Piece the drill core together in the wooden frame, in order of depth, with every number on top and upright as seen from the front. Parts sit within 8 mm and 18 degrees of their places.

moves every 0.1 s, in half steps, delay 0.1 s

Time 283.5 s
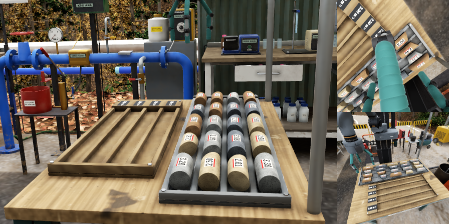C516 R514534582500600500515500599128e555425559

hold
B500505500
B500518500
B500534500
B500544500
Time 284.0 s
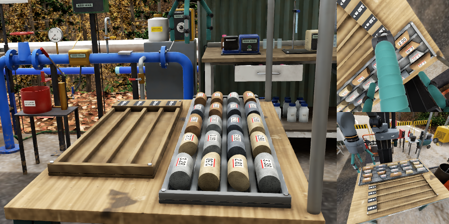C516 R513534579500600499516501599128e554425556

B499543501
B499534501
B500518500
hold
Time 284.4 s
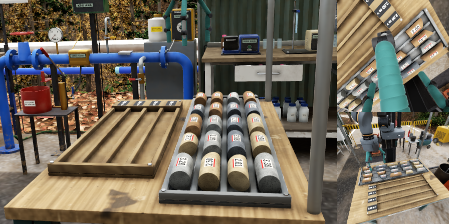C516 R510534559500600501515499599128e551425538

hold
hold
hold
hold
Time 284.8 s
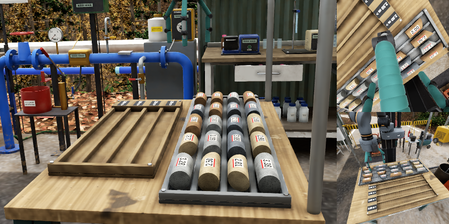C516 R511534561500600500515500599128e551425537

hold
hold
hold
hold
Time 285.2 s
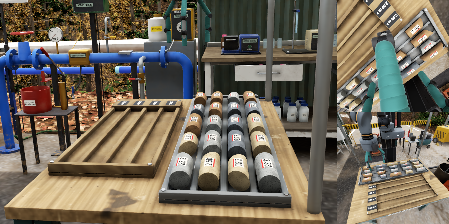C516 R511534561500600500515500599128e551425537

hold
hold
hold
R500498500e505506498
Re509512496
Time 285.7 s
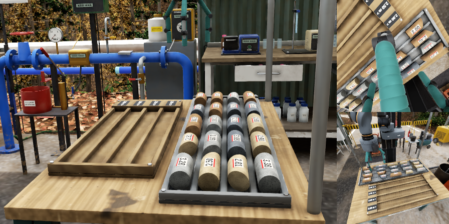C516 R511534561500600500515500599128e551425537

Re510516493
Re510516493
Re511520495
Re513522494
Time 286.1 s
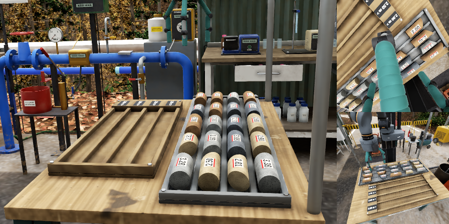C516 R511534560500600500515500599128e554428536

Re512526492
Re512528492
Re512530492
Re511532495
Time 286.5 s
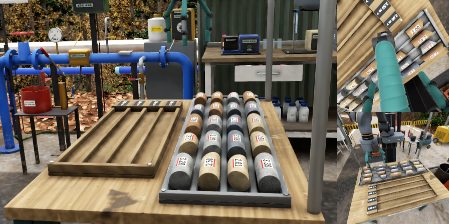C516 R511534560499600500515500599128e556433534

Re511532495
Re509532496
Re509532496
Re507534497
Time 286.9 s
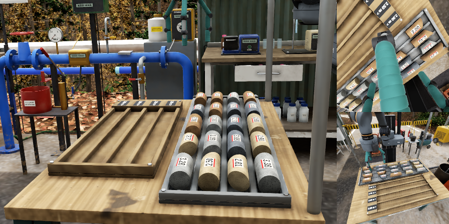C516 R511534561500600500515500599128e559440533

Re506536495
Re505538496
Re505538498
R498502501e504534498
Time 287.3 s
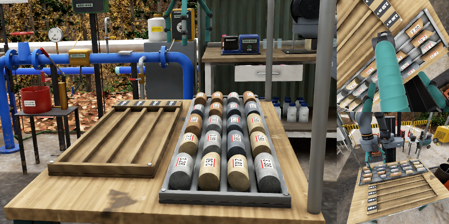C516 R511534560500600500515500599128e561448532

Re502528499
Re500522500
Re500518500
hold
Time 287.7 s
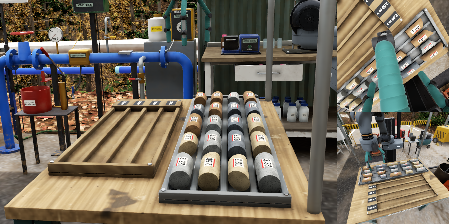C516 R510534561500600500515500599128e562454531

R500502500e500508500
hold
hold
hold
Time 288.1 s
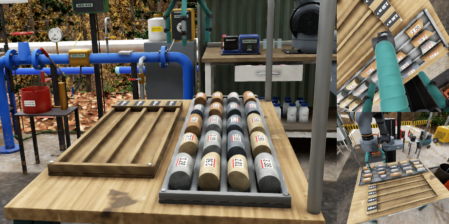C516 R511534560500600500515500599128e562456531

R500502500500500500460
R501502502500496500460
R503504507500488500460
R507514521500470500460
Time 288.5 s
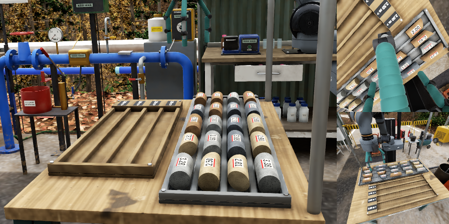C516 R511534561500600500514500599122e562456531

R510530537500450500460
R515550552500430500461
R519566562500416500500
R521576565500408500500
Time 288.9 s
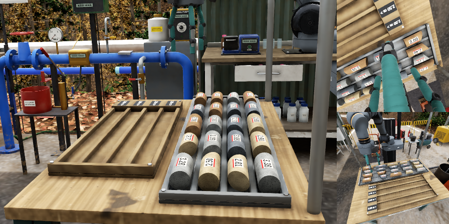C516 R513541568500600500478500597087e562458537

R522584567500406500500
R519592566500408500500
R518596564501410502500
R517588556501420502500
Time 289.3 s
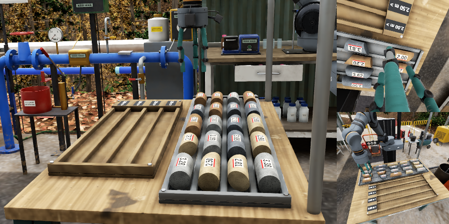C516 R518559582501600500420501560066e561465550

R516574543501438502500
R507548525501462502500
R503524512501484502500
R500508504501494502500
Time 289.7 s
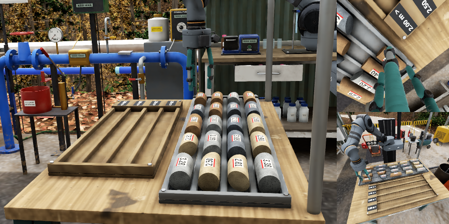C516 R521575592500600500401500517066e560473559

R500502500
hold
hold
hold
hold
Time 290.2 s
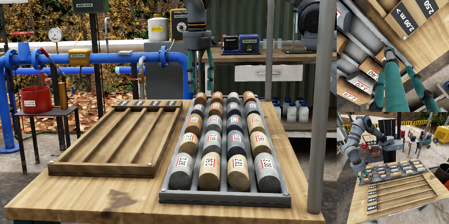C516 R521576593499600500401499514066e560473560

R499500503e508508507
Re514512511
Re517512512
R502500499
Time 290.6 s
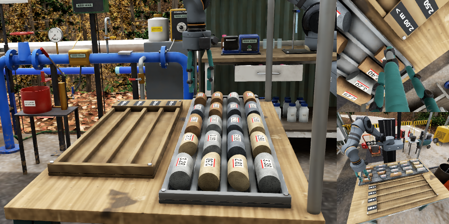C516 R521576593500600500401500515066e561474561

Re511508506
hold
hold
R500500500
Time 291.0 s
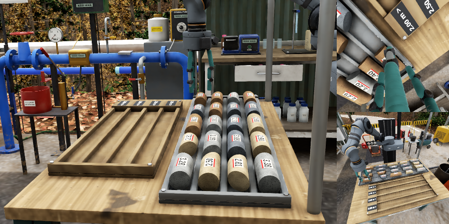C516 R521576593500600500401500515066e564476562

hold
hold
R499506498
R497516497
R497524497
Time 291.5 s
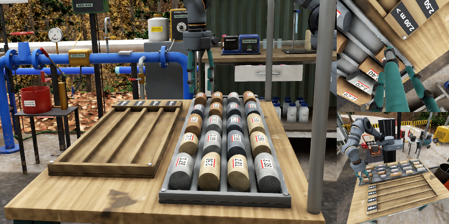C516 R521577593499600500401499515066e564476562

R499528498
R500526500
R502522499
R500516500
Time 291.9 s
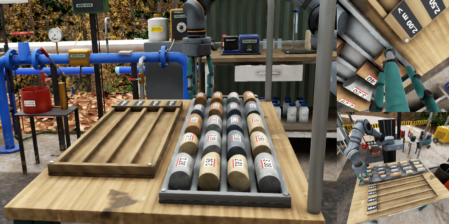C516 R520582592500600500401500514066e562479563

R500510500
R500508500
hold
R500500500
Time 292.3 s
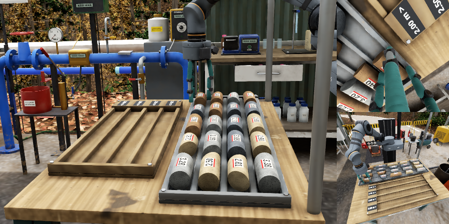C516 R520585592499600500401500514066e561480563

R500500500499500498479
hold
hold
hold
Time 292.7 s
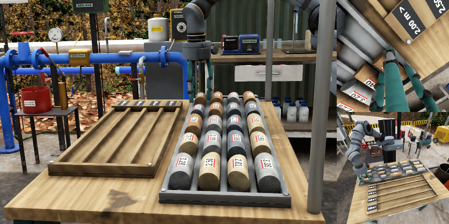C516 R520585592500600499401500515061e561480563

hold
hold
hold
hold
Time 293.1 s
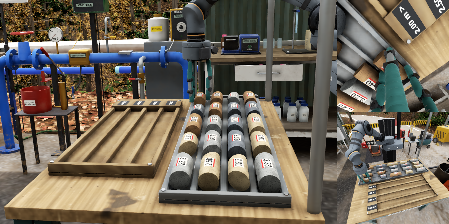C516 R520585592500600500401500515059e561480563

R500492500
R500480500
R500466500
R500456500
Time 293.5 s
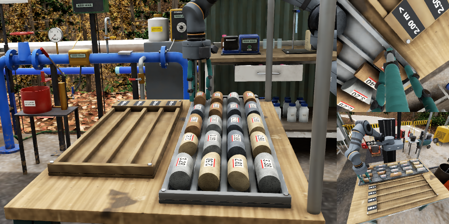C516 R520584592500600500401500514059e561479563

R499450498500504500500
R497450497500510500500
R492458493500526500500
R486468484500546500500
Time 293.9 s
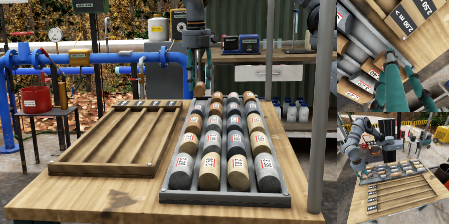C516 R520573592500600500402500518059e563475561

R480478476502566499500
R479484472502580499500
R478492471500586500500
R476496471500588500500e487504486
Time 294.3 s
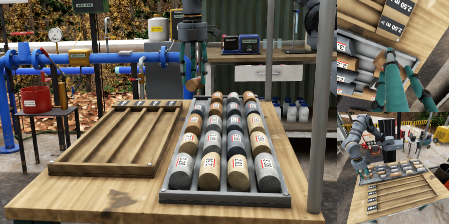C516 R516568587500600500420500561059e562472557

R476498471500588500500e487504486
R478498471498586501500
R478498471498586501500
R478498471500588500500
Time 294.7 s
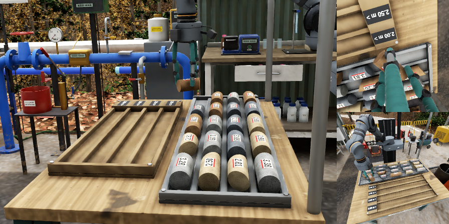C516 R511568581500600500475500597059e558472553

R478498471500586500500
R478498471500586500500
R476498471500588500500
R476498471500588500500
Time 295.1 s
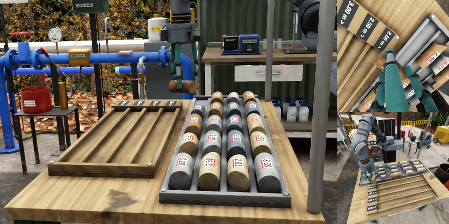C516 R506568575500600500540500592059e554472549

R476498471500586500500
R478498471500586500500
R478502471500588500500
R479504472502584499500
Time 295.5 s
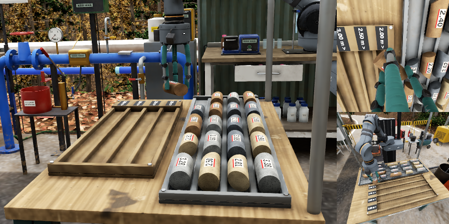C516 R501568568500600500588500547059e550472545

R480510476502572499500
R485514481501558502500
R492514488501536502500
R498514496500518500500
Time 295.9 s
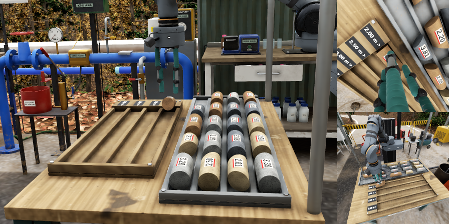C516 R496570563500600500600500494045e546473541

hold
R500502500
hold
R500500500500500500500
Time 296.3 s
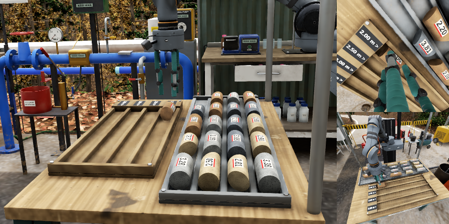C516 R496572562500600500599500486045e545474541

hold
R500500500500500500521
R505502496502500508500
R512508488504500523500
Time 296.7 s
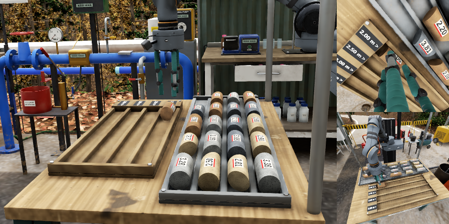C516 R496572562500600500599500486046e545474541

R518510485503502531500
R519508485502502534500
R513504490503500525500
R505502498501500513500
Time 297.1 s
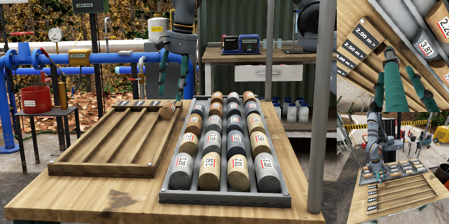C516 R499574559479598503597521485066e556464539

hold
hold
R500502500
R497508499
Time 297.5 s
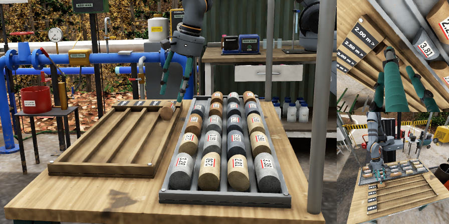C516 R500574559474596504595526485066e558463540

R496516500
R494526501
R492530502
R491530500
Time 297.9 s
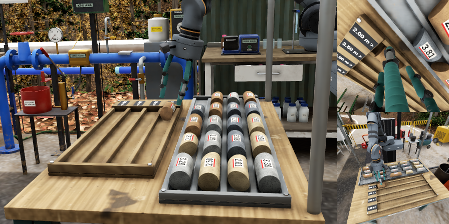C516 R499578559474597504595526485066e556465540

R492528502
R494520501
R498512501
R498504501
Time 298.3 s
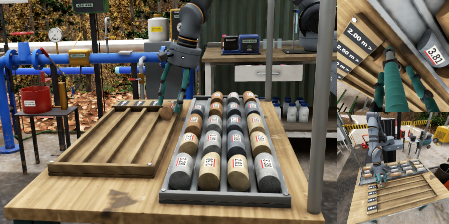C516 R497584559474597504595526485066e552469542

R500502500
hold
R500500500500500500479
R500500500
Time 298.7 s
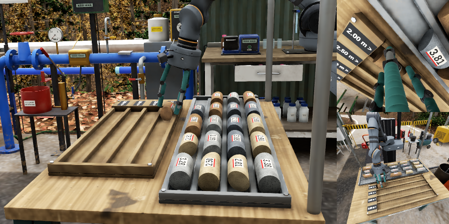C516 R497585559474597504595526486066e552469542

hold
hold
hold
hold
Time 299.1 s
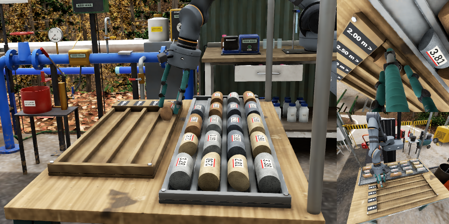C516 R497584559474596504595526486057e552469542

hold
hold
R502498499
R502494499
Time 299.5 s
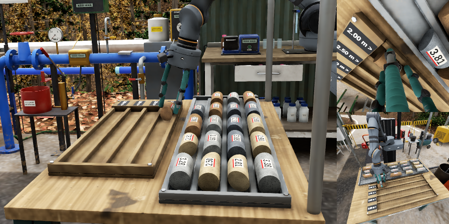C516 R497584559474596504595526486056e552469542

R502492499501500497500
R500490500499500494500
R497490499499500487500
R496494500498500481500
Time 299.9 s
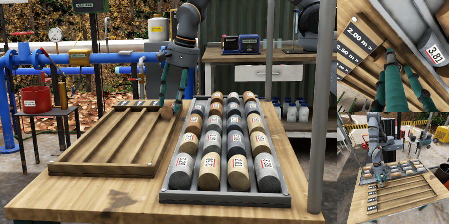C516 R497583559478598503596522486056e551469541

R492496502496498471500
R490494502495498465500
R491494504496500462500
R493496503499500463500
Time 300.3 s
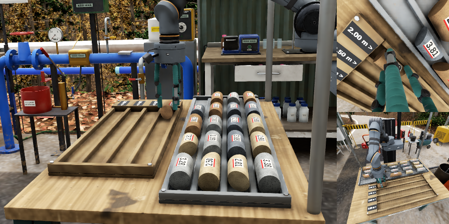C516 R495582560502600499599498486056e542476541

R492498502498500468500
R493498499497500475500
R497500499498500486500
R497504499499500494500
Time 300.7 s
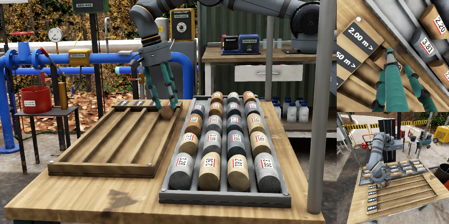C516 R494582560524597497596475486056e530495540

R500504500
R499504498
hold
hold
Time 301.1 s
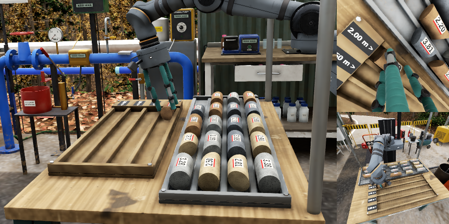C516 R494583560526597497596474486056e528500539

R500500500
R500500500500500500510
hold
hold
hold
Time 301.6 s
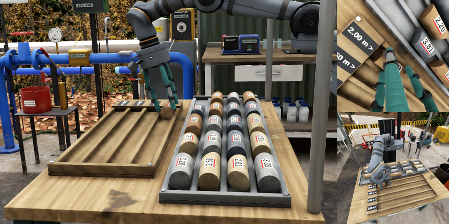C516 R494583560526597497596474486065e528500539

hold
hold
R500498500499500503500
R500498500500500504500
R503496501501500513500
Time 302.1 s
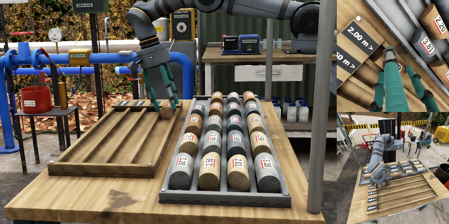C516 R494583560525597496596475487066e528499540

R504496500503500521500
R508496498503500531500
R507498497504500538500
R508502498505500540500
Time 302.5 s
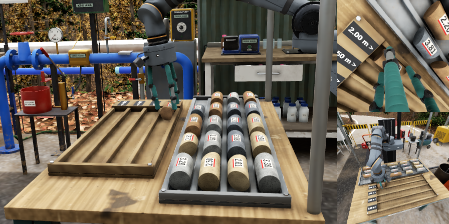C516 R495583560510599499599490487066e536484540

R508506498505500540500
R506508499504500533500
R505508502503500525500
R503506501500500515500
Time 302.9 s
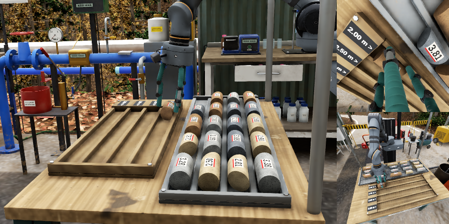C516 R496583559482598503597518486066e549470540

R503504501501500506500
hold
R500502500501500502479
hold
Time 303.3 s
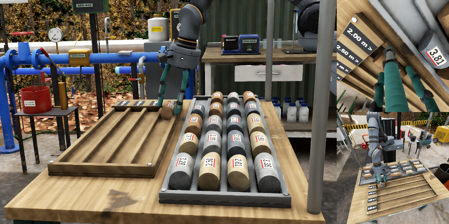C516 R497584559475597504596526486066e551469541

R500500500
hold
hold
hold
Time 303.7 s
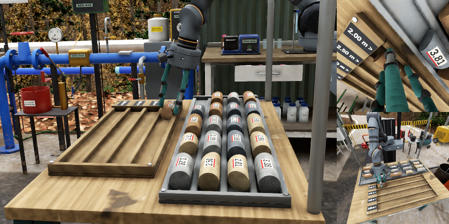C516 R497584559474596504595526486057e552469541

hold
hold
R500498500
R500494500499498498500
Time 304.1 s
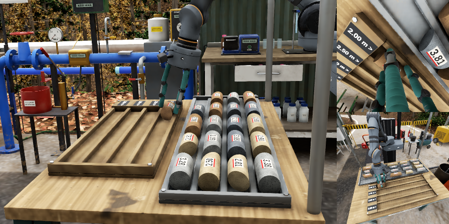C516 R497584559474596504595526486056e552469541

R500492500
R500490500498500496500
R499492503499500487500
R496494506497500479500
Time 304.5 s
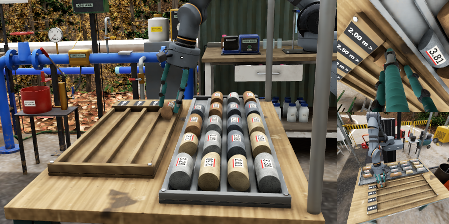C516 R497583559476597503596524486056e551469541

R493496508497500470500
R492496510497500464500
R492496512496500462500
R492496512497500464500
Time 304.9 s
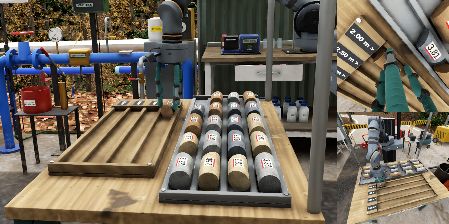C516 R496582561498600500599501486056e542477541

R493496510497500469500
R496498506497500475500
R496500502500500485500
R497502499
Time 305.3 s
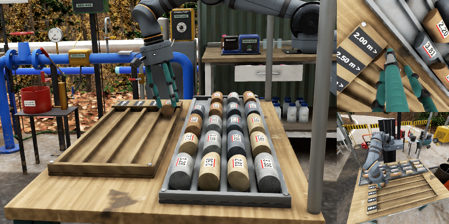C516 R495582563523597496596477487056e530497542

R500504500
R501504502500500500500
hold
hold
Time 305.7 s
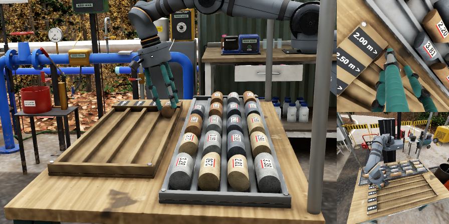C516 R495583563525597497596474486056e528501541

R499500498500500500510
hold
hold
hold
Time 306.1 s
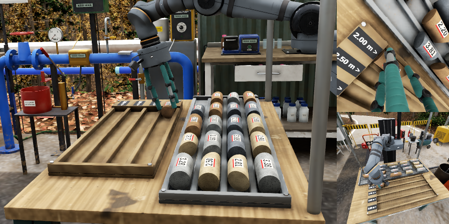C516 R495583563526597496596474486063e528502541

hold
hold
R498490501
R496480500
R492470502
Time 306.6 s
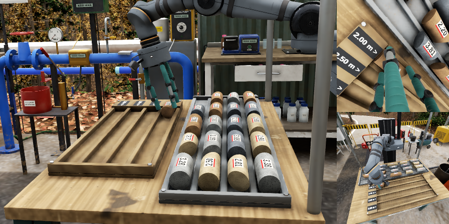C516 R494582563526597496596474486066e528502541

R492462502
R497460497
R502466490500500500500
R511474475501500502500e523432492
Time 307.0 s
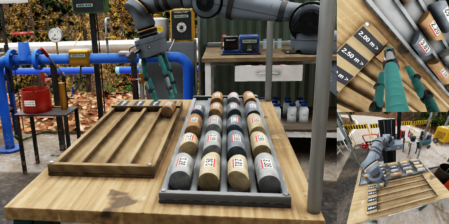C516 R493575563525597496596475486066e527503541

R517482461501500506500e537406490
R524488452502500508500e543410483
R529492434501502511500
R536498415501502513500
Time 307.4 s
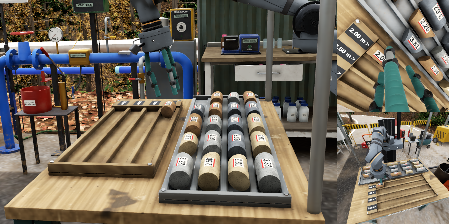C516 R496570556522598498597478486066e534486538

R543506406501500513500
R545512402500500513500
R545514402500500515500
R546510404500500515500
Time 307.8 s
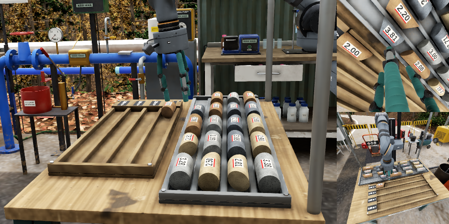C516 R504571536511599499598489486066e546469528

R541510415501500511500
R531516433499502507500
R518518459500500504500
R509512481
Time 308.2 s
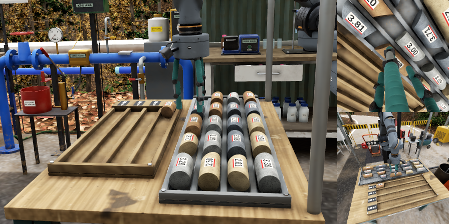C516 R513574517501600500599499485066e555461519

R504506494
hold
hold
R500500500
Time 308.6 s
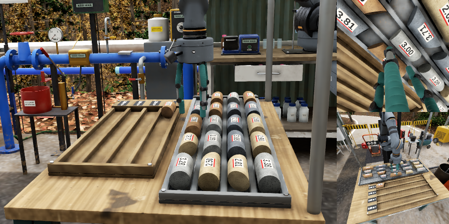C516 R514576515500600500599500486066e555461517

R500502500
R500508500
R502514499
R502522499
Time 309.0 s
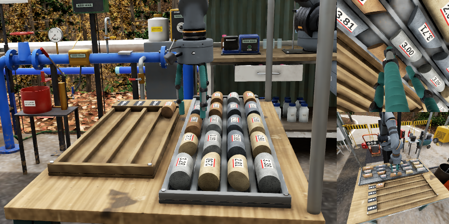C516 R514577515500600500599500486066e555461517

R502528499
R501528502
R501526502
R500518500
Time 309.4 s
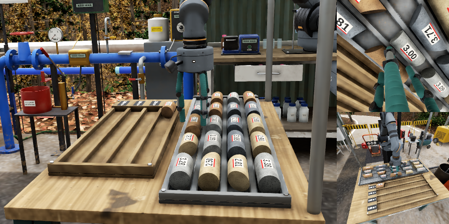C516 R514583515501600500599499486066e552464517

R500512500
hold
R500502500
R499500498501500502479
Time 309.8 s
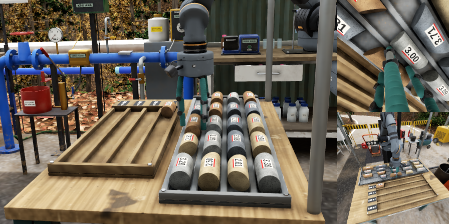C516 R514585515501600500599499486066e550465517

hold
R500500500500500500500
hold
hold
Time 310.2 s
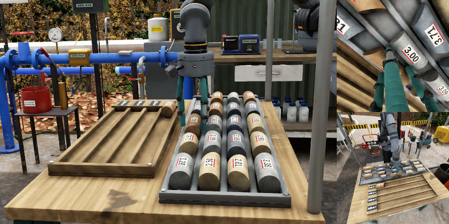C516 R514585515500600500599500485066e550465517

hold
hold
hold
hold
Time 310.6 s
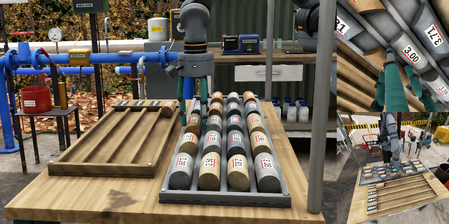C516 R514585515500600500599500485060e550465517

hold
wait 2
R498490501
R498480501
R500466500
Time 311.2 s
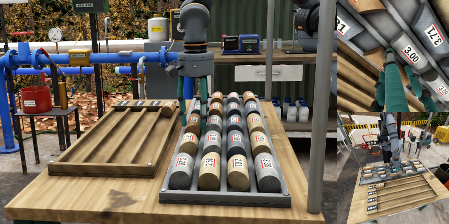C516 R514585515500600500599500485059e551465517

R502454499
R497448503
R492452510
R473460528
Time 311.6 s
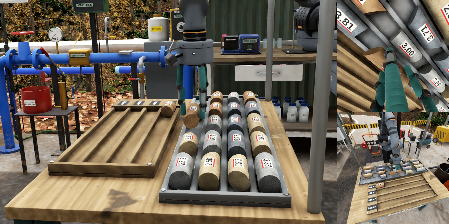C516 R514576515500600500599500485059e555461517

R454468548
R436480567
R427492580
R432504573
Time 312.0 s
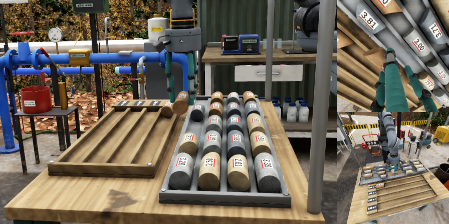C516 R505569525501600500599499486059e552462522

R445512558
R465512534
R482508515
R495502504
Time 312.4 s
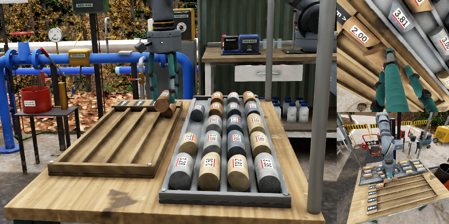C516 R493571538501600500599499485059e544471528

hold
hold
R499498498
R499500498
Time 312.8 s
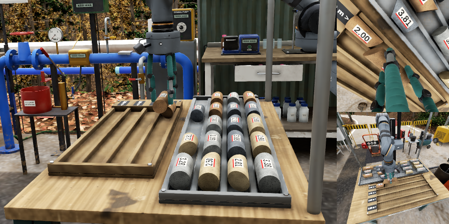C516 R492572538500600500599500485059e543471528

R501504497
R501510497
R502518499
R500524500
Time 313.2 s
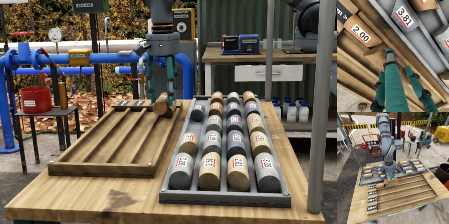C516 R492574538500600500599500485059e543472528

R501528502498500501500
R501530502
R501528502
R501524502
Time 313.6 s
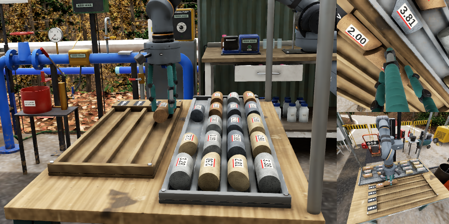C516 R492580538500600500599500486059e541475529

R501516502
R501510502
hold
R501498502
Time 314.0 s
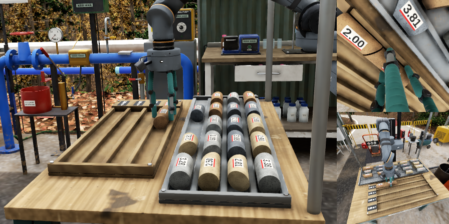C516 R492585538500600500599500486059e539477530

hold
hold
R502500499500500500510
R502500499500500500507
hold
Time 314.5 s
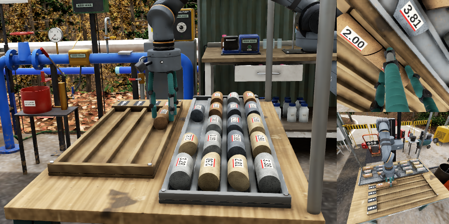C516 R492585539500600500599500486064e539477530

hold
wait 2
R500492500
R500482500
R500470500
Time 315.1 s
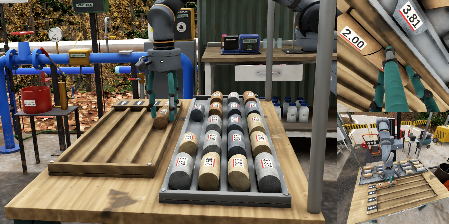C516 R492585539500600500599500486066e539477530

R500462500
R503460501e521484502
R512464503500500500496
R536470512
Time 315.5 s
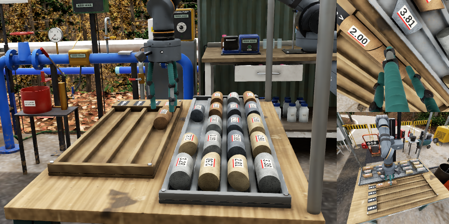C516 R493577539500600500599500486066e543473530

R561478518
R586488524
R604496530
R612502532
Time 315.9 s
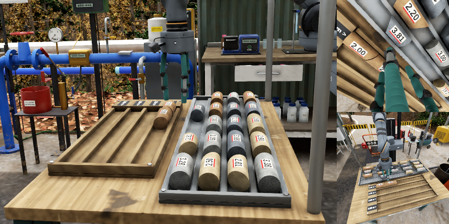C516 R505572542499600500599501486062e553465532

R609506531
R593512526
R574516521
R543516513
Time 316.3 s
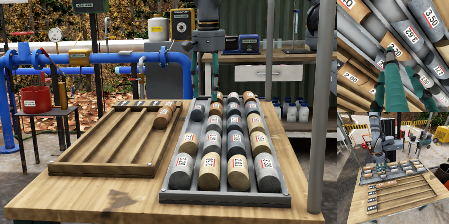C516 R528573549499600500599501486062e569458537

R520512506
hold
R502502499
hold
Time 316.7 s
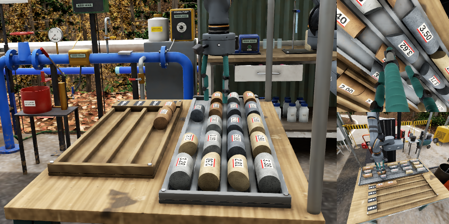C516 R534576551500600500599500486062e571458539

hold
R501508502
R501516502
R501524502
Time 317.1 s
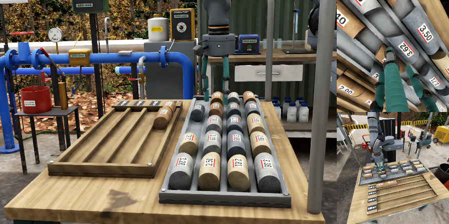C516 R534577551500600500599500486062e571458539

R500528500
R500528500
R500524500
R500518500
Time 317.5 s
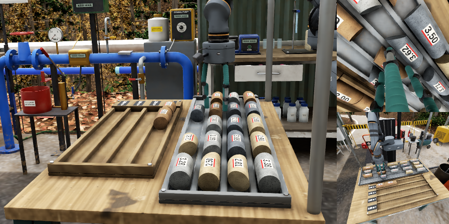C516 R534583551500600500599500485062e567461540

R500512500
hold
hold
hold
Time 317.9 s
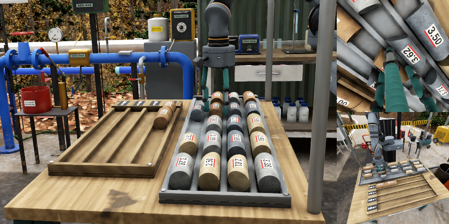C516 R534585551500600500599500486062e565462541

R500500500500500500483
hold
hold
hold
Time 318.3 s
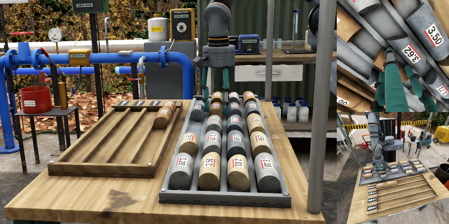C516 R534585551500600500599500486060e565462541

hold
hold
hold
hold
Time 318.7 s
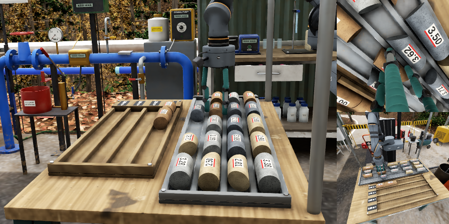C516 R534585551500600500599500486059e565462541

R500492500
R500482500
R498466501
R500456500
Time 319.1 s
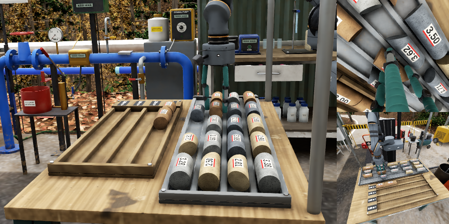C516 R534583551500600500599500485059e566461540

R496450495
R489452490
R469458475
R448466458
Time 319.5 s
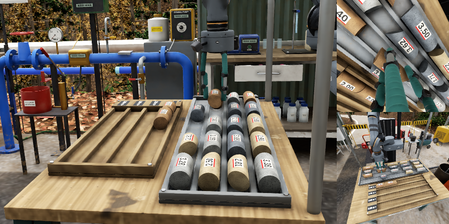C516 R533573549500600500599500486059e571457538

R427478437
R412486424
R405492418e438526456
R404498421
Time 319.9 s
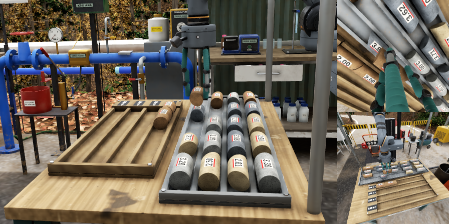C516 R516568535501600500599499485059e563458529

R407502422
R410504423
R421510433
R438514447
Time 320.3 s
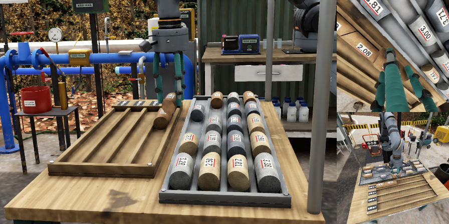C516 R495569518501600500599499486059e548465519

R463514471
R483508488
R495502498
hold
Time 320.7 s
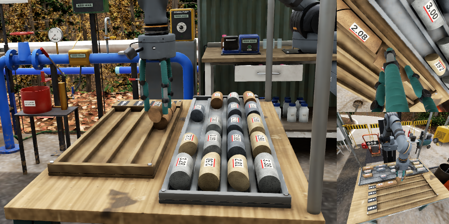C516 R488572512500600500599500485059e540471514

hold
R502506499
R502512499
R503520501
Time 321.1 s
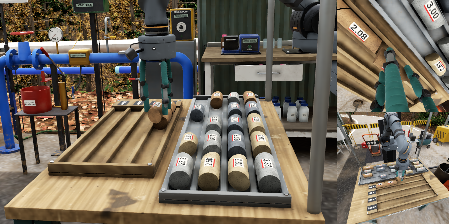C516 R488573512500600500599500485059e540471514

R503524501
R500530500
R500530500
R501528502
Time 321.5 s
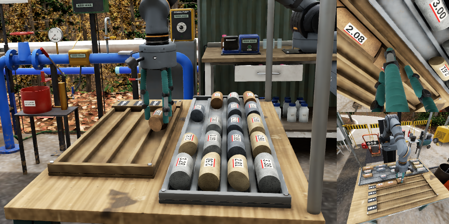C516 R488580512500600500599500485059e538473514

R502524504
R502518504
R501512502
hold
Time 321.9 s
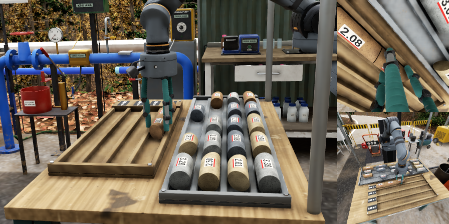C516 R489585513500600500599500485059e536476514

hold
R500500500500500500510
R500500500500500500507
hold
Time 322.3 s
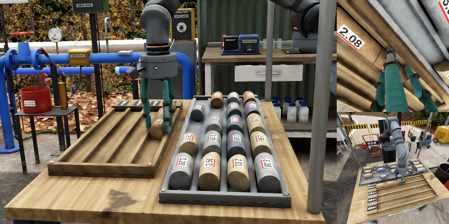C516 R489585513500600500599500485061e536476514

hold
hold
hold
R500492500
R500482500
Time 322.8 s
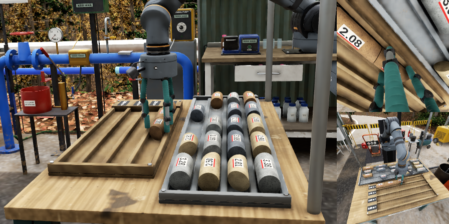C516 R489585513500600500599500485066e536476514

R500468500
R500460500
R503460503
R509464509
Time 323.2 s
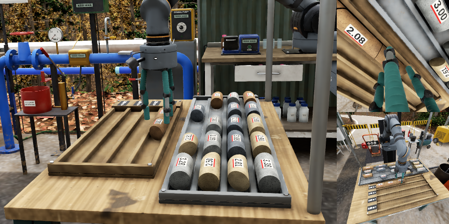C516 R489578513500600500599500486066e538473514

R527472525
R549480544
R568488561
R582496573
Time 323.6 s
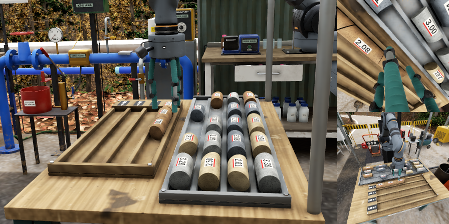C516 R496572520499600500599501486066e545467518

R586500577
R586500577
R587500579501502497500
R588500576
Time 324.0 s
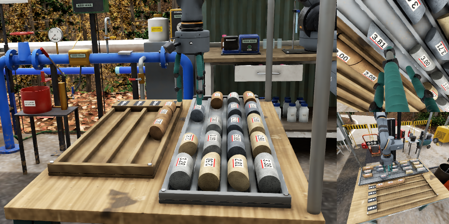C516 R515572536499600500599501485066e558461528

R588500576
R586500577e564490548
R587500579
R587500579500502500500
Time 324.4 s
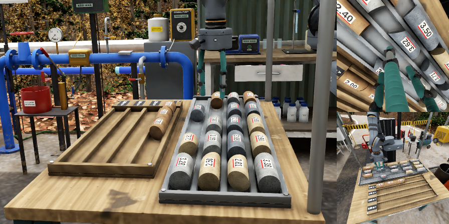C516 R534572554500600500599500485066e572457538

R584500578
R586500577
R586502577
R584506574
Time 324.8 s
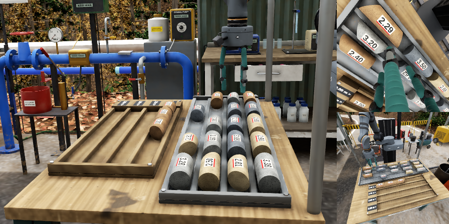C516 R554572571499600500599501484066e586455547

R573512563499502498500
R556516551
R532516532
R516512515
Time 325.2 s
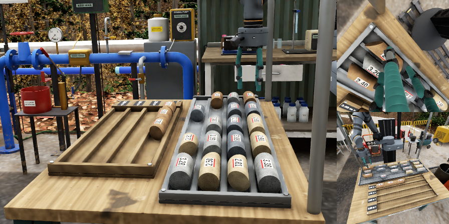C516 R568575583500600499599500483066e595456556

hold
R500502500502500499500
hold
hold
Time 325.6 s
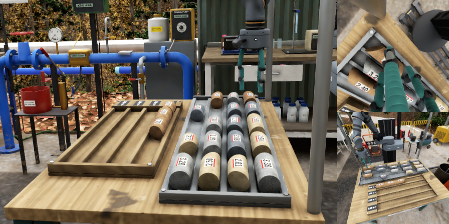C516 R569576584500600500599500483066e596457558

R498506501500498500500
R499516503
R499524503500498500500
R500528500
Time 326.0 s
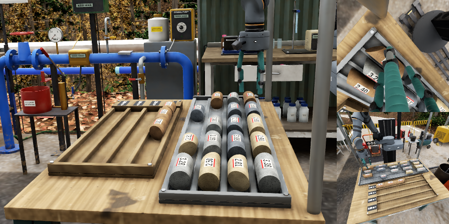C516 R569579585500600500599500484066e594458559

R500526500
R500524500
R500518500
R500512500
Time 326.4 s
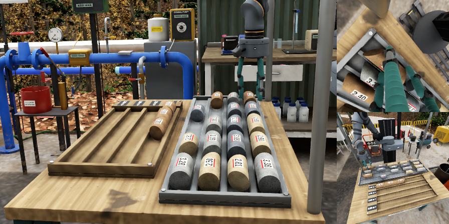C516 R569584585500600500599500485066e592461562

hold
hold
R500500500500500500479
hold
hold
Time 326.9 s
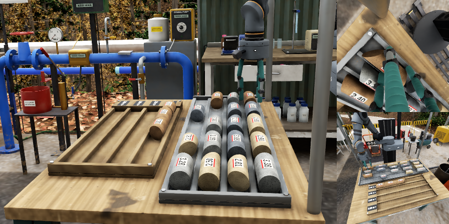C516 R569585585500600500599500485066e591462562

hold
hold
hold
hold
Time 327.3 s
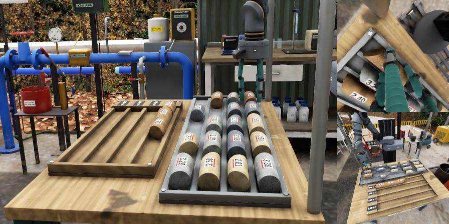C516 R569585585500600500599500485060e591462562

hold
R500492500
R500482500
R498466501
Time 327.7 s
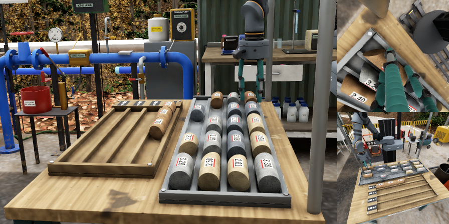C516 R569585585500600500599500485059e591461562

R500456500
R497450497
R491450489
R475458470
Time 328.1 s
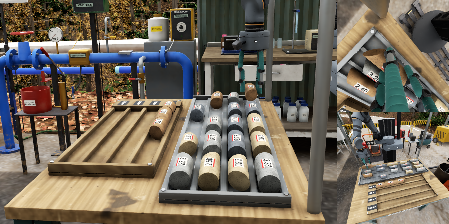C516 R569576585500600500599500485059e595457558

R456466447
R435476426
R424484411
R419490405e457498454
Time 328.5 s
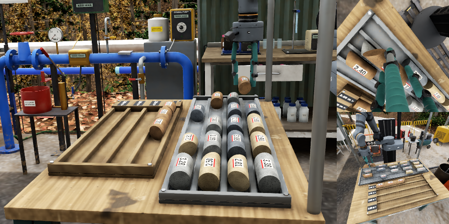C516 R560569574500600500599500485059e592453548

R419496405e454502457
R422498406e450504457
R419498405
R419498405
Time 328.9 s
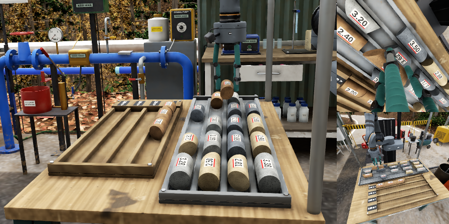C516 R542568553501600500599499485059e581453538

R420498407
R420498407501498502500
R419498405
R419498405
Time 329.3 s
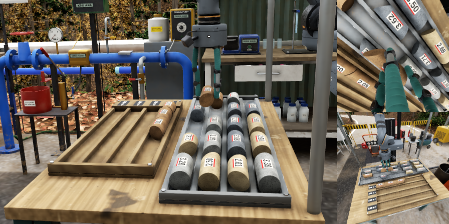C516 R524568533501600500599499485059e567456527

R420498407
R420498407
R419498405
R419500405
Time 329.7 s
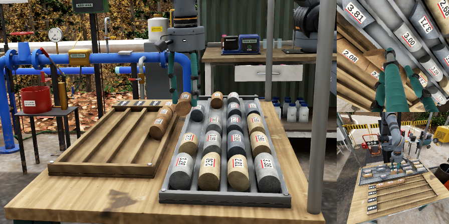C516 R506568512501600500599499485059e553460515

R423504408
R433510421
R448512440
R468512464
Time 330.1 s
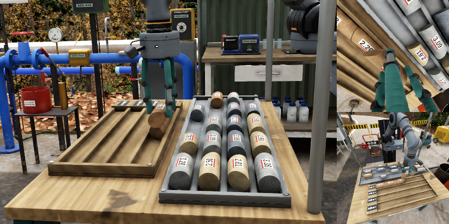C516 R489570492501600501599499486059e540468501

R486508484
R497504497
hold
hold
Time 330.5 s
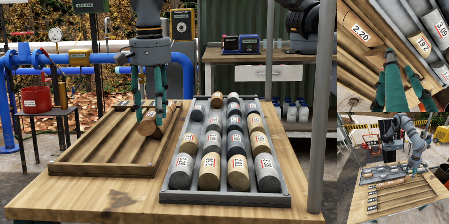C516 R485572487500600500599500486059e536472497

R500496500
R500498500
R500504500
R501510502
R501518502
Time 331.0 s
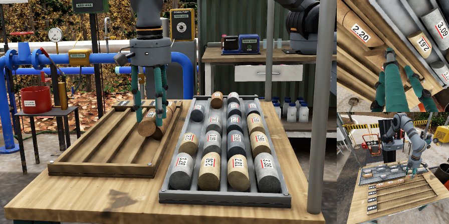C516 R485573487500600500599500486059e536472497

R502524499
R502528499
R501528502
R500528504e494520507
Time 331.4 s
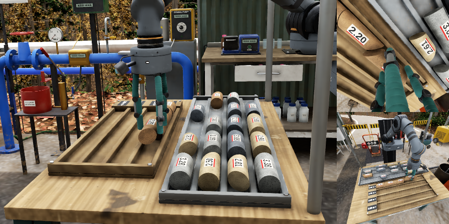C516 R485578487500600500599500486059e534474497

R502524504
R501516502
R500510500
hold
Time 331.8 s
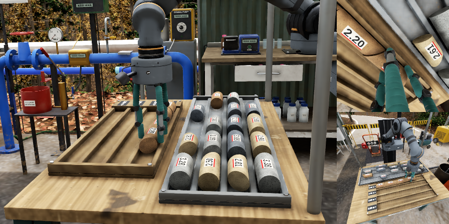C516 R485584488500600500599500486059e533478498

R501498502
hold
hold
R500500500500500500510
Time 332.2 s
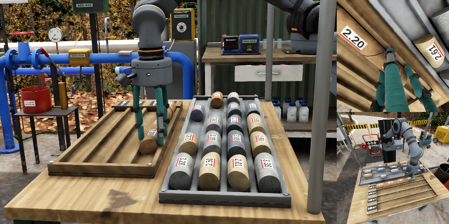C516 R485585488500600500599500486059e533478498

R500500500500500500507
hold
hold
hold
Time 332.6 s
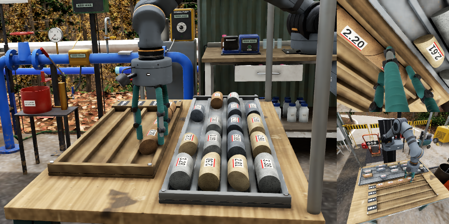C516 R485585488500600500599500486066e533478498

hold
R500492500
R500480500
R500468500
R500462500
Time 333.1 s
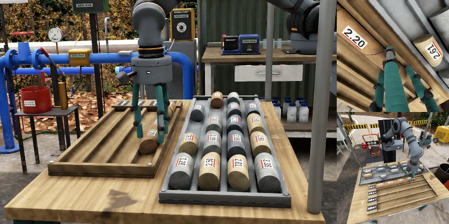C516 R485583488500600500599500486066e533477498

R502462504
R508464512
R520472535
R532480560
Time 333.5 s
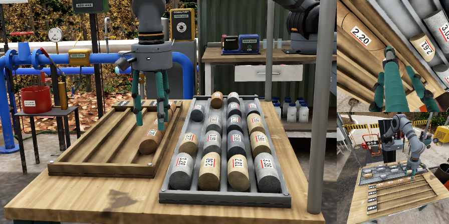C516 R486575489500600500599500486066e536473499

R544488587
R554496603
R559500609
R559500609
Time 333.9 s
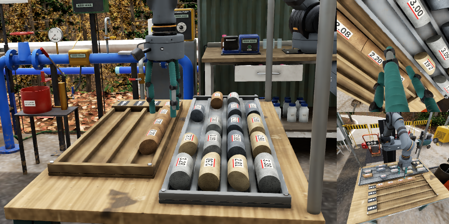C516 R495572506500600500599500486066e545466511

R559500609
R559500609
R559500609
R559500609
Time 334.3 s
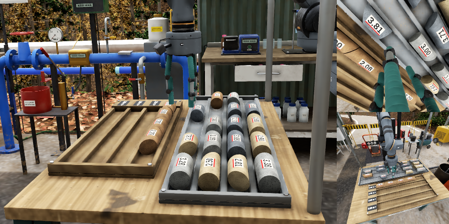C516 R508572530500600500599500486066e555462525

R559500609
R556500608500502500500
R558500608
R559502609
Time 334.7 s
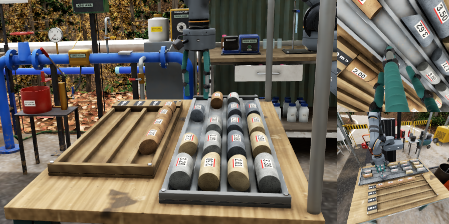C516 R521572554499600500599500485066e564461539

R559504609e541512565
R557506606
R549510592
R537516571
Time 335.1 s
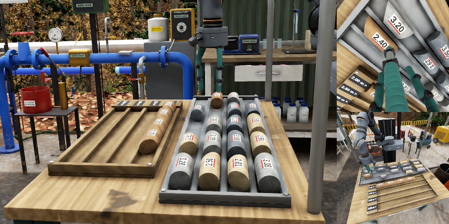C516 R534573578500600500599500485066e573463553

R521516541
R509512520
hold
hold
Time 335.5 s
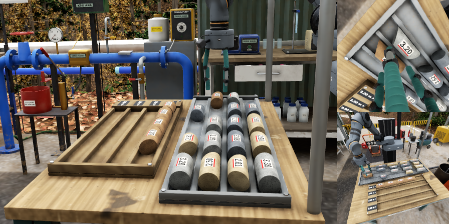C516 R540576589500600500599500485066e576466560

hold
R500500500
hold
R500504500
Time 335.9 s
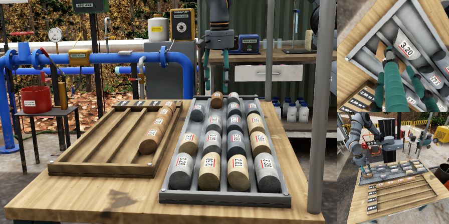C516 R540576589500600500599500485066e575466560

R500512500
R498520501
R498526501
R500528500
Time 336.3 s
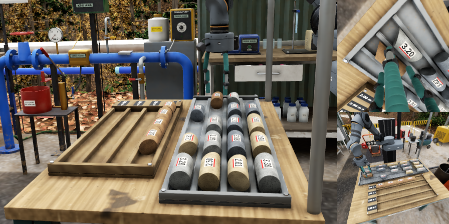C516 R540579589500600500599500485066e574467561

R500526500
R500520500
R500514500
R502508499
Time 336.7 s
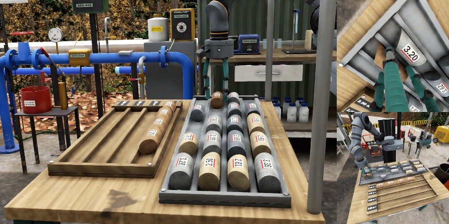C516 R540584589500600500599500485066e572469562

R502504499
hold
hold
R500500500500500500479
hold
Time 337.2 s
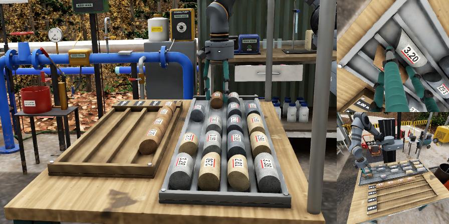C516 R540585589500600500599500485066e572470563

hold
hold
hold
hold
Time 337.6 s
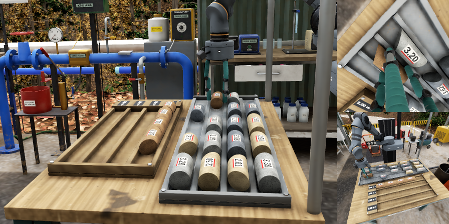C516 R540585589500600500599500485060e572470563

hold
hold
R500492500
R500482500
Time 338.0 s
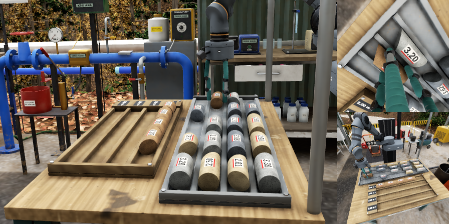C516 R540585589500600500599500485059e572470563

R498466501
R499456498
R498448495
R494450487
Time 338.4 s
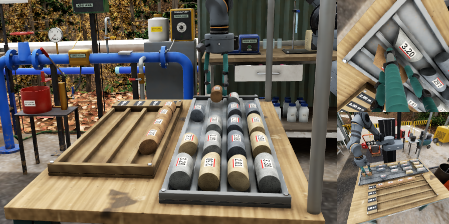C516 R540578589500600500599500485059e574467561

R484458465
R472466438
R460476413
R453484396
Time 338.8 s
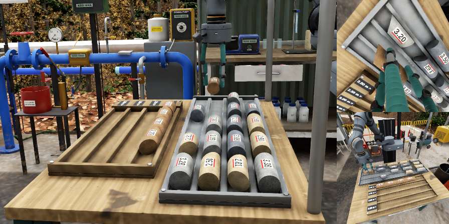C516 R535569579500600500599500485059e575461554

R449492389
R448496387
R451498388e469500446
R451498388
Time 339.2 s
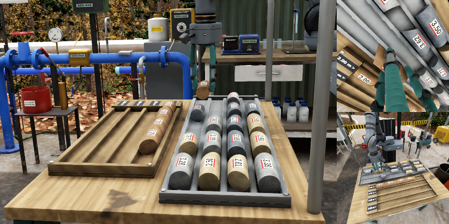C516 R524568555500600500599500485059e568458540

R452498390
R449498389
R449498389500498500500
R449498389
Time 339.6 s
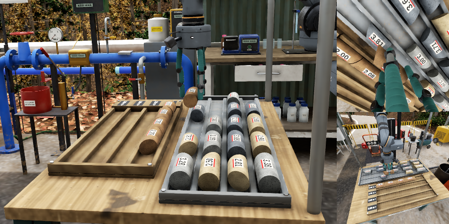C516 R513568530500600500599500485059e561459527

R449498389
R449496389
R451498388
R452498390
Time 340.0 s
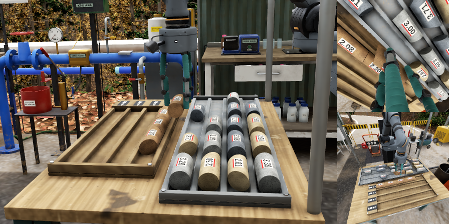C516 R501568506501600500599499485059e551461512

R450498391
R449498389
R449502389
R450504391
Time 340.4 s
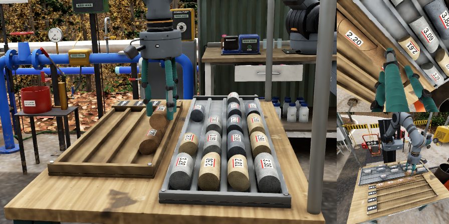C516 R490568481501600500599499485059e541467497

R458510407
R468514429e475538454
R481512458
R492508482
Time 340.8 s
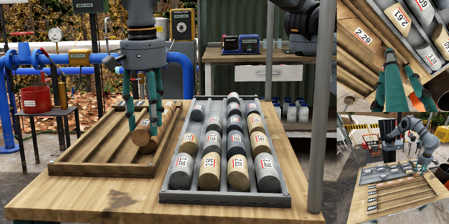C516 R482571463501600501599499486059e533476483

R496502495
hold
R500498500
hold
hold
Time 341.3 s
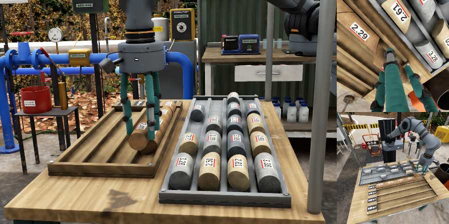C516 R481572461500600500599500486059e532478481

R503504501
R503510501
R502518499
R500524500
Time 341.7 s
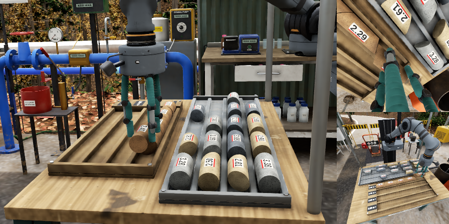C516 R481574462500600500599500486059e532478481

R501530502
R501530502
R501528502
R501524502
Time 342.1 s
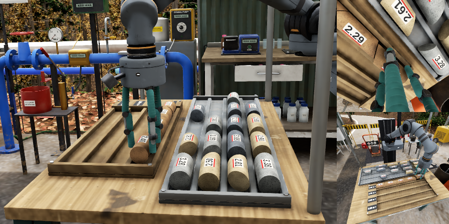C516 R481581462500600500599500486059e530481481

R501516502
R500510500
R500504500
R500500500
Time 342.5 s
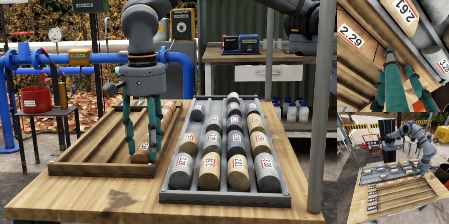C516 R481585462500600500599500485059e529483481

hold
hold
R500500500500500500510
R500500500500500500507
hold
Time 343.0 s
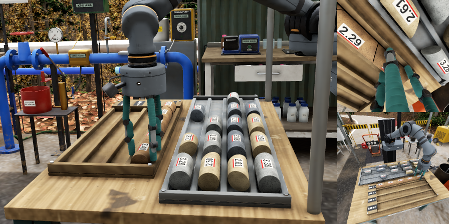C516 R481585462500600500599500486062e529483481

hold
hold
hold
R500490500
R500480500
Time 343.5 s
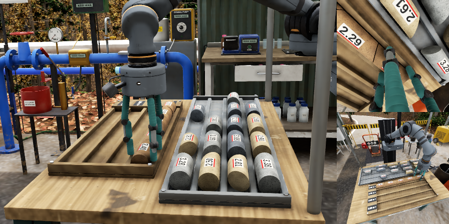C516 R481585462500600500599500486066e529483481

R500470500
R503462501
R505460498
R512464492500500500496
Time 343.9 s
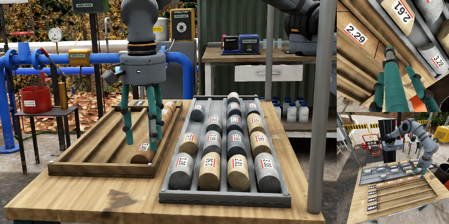C516 R481578462500600500599500485066e531480481

R531472477
R551480461
R574490446
R590496437
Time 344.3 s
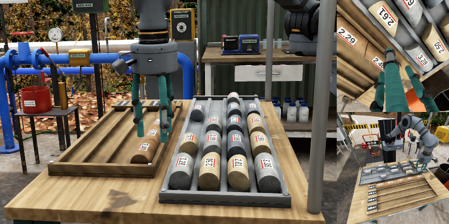C516 R490572456499600500599501485062e536474479

R596502432
R594506431
R579512442
R561516456
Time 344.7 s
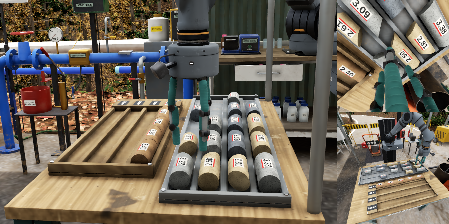C516 R510573441499600500599501486062e548467472

R538516474
R518512487
hold
hold
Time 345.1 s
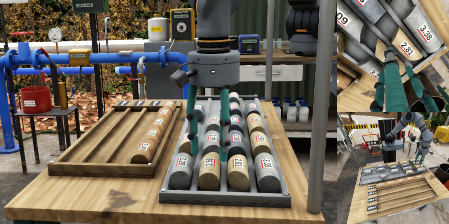C516 R517576436500600500599500485062e551466468

hold
R500508500
R500518500e496512500
R500524500e493520499
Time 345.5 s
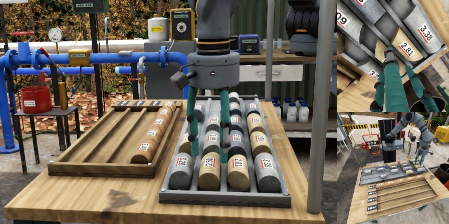C516 R517577436500600500599500485062e551467468

R500526500e494514496
R500528500
R500526500
R500518500
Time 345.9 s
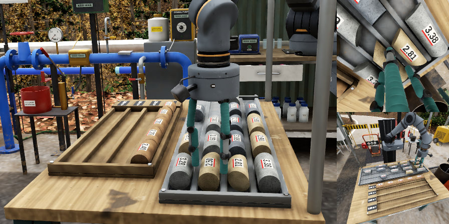C516 R517583436500600500599500486062e549470467

R501510502
R500506500
hold
hold
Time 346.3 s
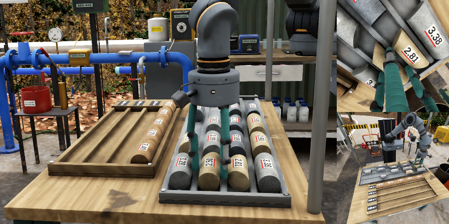C516 R517585436500600500599500485062e549472466

R500500500500500500483
hold
hold
hold
hold
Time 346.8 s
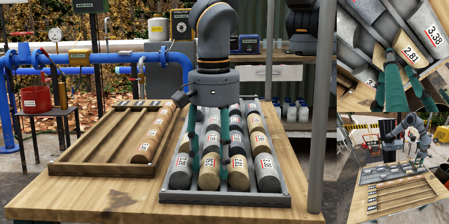C516 R517585436500600500599500485060e548472466

hold
hold
hold
R500492500
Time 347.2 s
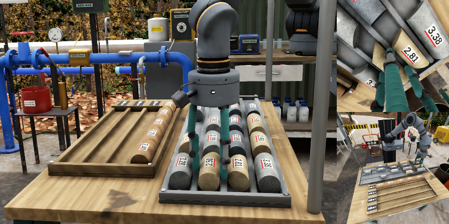C516 R517585436500600500599500485059e548472466

R500482500
R500466500
R501456502
R498448505500496500500
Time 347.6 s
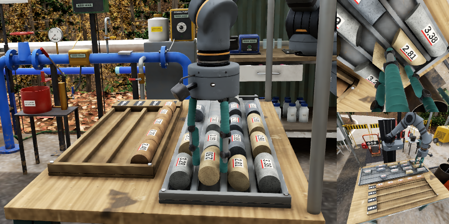C516 R517580436500600500599500486059e550470467

R495448513500490500500
R486458537500472500500
R477468565500454500500
R468476594500434500500
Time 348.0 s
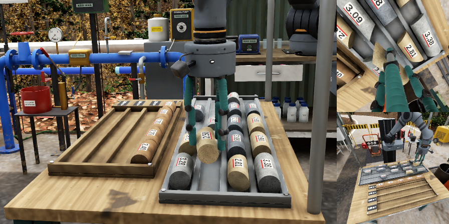C516 R515571441500600500600500501059e552465472

R462484614500420500500
R461492621500414500500
R459496622500412500500
R459498622500412500500
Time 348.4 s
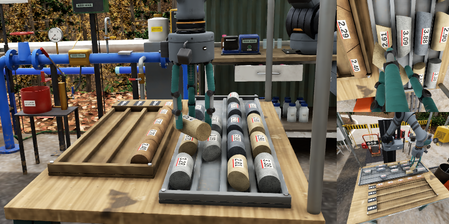C516 R507568466500600500582500558059e551462487

R460498619500412500500
R460496619501412502500
R459496622501412502500
R461498621501412502500
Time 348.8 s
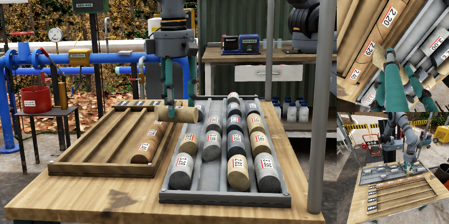C516 R498568493500600500529500596059e548464503

R458500620501412502500
R460498619500412500500
R460498619500412500500
R459498622501412502500
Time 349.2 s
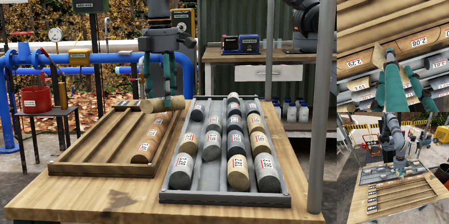C516 R490568520501600499463501593059e543469517

R459498622501412502500
R459500622501410502500
R458506616501414502500
R464510600502426504500
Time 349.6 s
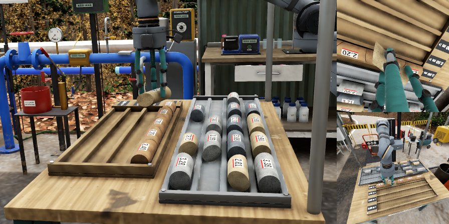C516 R481569547501600499414502550059e537479531

R470512578502442504500
R480510549501464502500
R490508522503482501500
R495504504503492501500
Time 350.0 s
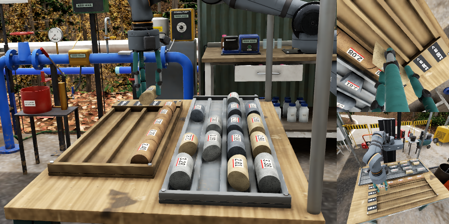C516 R477572561501600499402501518059e531494540

R500498500
hold
hold
R501502497
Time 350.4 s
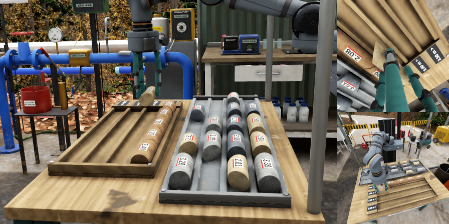C516 R476572562500600500401500514059e530494540

R501510497
R501518497
R502524499
R502528499
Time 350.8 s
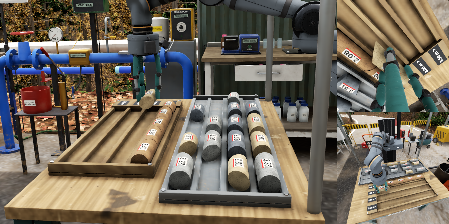C516 R476576562500600500401500514059e530495540

R501530502
R501526502
R502522504
R502516504
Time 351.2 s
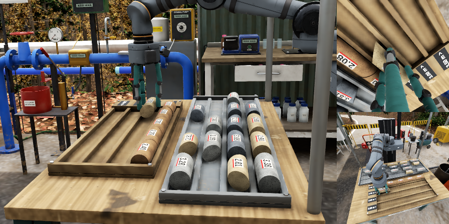C516 R476583562500600500401500514059e530498540

R501510502
R502504499
hold
hold
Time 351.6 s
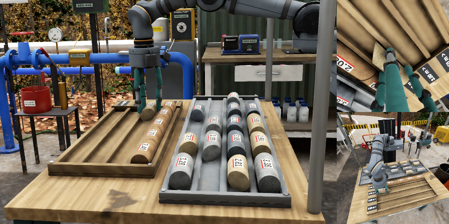C516 R476585562500600500401500514059e530499541

hold
R500500500500500500510
R500500500500500500503
hold
hold
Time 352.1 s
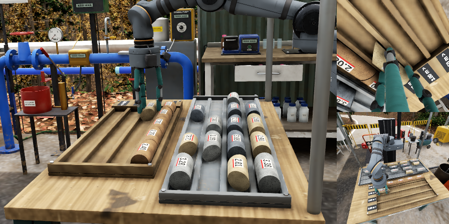C516 R476585562500600500401500514063e530499541

hold
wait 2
R500492500
R500480500
R500468500
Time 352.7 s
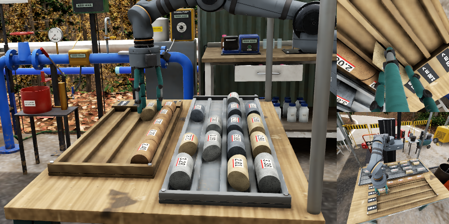C516 R476584562500600500401500514062e530499541

R500462500
R502460495
R504464485500500500504
R513472461
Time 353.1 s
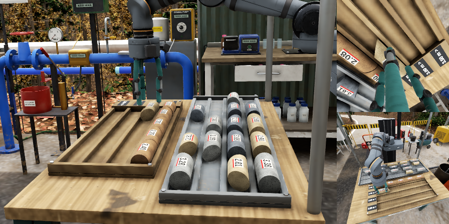C516 R476577562500600500401500514062e531495540

R523480435e528444474
R530488407
R537494389
R539500379
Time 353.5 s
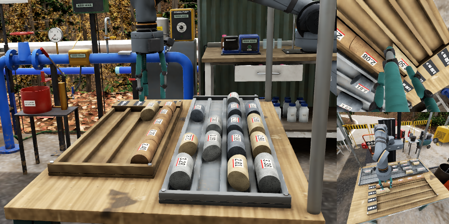C516 R481572548500600501401500514066e536483534

R541500378
R542500380
R540500381
R540500381
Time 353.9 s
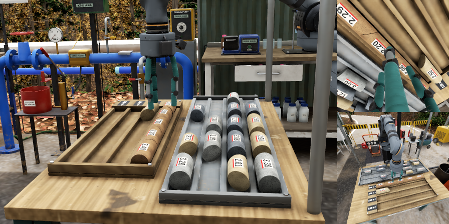C516 R489572522499600501401499514066e543473520

R539500379
R539502379
R537506384
R531512400
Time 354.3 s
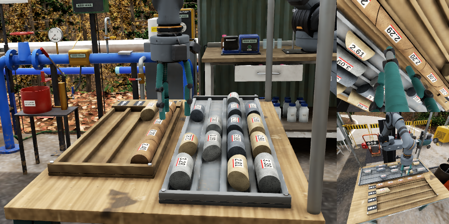C516 R497572495500600501401499514066e547468506

R526516422
R516516453e502508475
R508512479e500510491
R502506495e500506500
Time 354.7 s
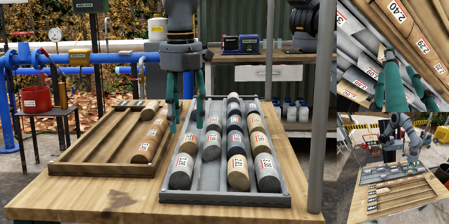C516 R503575478500600501401500514066e548468496

hold
hold
R500508500
R500516500
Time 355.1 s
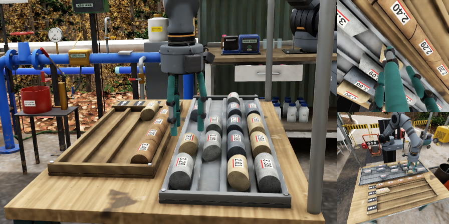C516 R503576477500600500401500514066e548469496

R502524499
R502528499
R500528500
R500524500
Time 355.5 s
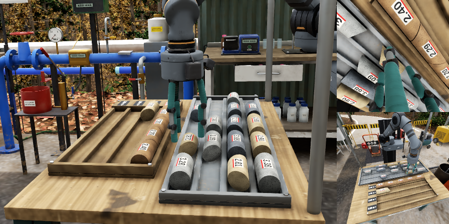C516 R504581477500600500401500514066e546471495

R500518500
R500510500
R500506500
R500502500
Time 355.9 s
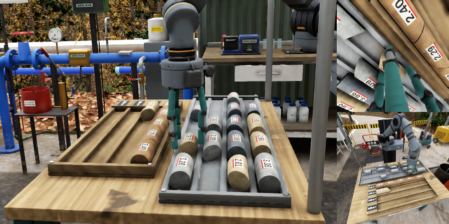C516 R503585477500600500401500514066e544473495

hold
R500500500500500500479
hold
hold
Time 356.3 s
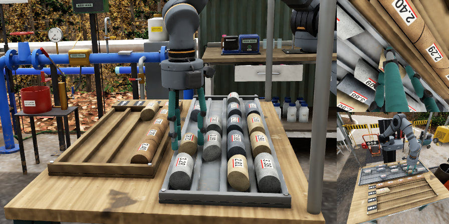C516 R503585477500600500401500514062e544473495

hold
hold
hold
hold
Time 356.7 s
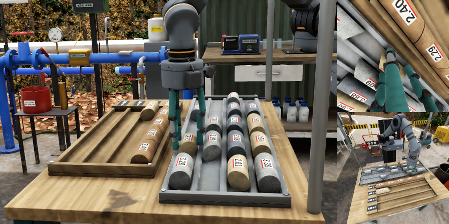C516 R503585477500600500401500514059e544473495

hold
R500492500
R500482500
R500468500
R500458500500502500500
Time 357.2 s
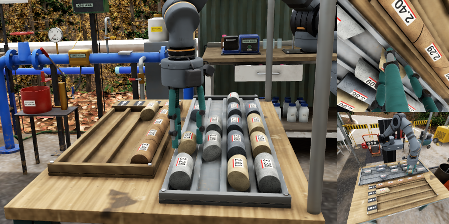C516 R503584477500600500401500514059e545472495

R499450503500504500500
R496450506500510500500
R491458519500528500500
R486468533500548500500
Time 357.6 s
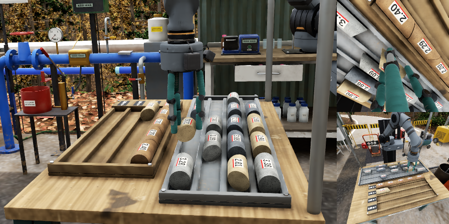C516 R503574477500600500402500518059e548467497

R481478546500566500500
R477484555500580500500
R475492560500586500500
R475496560500586500500
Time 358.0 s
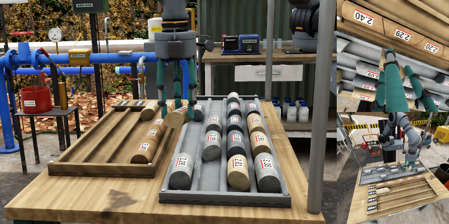C516 R499568487500600500421500561059e548466502

R474498558500586500500
R475500560502588499500
R475500560503586501500e487516530
R474498558501586502500
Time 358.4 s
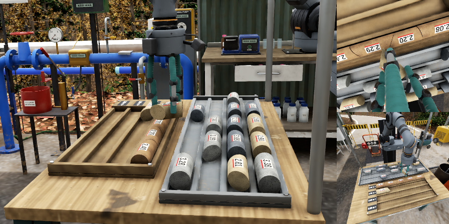C516 R494568500501600500476501597059e545468509

R476498559501586502500
R475498560500588500500
R474500558500586500500
R474498558501586502500
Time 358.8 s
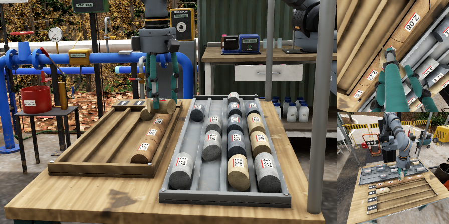C516 R488568513500600500541500591059e542471515

R476498557503586501500
R476498559501586502500
R474502558501586502500
R474506558500584500500
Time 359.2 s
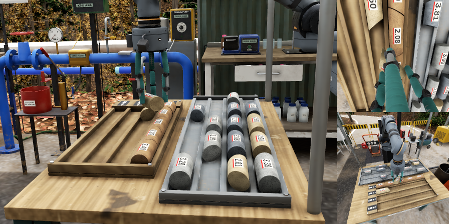C516 R483568526500600500588500547059e538475521

R479510549500572500500
R483514539503556501500
R490512522503534501500
R495510509501516502500
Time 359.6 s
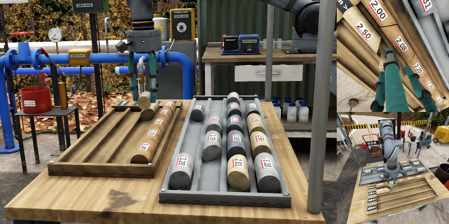C516 R478571537501600499600499493059e533481526

R497504503501506502500
hold
hold
hold
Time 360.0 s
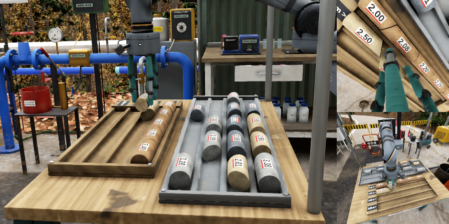C516 R477572539500600500599500486059e533482527

R502504499
R502512499
R501520497
R499526498
R500530500
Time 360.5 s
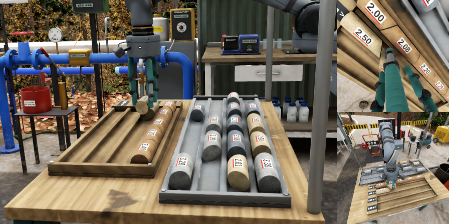C516 R477575538500600500599500486059e532483527

R501530502
R502528504
R502524504
R501518502
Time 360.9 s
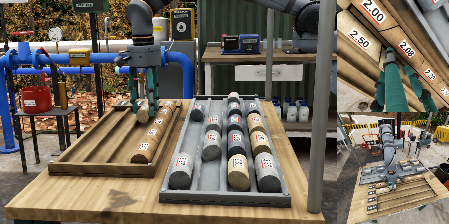C516 R477582539500600500599500486059e531486528

R501512502
hold
hold
hold
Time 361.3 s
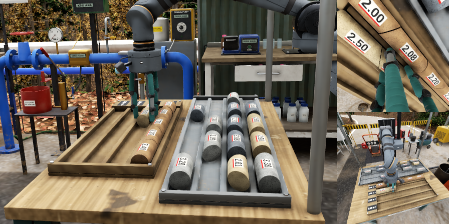C516 R478585539500600500599500486059e530487528

hold
R500500500500500500510
R500500500500500500503
hold
hold
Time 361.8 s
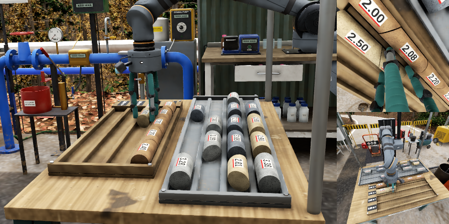C516 R478585539500600500599500486062e530487528

R500500500
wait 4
R500492500
R500482500e508496503
R500468500
R503460501
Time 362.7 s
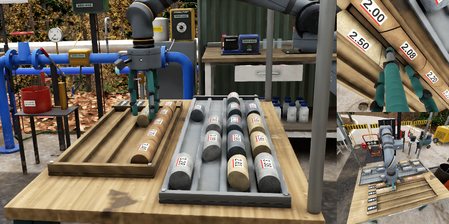C516 R478582539500600500599500486062e531487528

R504460498
R513464494500500500504
R537472485
R563480475
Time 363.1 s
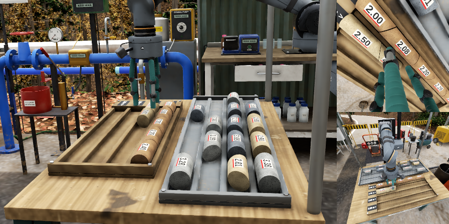C516 R480574538500600500599500486066e534482528

R588488466
R605496461
R614500456
R618500455
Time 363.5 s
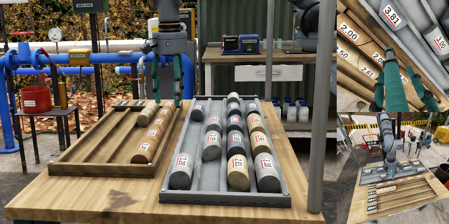C516 R500572530499600501599501486066e547468525

R616500456498502496500
R616500456
R616500456e574468488
R617502457
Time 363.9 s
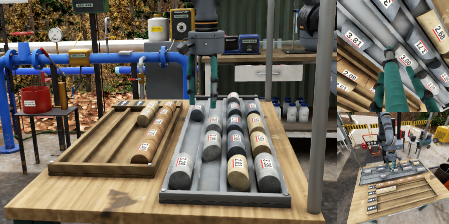C516 R525572521499600500599501485066e564456522

R617504457
R611508458e568484495
R595512463e556496498
R578516473e538498496
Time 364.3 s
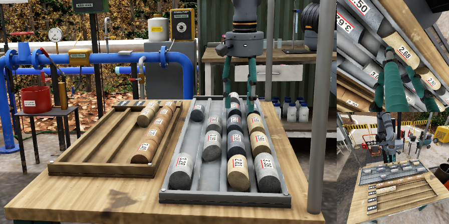C516 R549573511499600501599501485066e581451519

R546516481e515504495
R519514489e504506498
R507508497
hold
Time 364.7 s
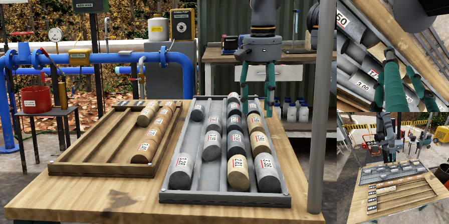C516 R558576508500600500599500485066e586451518

hold
hold
hold
R498508501
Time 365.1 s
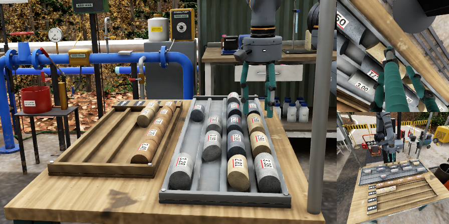C516 R558576508500600500599500485066e586452518

R498516501
R500524500
R500528500
R500526500
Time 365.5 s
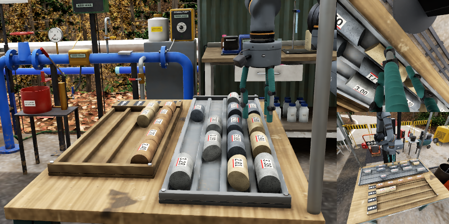C516 R558580508500600500599500485066e583453517

R500524500
R500518500
R500512500
Re527518505
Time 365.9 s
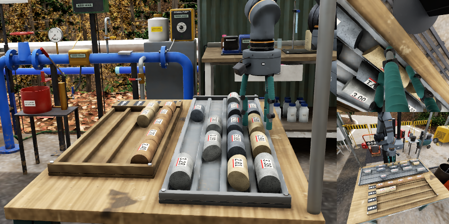C516 R558585508500600500599500485066e578456516

hold
hold
hold
hold
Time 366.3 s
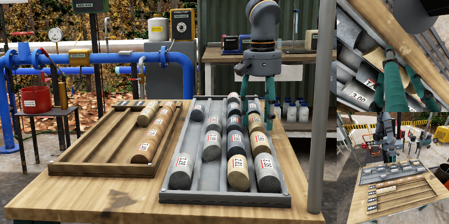C516 R558585508500600500599500485066e581458517

R502500499500500500479
hold
hold
Re507504501
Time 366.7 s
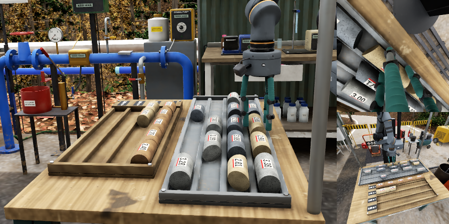C516 R558585508500600500599500485060e581458516

hold
hold
hold
hold
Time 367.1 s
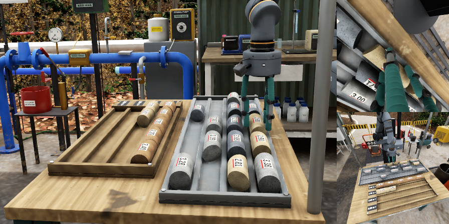C516 R558585508500600500599500485059e582459517

R500492500
R500482500
R498468501
R498456501
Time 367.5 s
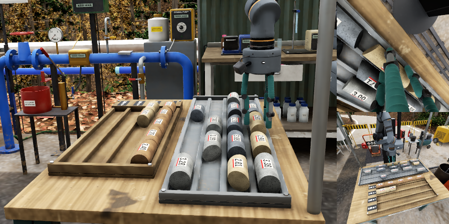C516 R558583508501600500599499485059e583458517

R494448501
R485450500
R461458502
R435466503
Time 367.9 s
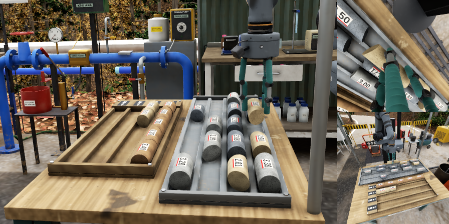C516 R555573508501600500599499485059e590453520

R407476503
R388484505
R381490508
R381496508
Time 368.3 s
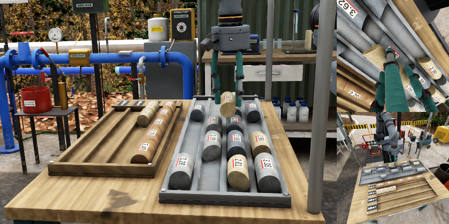C516 R534568509502600500599498485059e579455520

R381498508
R380500507
R378500507
R378500507
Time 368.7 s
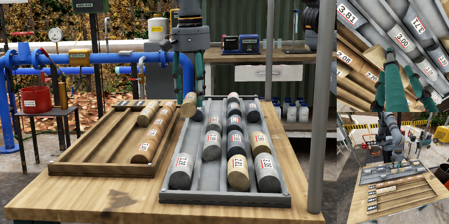C516 R508568511502600499599498485059e560463519

R380500507
R384504507
R400510506e430564490
R421514505
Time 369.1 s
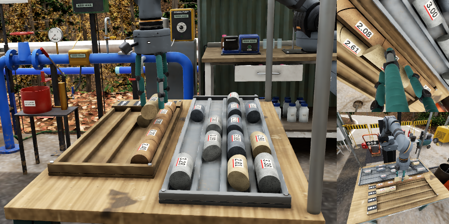C516 R483569513502600499599498485059e540475516

R453512504
R477508502
R491504500
hold
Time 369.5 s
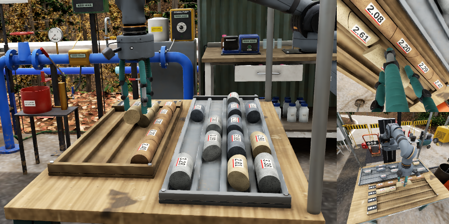C516 R474572514501600500599499485059e531484515

hold
hold
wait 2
R502502499
R502510499
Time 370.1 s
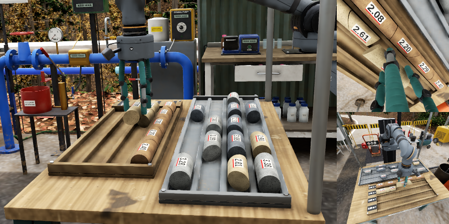C516 R474572514500600500599500485059e531485515

R500518500
R500524500
R501528502
R501528502
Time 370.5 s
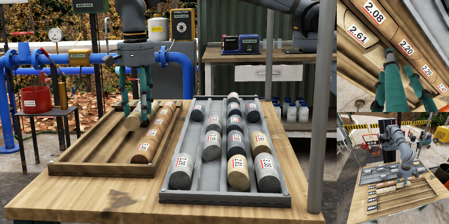C516 R474577514501600500599499485059e530487515

R501526502
R502524504
R502516504
R501510502
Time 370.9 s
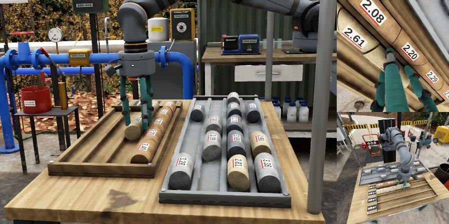C516 R474584514501600500599499485059e529490515

hold
R500498500
hold
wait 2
R500498500500500500510
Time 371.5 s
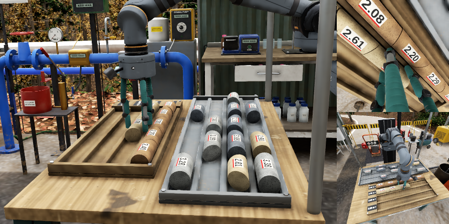C516 R474585515500600500599500485059e529491516

R500500500500500500503
hold
hold
hold
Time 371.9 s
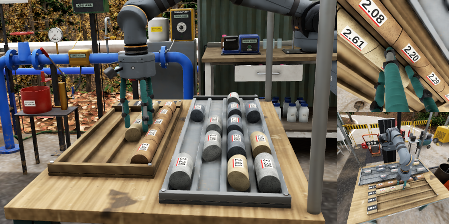C516 R474585515500600500599500485062e529491516

hold
R502490499
R500480500
R500470500
R500462500
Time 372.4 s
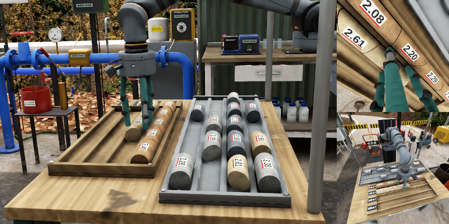C516 R474583515500600500599500485062e529489516

R503460497
R508464490500500500504
R523472468
R539480445
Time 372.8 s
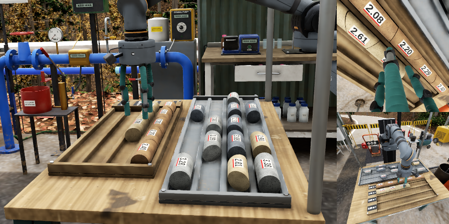C516 R475575514500600500599500485063e531485515

R556488421
R568496409
R572500403
R570500402e544476456
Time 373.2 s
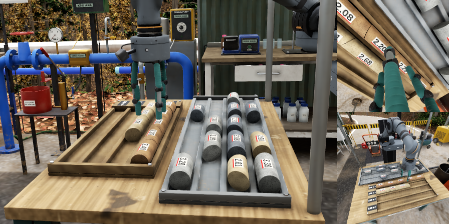C516 R486572498500600500599500485066e540476508

R571500400e543480454
R571500401e541484455
R571498401
R571500401
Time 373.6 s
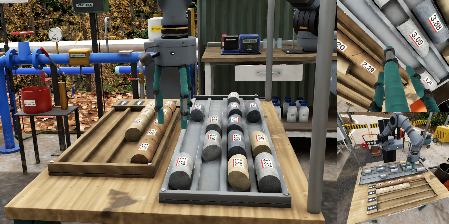C516 R501572476499600500599501485066e549471497

R571502400
R570502402
R570504402
R568506403500498500500
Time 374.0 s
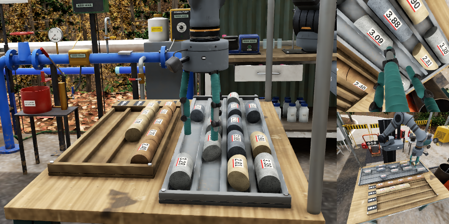C516 R517572454500600500599500485066e557469486

R559512418
R548516436
R529514463
R512510483
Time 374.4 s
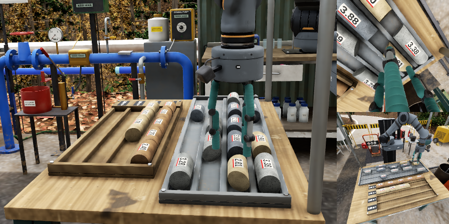C516 R530574436499600501599501486066e561470474

R502506495
hold
R500500500
hold
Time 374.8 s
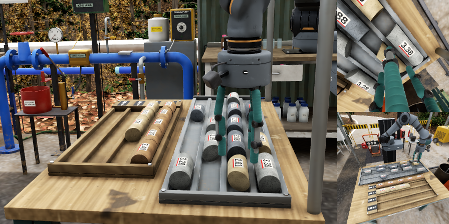C516 R531576433500600500599500486066e562471473

hold
R500508500
R501516502
R501524502
R498528501
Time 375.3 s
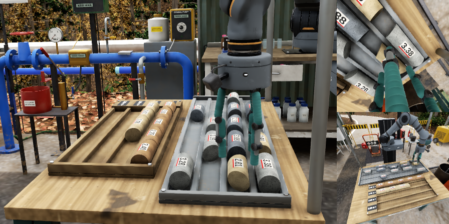C516 R532578433500600500599500486066e561471472

R500528500
R500524500
R500518500
R500512500
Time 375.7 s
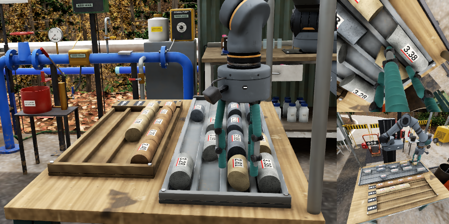C516 R531584434500600500599500486066e560474471

hold
hold
hold
R500500500500500500479
hold
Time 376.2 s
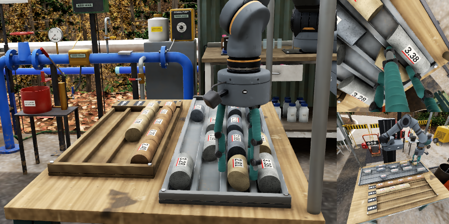C516 R531585434500600500599500486066e560475470

hold
hold
hold
hold
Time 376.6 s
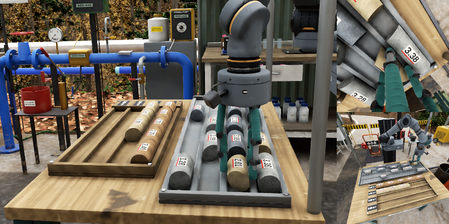C516 R532585434500600500599500486060e560475470

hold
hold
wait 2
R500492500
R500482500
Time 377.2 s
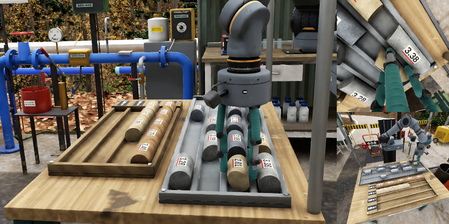C516 R531585434500600500599500486059e560475470

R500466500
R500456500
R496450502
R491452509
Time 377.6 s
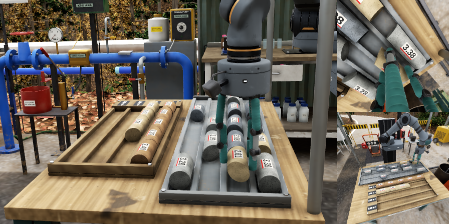C516 R531579434500600500599500486059e561472472

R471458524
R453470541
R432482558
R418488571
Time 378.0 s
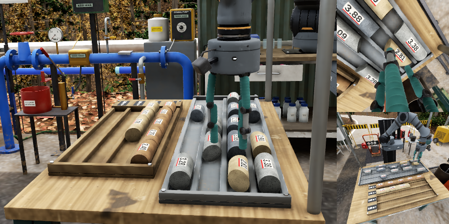C516 R526570439500600500599500486058e560468477

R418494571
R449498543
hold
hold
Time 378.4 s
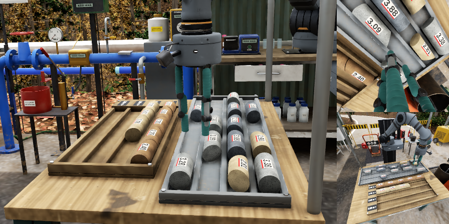C516 R510568452501600500599499486045e552469484

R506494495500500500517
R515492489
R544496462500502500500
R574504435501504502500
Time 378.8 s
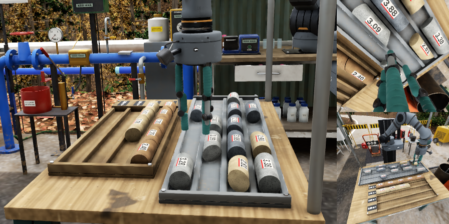C516 R512567451501600500599499486051e553468484

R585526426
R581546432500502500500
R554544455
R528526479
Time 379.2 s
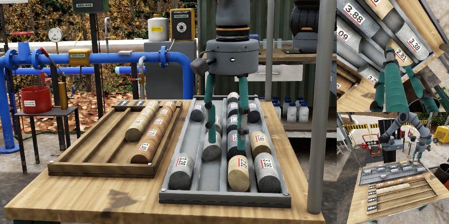C516 R528572436499600500599501484062e561468475

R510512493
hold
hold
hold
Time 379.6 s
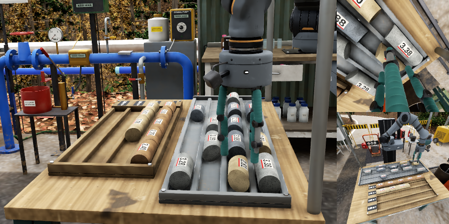C516 R532576433500600500599500483062e562470472

R498506501
R498516501
R498524501
R500528500
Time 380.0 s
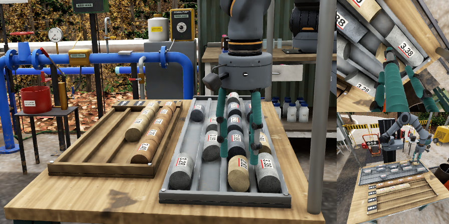C516 R532578433500600500599500483062e561470472

R500526500
R500524500
R500518500
R500512500
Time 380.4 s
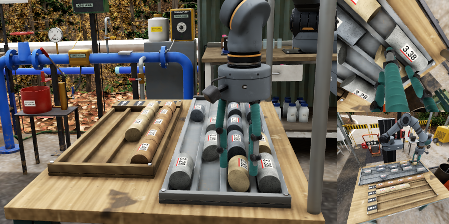C516 R532584433500600500599500483062e560473470

hold
hold
hold
R500500500500500500483
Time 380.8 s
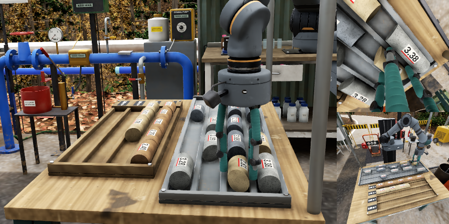C516 R532585433500600500599500483062e559474470

hold
hold
hold
hold
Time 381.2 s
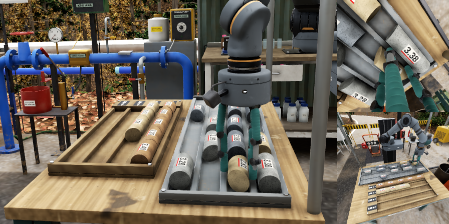C516 R532585434500600500599500483060e559474470

hold
hold
hold
R500492500
R500482500
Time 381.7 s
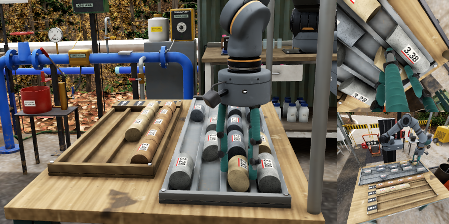C516 R532585434500600500599500483059e559474470

R500466500
R500456500
R496450502
R487452501
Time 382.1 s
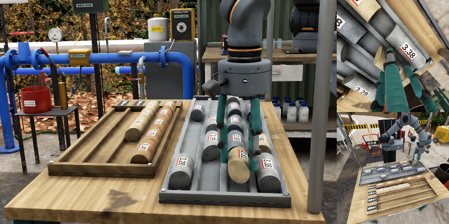C516 R532579433500600500599500483059e561471472

R469458505
R453468508500498500500
R444488512
R446504512500498500500
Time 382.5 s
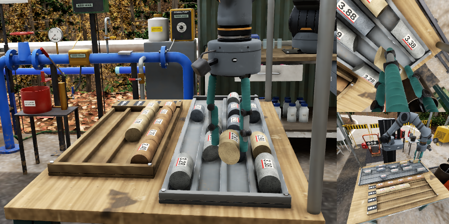C516 R526570435500600500599500484059e559468474

R464510508501498502500
R484508503
R496504500
hold
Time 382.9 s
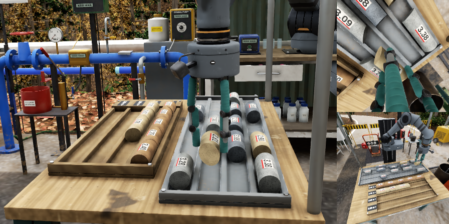C516 R517572437500600500599500485059e554471474

hold
R501504502
R501512502
R503520501
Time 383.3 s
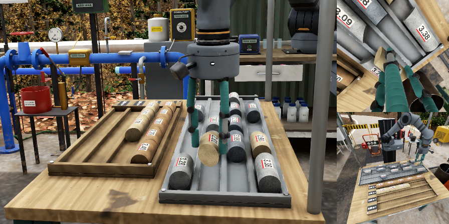C516 R517572437500600500599500485059e554471473

R502526499
R500528500
R500530500
R500528500
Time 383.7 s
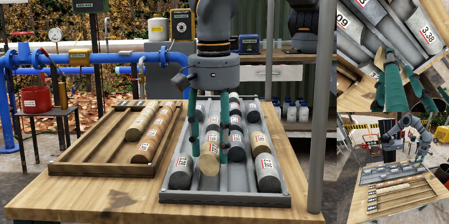C516 R517578437500600500599500485059e553474472

R501524502
R501518502e497516499
R500512500
hold
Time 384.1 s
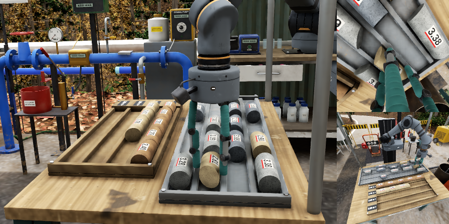C516 R517584437500600500599500485059e552477471

hold
hold
hold
R500500500500500500510
R500500500500500500503
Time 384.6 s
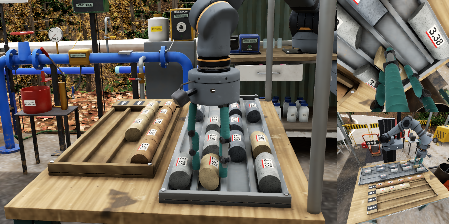C516 R517585437500600500599500485059e551478471

hold
hold
hold
hold
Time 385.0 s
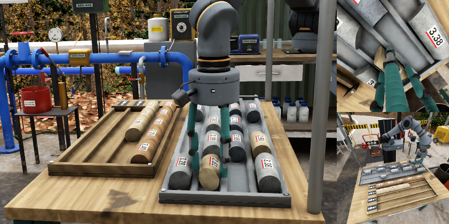C516 R517585437500600500599500485062e551478471

hold
R500492500
R500482500
R500470500
R501462502
R500460500501500502500
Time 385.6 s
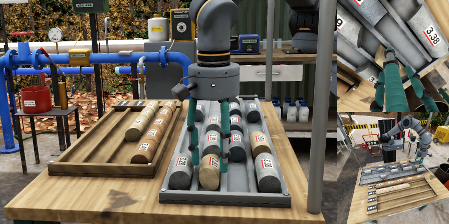C516 R517581437500600500599500485062e552476472

R504464498501500506504
R510468498503500516500
R515476500504500529500
R519492498506500532500
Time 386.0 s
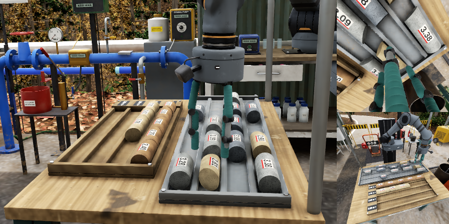C516 R518573437494600501599506485066e557470474

R518508496505500531500
R512514497503500521500
R506512499501500511500
hold
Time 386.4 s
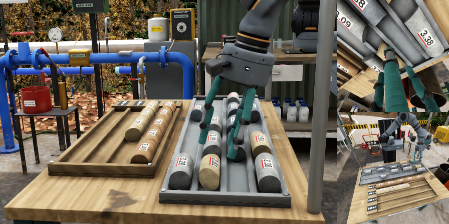C516 R522573436472596504595528486066e568468473

R500502500
hold
hold
R497510499
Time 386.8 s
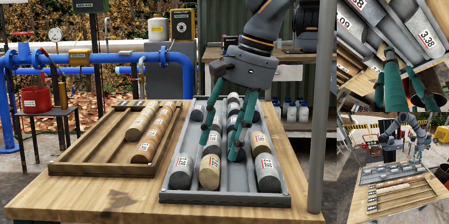C516 R522574436471596504594530486066e569469473

R494522501
R490530502
R488534503
R490534502
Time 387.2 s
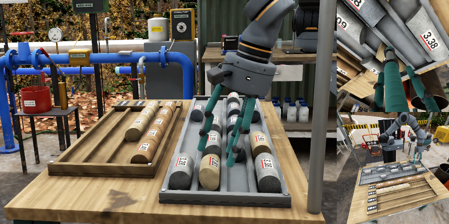C516 R521578436471596504595529486066e567471472

R492530502
R494522501500500500500
R496512500
R499506498
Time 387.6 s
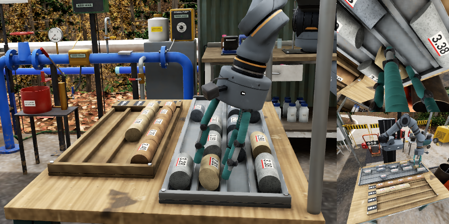C516 R519585437471596504595529486066e565475470

R500502500
hold
R500500500
R500500500500500500479
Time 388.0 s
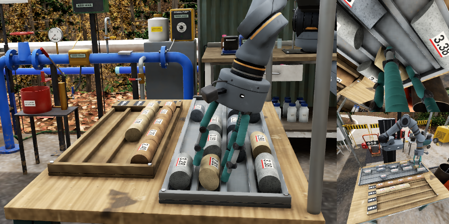C516 R518586437471596504595529486066e564476470

hold
hold
hold
hold
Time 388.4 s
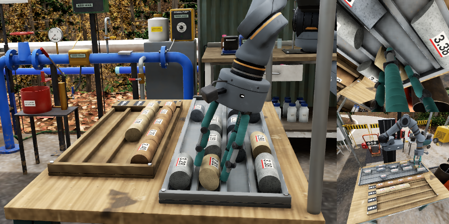C516 R518586437471596504595529486060e564476470

hold
hold
hold
R500492500
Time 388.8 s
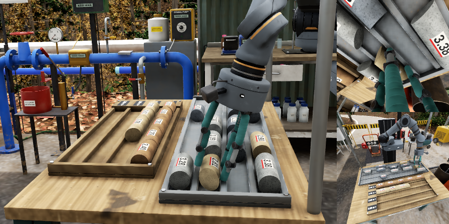C516 R518585437471596504594529486059e564476470

R500482500
R499466498
R500456500
R496450502500500500500
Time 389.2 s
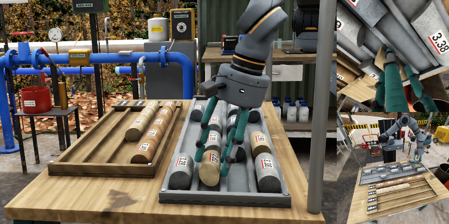C516 R518582437471596504595529486059e565473471

R489452509499500498500
R472458526499500494500
R455466547499500489500
R436470567497500484500
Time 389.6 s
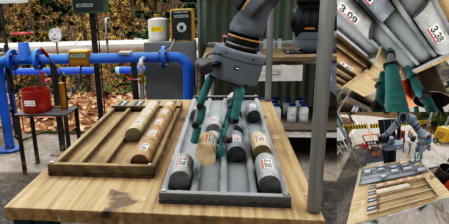C516 R516572439473596504595527486059e564468475

R422474580496500482500
R415484583498500481500
R416496585498500481500
R416500585498498481500
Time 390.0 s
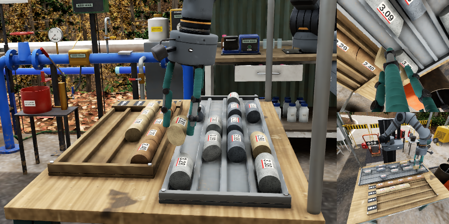C516 R500567456488599502598512485059e552468485

R416500587499498483500
R419502583499500483500
R421504578497500484500
R431508569499500487500
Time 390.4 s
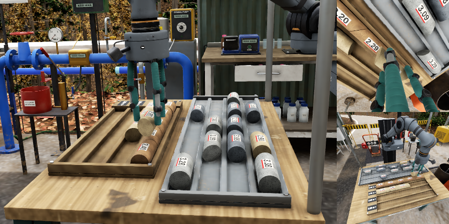C516 R482567474504600499599496486059e533478491

R442512560499500489500
R463512539501500493500
R481512520
R493504508
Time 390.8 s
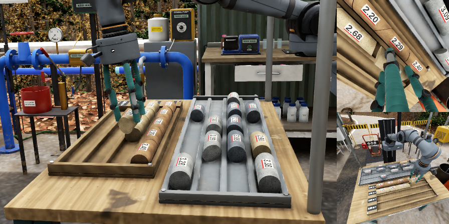C516 R470570486514599497598486486059e519495493

hold
hold
hold
R500504500
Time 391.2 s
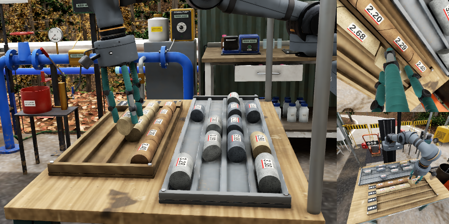C516 R469571487513599498598486486059e518496493

R500512500
R500520500
R500526500
R502528499
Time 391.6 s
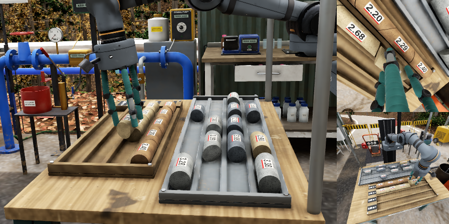C516 R469574487514599498598486486059e518497493

R501528502
R500528504
R502526504
R500518500
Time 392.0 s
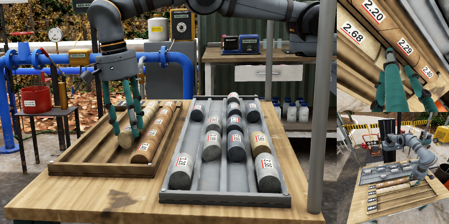C516 R469581488514599498598486486059e517500494

R500510500
hold
hold
hold
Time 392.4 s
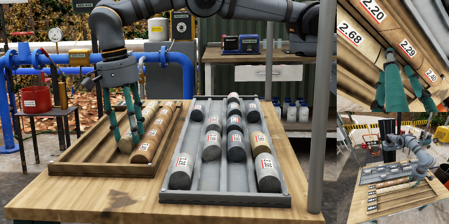C516 R469584488513599498598486486059e517501494

hold
R500500500500500500510
R500500500500500500503
hold
hold
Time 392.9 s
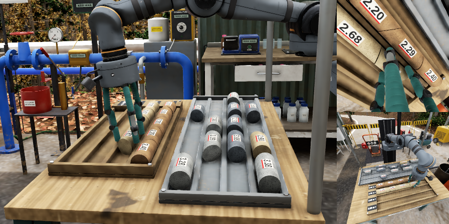C516 R469584488513599498598487486062e517501494

hold
hold
R500492500
R498480501
R496468502
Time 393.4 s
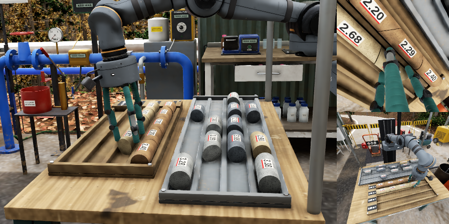C516 R469583488513599498598486486062e517501494

R496462500
R502460499
R512464497500500500504
R536472492e533446514
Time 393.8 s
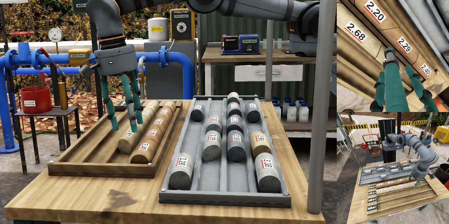C516 R469576488513599498598487486062e518498494

R564480486501500502500
R593488482500500504500
R613494477500500504500
R622498473500500504500
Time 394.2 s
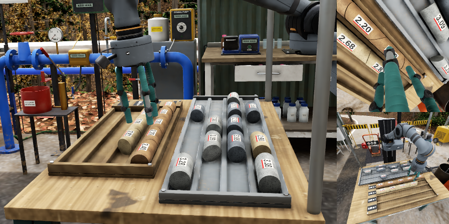C516 R482571485511599499598489486066e529482497

R623500470500500504500
R622500473
R622500473501500502500
R620504474501500502500e582462502
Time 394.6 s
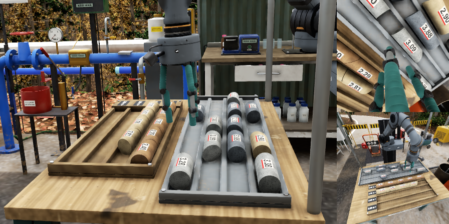C516 R508571479506600499599494486066e550466499

R620508474501500502500e580474503
R620510474501500502500e573476497
R617508473501500502500
R599512477501500502500
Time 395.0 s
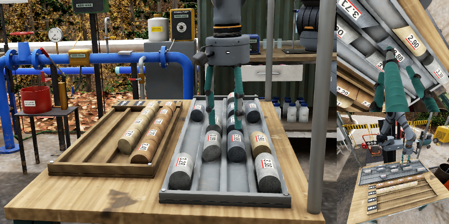C516 R534572473502600500599498485066e568459499

R578516484
R548516489500500500500
R522514494
hold
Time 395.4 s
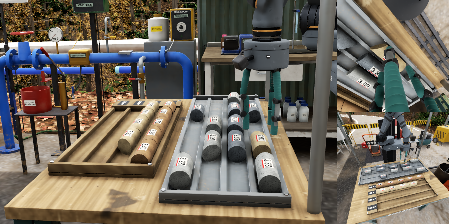C516 R551575469499600500599501485066e578456497

R502502499
hold
hold
R500508500
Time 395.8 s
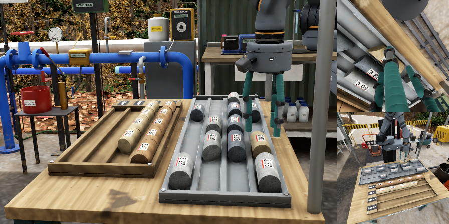C516 R552576469499600500599501485066e578457496

R498518501
R498524501
R500526500
R502526499
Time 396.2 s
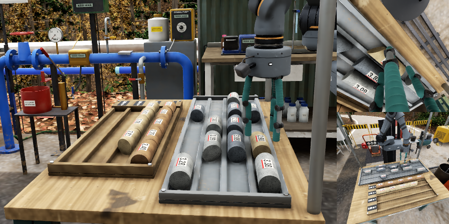C516 R552579469500600500599500485066e576458494

R500524500
R500518500
R500512500
hold
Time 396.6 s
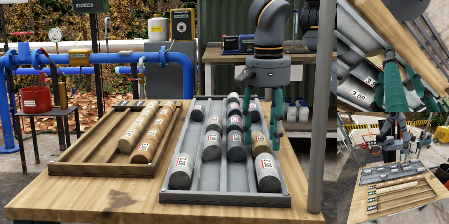C516 R552585469500600500599500485066e574461492

R500502500
R500500500500500500479
R500500500
hold
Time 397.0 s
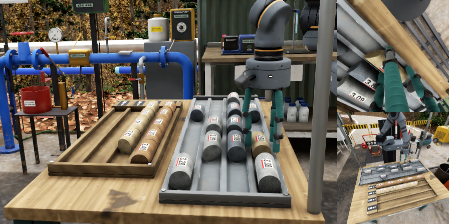C516 R552585469500600500599500485065e573461491

hold
hold
hold
hold
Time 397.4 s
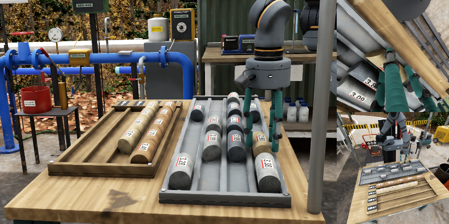C516 R552585469500600500599500485060e573461491

hold
R500492500
R500482500
R500468500
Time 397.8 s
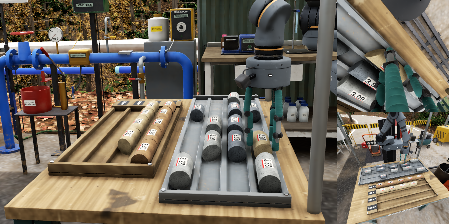C516 R552584469500600500599500485059e574461492

R500456500
R496450500
R486450498
R461458496
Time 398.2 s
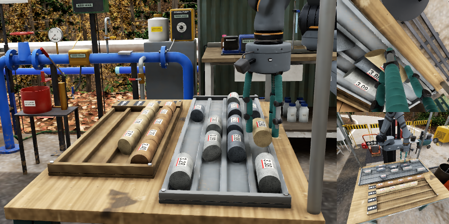C516 R551575469500600500599500485059e577457496

R433468493
R404478491
R386484491
R379490491
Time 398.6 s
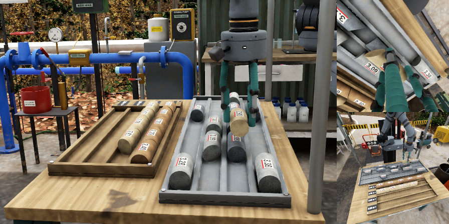C516 R535568468501600500599499485059e571457497

R379496490
R379500490
R377500490
R377500490
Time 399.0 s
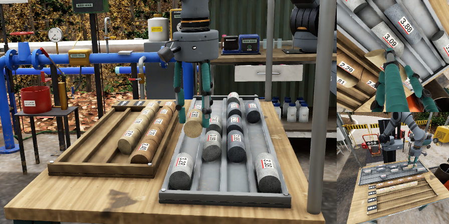C516 R508568466501600500599499485059e554464492

R377500490
R377502490
R381506491
R397510490500498504500
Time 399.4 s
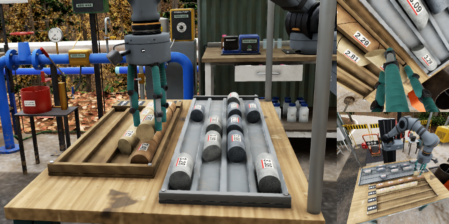C516 R482568464501600500599499485059e536476486

R418514494
R450512496
R477510497
R493504499501500502500
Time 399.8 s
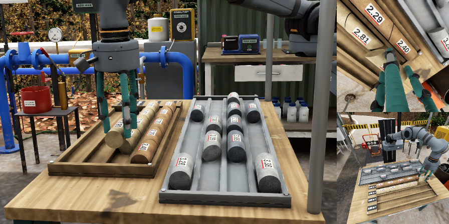C516 R467572463500600500599499486059e523490480

hold
hold
R500504500
R500510500
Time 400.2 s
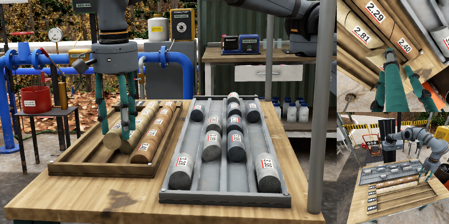C516 R466572463500600500599500486059e522491479

R500520500
R500524500
R500528500
R502530499
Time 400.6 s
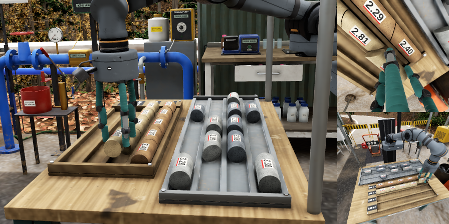C516 R466577463500600500599500486059e522493479

R500528500
R501524502
R501516502e501514506
R501510502
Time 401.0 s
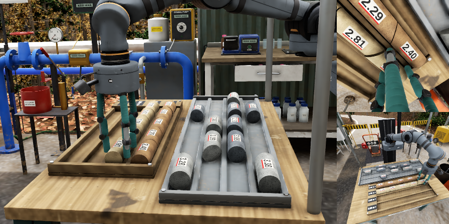C516 R466584463500600500599500486059e521496480

hold
hold
hold
hold
R500500500500500500510
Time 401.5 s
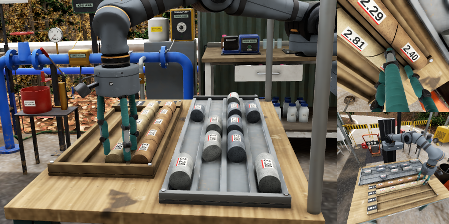C516 R466585463500600500599500486059e521498480

R500500500500500500503
hold
hold
hold
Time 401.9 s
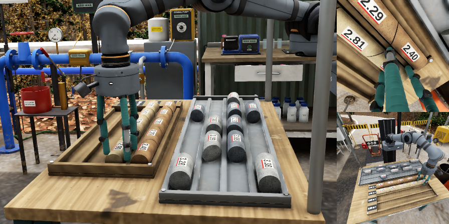C516 R466585463500600500599500486062e521498480

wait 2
R500492500
R500482500
R500468500
R502462499
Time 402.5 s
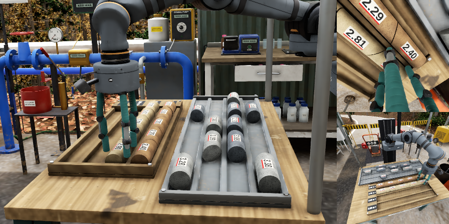C516 R466582463500600500599500486062e521497480

R503460503
R511464510500500500504
R530468526501500502500
R553474544500500504500
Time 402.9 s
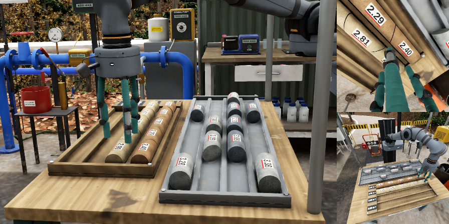C516 R468574465500600500599501486064e523491481

R576484564500500504500
R590492577500500504500
R596498579500500504500
R598500579502500504500
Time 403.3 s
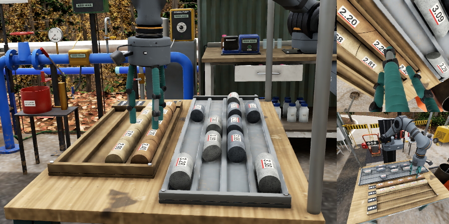C516 R485571479494600500599506486066e538476494

R598502580501500502500
R598502580501500502500
R598500580502500504500
R598500580502502504500
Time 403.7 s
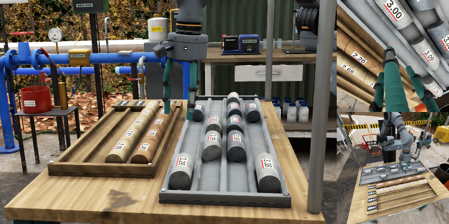C516 R506571496490599501598510486066e557464508

R598500580501500502500
R597500581501500502500
R597500581502500504500
R598500580502500504500
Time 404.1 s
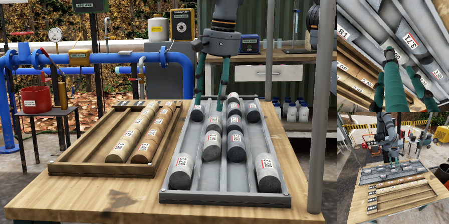C516 R528571514485599502598515486066e576456520

R598500579502500504500
R596502579502500504500e592490542
R597504581502500504500e594496538
R596506579500502504500
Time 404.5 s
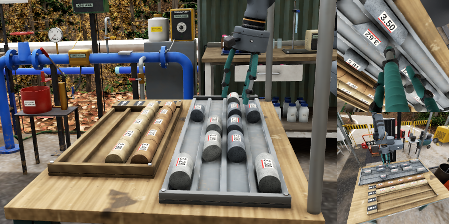C516 R549571531481598503597520486066e596451529

R579512567
R559516552501500502500
R536516532
R519512518
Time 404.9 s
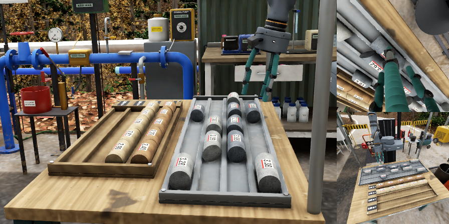C516 R565574545477597503596523485066e610451535

R506508508
R501504502
hold
hold
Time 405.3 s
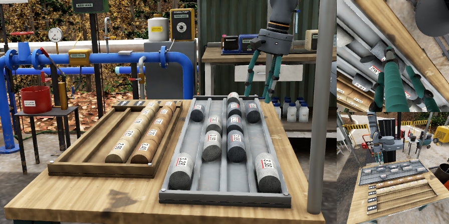C516 R566575546478597503596522486066e610451536

R498508501
R496518502
R494526501
R494528501
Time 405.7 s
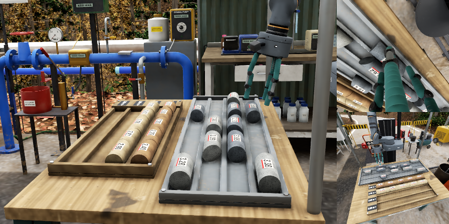C516 R566578546478598503596522486066e608452537

R494526501
R494524501
R496518500
R497510499
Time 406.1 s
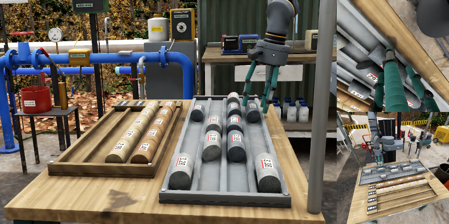C516 R564584546478598503597522486066e604457537

R498504501
hold
hold
hold
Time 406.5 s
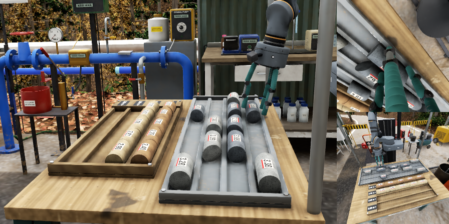C516 R564584546478597503596522486066e604459537

hold
R500500500500500500479
hold
hold
hold
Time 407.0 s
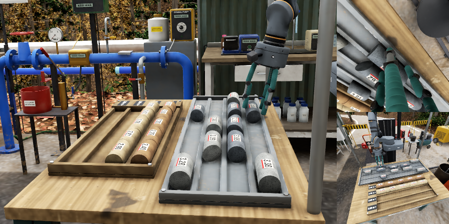C516 R564584546478597503596523486057e604459537

R502502499
hold
hold
hold
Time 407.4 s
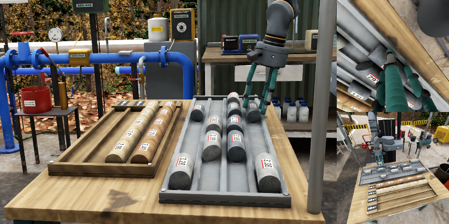C516 R564584546478597503596523486056e605459537

hold
hold
R502494499
R502482499
R496466502
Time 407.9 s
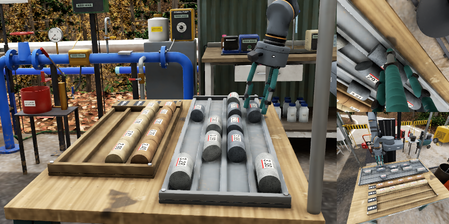C516 R564583546478598503596522486056e604459537

R497458499e520468495
R493452499e534476489
R487450501
R461456507
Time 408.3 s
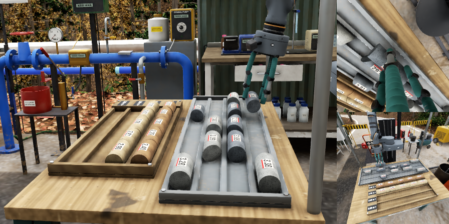C516 R563574546478598503597522486056e608453536

R432466511501500502500
R404476515
R387482517502500504500
R380490517
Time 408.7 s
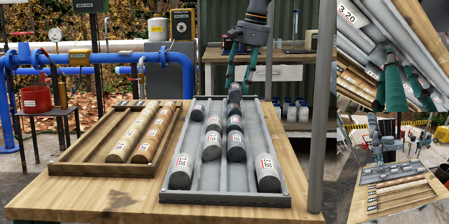C516 R547568549479598503597521486056e604452537

R380496517501500506500
R379498518
R380498517
R379498518502500505500
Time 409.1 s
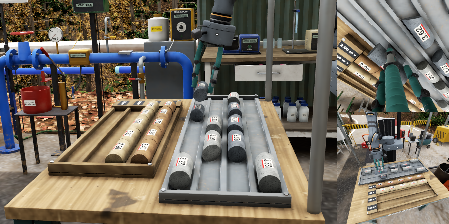C516 R521567553477597503596523486056e585458540

R379498518
R379496518502500505500
R379496520
R379498518502500505500
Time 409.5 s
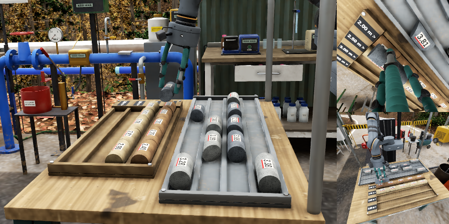C516 R494567557476597503596524486056e565467541

R379498518
R379500518501500506500
R381502519
R397508516502500505500
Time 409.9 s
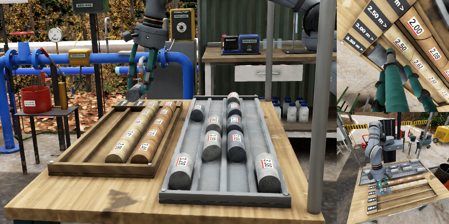C516 R468568561475597503596525485056e544481542

R418512513
R450512510
R477508506
R491500504
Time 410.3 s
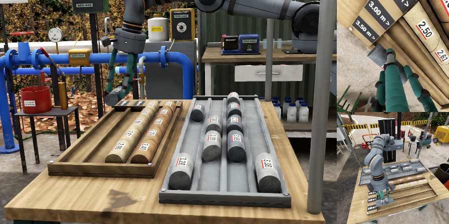C516 R454571563474597504595526486056e529499539

hold
R499496498501498502500
hold
hold
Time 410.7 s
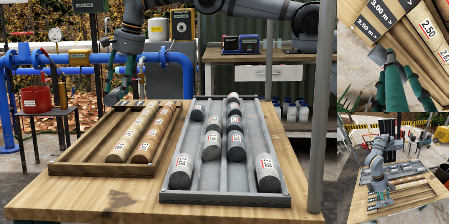C516 R453571564473596504595527486056e528501539

hold
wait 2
R499496503
hold
hold
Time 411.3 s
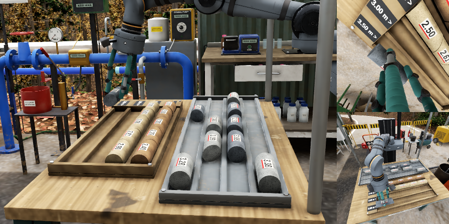C516 R453571564473596504595527486056e528501539

hold
R501502497
R501510497
R500518500
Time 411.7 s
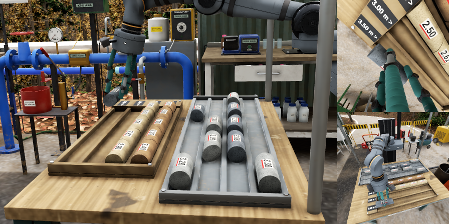C516 R453572564473596504595527487056e528501539

R500524500
R501528502
R501528502
R501526502
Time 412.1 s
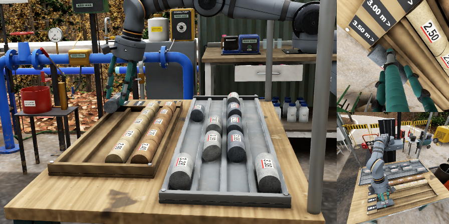C516 R453577564473596504595527487056e528503540

R501524502
R502516504
R501508502
R500502500
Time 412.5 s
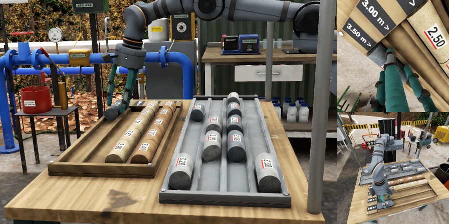C516 R453583564473596504595527486056e528505540

hold
hold
hold
R501498502500500500510
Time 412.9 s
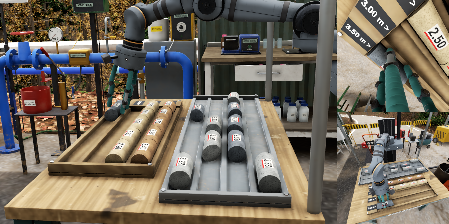C516 R453584564473596504595527487056e528505540

hold
R500500500
hold
hold
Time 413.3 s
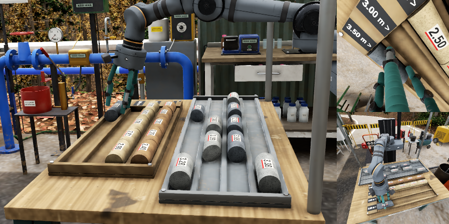C516 R453584564473596504595527487066e528506540

hold
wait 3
R502502499
hold
hold
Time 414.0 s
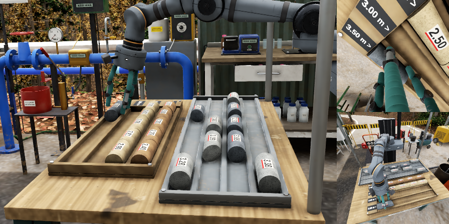C516 R453584564473596504595527486066e528506541

hold
R502490499e505494502
R506480499e511486504
R511470499
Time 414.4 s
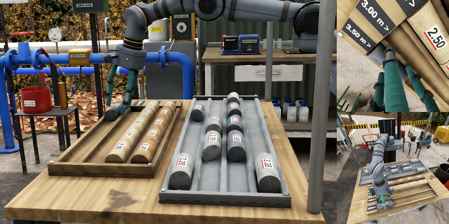C516 R453583564473596504595527487066e528505541

R511462499
R510460498500498500500
R512464497502490499500
R526470495506474495500
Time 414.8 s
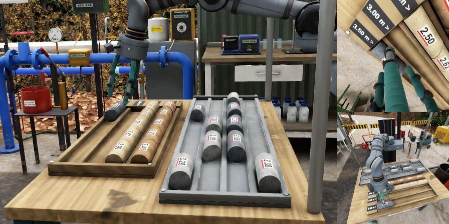C516 R456575564473596504595528488066e531499541

R546480494511454491500
R565488488514434487500
R578496488515422484500
R584500486514416483500
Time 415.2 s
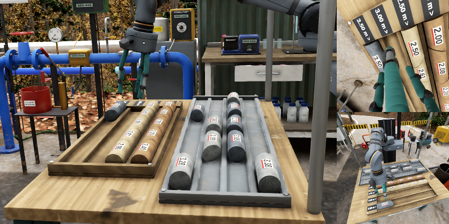C516 R467571562478598503594520529066e537489542

R586502485511414482500
R584502486510414482500e539472504
R585500488508414483500
R585500488504414485500
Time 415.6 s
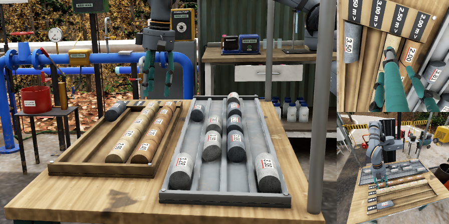C516 R485571559488599502558505581066e547480542

R584500486501412484500
R584502486501412482500
R584500486499412483500
R584500486497412484500
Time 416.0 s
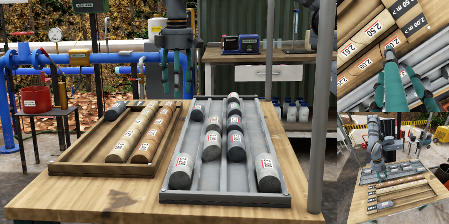C516 R504571556499600500495500600066e555474542

R584500486495412485500
R584500486492414486500
R584502486489414485500
R585504488487414486500e532492503
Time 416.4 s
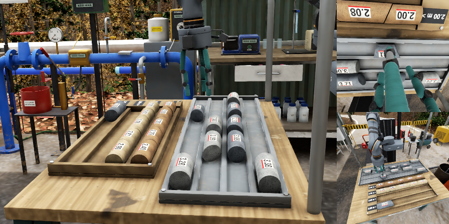C516 R522571553509600499435507575066e563468541

R580506488485416487500
R570510490486428489500
R552516489489444490500
R532516494492466493500
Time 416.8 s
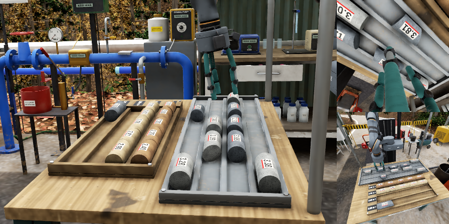C516 R538573550518598497405518526066e570465541

R514512498497484497500
R504506500
hold
hold
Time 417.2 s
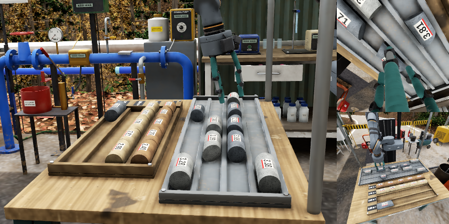C516 R541575550520598497403520514066e571465541

R502508499
R504518498
R506526499
R506530499
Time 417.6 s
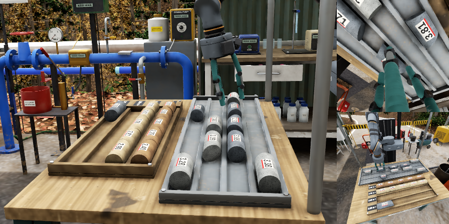C516 R542578549520598497403520514066e570466541

R506530499
R504526500500500500500
R504520500
R502512499
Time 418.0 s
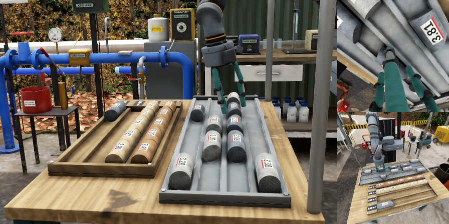C516 R543584549521598497403521514066e568469542

R502506499
hold
hold
R500500500500500500479
hold
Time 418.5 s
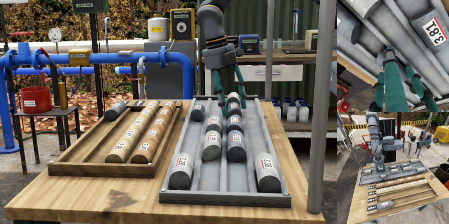C516 R544585549520598497403521514066e568470542

hold
hold
hold
hold
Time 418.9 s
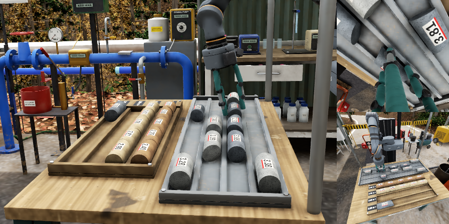C516 R544585549520598497403521514059e568470542

hold
hold
R500492500
R500480500
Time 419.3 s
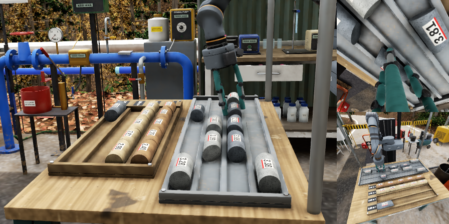C516 R544585549520598497403521514058e568470542

R500466500
R499456498
R496450500500504500500
R488452499503510501500
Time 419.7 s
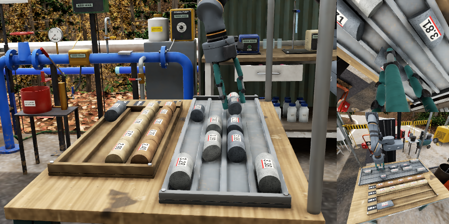C516 R544579549520598497403520514058e570466541

R470460496505526502500
R450468492511546504500
R430478490513566505500
R414486491515578509500
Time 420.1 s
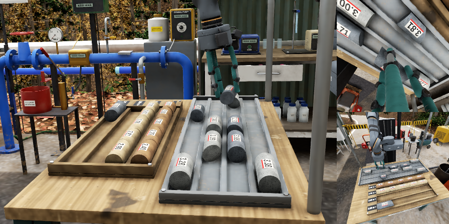C516 R537570548518598497408518535058e571463540

R409492489513584509500
R408496487512586512500e461528491
R408500487510586513500e461528491
R409500489508586514500
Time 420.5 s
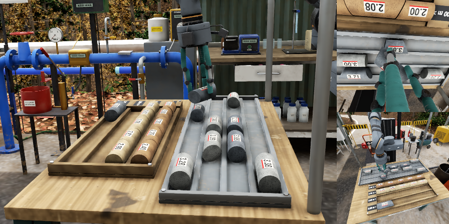C516 R518568546510599498446507584058e562467538

R407498490506588513500
R408498487505588511500
R408498487503588512500
R409498489502586514500
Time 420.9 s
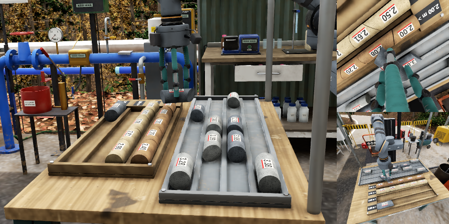C516 R498568543502600499509500600058e551473535

R407498490500586515500
R407498490498588514500
R407498490496586515500
R407500490494586516500
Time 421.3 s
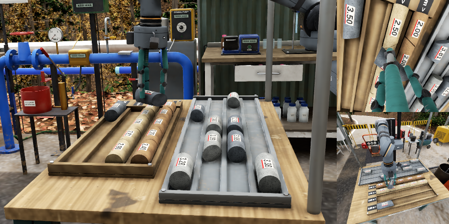C516 R478568541493600501569504573058e540481531

R407500490491586515500e450556481
R409504489490584516500
R421510490491572515500
R438512493492556512500
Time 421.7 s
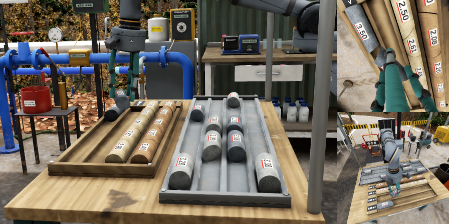C516 R458569539484599502598515516058e528493527

R462512498494534507500
R480508500498516505500
R492504502501506502500
hold
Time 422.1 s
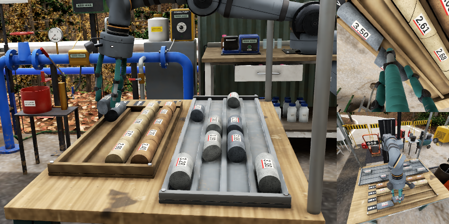C516 R449572537480598503597520486058e522501524

hold
hold
hold
hold
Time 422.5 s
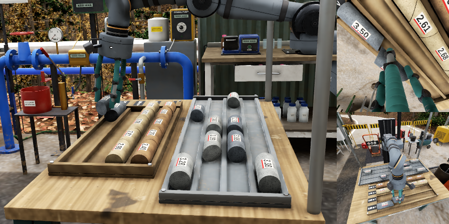C516 R449572538480598503597520486058e521502523

R500496500
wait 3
R500504500
R502510499
R502518499
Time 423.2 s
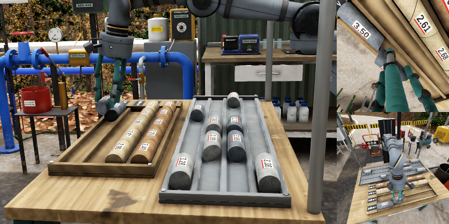C516 R449572538480598503597520486058e521502523

R500524500
R500528500
R501530502
R502528504
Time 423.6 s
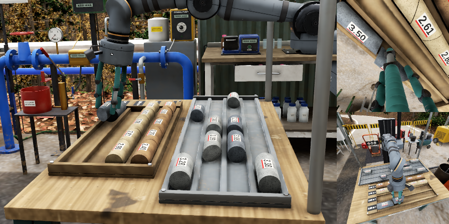C516 R449578538480598503597520486058e522504524

R502524504499500503500
R500518504
R502510504
hold
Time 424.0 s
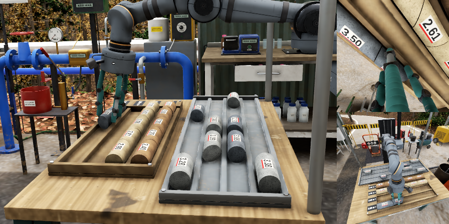C516 R449584538479598503597521486058e522506525

R500498500
R500498500
hold
hold
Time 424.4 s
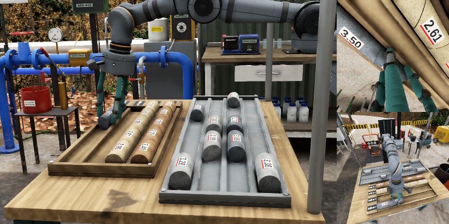C516 R449585539479598503597521486058e522506526

hold
R500498500500500500510
R500498500500500500508
hold
hold
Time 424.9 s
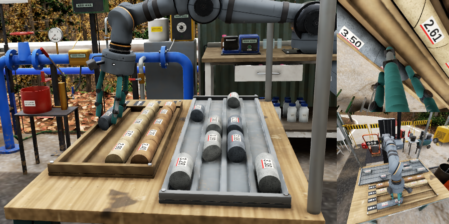C516 R449584539479598503597521486066e522506525

R500502500
hold
hold
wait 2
R502490499
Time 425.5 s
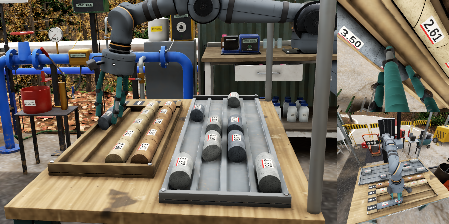C516 R449584539479598503597521486066e522506525

R504480500
R506470499
R508462498e505480502
R509460496502496499500
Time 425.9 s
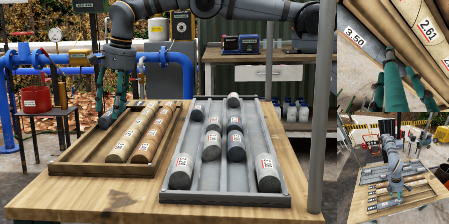C516 R450579538479598503597521486066e523503526

R513464499504490498496
R527470492505472496500
R544478486507454492500
R566488481509434491500
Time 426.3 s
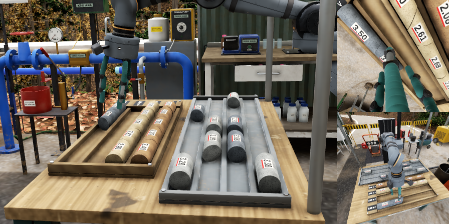C516 R454572537480598503598520502062e526497526

R579496475510422489500
R585498474512416488500
R584500472510414489500e551462501
R583502475508414488500
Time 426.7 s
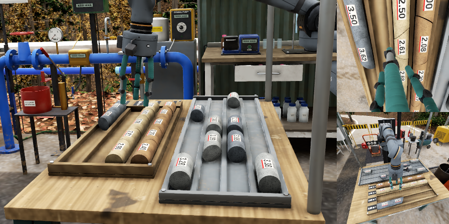C516 R471571532486599503581510558062e537484526

R584500477507412486500
R585500474505412487500
R584500472503414488500
R585500474501414488500
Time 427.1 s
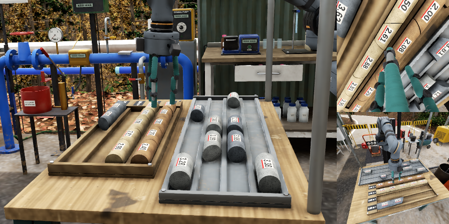C516 R490571526493600501528501596062e548476526

R583500475501414488500
R583502475499414487500
R582502473499412487500
R582500473497412488500
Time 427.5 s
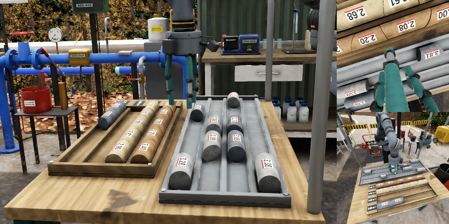C516 R508571520500600500463500593062e558469524

R582500473495412489500
R583502475493414490500e537486494
R581506476491416489500
R570512479491428491500
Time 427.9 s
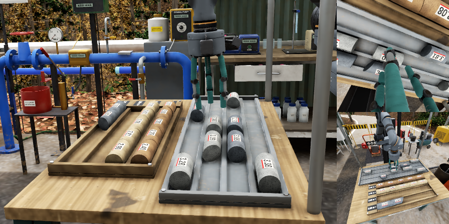C516 R526572515507600499414507550062e567464522

R552516483494444492500
R533516489496466495500
R515512495497484497500
R506506499
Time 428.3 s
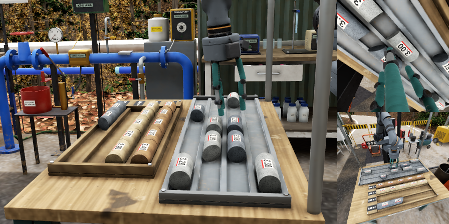C516 R536575512511599498402511516062e571462521

hold
hold
hold
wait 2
R497502499
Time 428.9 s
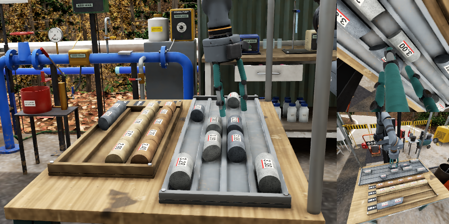C516 R537575511512599498402512515062e571463521

hold
hold
hold
R502508499
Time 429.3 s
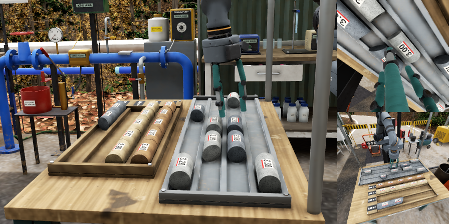C516 R536575511512599498402512515062e571463521

R504516498
R504524500
R503528501
R503528501
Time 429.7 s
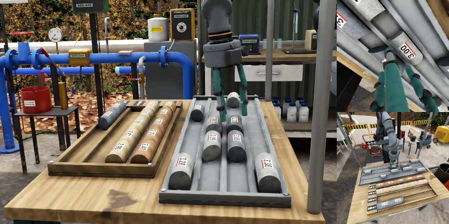C516 R537579511512599498402512515062e569464521

R504526498
R504518498
R501512502
R501508502
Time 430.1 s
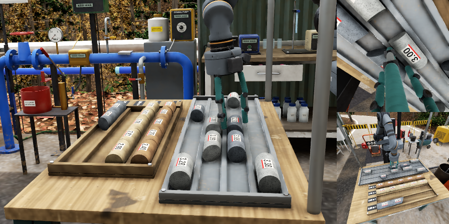C516 R538584511512599498402512515062e567467520

hold
hold
R500500500500500500483
hold
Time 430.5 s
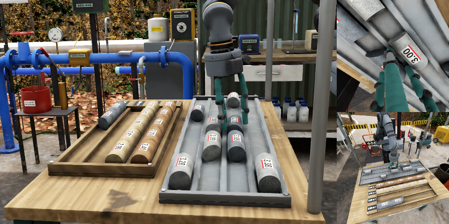C516 R538585511512599498402512515062e567467520

hold
hold
hold
hold
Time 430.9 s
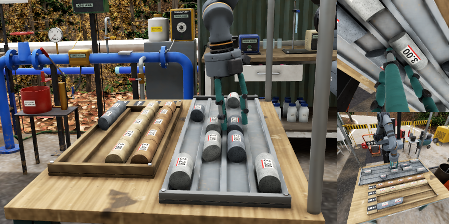C516 R538585511512599498402512515060e567467520

hold
hold
R500492500
R500480500
R500466500
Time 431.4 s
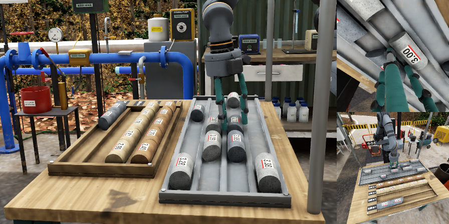C516 R538584511512599498402512515059e567467520

R500454500
R496450500500504500500
R488452499503510501500
R471460500505526502500
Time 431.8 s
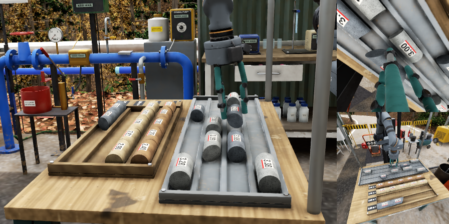C516 R537576511512599498402512516059e571462521

R452468500505546502500
R430478501506566504500
R415486502508580507500e466520498
R410492501509586509500e461528496
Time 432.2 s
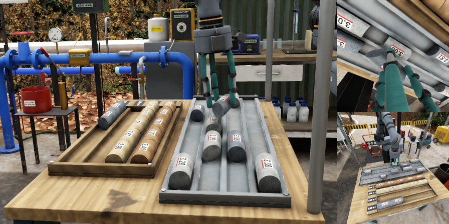C516 R530569511510599498409510541059e568462521

R411496503507586510500
R410500501505586511500
R410500501502586510500
R410498501501586511500
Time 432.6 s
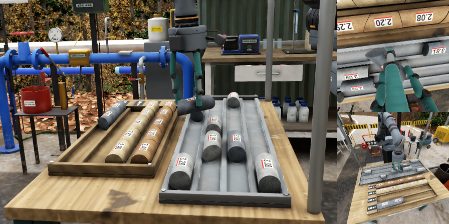C516 R508568512503600500460501592059e558468520

R409498502501588511500
R410498501501586511500
R410498501499586512500
R410498501497588512500
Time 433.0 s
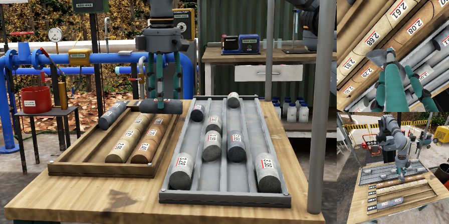C516 R488568513497600500525500597059e546475518

R409498504495586513500e450544492
R409498502495586513500
R410498501492586512500
R410500500491586513500
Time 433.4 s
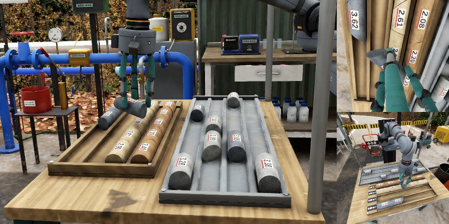C516 R469568513490599502580507560059e534484515

R410504501491582513500
R422510503492570512500
R439514501493556510500
R461512502494534507500
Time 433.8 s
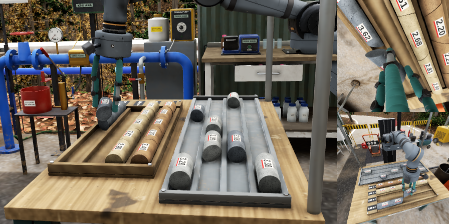C516 R451570514484599502599516503059e521497511

R480508500498516505500
hold
hold
hold
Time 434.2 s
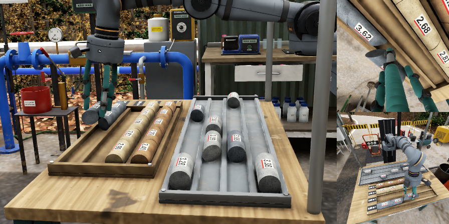C516 R445572514481598503597519486059e518503508

R500498500
hold
R500504500
R500510500
R500520500
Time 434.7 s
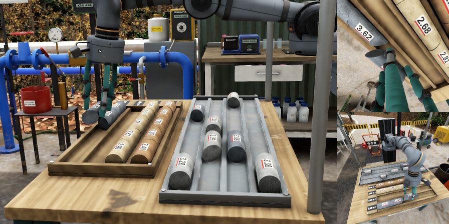C516 R445572514481598503597519486059e518503509

R502524499
R500528500
R501528502
R501528502
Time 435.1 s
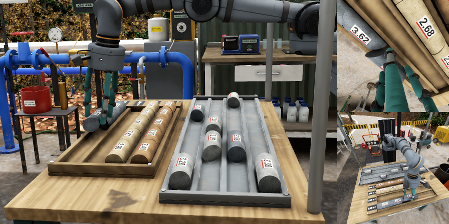C516 R445578514481598503597519486059e518505509

R502526504
R501516502e498520505
R500510500e502514504
hold
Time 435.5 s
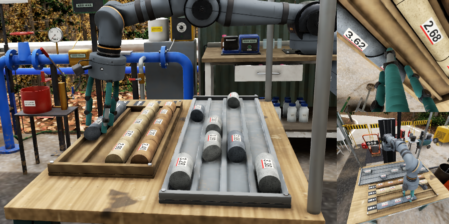C516 R445584514481598503597519486059e518509510

hold
hold
R498500501500500500510
R498500501500500500507
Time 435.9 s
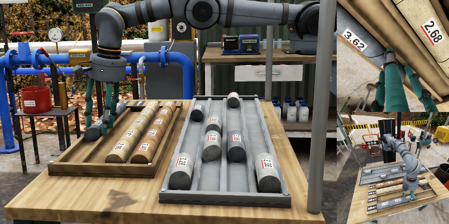C516 R445585514481598503597519486059e518509511

hold
hold
hold
hold
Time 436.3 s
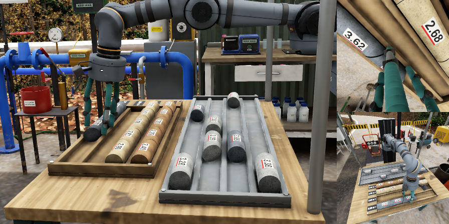C516 R445585515481598503597519486066e518509510

hold
hold
R503492501
R504482500
R506468499
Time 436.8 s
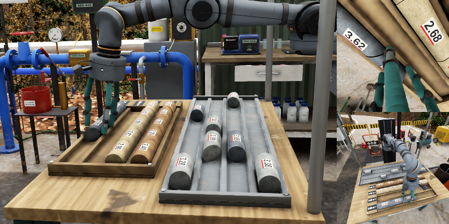C516 R446584515481598503597519486066e518509510

R508462498
R509460500
R516462506
R535468515
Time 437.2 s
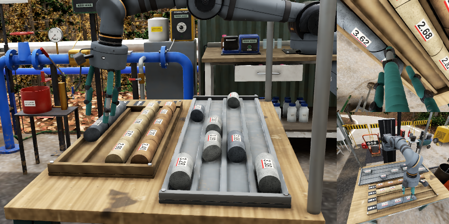C516 R447575515481598503597519486066e520503511

R559472528
R582482540498500501500
R597494544
R606500544498500501500e596456551
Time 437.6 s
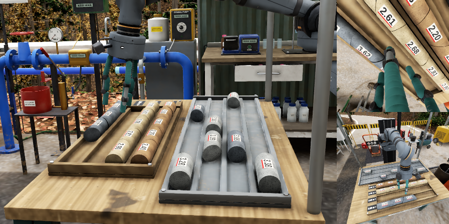C516 R461571522480598503597520486066e532491519

R607500546500500500500
R610500549
R608500549499500498500
R608500548
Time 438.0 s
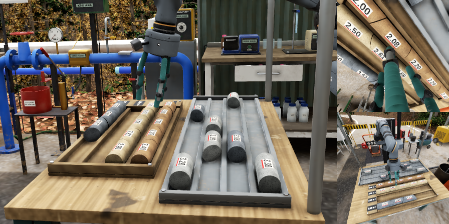C516 R485571532479598504597522486066e554481528

R608500549500500500500
R608502549
R606506548
R592512542499500498500
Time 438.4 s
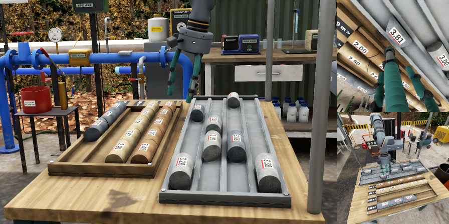C516 R509571542477597504596523486066e575472534

R572516533
R547516520499500498500
R519512509e505492506
R506508504e495492504
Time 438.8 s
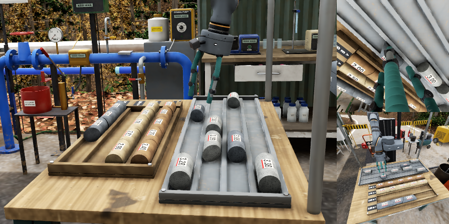C516 R522574548477597504596523486066e586468537

hold
R500500500
hold
R498502501
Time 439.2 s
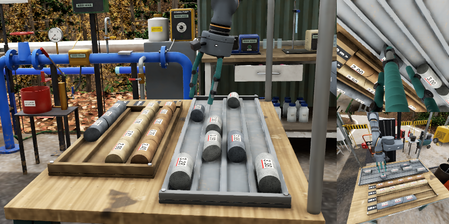C516 R523575548478597504596523486066e586467538

R496508502
R496516500
R496524500
R494530501
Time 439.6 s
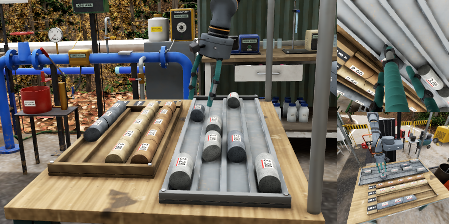C516 R522577548478597504596522486066e584468538

R492530502
R494528501
R496520502
R498512501
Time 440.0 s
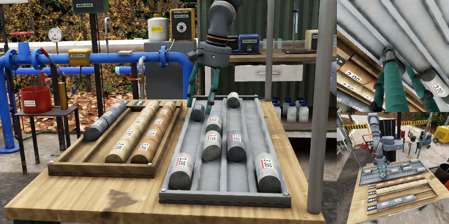C516 R521583549478597504597522486066e581472539

R498506501
hold
hold
R502500499500500500479
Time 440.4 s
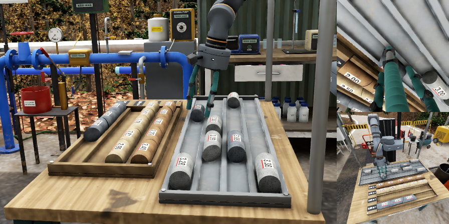C516 R520585549478597504596523486066e580473539

hold
R500500500
hold
hold
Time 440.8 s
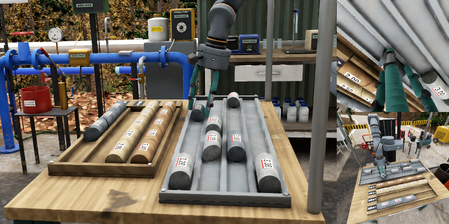C516 R520584549478597504596523486058e580473539

hold
hold
hold
R500492500
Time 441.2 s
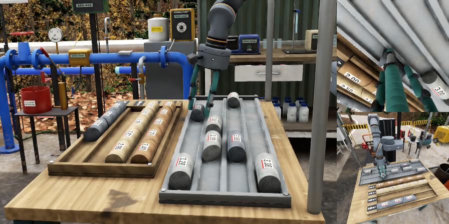C516 R520584549478597504596523486057e580473539

R500482500
R498468501
R497456499
R497450497
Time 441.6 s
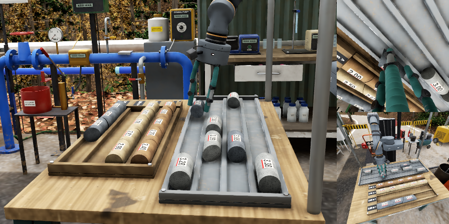C516 R520580549478597504596522486057e581471539

R490452492
R470458478
R448468462
R423476447
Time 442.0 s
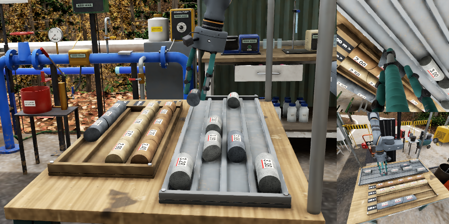C516 R516570546478597503596522486057e582467537

R409484436
R405492431
R404498430e428538463
R404498430
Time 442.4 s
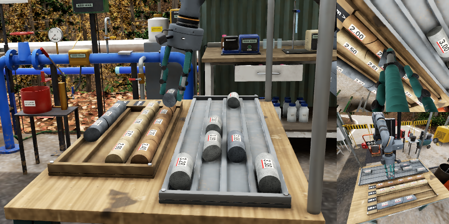C516 R496567532479598503597521486057e568470531

R405498431
R403498432
R405498431
R405498431
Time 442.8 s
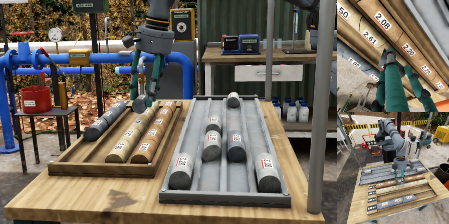C516 R475567517479598503597521486057e550479522

R405500431
R405502431
R405504431
R418508441
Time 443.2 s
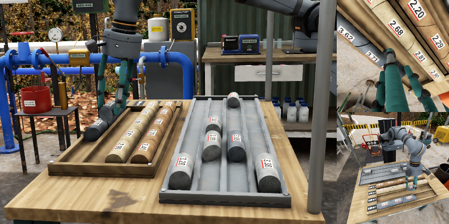C516 R454568502479598503597521486057e531489509

R436514452
R462512474
R482508489
R494502501
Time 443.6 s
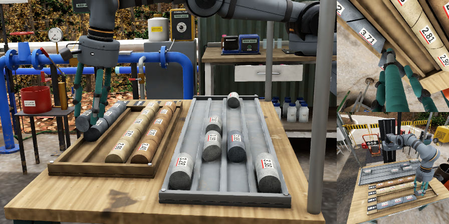C516 R443571493478598504597522486057e518501496

R498500501
hold
hold
R500504500
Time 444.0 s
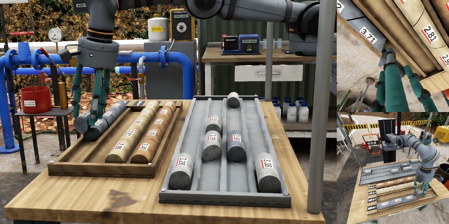C516 R442572493478597504596522486057e517502496

R501512502
R501520502
R500524500
R502530499
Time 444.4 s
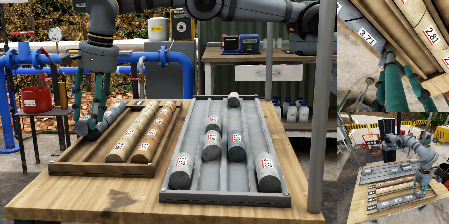C516 R442575493478597504596522486057e517503496

R501530502
R500528504
R500524504
R500518504
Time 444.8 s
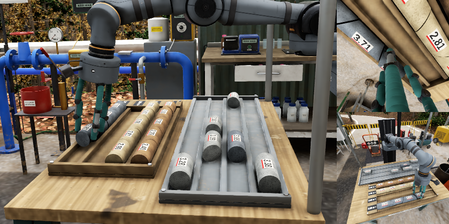C516 R443582494478597504596522486057e517506497

R501510502
R502506499
hold
R500498500
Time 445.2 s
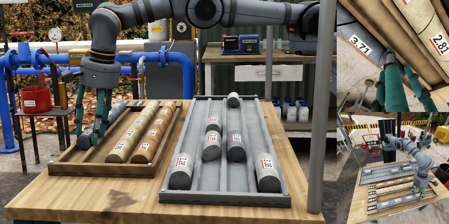C516 R443584494478597504596522486057e517508498

hold
R500500500500500500510
R500500500500500500509
hold
R500500500
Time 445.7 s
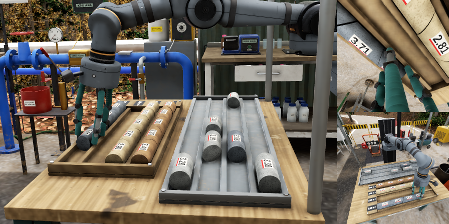C516 R442584494478597503596522486064e517508498

hold
hold
R502492499
R504482498
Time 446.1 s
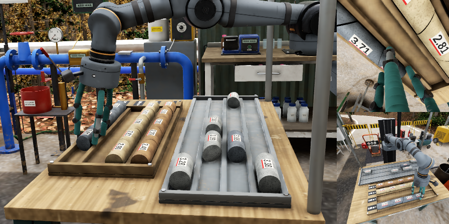C516 R443584494478597503596522486066e517508498

R508470498
R509460500e511478506
R511458499
R514464498
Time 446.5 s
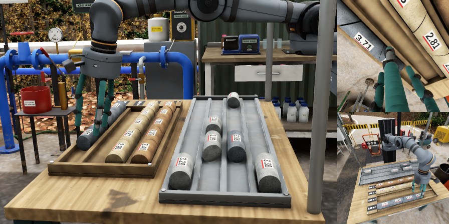C516 R444577494477597503596523486066e519504498

R538470491500500500500
R566474485
R593482482e580432521
R608494477500500500500e588432515
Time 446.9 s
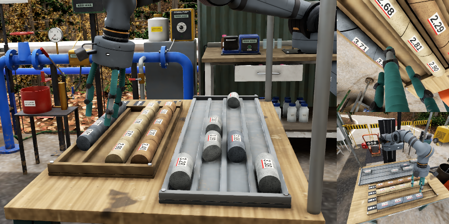C516 R454571492477597504596524486066e527495501

R616502471500500500500
R620502469500500500500
R621498471
R623500470499500498500
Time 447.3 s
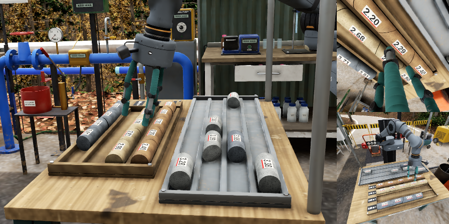C516 R480570486475597504596526486066e547481503

R620502469500500500500
R621500471
R621500471
R619500472499500498500
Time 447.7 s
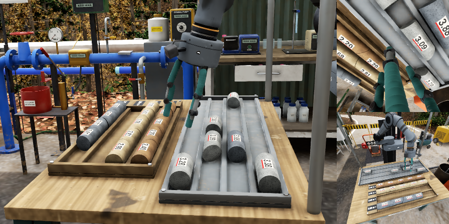C516 R506570479473596504595527486066e568472502

R619504472
R619506472500498500500e568466489
R601512476e549472486
R579518481
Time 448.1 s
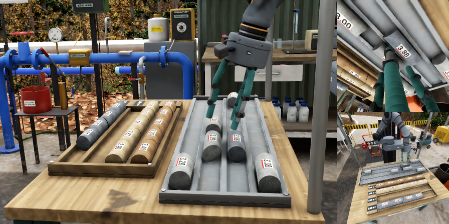C516 R532571473472596504595529486066e586464500

R550516488
R525512493
R508508498
hold
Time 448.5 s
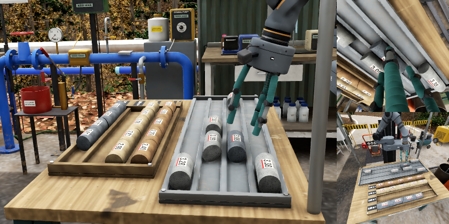C516 R542574471472596504595528486066e592462498

hold
hold
R496508500
R494518501
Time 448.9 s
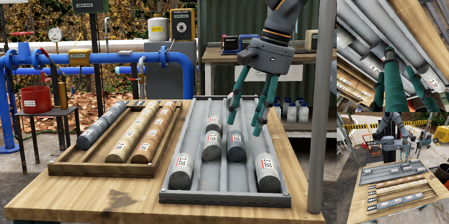C516 R541574471473596504595527486066e592462498

R492528502
R492530502
R492530502
R492526502
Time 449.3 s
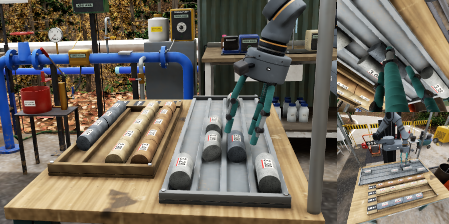C516 R540580471473596504595527486066e589466496

R494520501
R496512502
R498506501
hold
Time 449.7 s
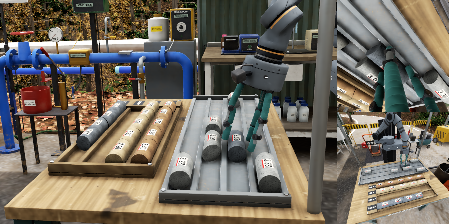C516 R538584472473596504595527486066e587469495

hold
R500500500500502500479
hold
hold
hold
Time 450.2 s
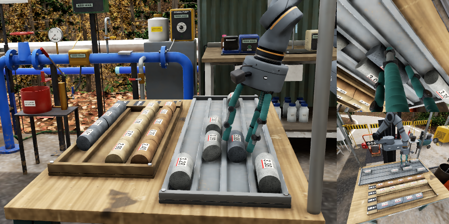C516 R538584472473596504595527485060e587469495

hold
hold
hold
hold
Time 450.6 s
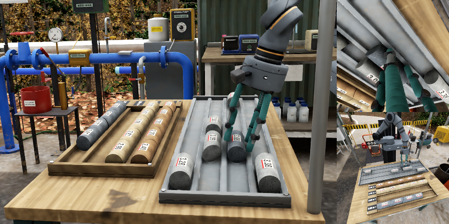C516 R538584471473596504595527485056e587469495

R500492500
R500482500
R499466498
R500456500
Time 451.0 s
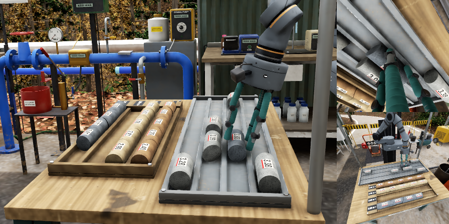C516 R538583471473596504595527485056e587468495

R495448498
R486448498
R460456499
R432466500
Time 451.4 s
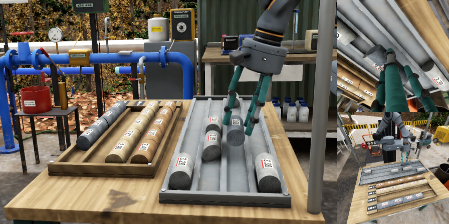C516 R537573471473596504595527485056e589463499

R404476498
R386484497
R378490497
R378496497500498504500
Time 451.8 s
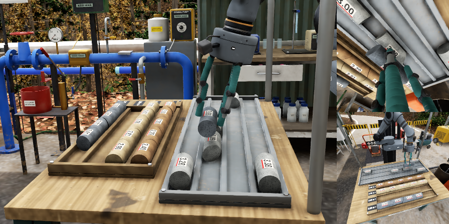C516 R518568471475597504595526485056e576465499

R378498497
R378498497
R378496497
R376496498
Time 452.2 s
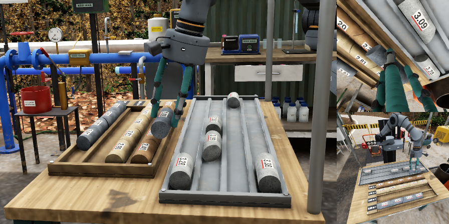C516 R491567471475597504596526486056e557473496

R376498498
R376498498
R380500498
R387502499e420576469
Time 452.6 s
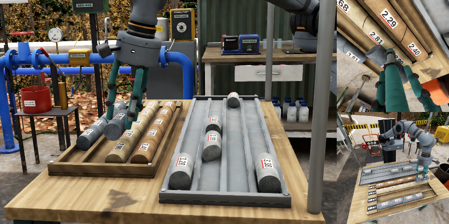C516 R464567470475597504596526486056e536484490

R403506498e431572465
R423510500
R445510499
R467508500
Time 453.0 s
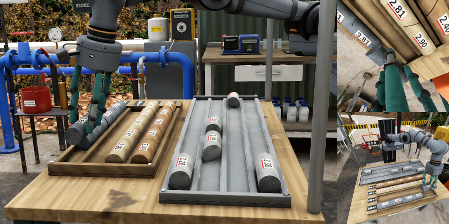C516 R444569470474597503596526486056e520498483

R483506501
hold
hold
hold
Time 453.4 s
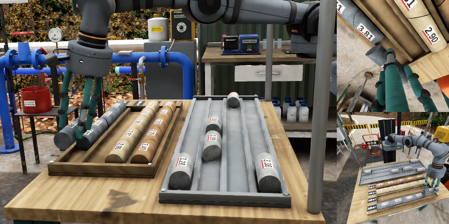C516 R439571470473596504595527486056e517504479

hold
R500504500
R502510499
R502518499
R500522500
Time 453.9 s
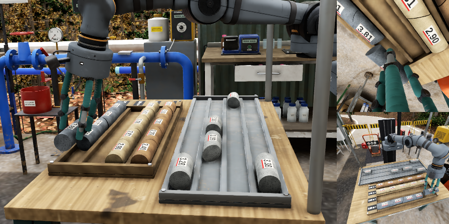C516 R439573470473596504595527486056e517504480

R500528500
R500530500
R501528502
R500522500
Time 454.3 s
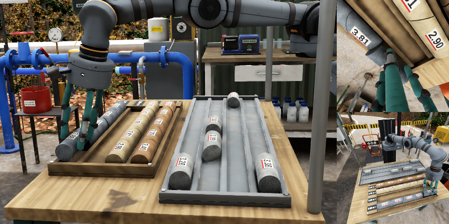C516 R439579470473596504595527486056e517507480

R501516502
R500510500
hold
R500498500
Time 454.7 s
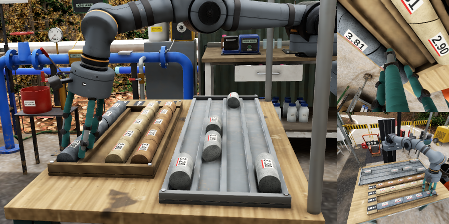C516 R439584470473596504595527486056e517510481

hold
hold
R500500500500500500510
hold
hold
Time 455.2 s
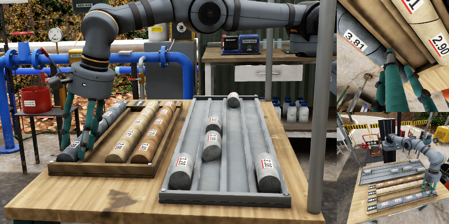C516 R439584470473596504595528486059e517510481

hold
hold
hold
R502492499
R506480499
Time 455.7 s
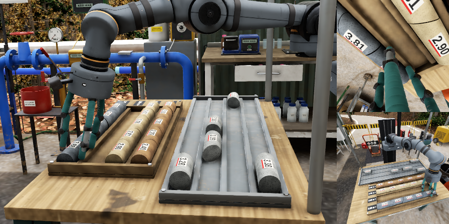C516 R439584470473596504595528486066e517510481

R509468500
R512462501
R512460501
R516464506
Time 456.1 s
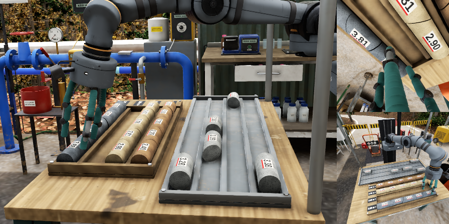C516 R441577470472596504595528486066e518505482

R533472515501500497500
R557480529500500496500
R583488541498500495500
R599496549498500495500
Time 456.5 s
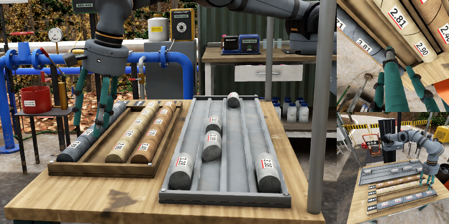C516 R451571474474596504595526486066e524495487

R607500550499500494500
R608500549498502492500e579458556
R609500551498502492500e576456551
R610502553498500492500e577456548
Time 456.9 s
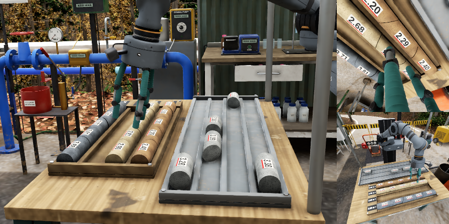C516 R474571485477597504596523485066e542483501

R612502552498500492500
R610500553498500492500
R610502553499500489500
R607502552499500489500
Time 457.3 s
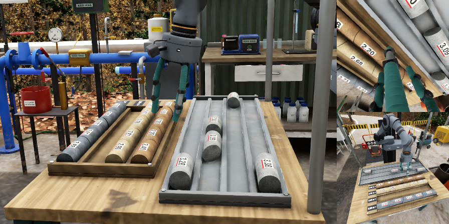C516 R498571497481598503597520485066e560473510

R607502552498500492500
R607504552498500492500
R593512545
R573518535499500494500
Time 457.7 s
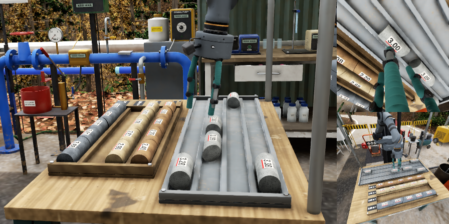C516 R521572508485599502598515485066e576465518

R545516521
R520512511500500496500
R506508504
hold
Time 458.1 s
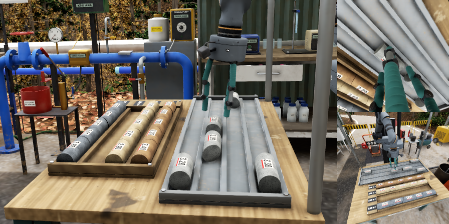C516 R530575512487599502598513485066e582463520

hold
hold
R498508501
R498518501
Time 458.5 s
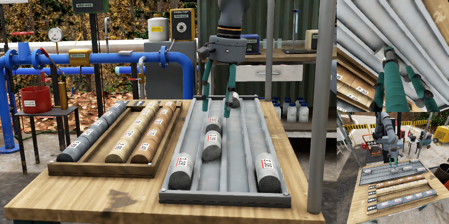C516 R530575512488599502598512485066e582463520

R496526500
R496530500
R496530502
R498528501
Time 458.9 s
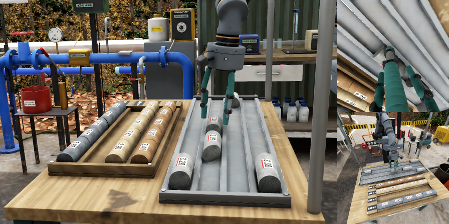C516 R529581512488599502598512485066e579466520

R498520501
R498510501
R498504501
R500502500
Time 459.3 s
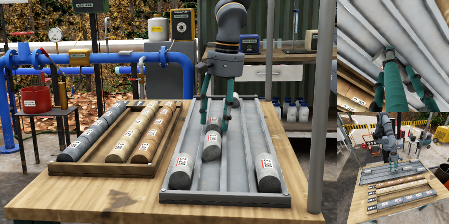C516 R529585512488599502598512485066e577469519

hold
R500500500500502500479
R500500500
R500500500500500500500
hold
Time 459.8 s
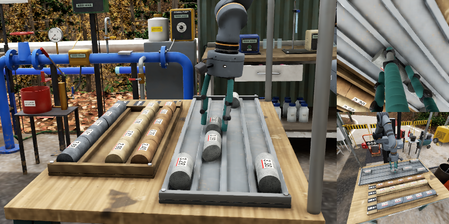C516 R529585512488599502598512484061e576469519

hold
hold
hold
hold
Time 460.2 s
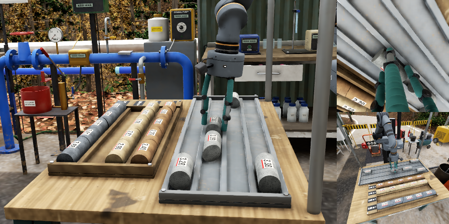C516 R529585512488599502598512485060e576469519

R500492500
R500482500
R500468500
R500456500
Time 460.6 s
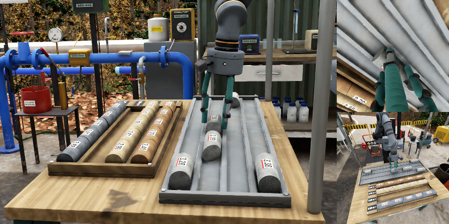C516 R529583512488599502598512485059e577468519

R496450502
R488450508
R471458524e503496516
R450466540
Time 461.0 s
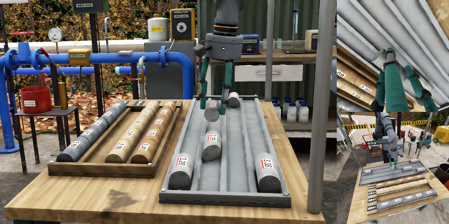C516 R527573514488599502598512485059e581463521

R432476558
R417484569
R411492576
R411496576
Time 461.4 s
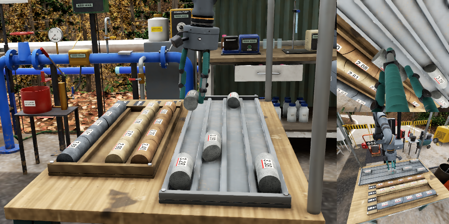C516 R511568527489599501598511485059e573466527

R413500575
R411500574502498504500
R411498574
R411498576
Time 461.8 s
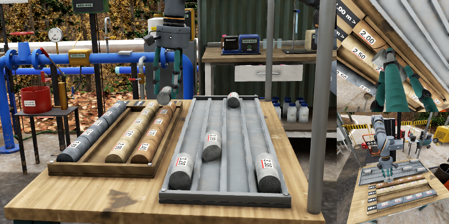C516 R492568543489599501598511486059e558474535

R411502576
R413506575
R424510564
R441514549
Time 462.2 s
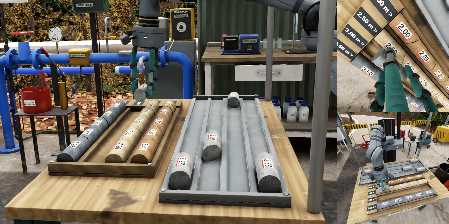C516 R474569560489599501598511486059e540487541

R465512529
R483508516
R494502507
hold
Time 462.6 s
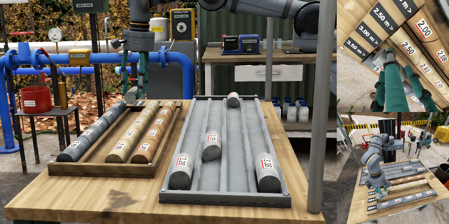C516 R467572565488599502598512486059e531498542

hold
R500504500
R500512500
R500520500
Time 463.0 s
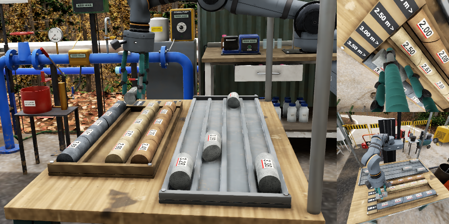C516 R467573565488599502598512486059e531499542

R500526500
R500528500
R500530500
R501528502
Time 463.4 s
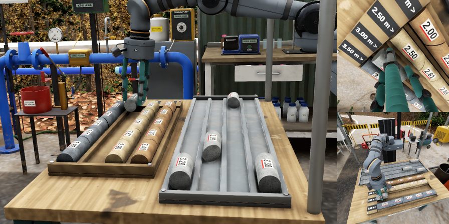C516 R467579565488599502598512486059e531501543

R502524504e499520507
R502516504
R501510502
R500502500
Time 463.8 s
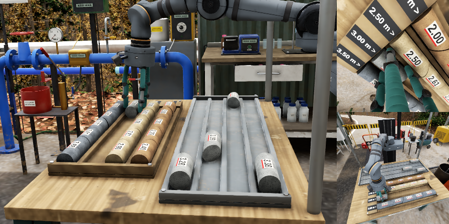C516 R467584566488599502598512486059e531505544

R499500498
hold
hold
R501500502500500500510
R500500500500500500503
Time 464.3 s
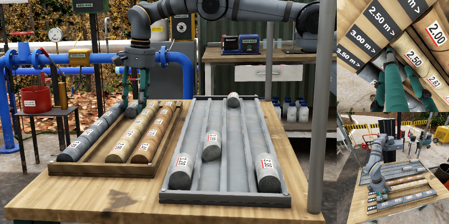C516 R467585566488599502598512486059e531505544

hold
R500500500
hold
hold
hold
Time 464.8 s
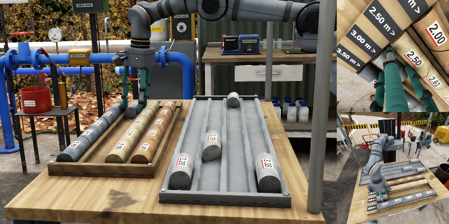C516 R467585566488599502598512486063e531505544

hold
R502492499
R504482498
R504468500
R504460500
R505460496
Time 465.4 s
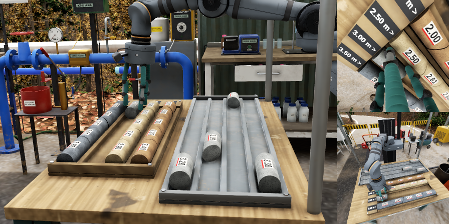C516 R468581566488599502598512486063e531503544

R508464488500500500504
R519472469499500498500
R535478447
R548488423501500497500
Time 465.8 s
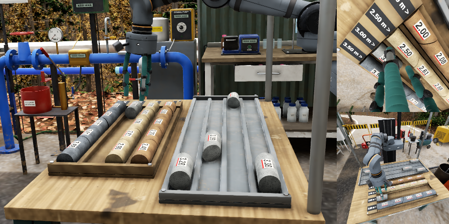C516 R469574564488599502598512485064e534495542

R557494408e551448463
R562498399498500496500e552458461
R562500399498500495500
R562502399
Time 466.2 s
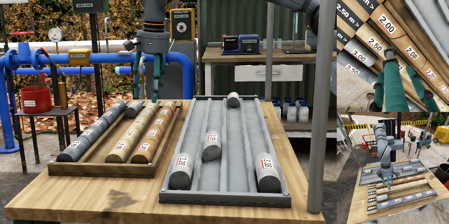C516 R481572544489599503598511485067e546483535

R561502397498500496500
R562500399498500495500
R562498401
R561500402
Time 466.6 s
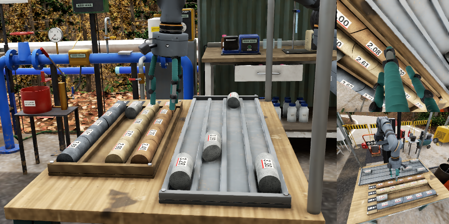C516 R495572522491600502598509485067e555476524

R560500400498498496500
R560500400499498494500
R560500400499500494500e526490451
R560504400e529494452
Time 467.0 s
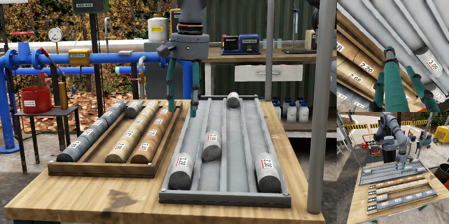C516 R508572500493600502599507486067e563471514

R560506404498500496500e525496453
R551510419e518504459
R539516436498500496500e508506465
R523516463
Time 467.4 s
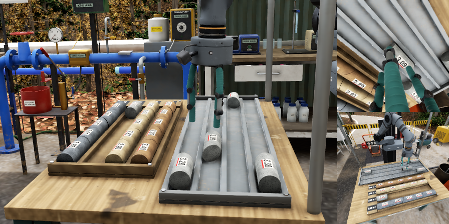C516 R520573479495600502599505486067e568470503

R510512482
R504506494
hold
hold
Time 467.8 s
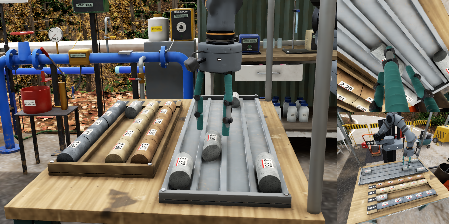C516 R524576474496600501599504485067e569471500

hold
R498510501
R498518501
R498524501
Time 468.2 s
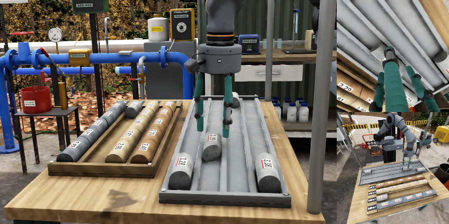C516 R523577474496600501599504485066e568471500

R498528501
R500528500
R500526500
R500518500
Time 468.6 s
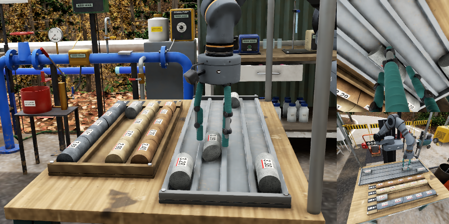C516 R523583474497600501599504486067e566474499

R498512501
hold
hold
R500500500500500500479
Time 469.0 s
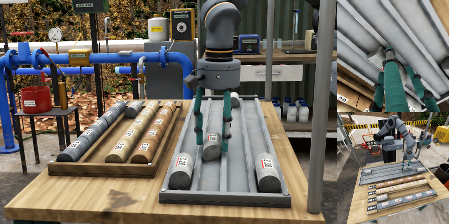C516 R523585474496600501599504485067e565476498

hold
hold
hold
hold
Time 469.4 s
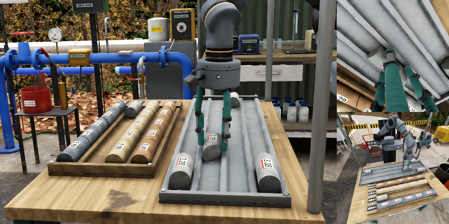C516 R523585474497600501599504485060e565476498

hold
hold
hold
R500492500
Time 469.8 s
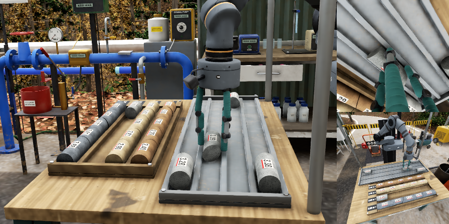C516 R523585474497600501599504485059e565476498

R500482500
R500466500
R500456500
R497448503
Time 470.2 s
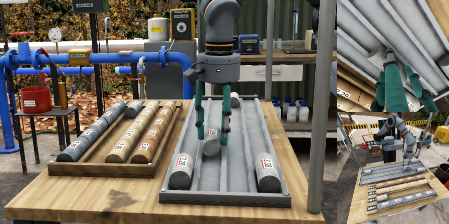C516 R523580474497600501599503485059e566474499

R489450509
R471458529
R453466550
R434476572
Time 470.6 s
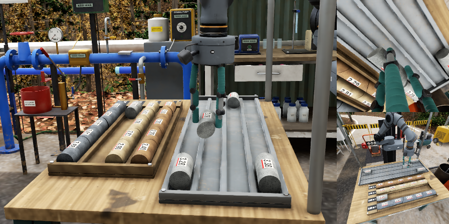C516 R519571478497600501599503486059e567469502

R421484587
R415492594
R414496595
R414498595e447536542
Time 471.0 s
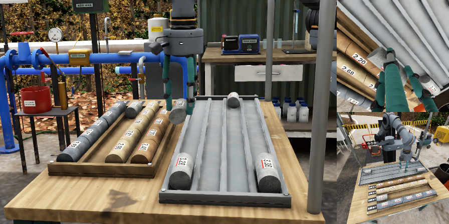C516 R502568498498600500599502485059e558471511

R414498595
R415498594
R414498592
R416502591
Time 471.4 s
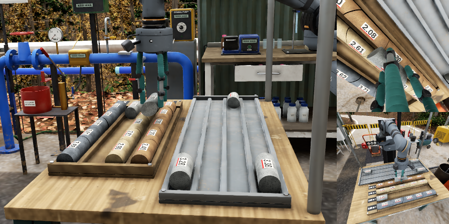C516 R483568518498600500599502486059e544480520

R419504588
R429508576
R441512562
R460514542
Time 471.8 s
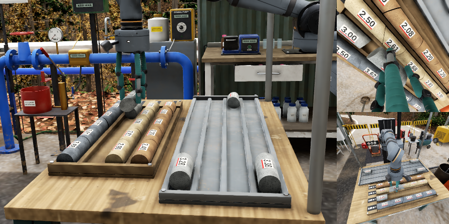C516 R467570536498600500599502485059e529492526

R481510520
R493504508
hold
hold
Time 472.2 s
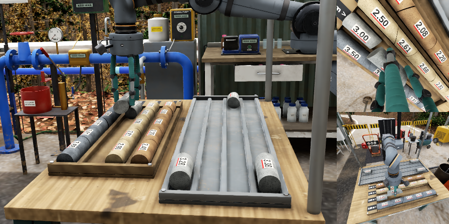C516 R463572541497600501599503485059e523500526

hold
R499502498
R499510498
R500520500e501516506
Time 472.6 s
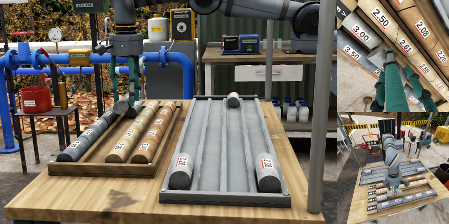C516 R463573540497600501599504485059e523500526

R500526500
R501528502
R501528502
R501526502
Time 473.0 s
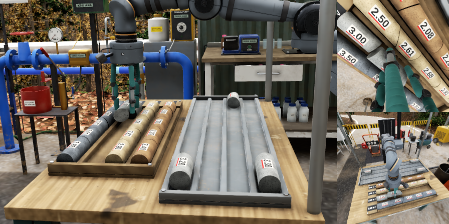C516 R463579541497600501599503485059e523504527

R502524504
R502518505
R501510502
hold
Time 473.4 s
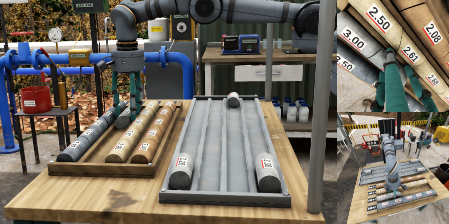C516 R463585541497600501599503485059e523507528

R500498500
hold
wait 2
R500500500500500500510
R500500500500500500503
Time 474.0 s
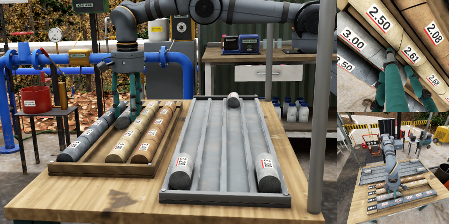C516 R463585541497600501599503485059e523507529

hold
hold
hold
hold
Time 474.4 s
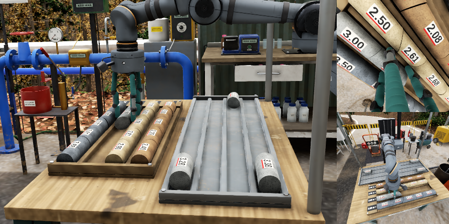C516 R463585541497600501599503485062e523507529

R500490500
R500480500
R500470500
R502462499
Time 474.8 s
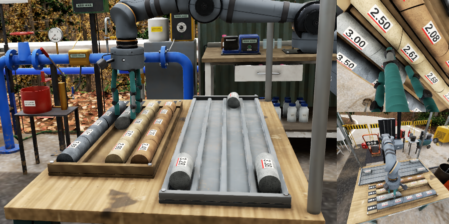C516 R463582541497600501599504485062e523506528

R507460501
R515464509500500500504
R536472521
R561480532
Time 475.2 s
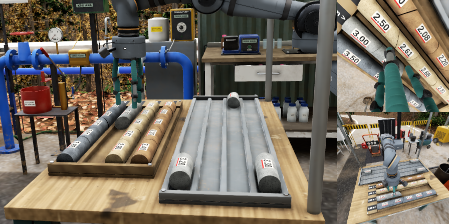C516 R466574542496600501599504486064e525500529

R588488543e578446550
R605494551
R614498556
R614500556498500496500
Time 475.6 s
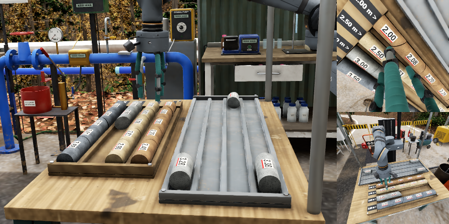C516 R485572552496600502599504486066e542488538

R614500556
R612500557
R613500558
R612500557
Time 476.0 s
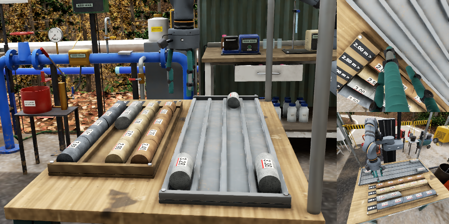C516 R510572565497600501599504486066e562478547

R612500557e584478530
R611500555
R612502557
R606506555
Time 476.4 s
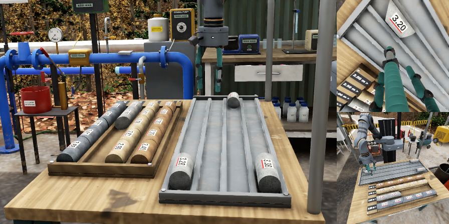C516 R535572577497600501599503486066e582472553

R591512546498500496500
R571516536e532486521
R543516522e511486515
R520512511e502494508
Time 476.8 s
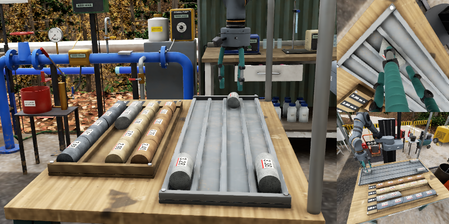C516 R553575586498600500599502486066e594468558

R505506502
hold
hold
R498508501
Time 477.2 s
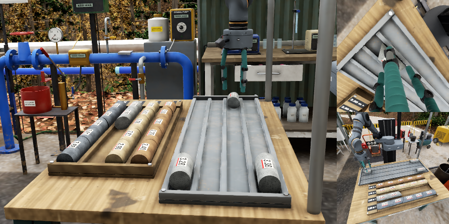C516 R555576587498600500599502486066e594467559

R498518501
R498524501
R500528500
R500528500
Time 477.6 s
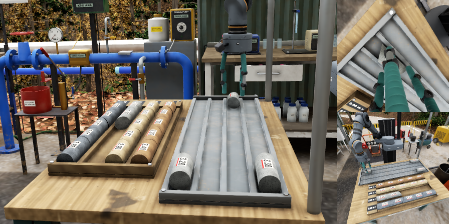C516 R554580587499600500599502486066e593469560

R502524499
R500516500
R500510500
R500506500
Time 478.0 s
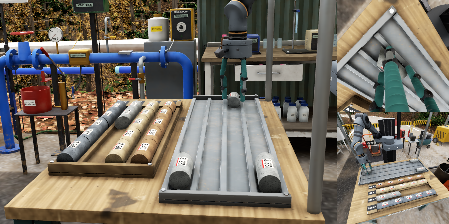C516 R554585587499600500599502486066e591471561

hold
hold
R500500500500500500479
hold
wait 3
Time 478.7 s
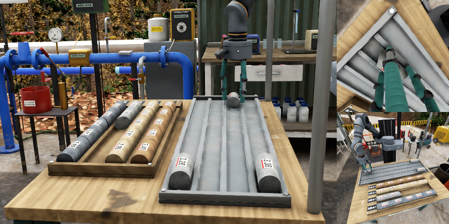C516 R554585587498600500599502486066e591472561

hold
hold
hold
hold
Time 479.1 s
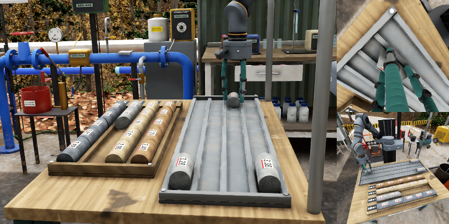C516 R554585587498600500599502486060e591472561

hold
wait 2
R500492500
R500482500
R498466501
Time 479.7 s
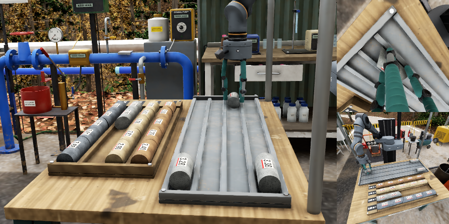C516 R554585587499600500599501486059e591472561

R498456501
R495450498
R489452490
R469458475
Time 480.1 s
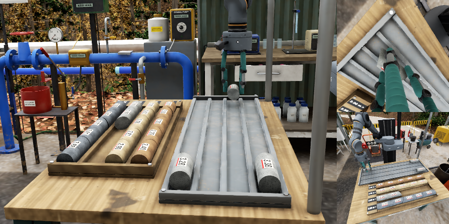C516 R554576587498600501599502486059e593467559

R444468460
R421478442
R404484430
R399490423
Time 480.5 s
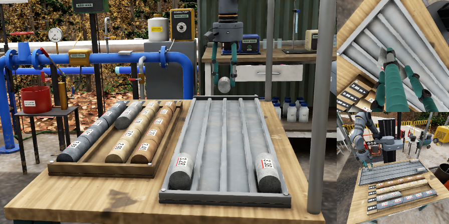C516 R543569579499600500599502486059e588465554

R398496421
R397500424e431526464
R398500426
R399498423
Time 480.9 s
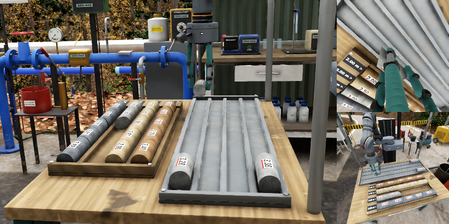C516 R520568562499600500599501486059e571469546

R399498423
R399500423
R398498426
R398498426
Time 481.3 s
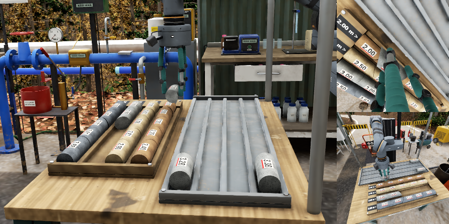C516 R498568545499600500599501485059e553476536

R397500424
R397502424
R400504425
R414510436
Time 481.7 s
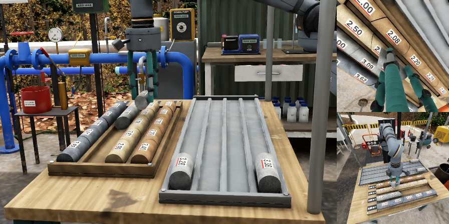C516 R475568529500600500599500485059e534486524

R431514450
R458512471
R481508487
R495502498
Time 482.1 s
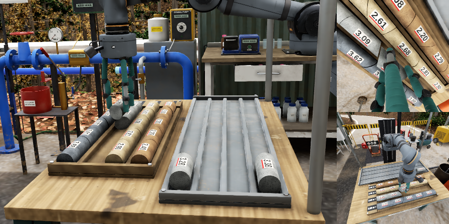C516 R460571517499600500599501486059e520499513

hold
hold
R499504498
R500512500
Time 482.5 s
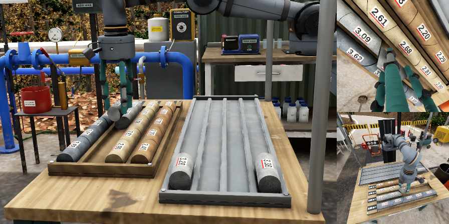C516 R460572517498600500599502486059e520500512

R500520500
R501524502
R500528500
R500530500
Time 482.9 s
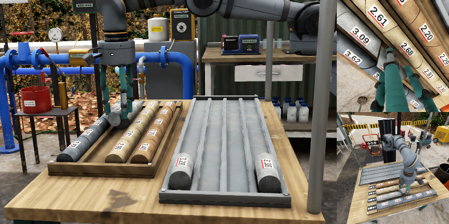C516 R460576517499600500599501486059e520502513

R499530503
R500524504
R502518504
R501510502
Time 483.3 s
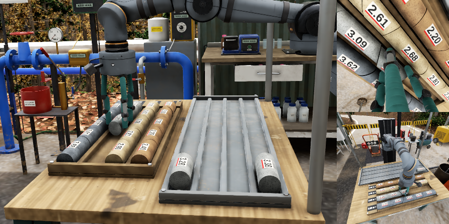C516 R460583518499600500599501486059e519505513

R500504500
R500500500
hold
hold
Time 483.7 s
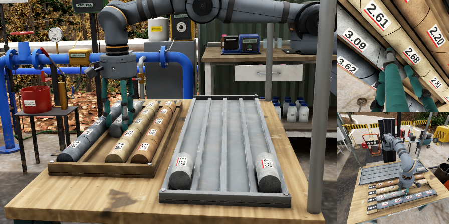C516 R460585518498600500599502486059e519506514

hold
R500500500500500500510
R500500500500500500503
hold
R500500500
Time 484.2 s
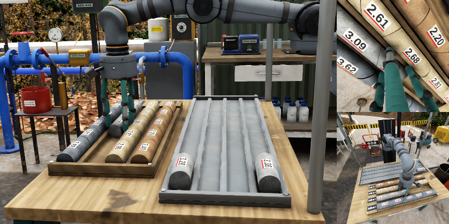C516 R460585518498600500599502486062e519506514

hold
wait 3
R500492500
R500482500
R500468500
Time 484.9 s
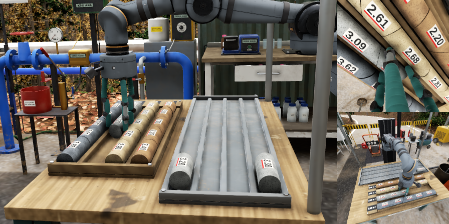C516 R460584518498600500599502486062e519505514

R502460499
R504460494e508482498
R508464488500500500504
R519472465
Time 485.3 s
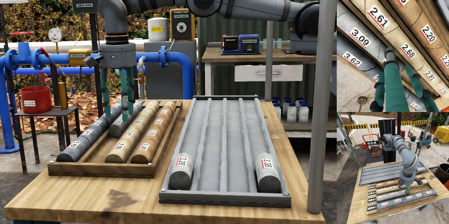C516 R460577517498600500599502486062e520501513

R535480438
R550488411
R560494396501500502500
R562500386
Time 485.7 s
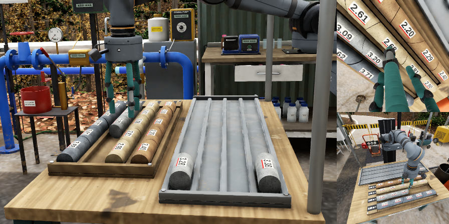C516 R467572505498600500599502486066e527492509

R564500385e543480450
R563500383e539488447
R562500386
R562500386
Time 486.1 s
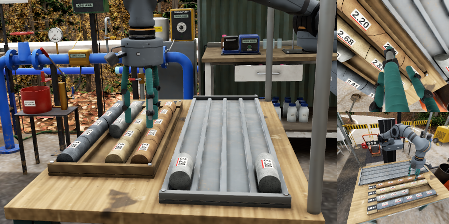C516 R480572480497600501599503485066e537487498

R565500387500500500500
R563502388
R562506390
R552512406
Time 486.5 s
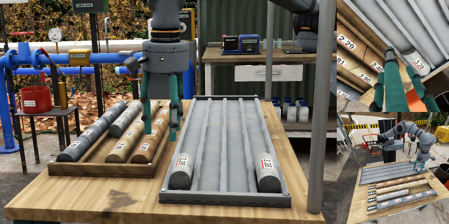C516 R494572455496600501599504485066e545484485

R541516426
R524516456
R511512480
R504506494
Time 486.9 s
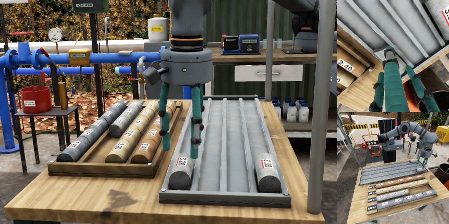C516 R503575438496600501599504485066e548486475

R501502497
hold
hold
R498508501
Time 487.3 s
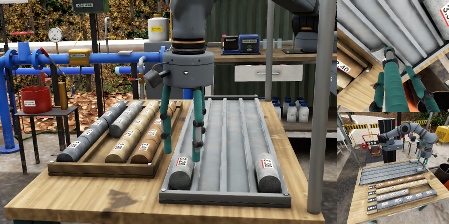C516 R504576437497600501599503485066e548486475

R498516501
R498524501
R500528500
R500528500e501522502
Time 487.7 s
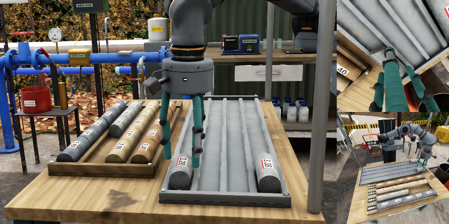C516 R503579438497600501599503485066e548488474

R500524500
R498518501
R498512501
R500506500
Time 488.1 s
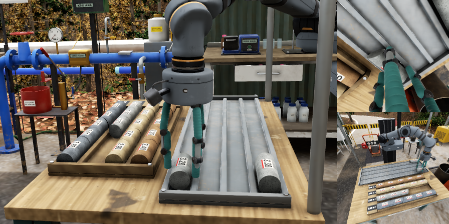C516 R503585438497600501599503485066e547492474

hold
hold
R500500500500500500479
hold
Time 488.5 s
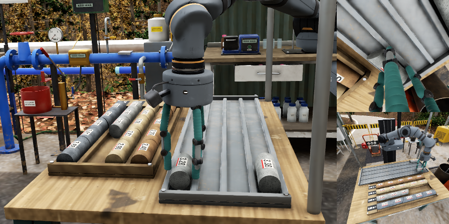C516 R503585438497600501599503485066e547492474

hold
hold
hold
hold
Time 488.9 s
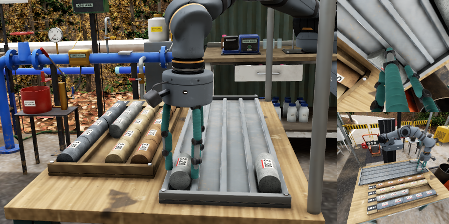C516 R503585438497600501599503485060e547492474

hold
hold
R500492500
R500482500
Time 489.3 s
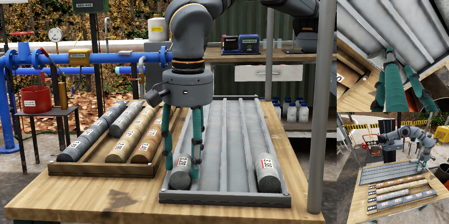C516 R503585438497600501599503485059e547492474

R498466501
R498456501
R497448503
R492448510
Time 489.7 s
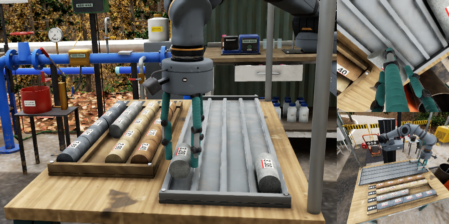C516 R503578438497600501599503485059e548489475

R476456529
R456468553
R436476576
R424484590
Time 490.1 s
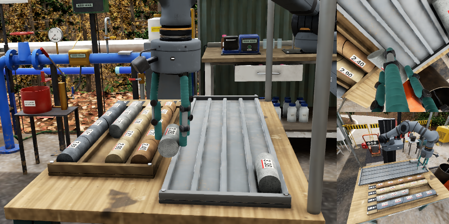C516 R496569446497600501599503486059e546484479

R422490593
R422496595
R422498595
R421498596
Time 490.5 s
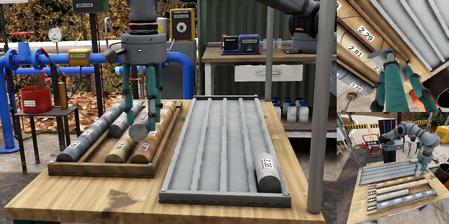C516 R479568467498600501599502485059e536486488

R421502596
R422506593
R434510581
R448512564
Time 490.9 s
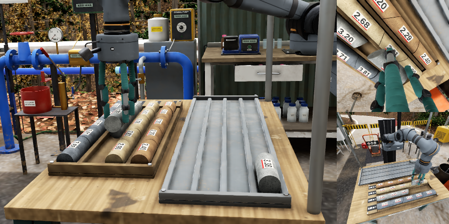C516 R462569487498600500599502486059e524493496

R467512539
R484508518
R494502505
hold
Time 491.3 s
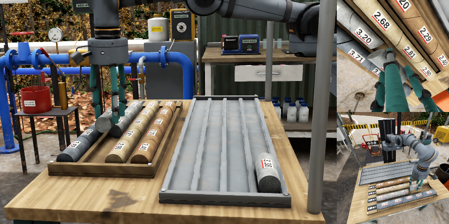C516 R457572495497600501599503486059e518500498

R500498500
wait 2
R500504500
R500510500
R502518499
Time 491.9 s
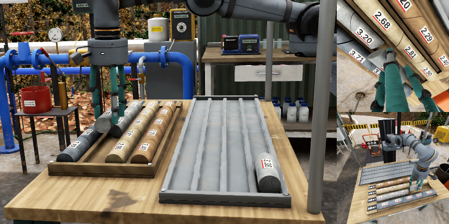C516 R456573495497600501599503485059e518501498

R503524501
R501530502
R499530503
R499528503
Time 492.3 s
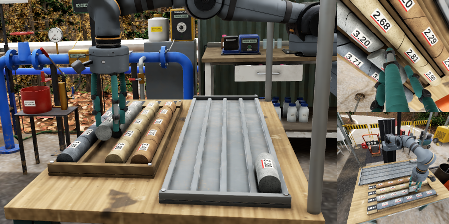C516 R457578495497600501599503485059e518503498

R502524504e504516509
R502518504
R500510504
hold
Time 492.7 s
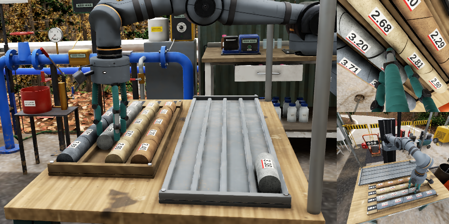C516 R457584496497600501599503485059e518506500

hold
hold
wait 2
R500500500500500500510
R500500500500500500503
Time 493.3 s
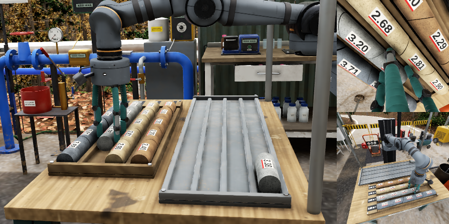C516 R457585496497600501599503485059e518507500

hold
hold
hold
hold
R502492499
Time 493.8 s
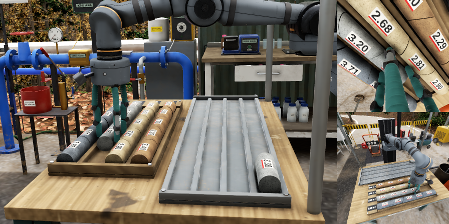C516 R457585496497600501599503485062e518507500

R502482499
R502468499
R503462501
R504460498
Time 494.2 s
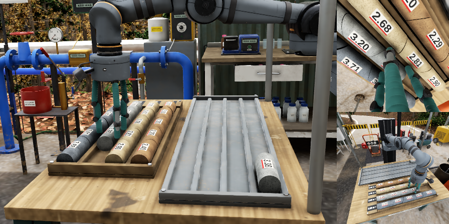C516 R457581496497600501599503485062e518504500

R512464492500500500504
R531470477
R553476462
R577484447501500502500
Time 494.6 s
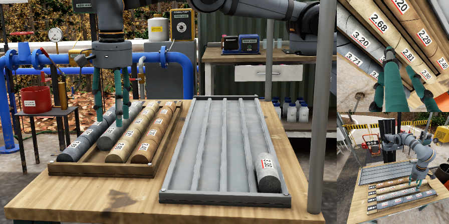C516 R460573493496600501599504485066e521497500

R594494435e580436492
R602498429499500503500
R601500427
R599502428
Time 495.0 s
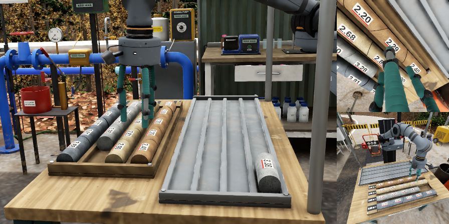C516 R479571480494600501599507485066e537484498

R599500428500500500500
R599500428
R600500430500500500500
R600500430
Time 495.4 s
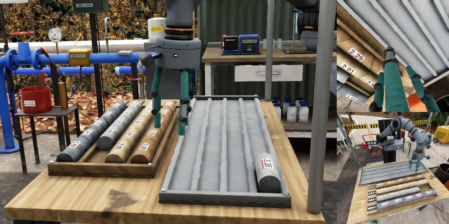C516 R500571465492600502598508485066e553476492

R599500428500500500500
R599500428
R600500430500500500500e556492468
R598502431500500500500e553496467
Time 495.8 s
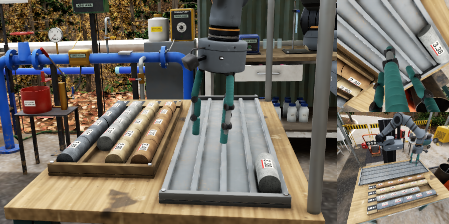C516 R522571449491600502598509485066e566472485

R595506434500500500500e548500465
R582512443
R563518456500500500500
R538516472
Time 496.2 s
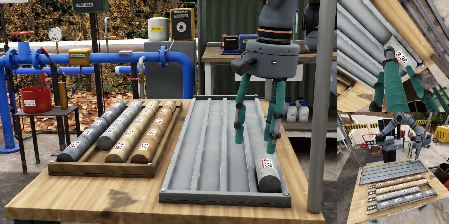C516 R542573435489599502598511484066e577472478

R518512487
hold
hold
hold
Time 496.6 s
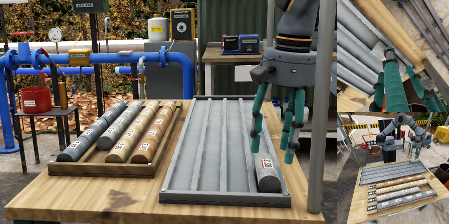C516 R548575431489599502598511484066e579473475

R498510501
R498518501
R496526502
R496530500
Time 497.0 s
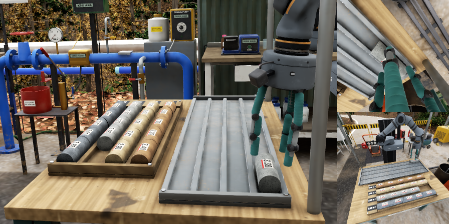C516 R548577431490599502598511484066e579474474

R496530500
R496526502
R498518501
R500512500
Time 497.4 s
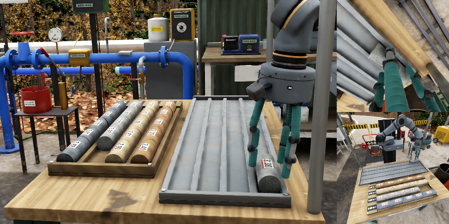C516 R547584431490599502598511485066e577477473

R499506498
hold
hold
R501500502500500500479
hold
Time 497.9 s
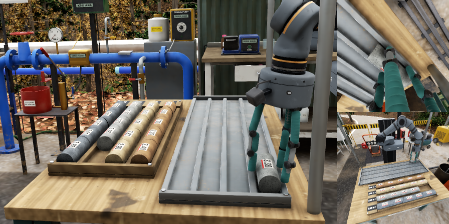C516 R547585431490599502598511484066e577478472

hold
hold
hold
hold
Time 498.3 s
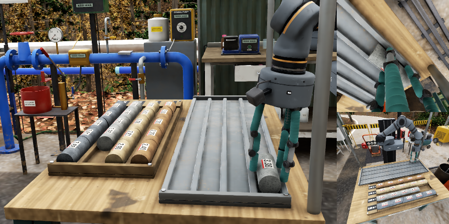C516 R547585431490599502598511485060e577478472

hold
hold
R500492500
R500482500
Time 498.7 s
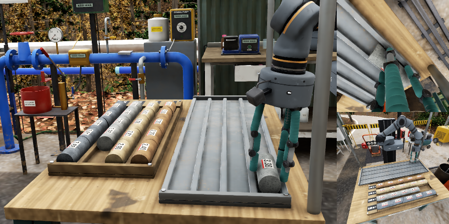C516 R547585431489599502598511485060e577478472

R499466498
R499456498
R496448502
R486448504
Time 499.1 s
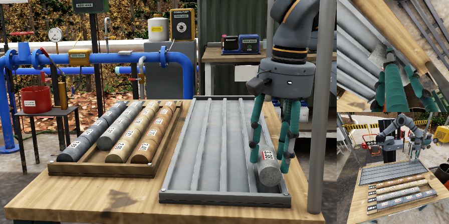C516 R547579431490599502598510484059e578475474

R462456513
R437466525
R410476534
R393484540
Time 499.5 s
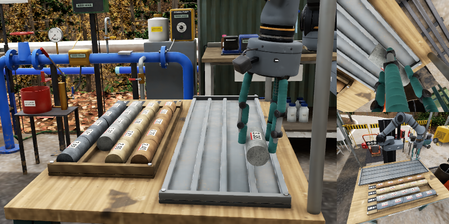C516 R539570434490599502598510485059e574471478

R384490544
R385496546
R385498546
R384498544e433532513
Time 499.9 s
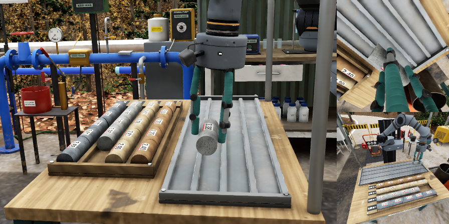C516 R515568444491600502598509485059e560474481

R386496543
R385498546499498503500
R386498543
R384498544
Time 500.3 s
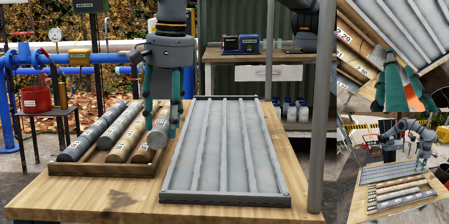C516 R489568454491600502598509485059e544481484

R384500544
R386504544e422562494
R403508538
R424512530
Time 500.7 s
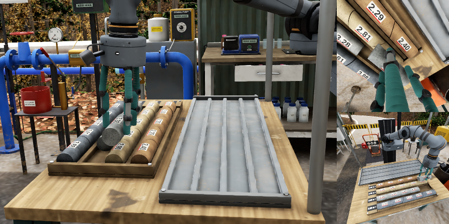C516 R464569464491600501599509486059e526492483

R453512517
R477508508
R493502503
hold
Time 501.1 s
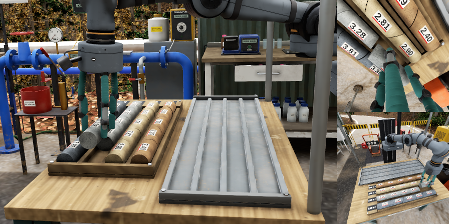C516 R453572468490600502598510485059e518501480

hold
hold
hold
hold
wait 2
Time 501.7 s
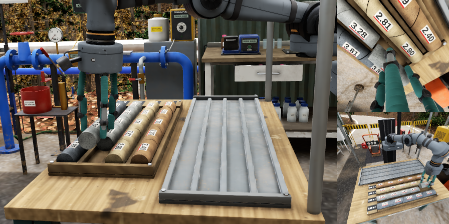C516 R453572468490599502598510485059e518501480

hold
R500502500
R500510500
R500518500
R500524500
R500528500
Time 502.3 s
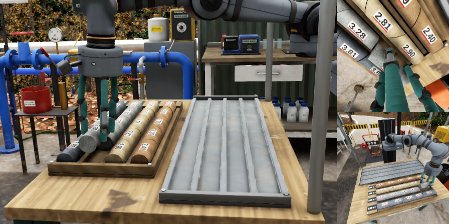C516 R453575468490599502598510485059e518502481

R501530502
R501526502
R501522502
R501518502
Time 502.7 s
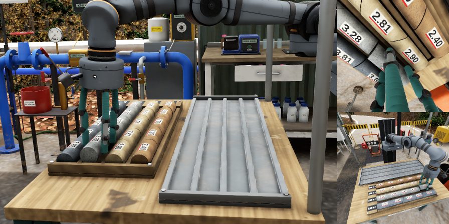C516 R453582468490599502598510485059e518506481

R500510500
hold
R502498499
hold
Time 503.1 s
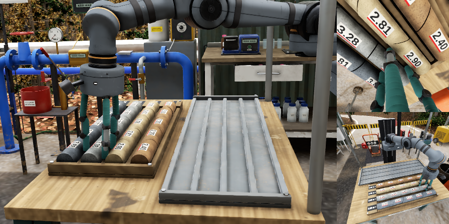C516 R453585469490599502598510485059e518507482

hold
R500500500500500500510
R500500500500500500503
hold
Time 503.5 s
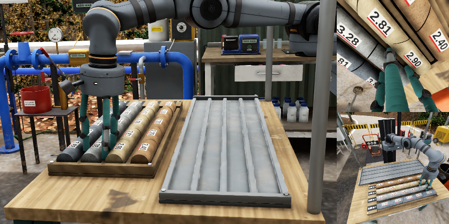C516 R453585469490599502598510485061e518507482

hold
hold
hold
hold
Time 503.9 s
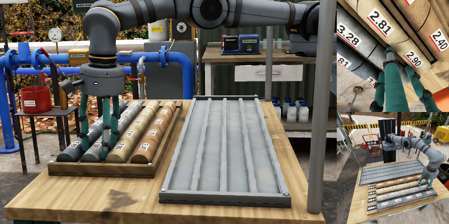C516 R453585469490599502598511485063e518507482

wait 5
R503492501
R503482501
R503470501
R504460500
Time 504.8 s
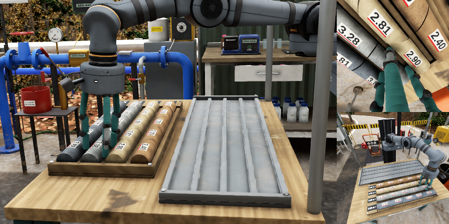C516 R453583469490599502598510485063e518506482

R506454499
R510450498500500500522
R527452496501500497500
R546456494
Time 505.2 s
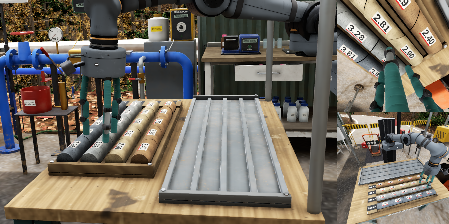C516 R455573468489599501598511485063e520499482

R564466491500500496500e544452519
R576478489499500494500
R585484488498500492500
R584484486
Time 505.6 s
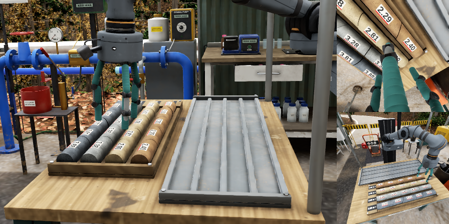C516 R467566467492600502599509486085e529489486

R585484488499500494500
R585484488498500492500
R582484487498500492500
R580484488498500492500
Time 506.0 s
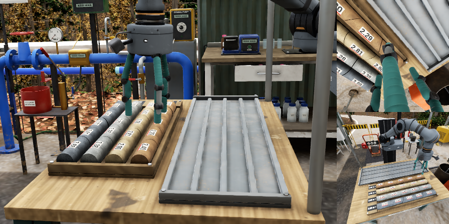C516 R486562464495600501599505486085e541479489

R570484490499500494500
R554486493
R532488494500500496500
R514492496
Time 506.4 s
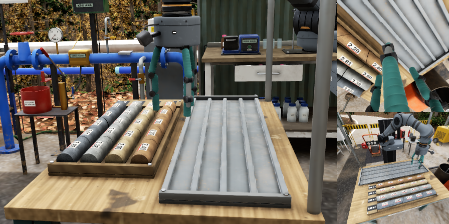C516 R501559461498600500599502486085e551472491

R504496498
hold
hold
hold
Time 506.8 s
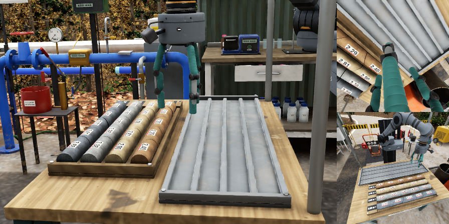C516 R503558461499600500599501486085e552471491

hold
hold
hold
hold
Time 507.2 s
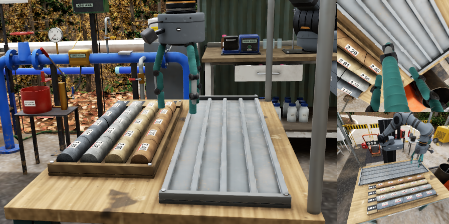C516 R503558461500600500599500486085e552471491

hold
hold
hold
hold
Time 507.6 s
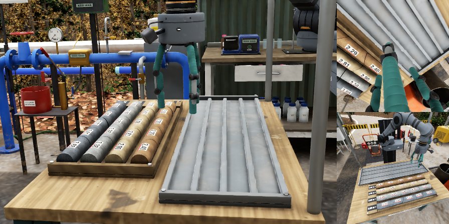C516 R503558461500600500599500486085e552471491

done
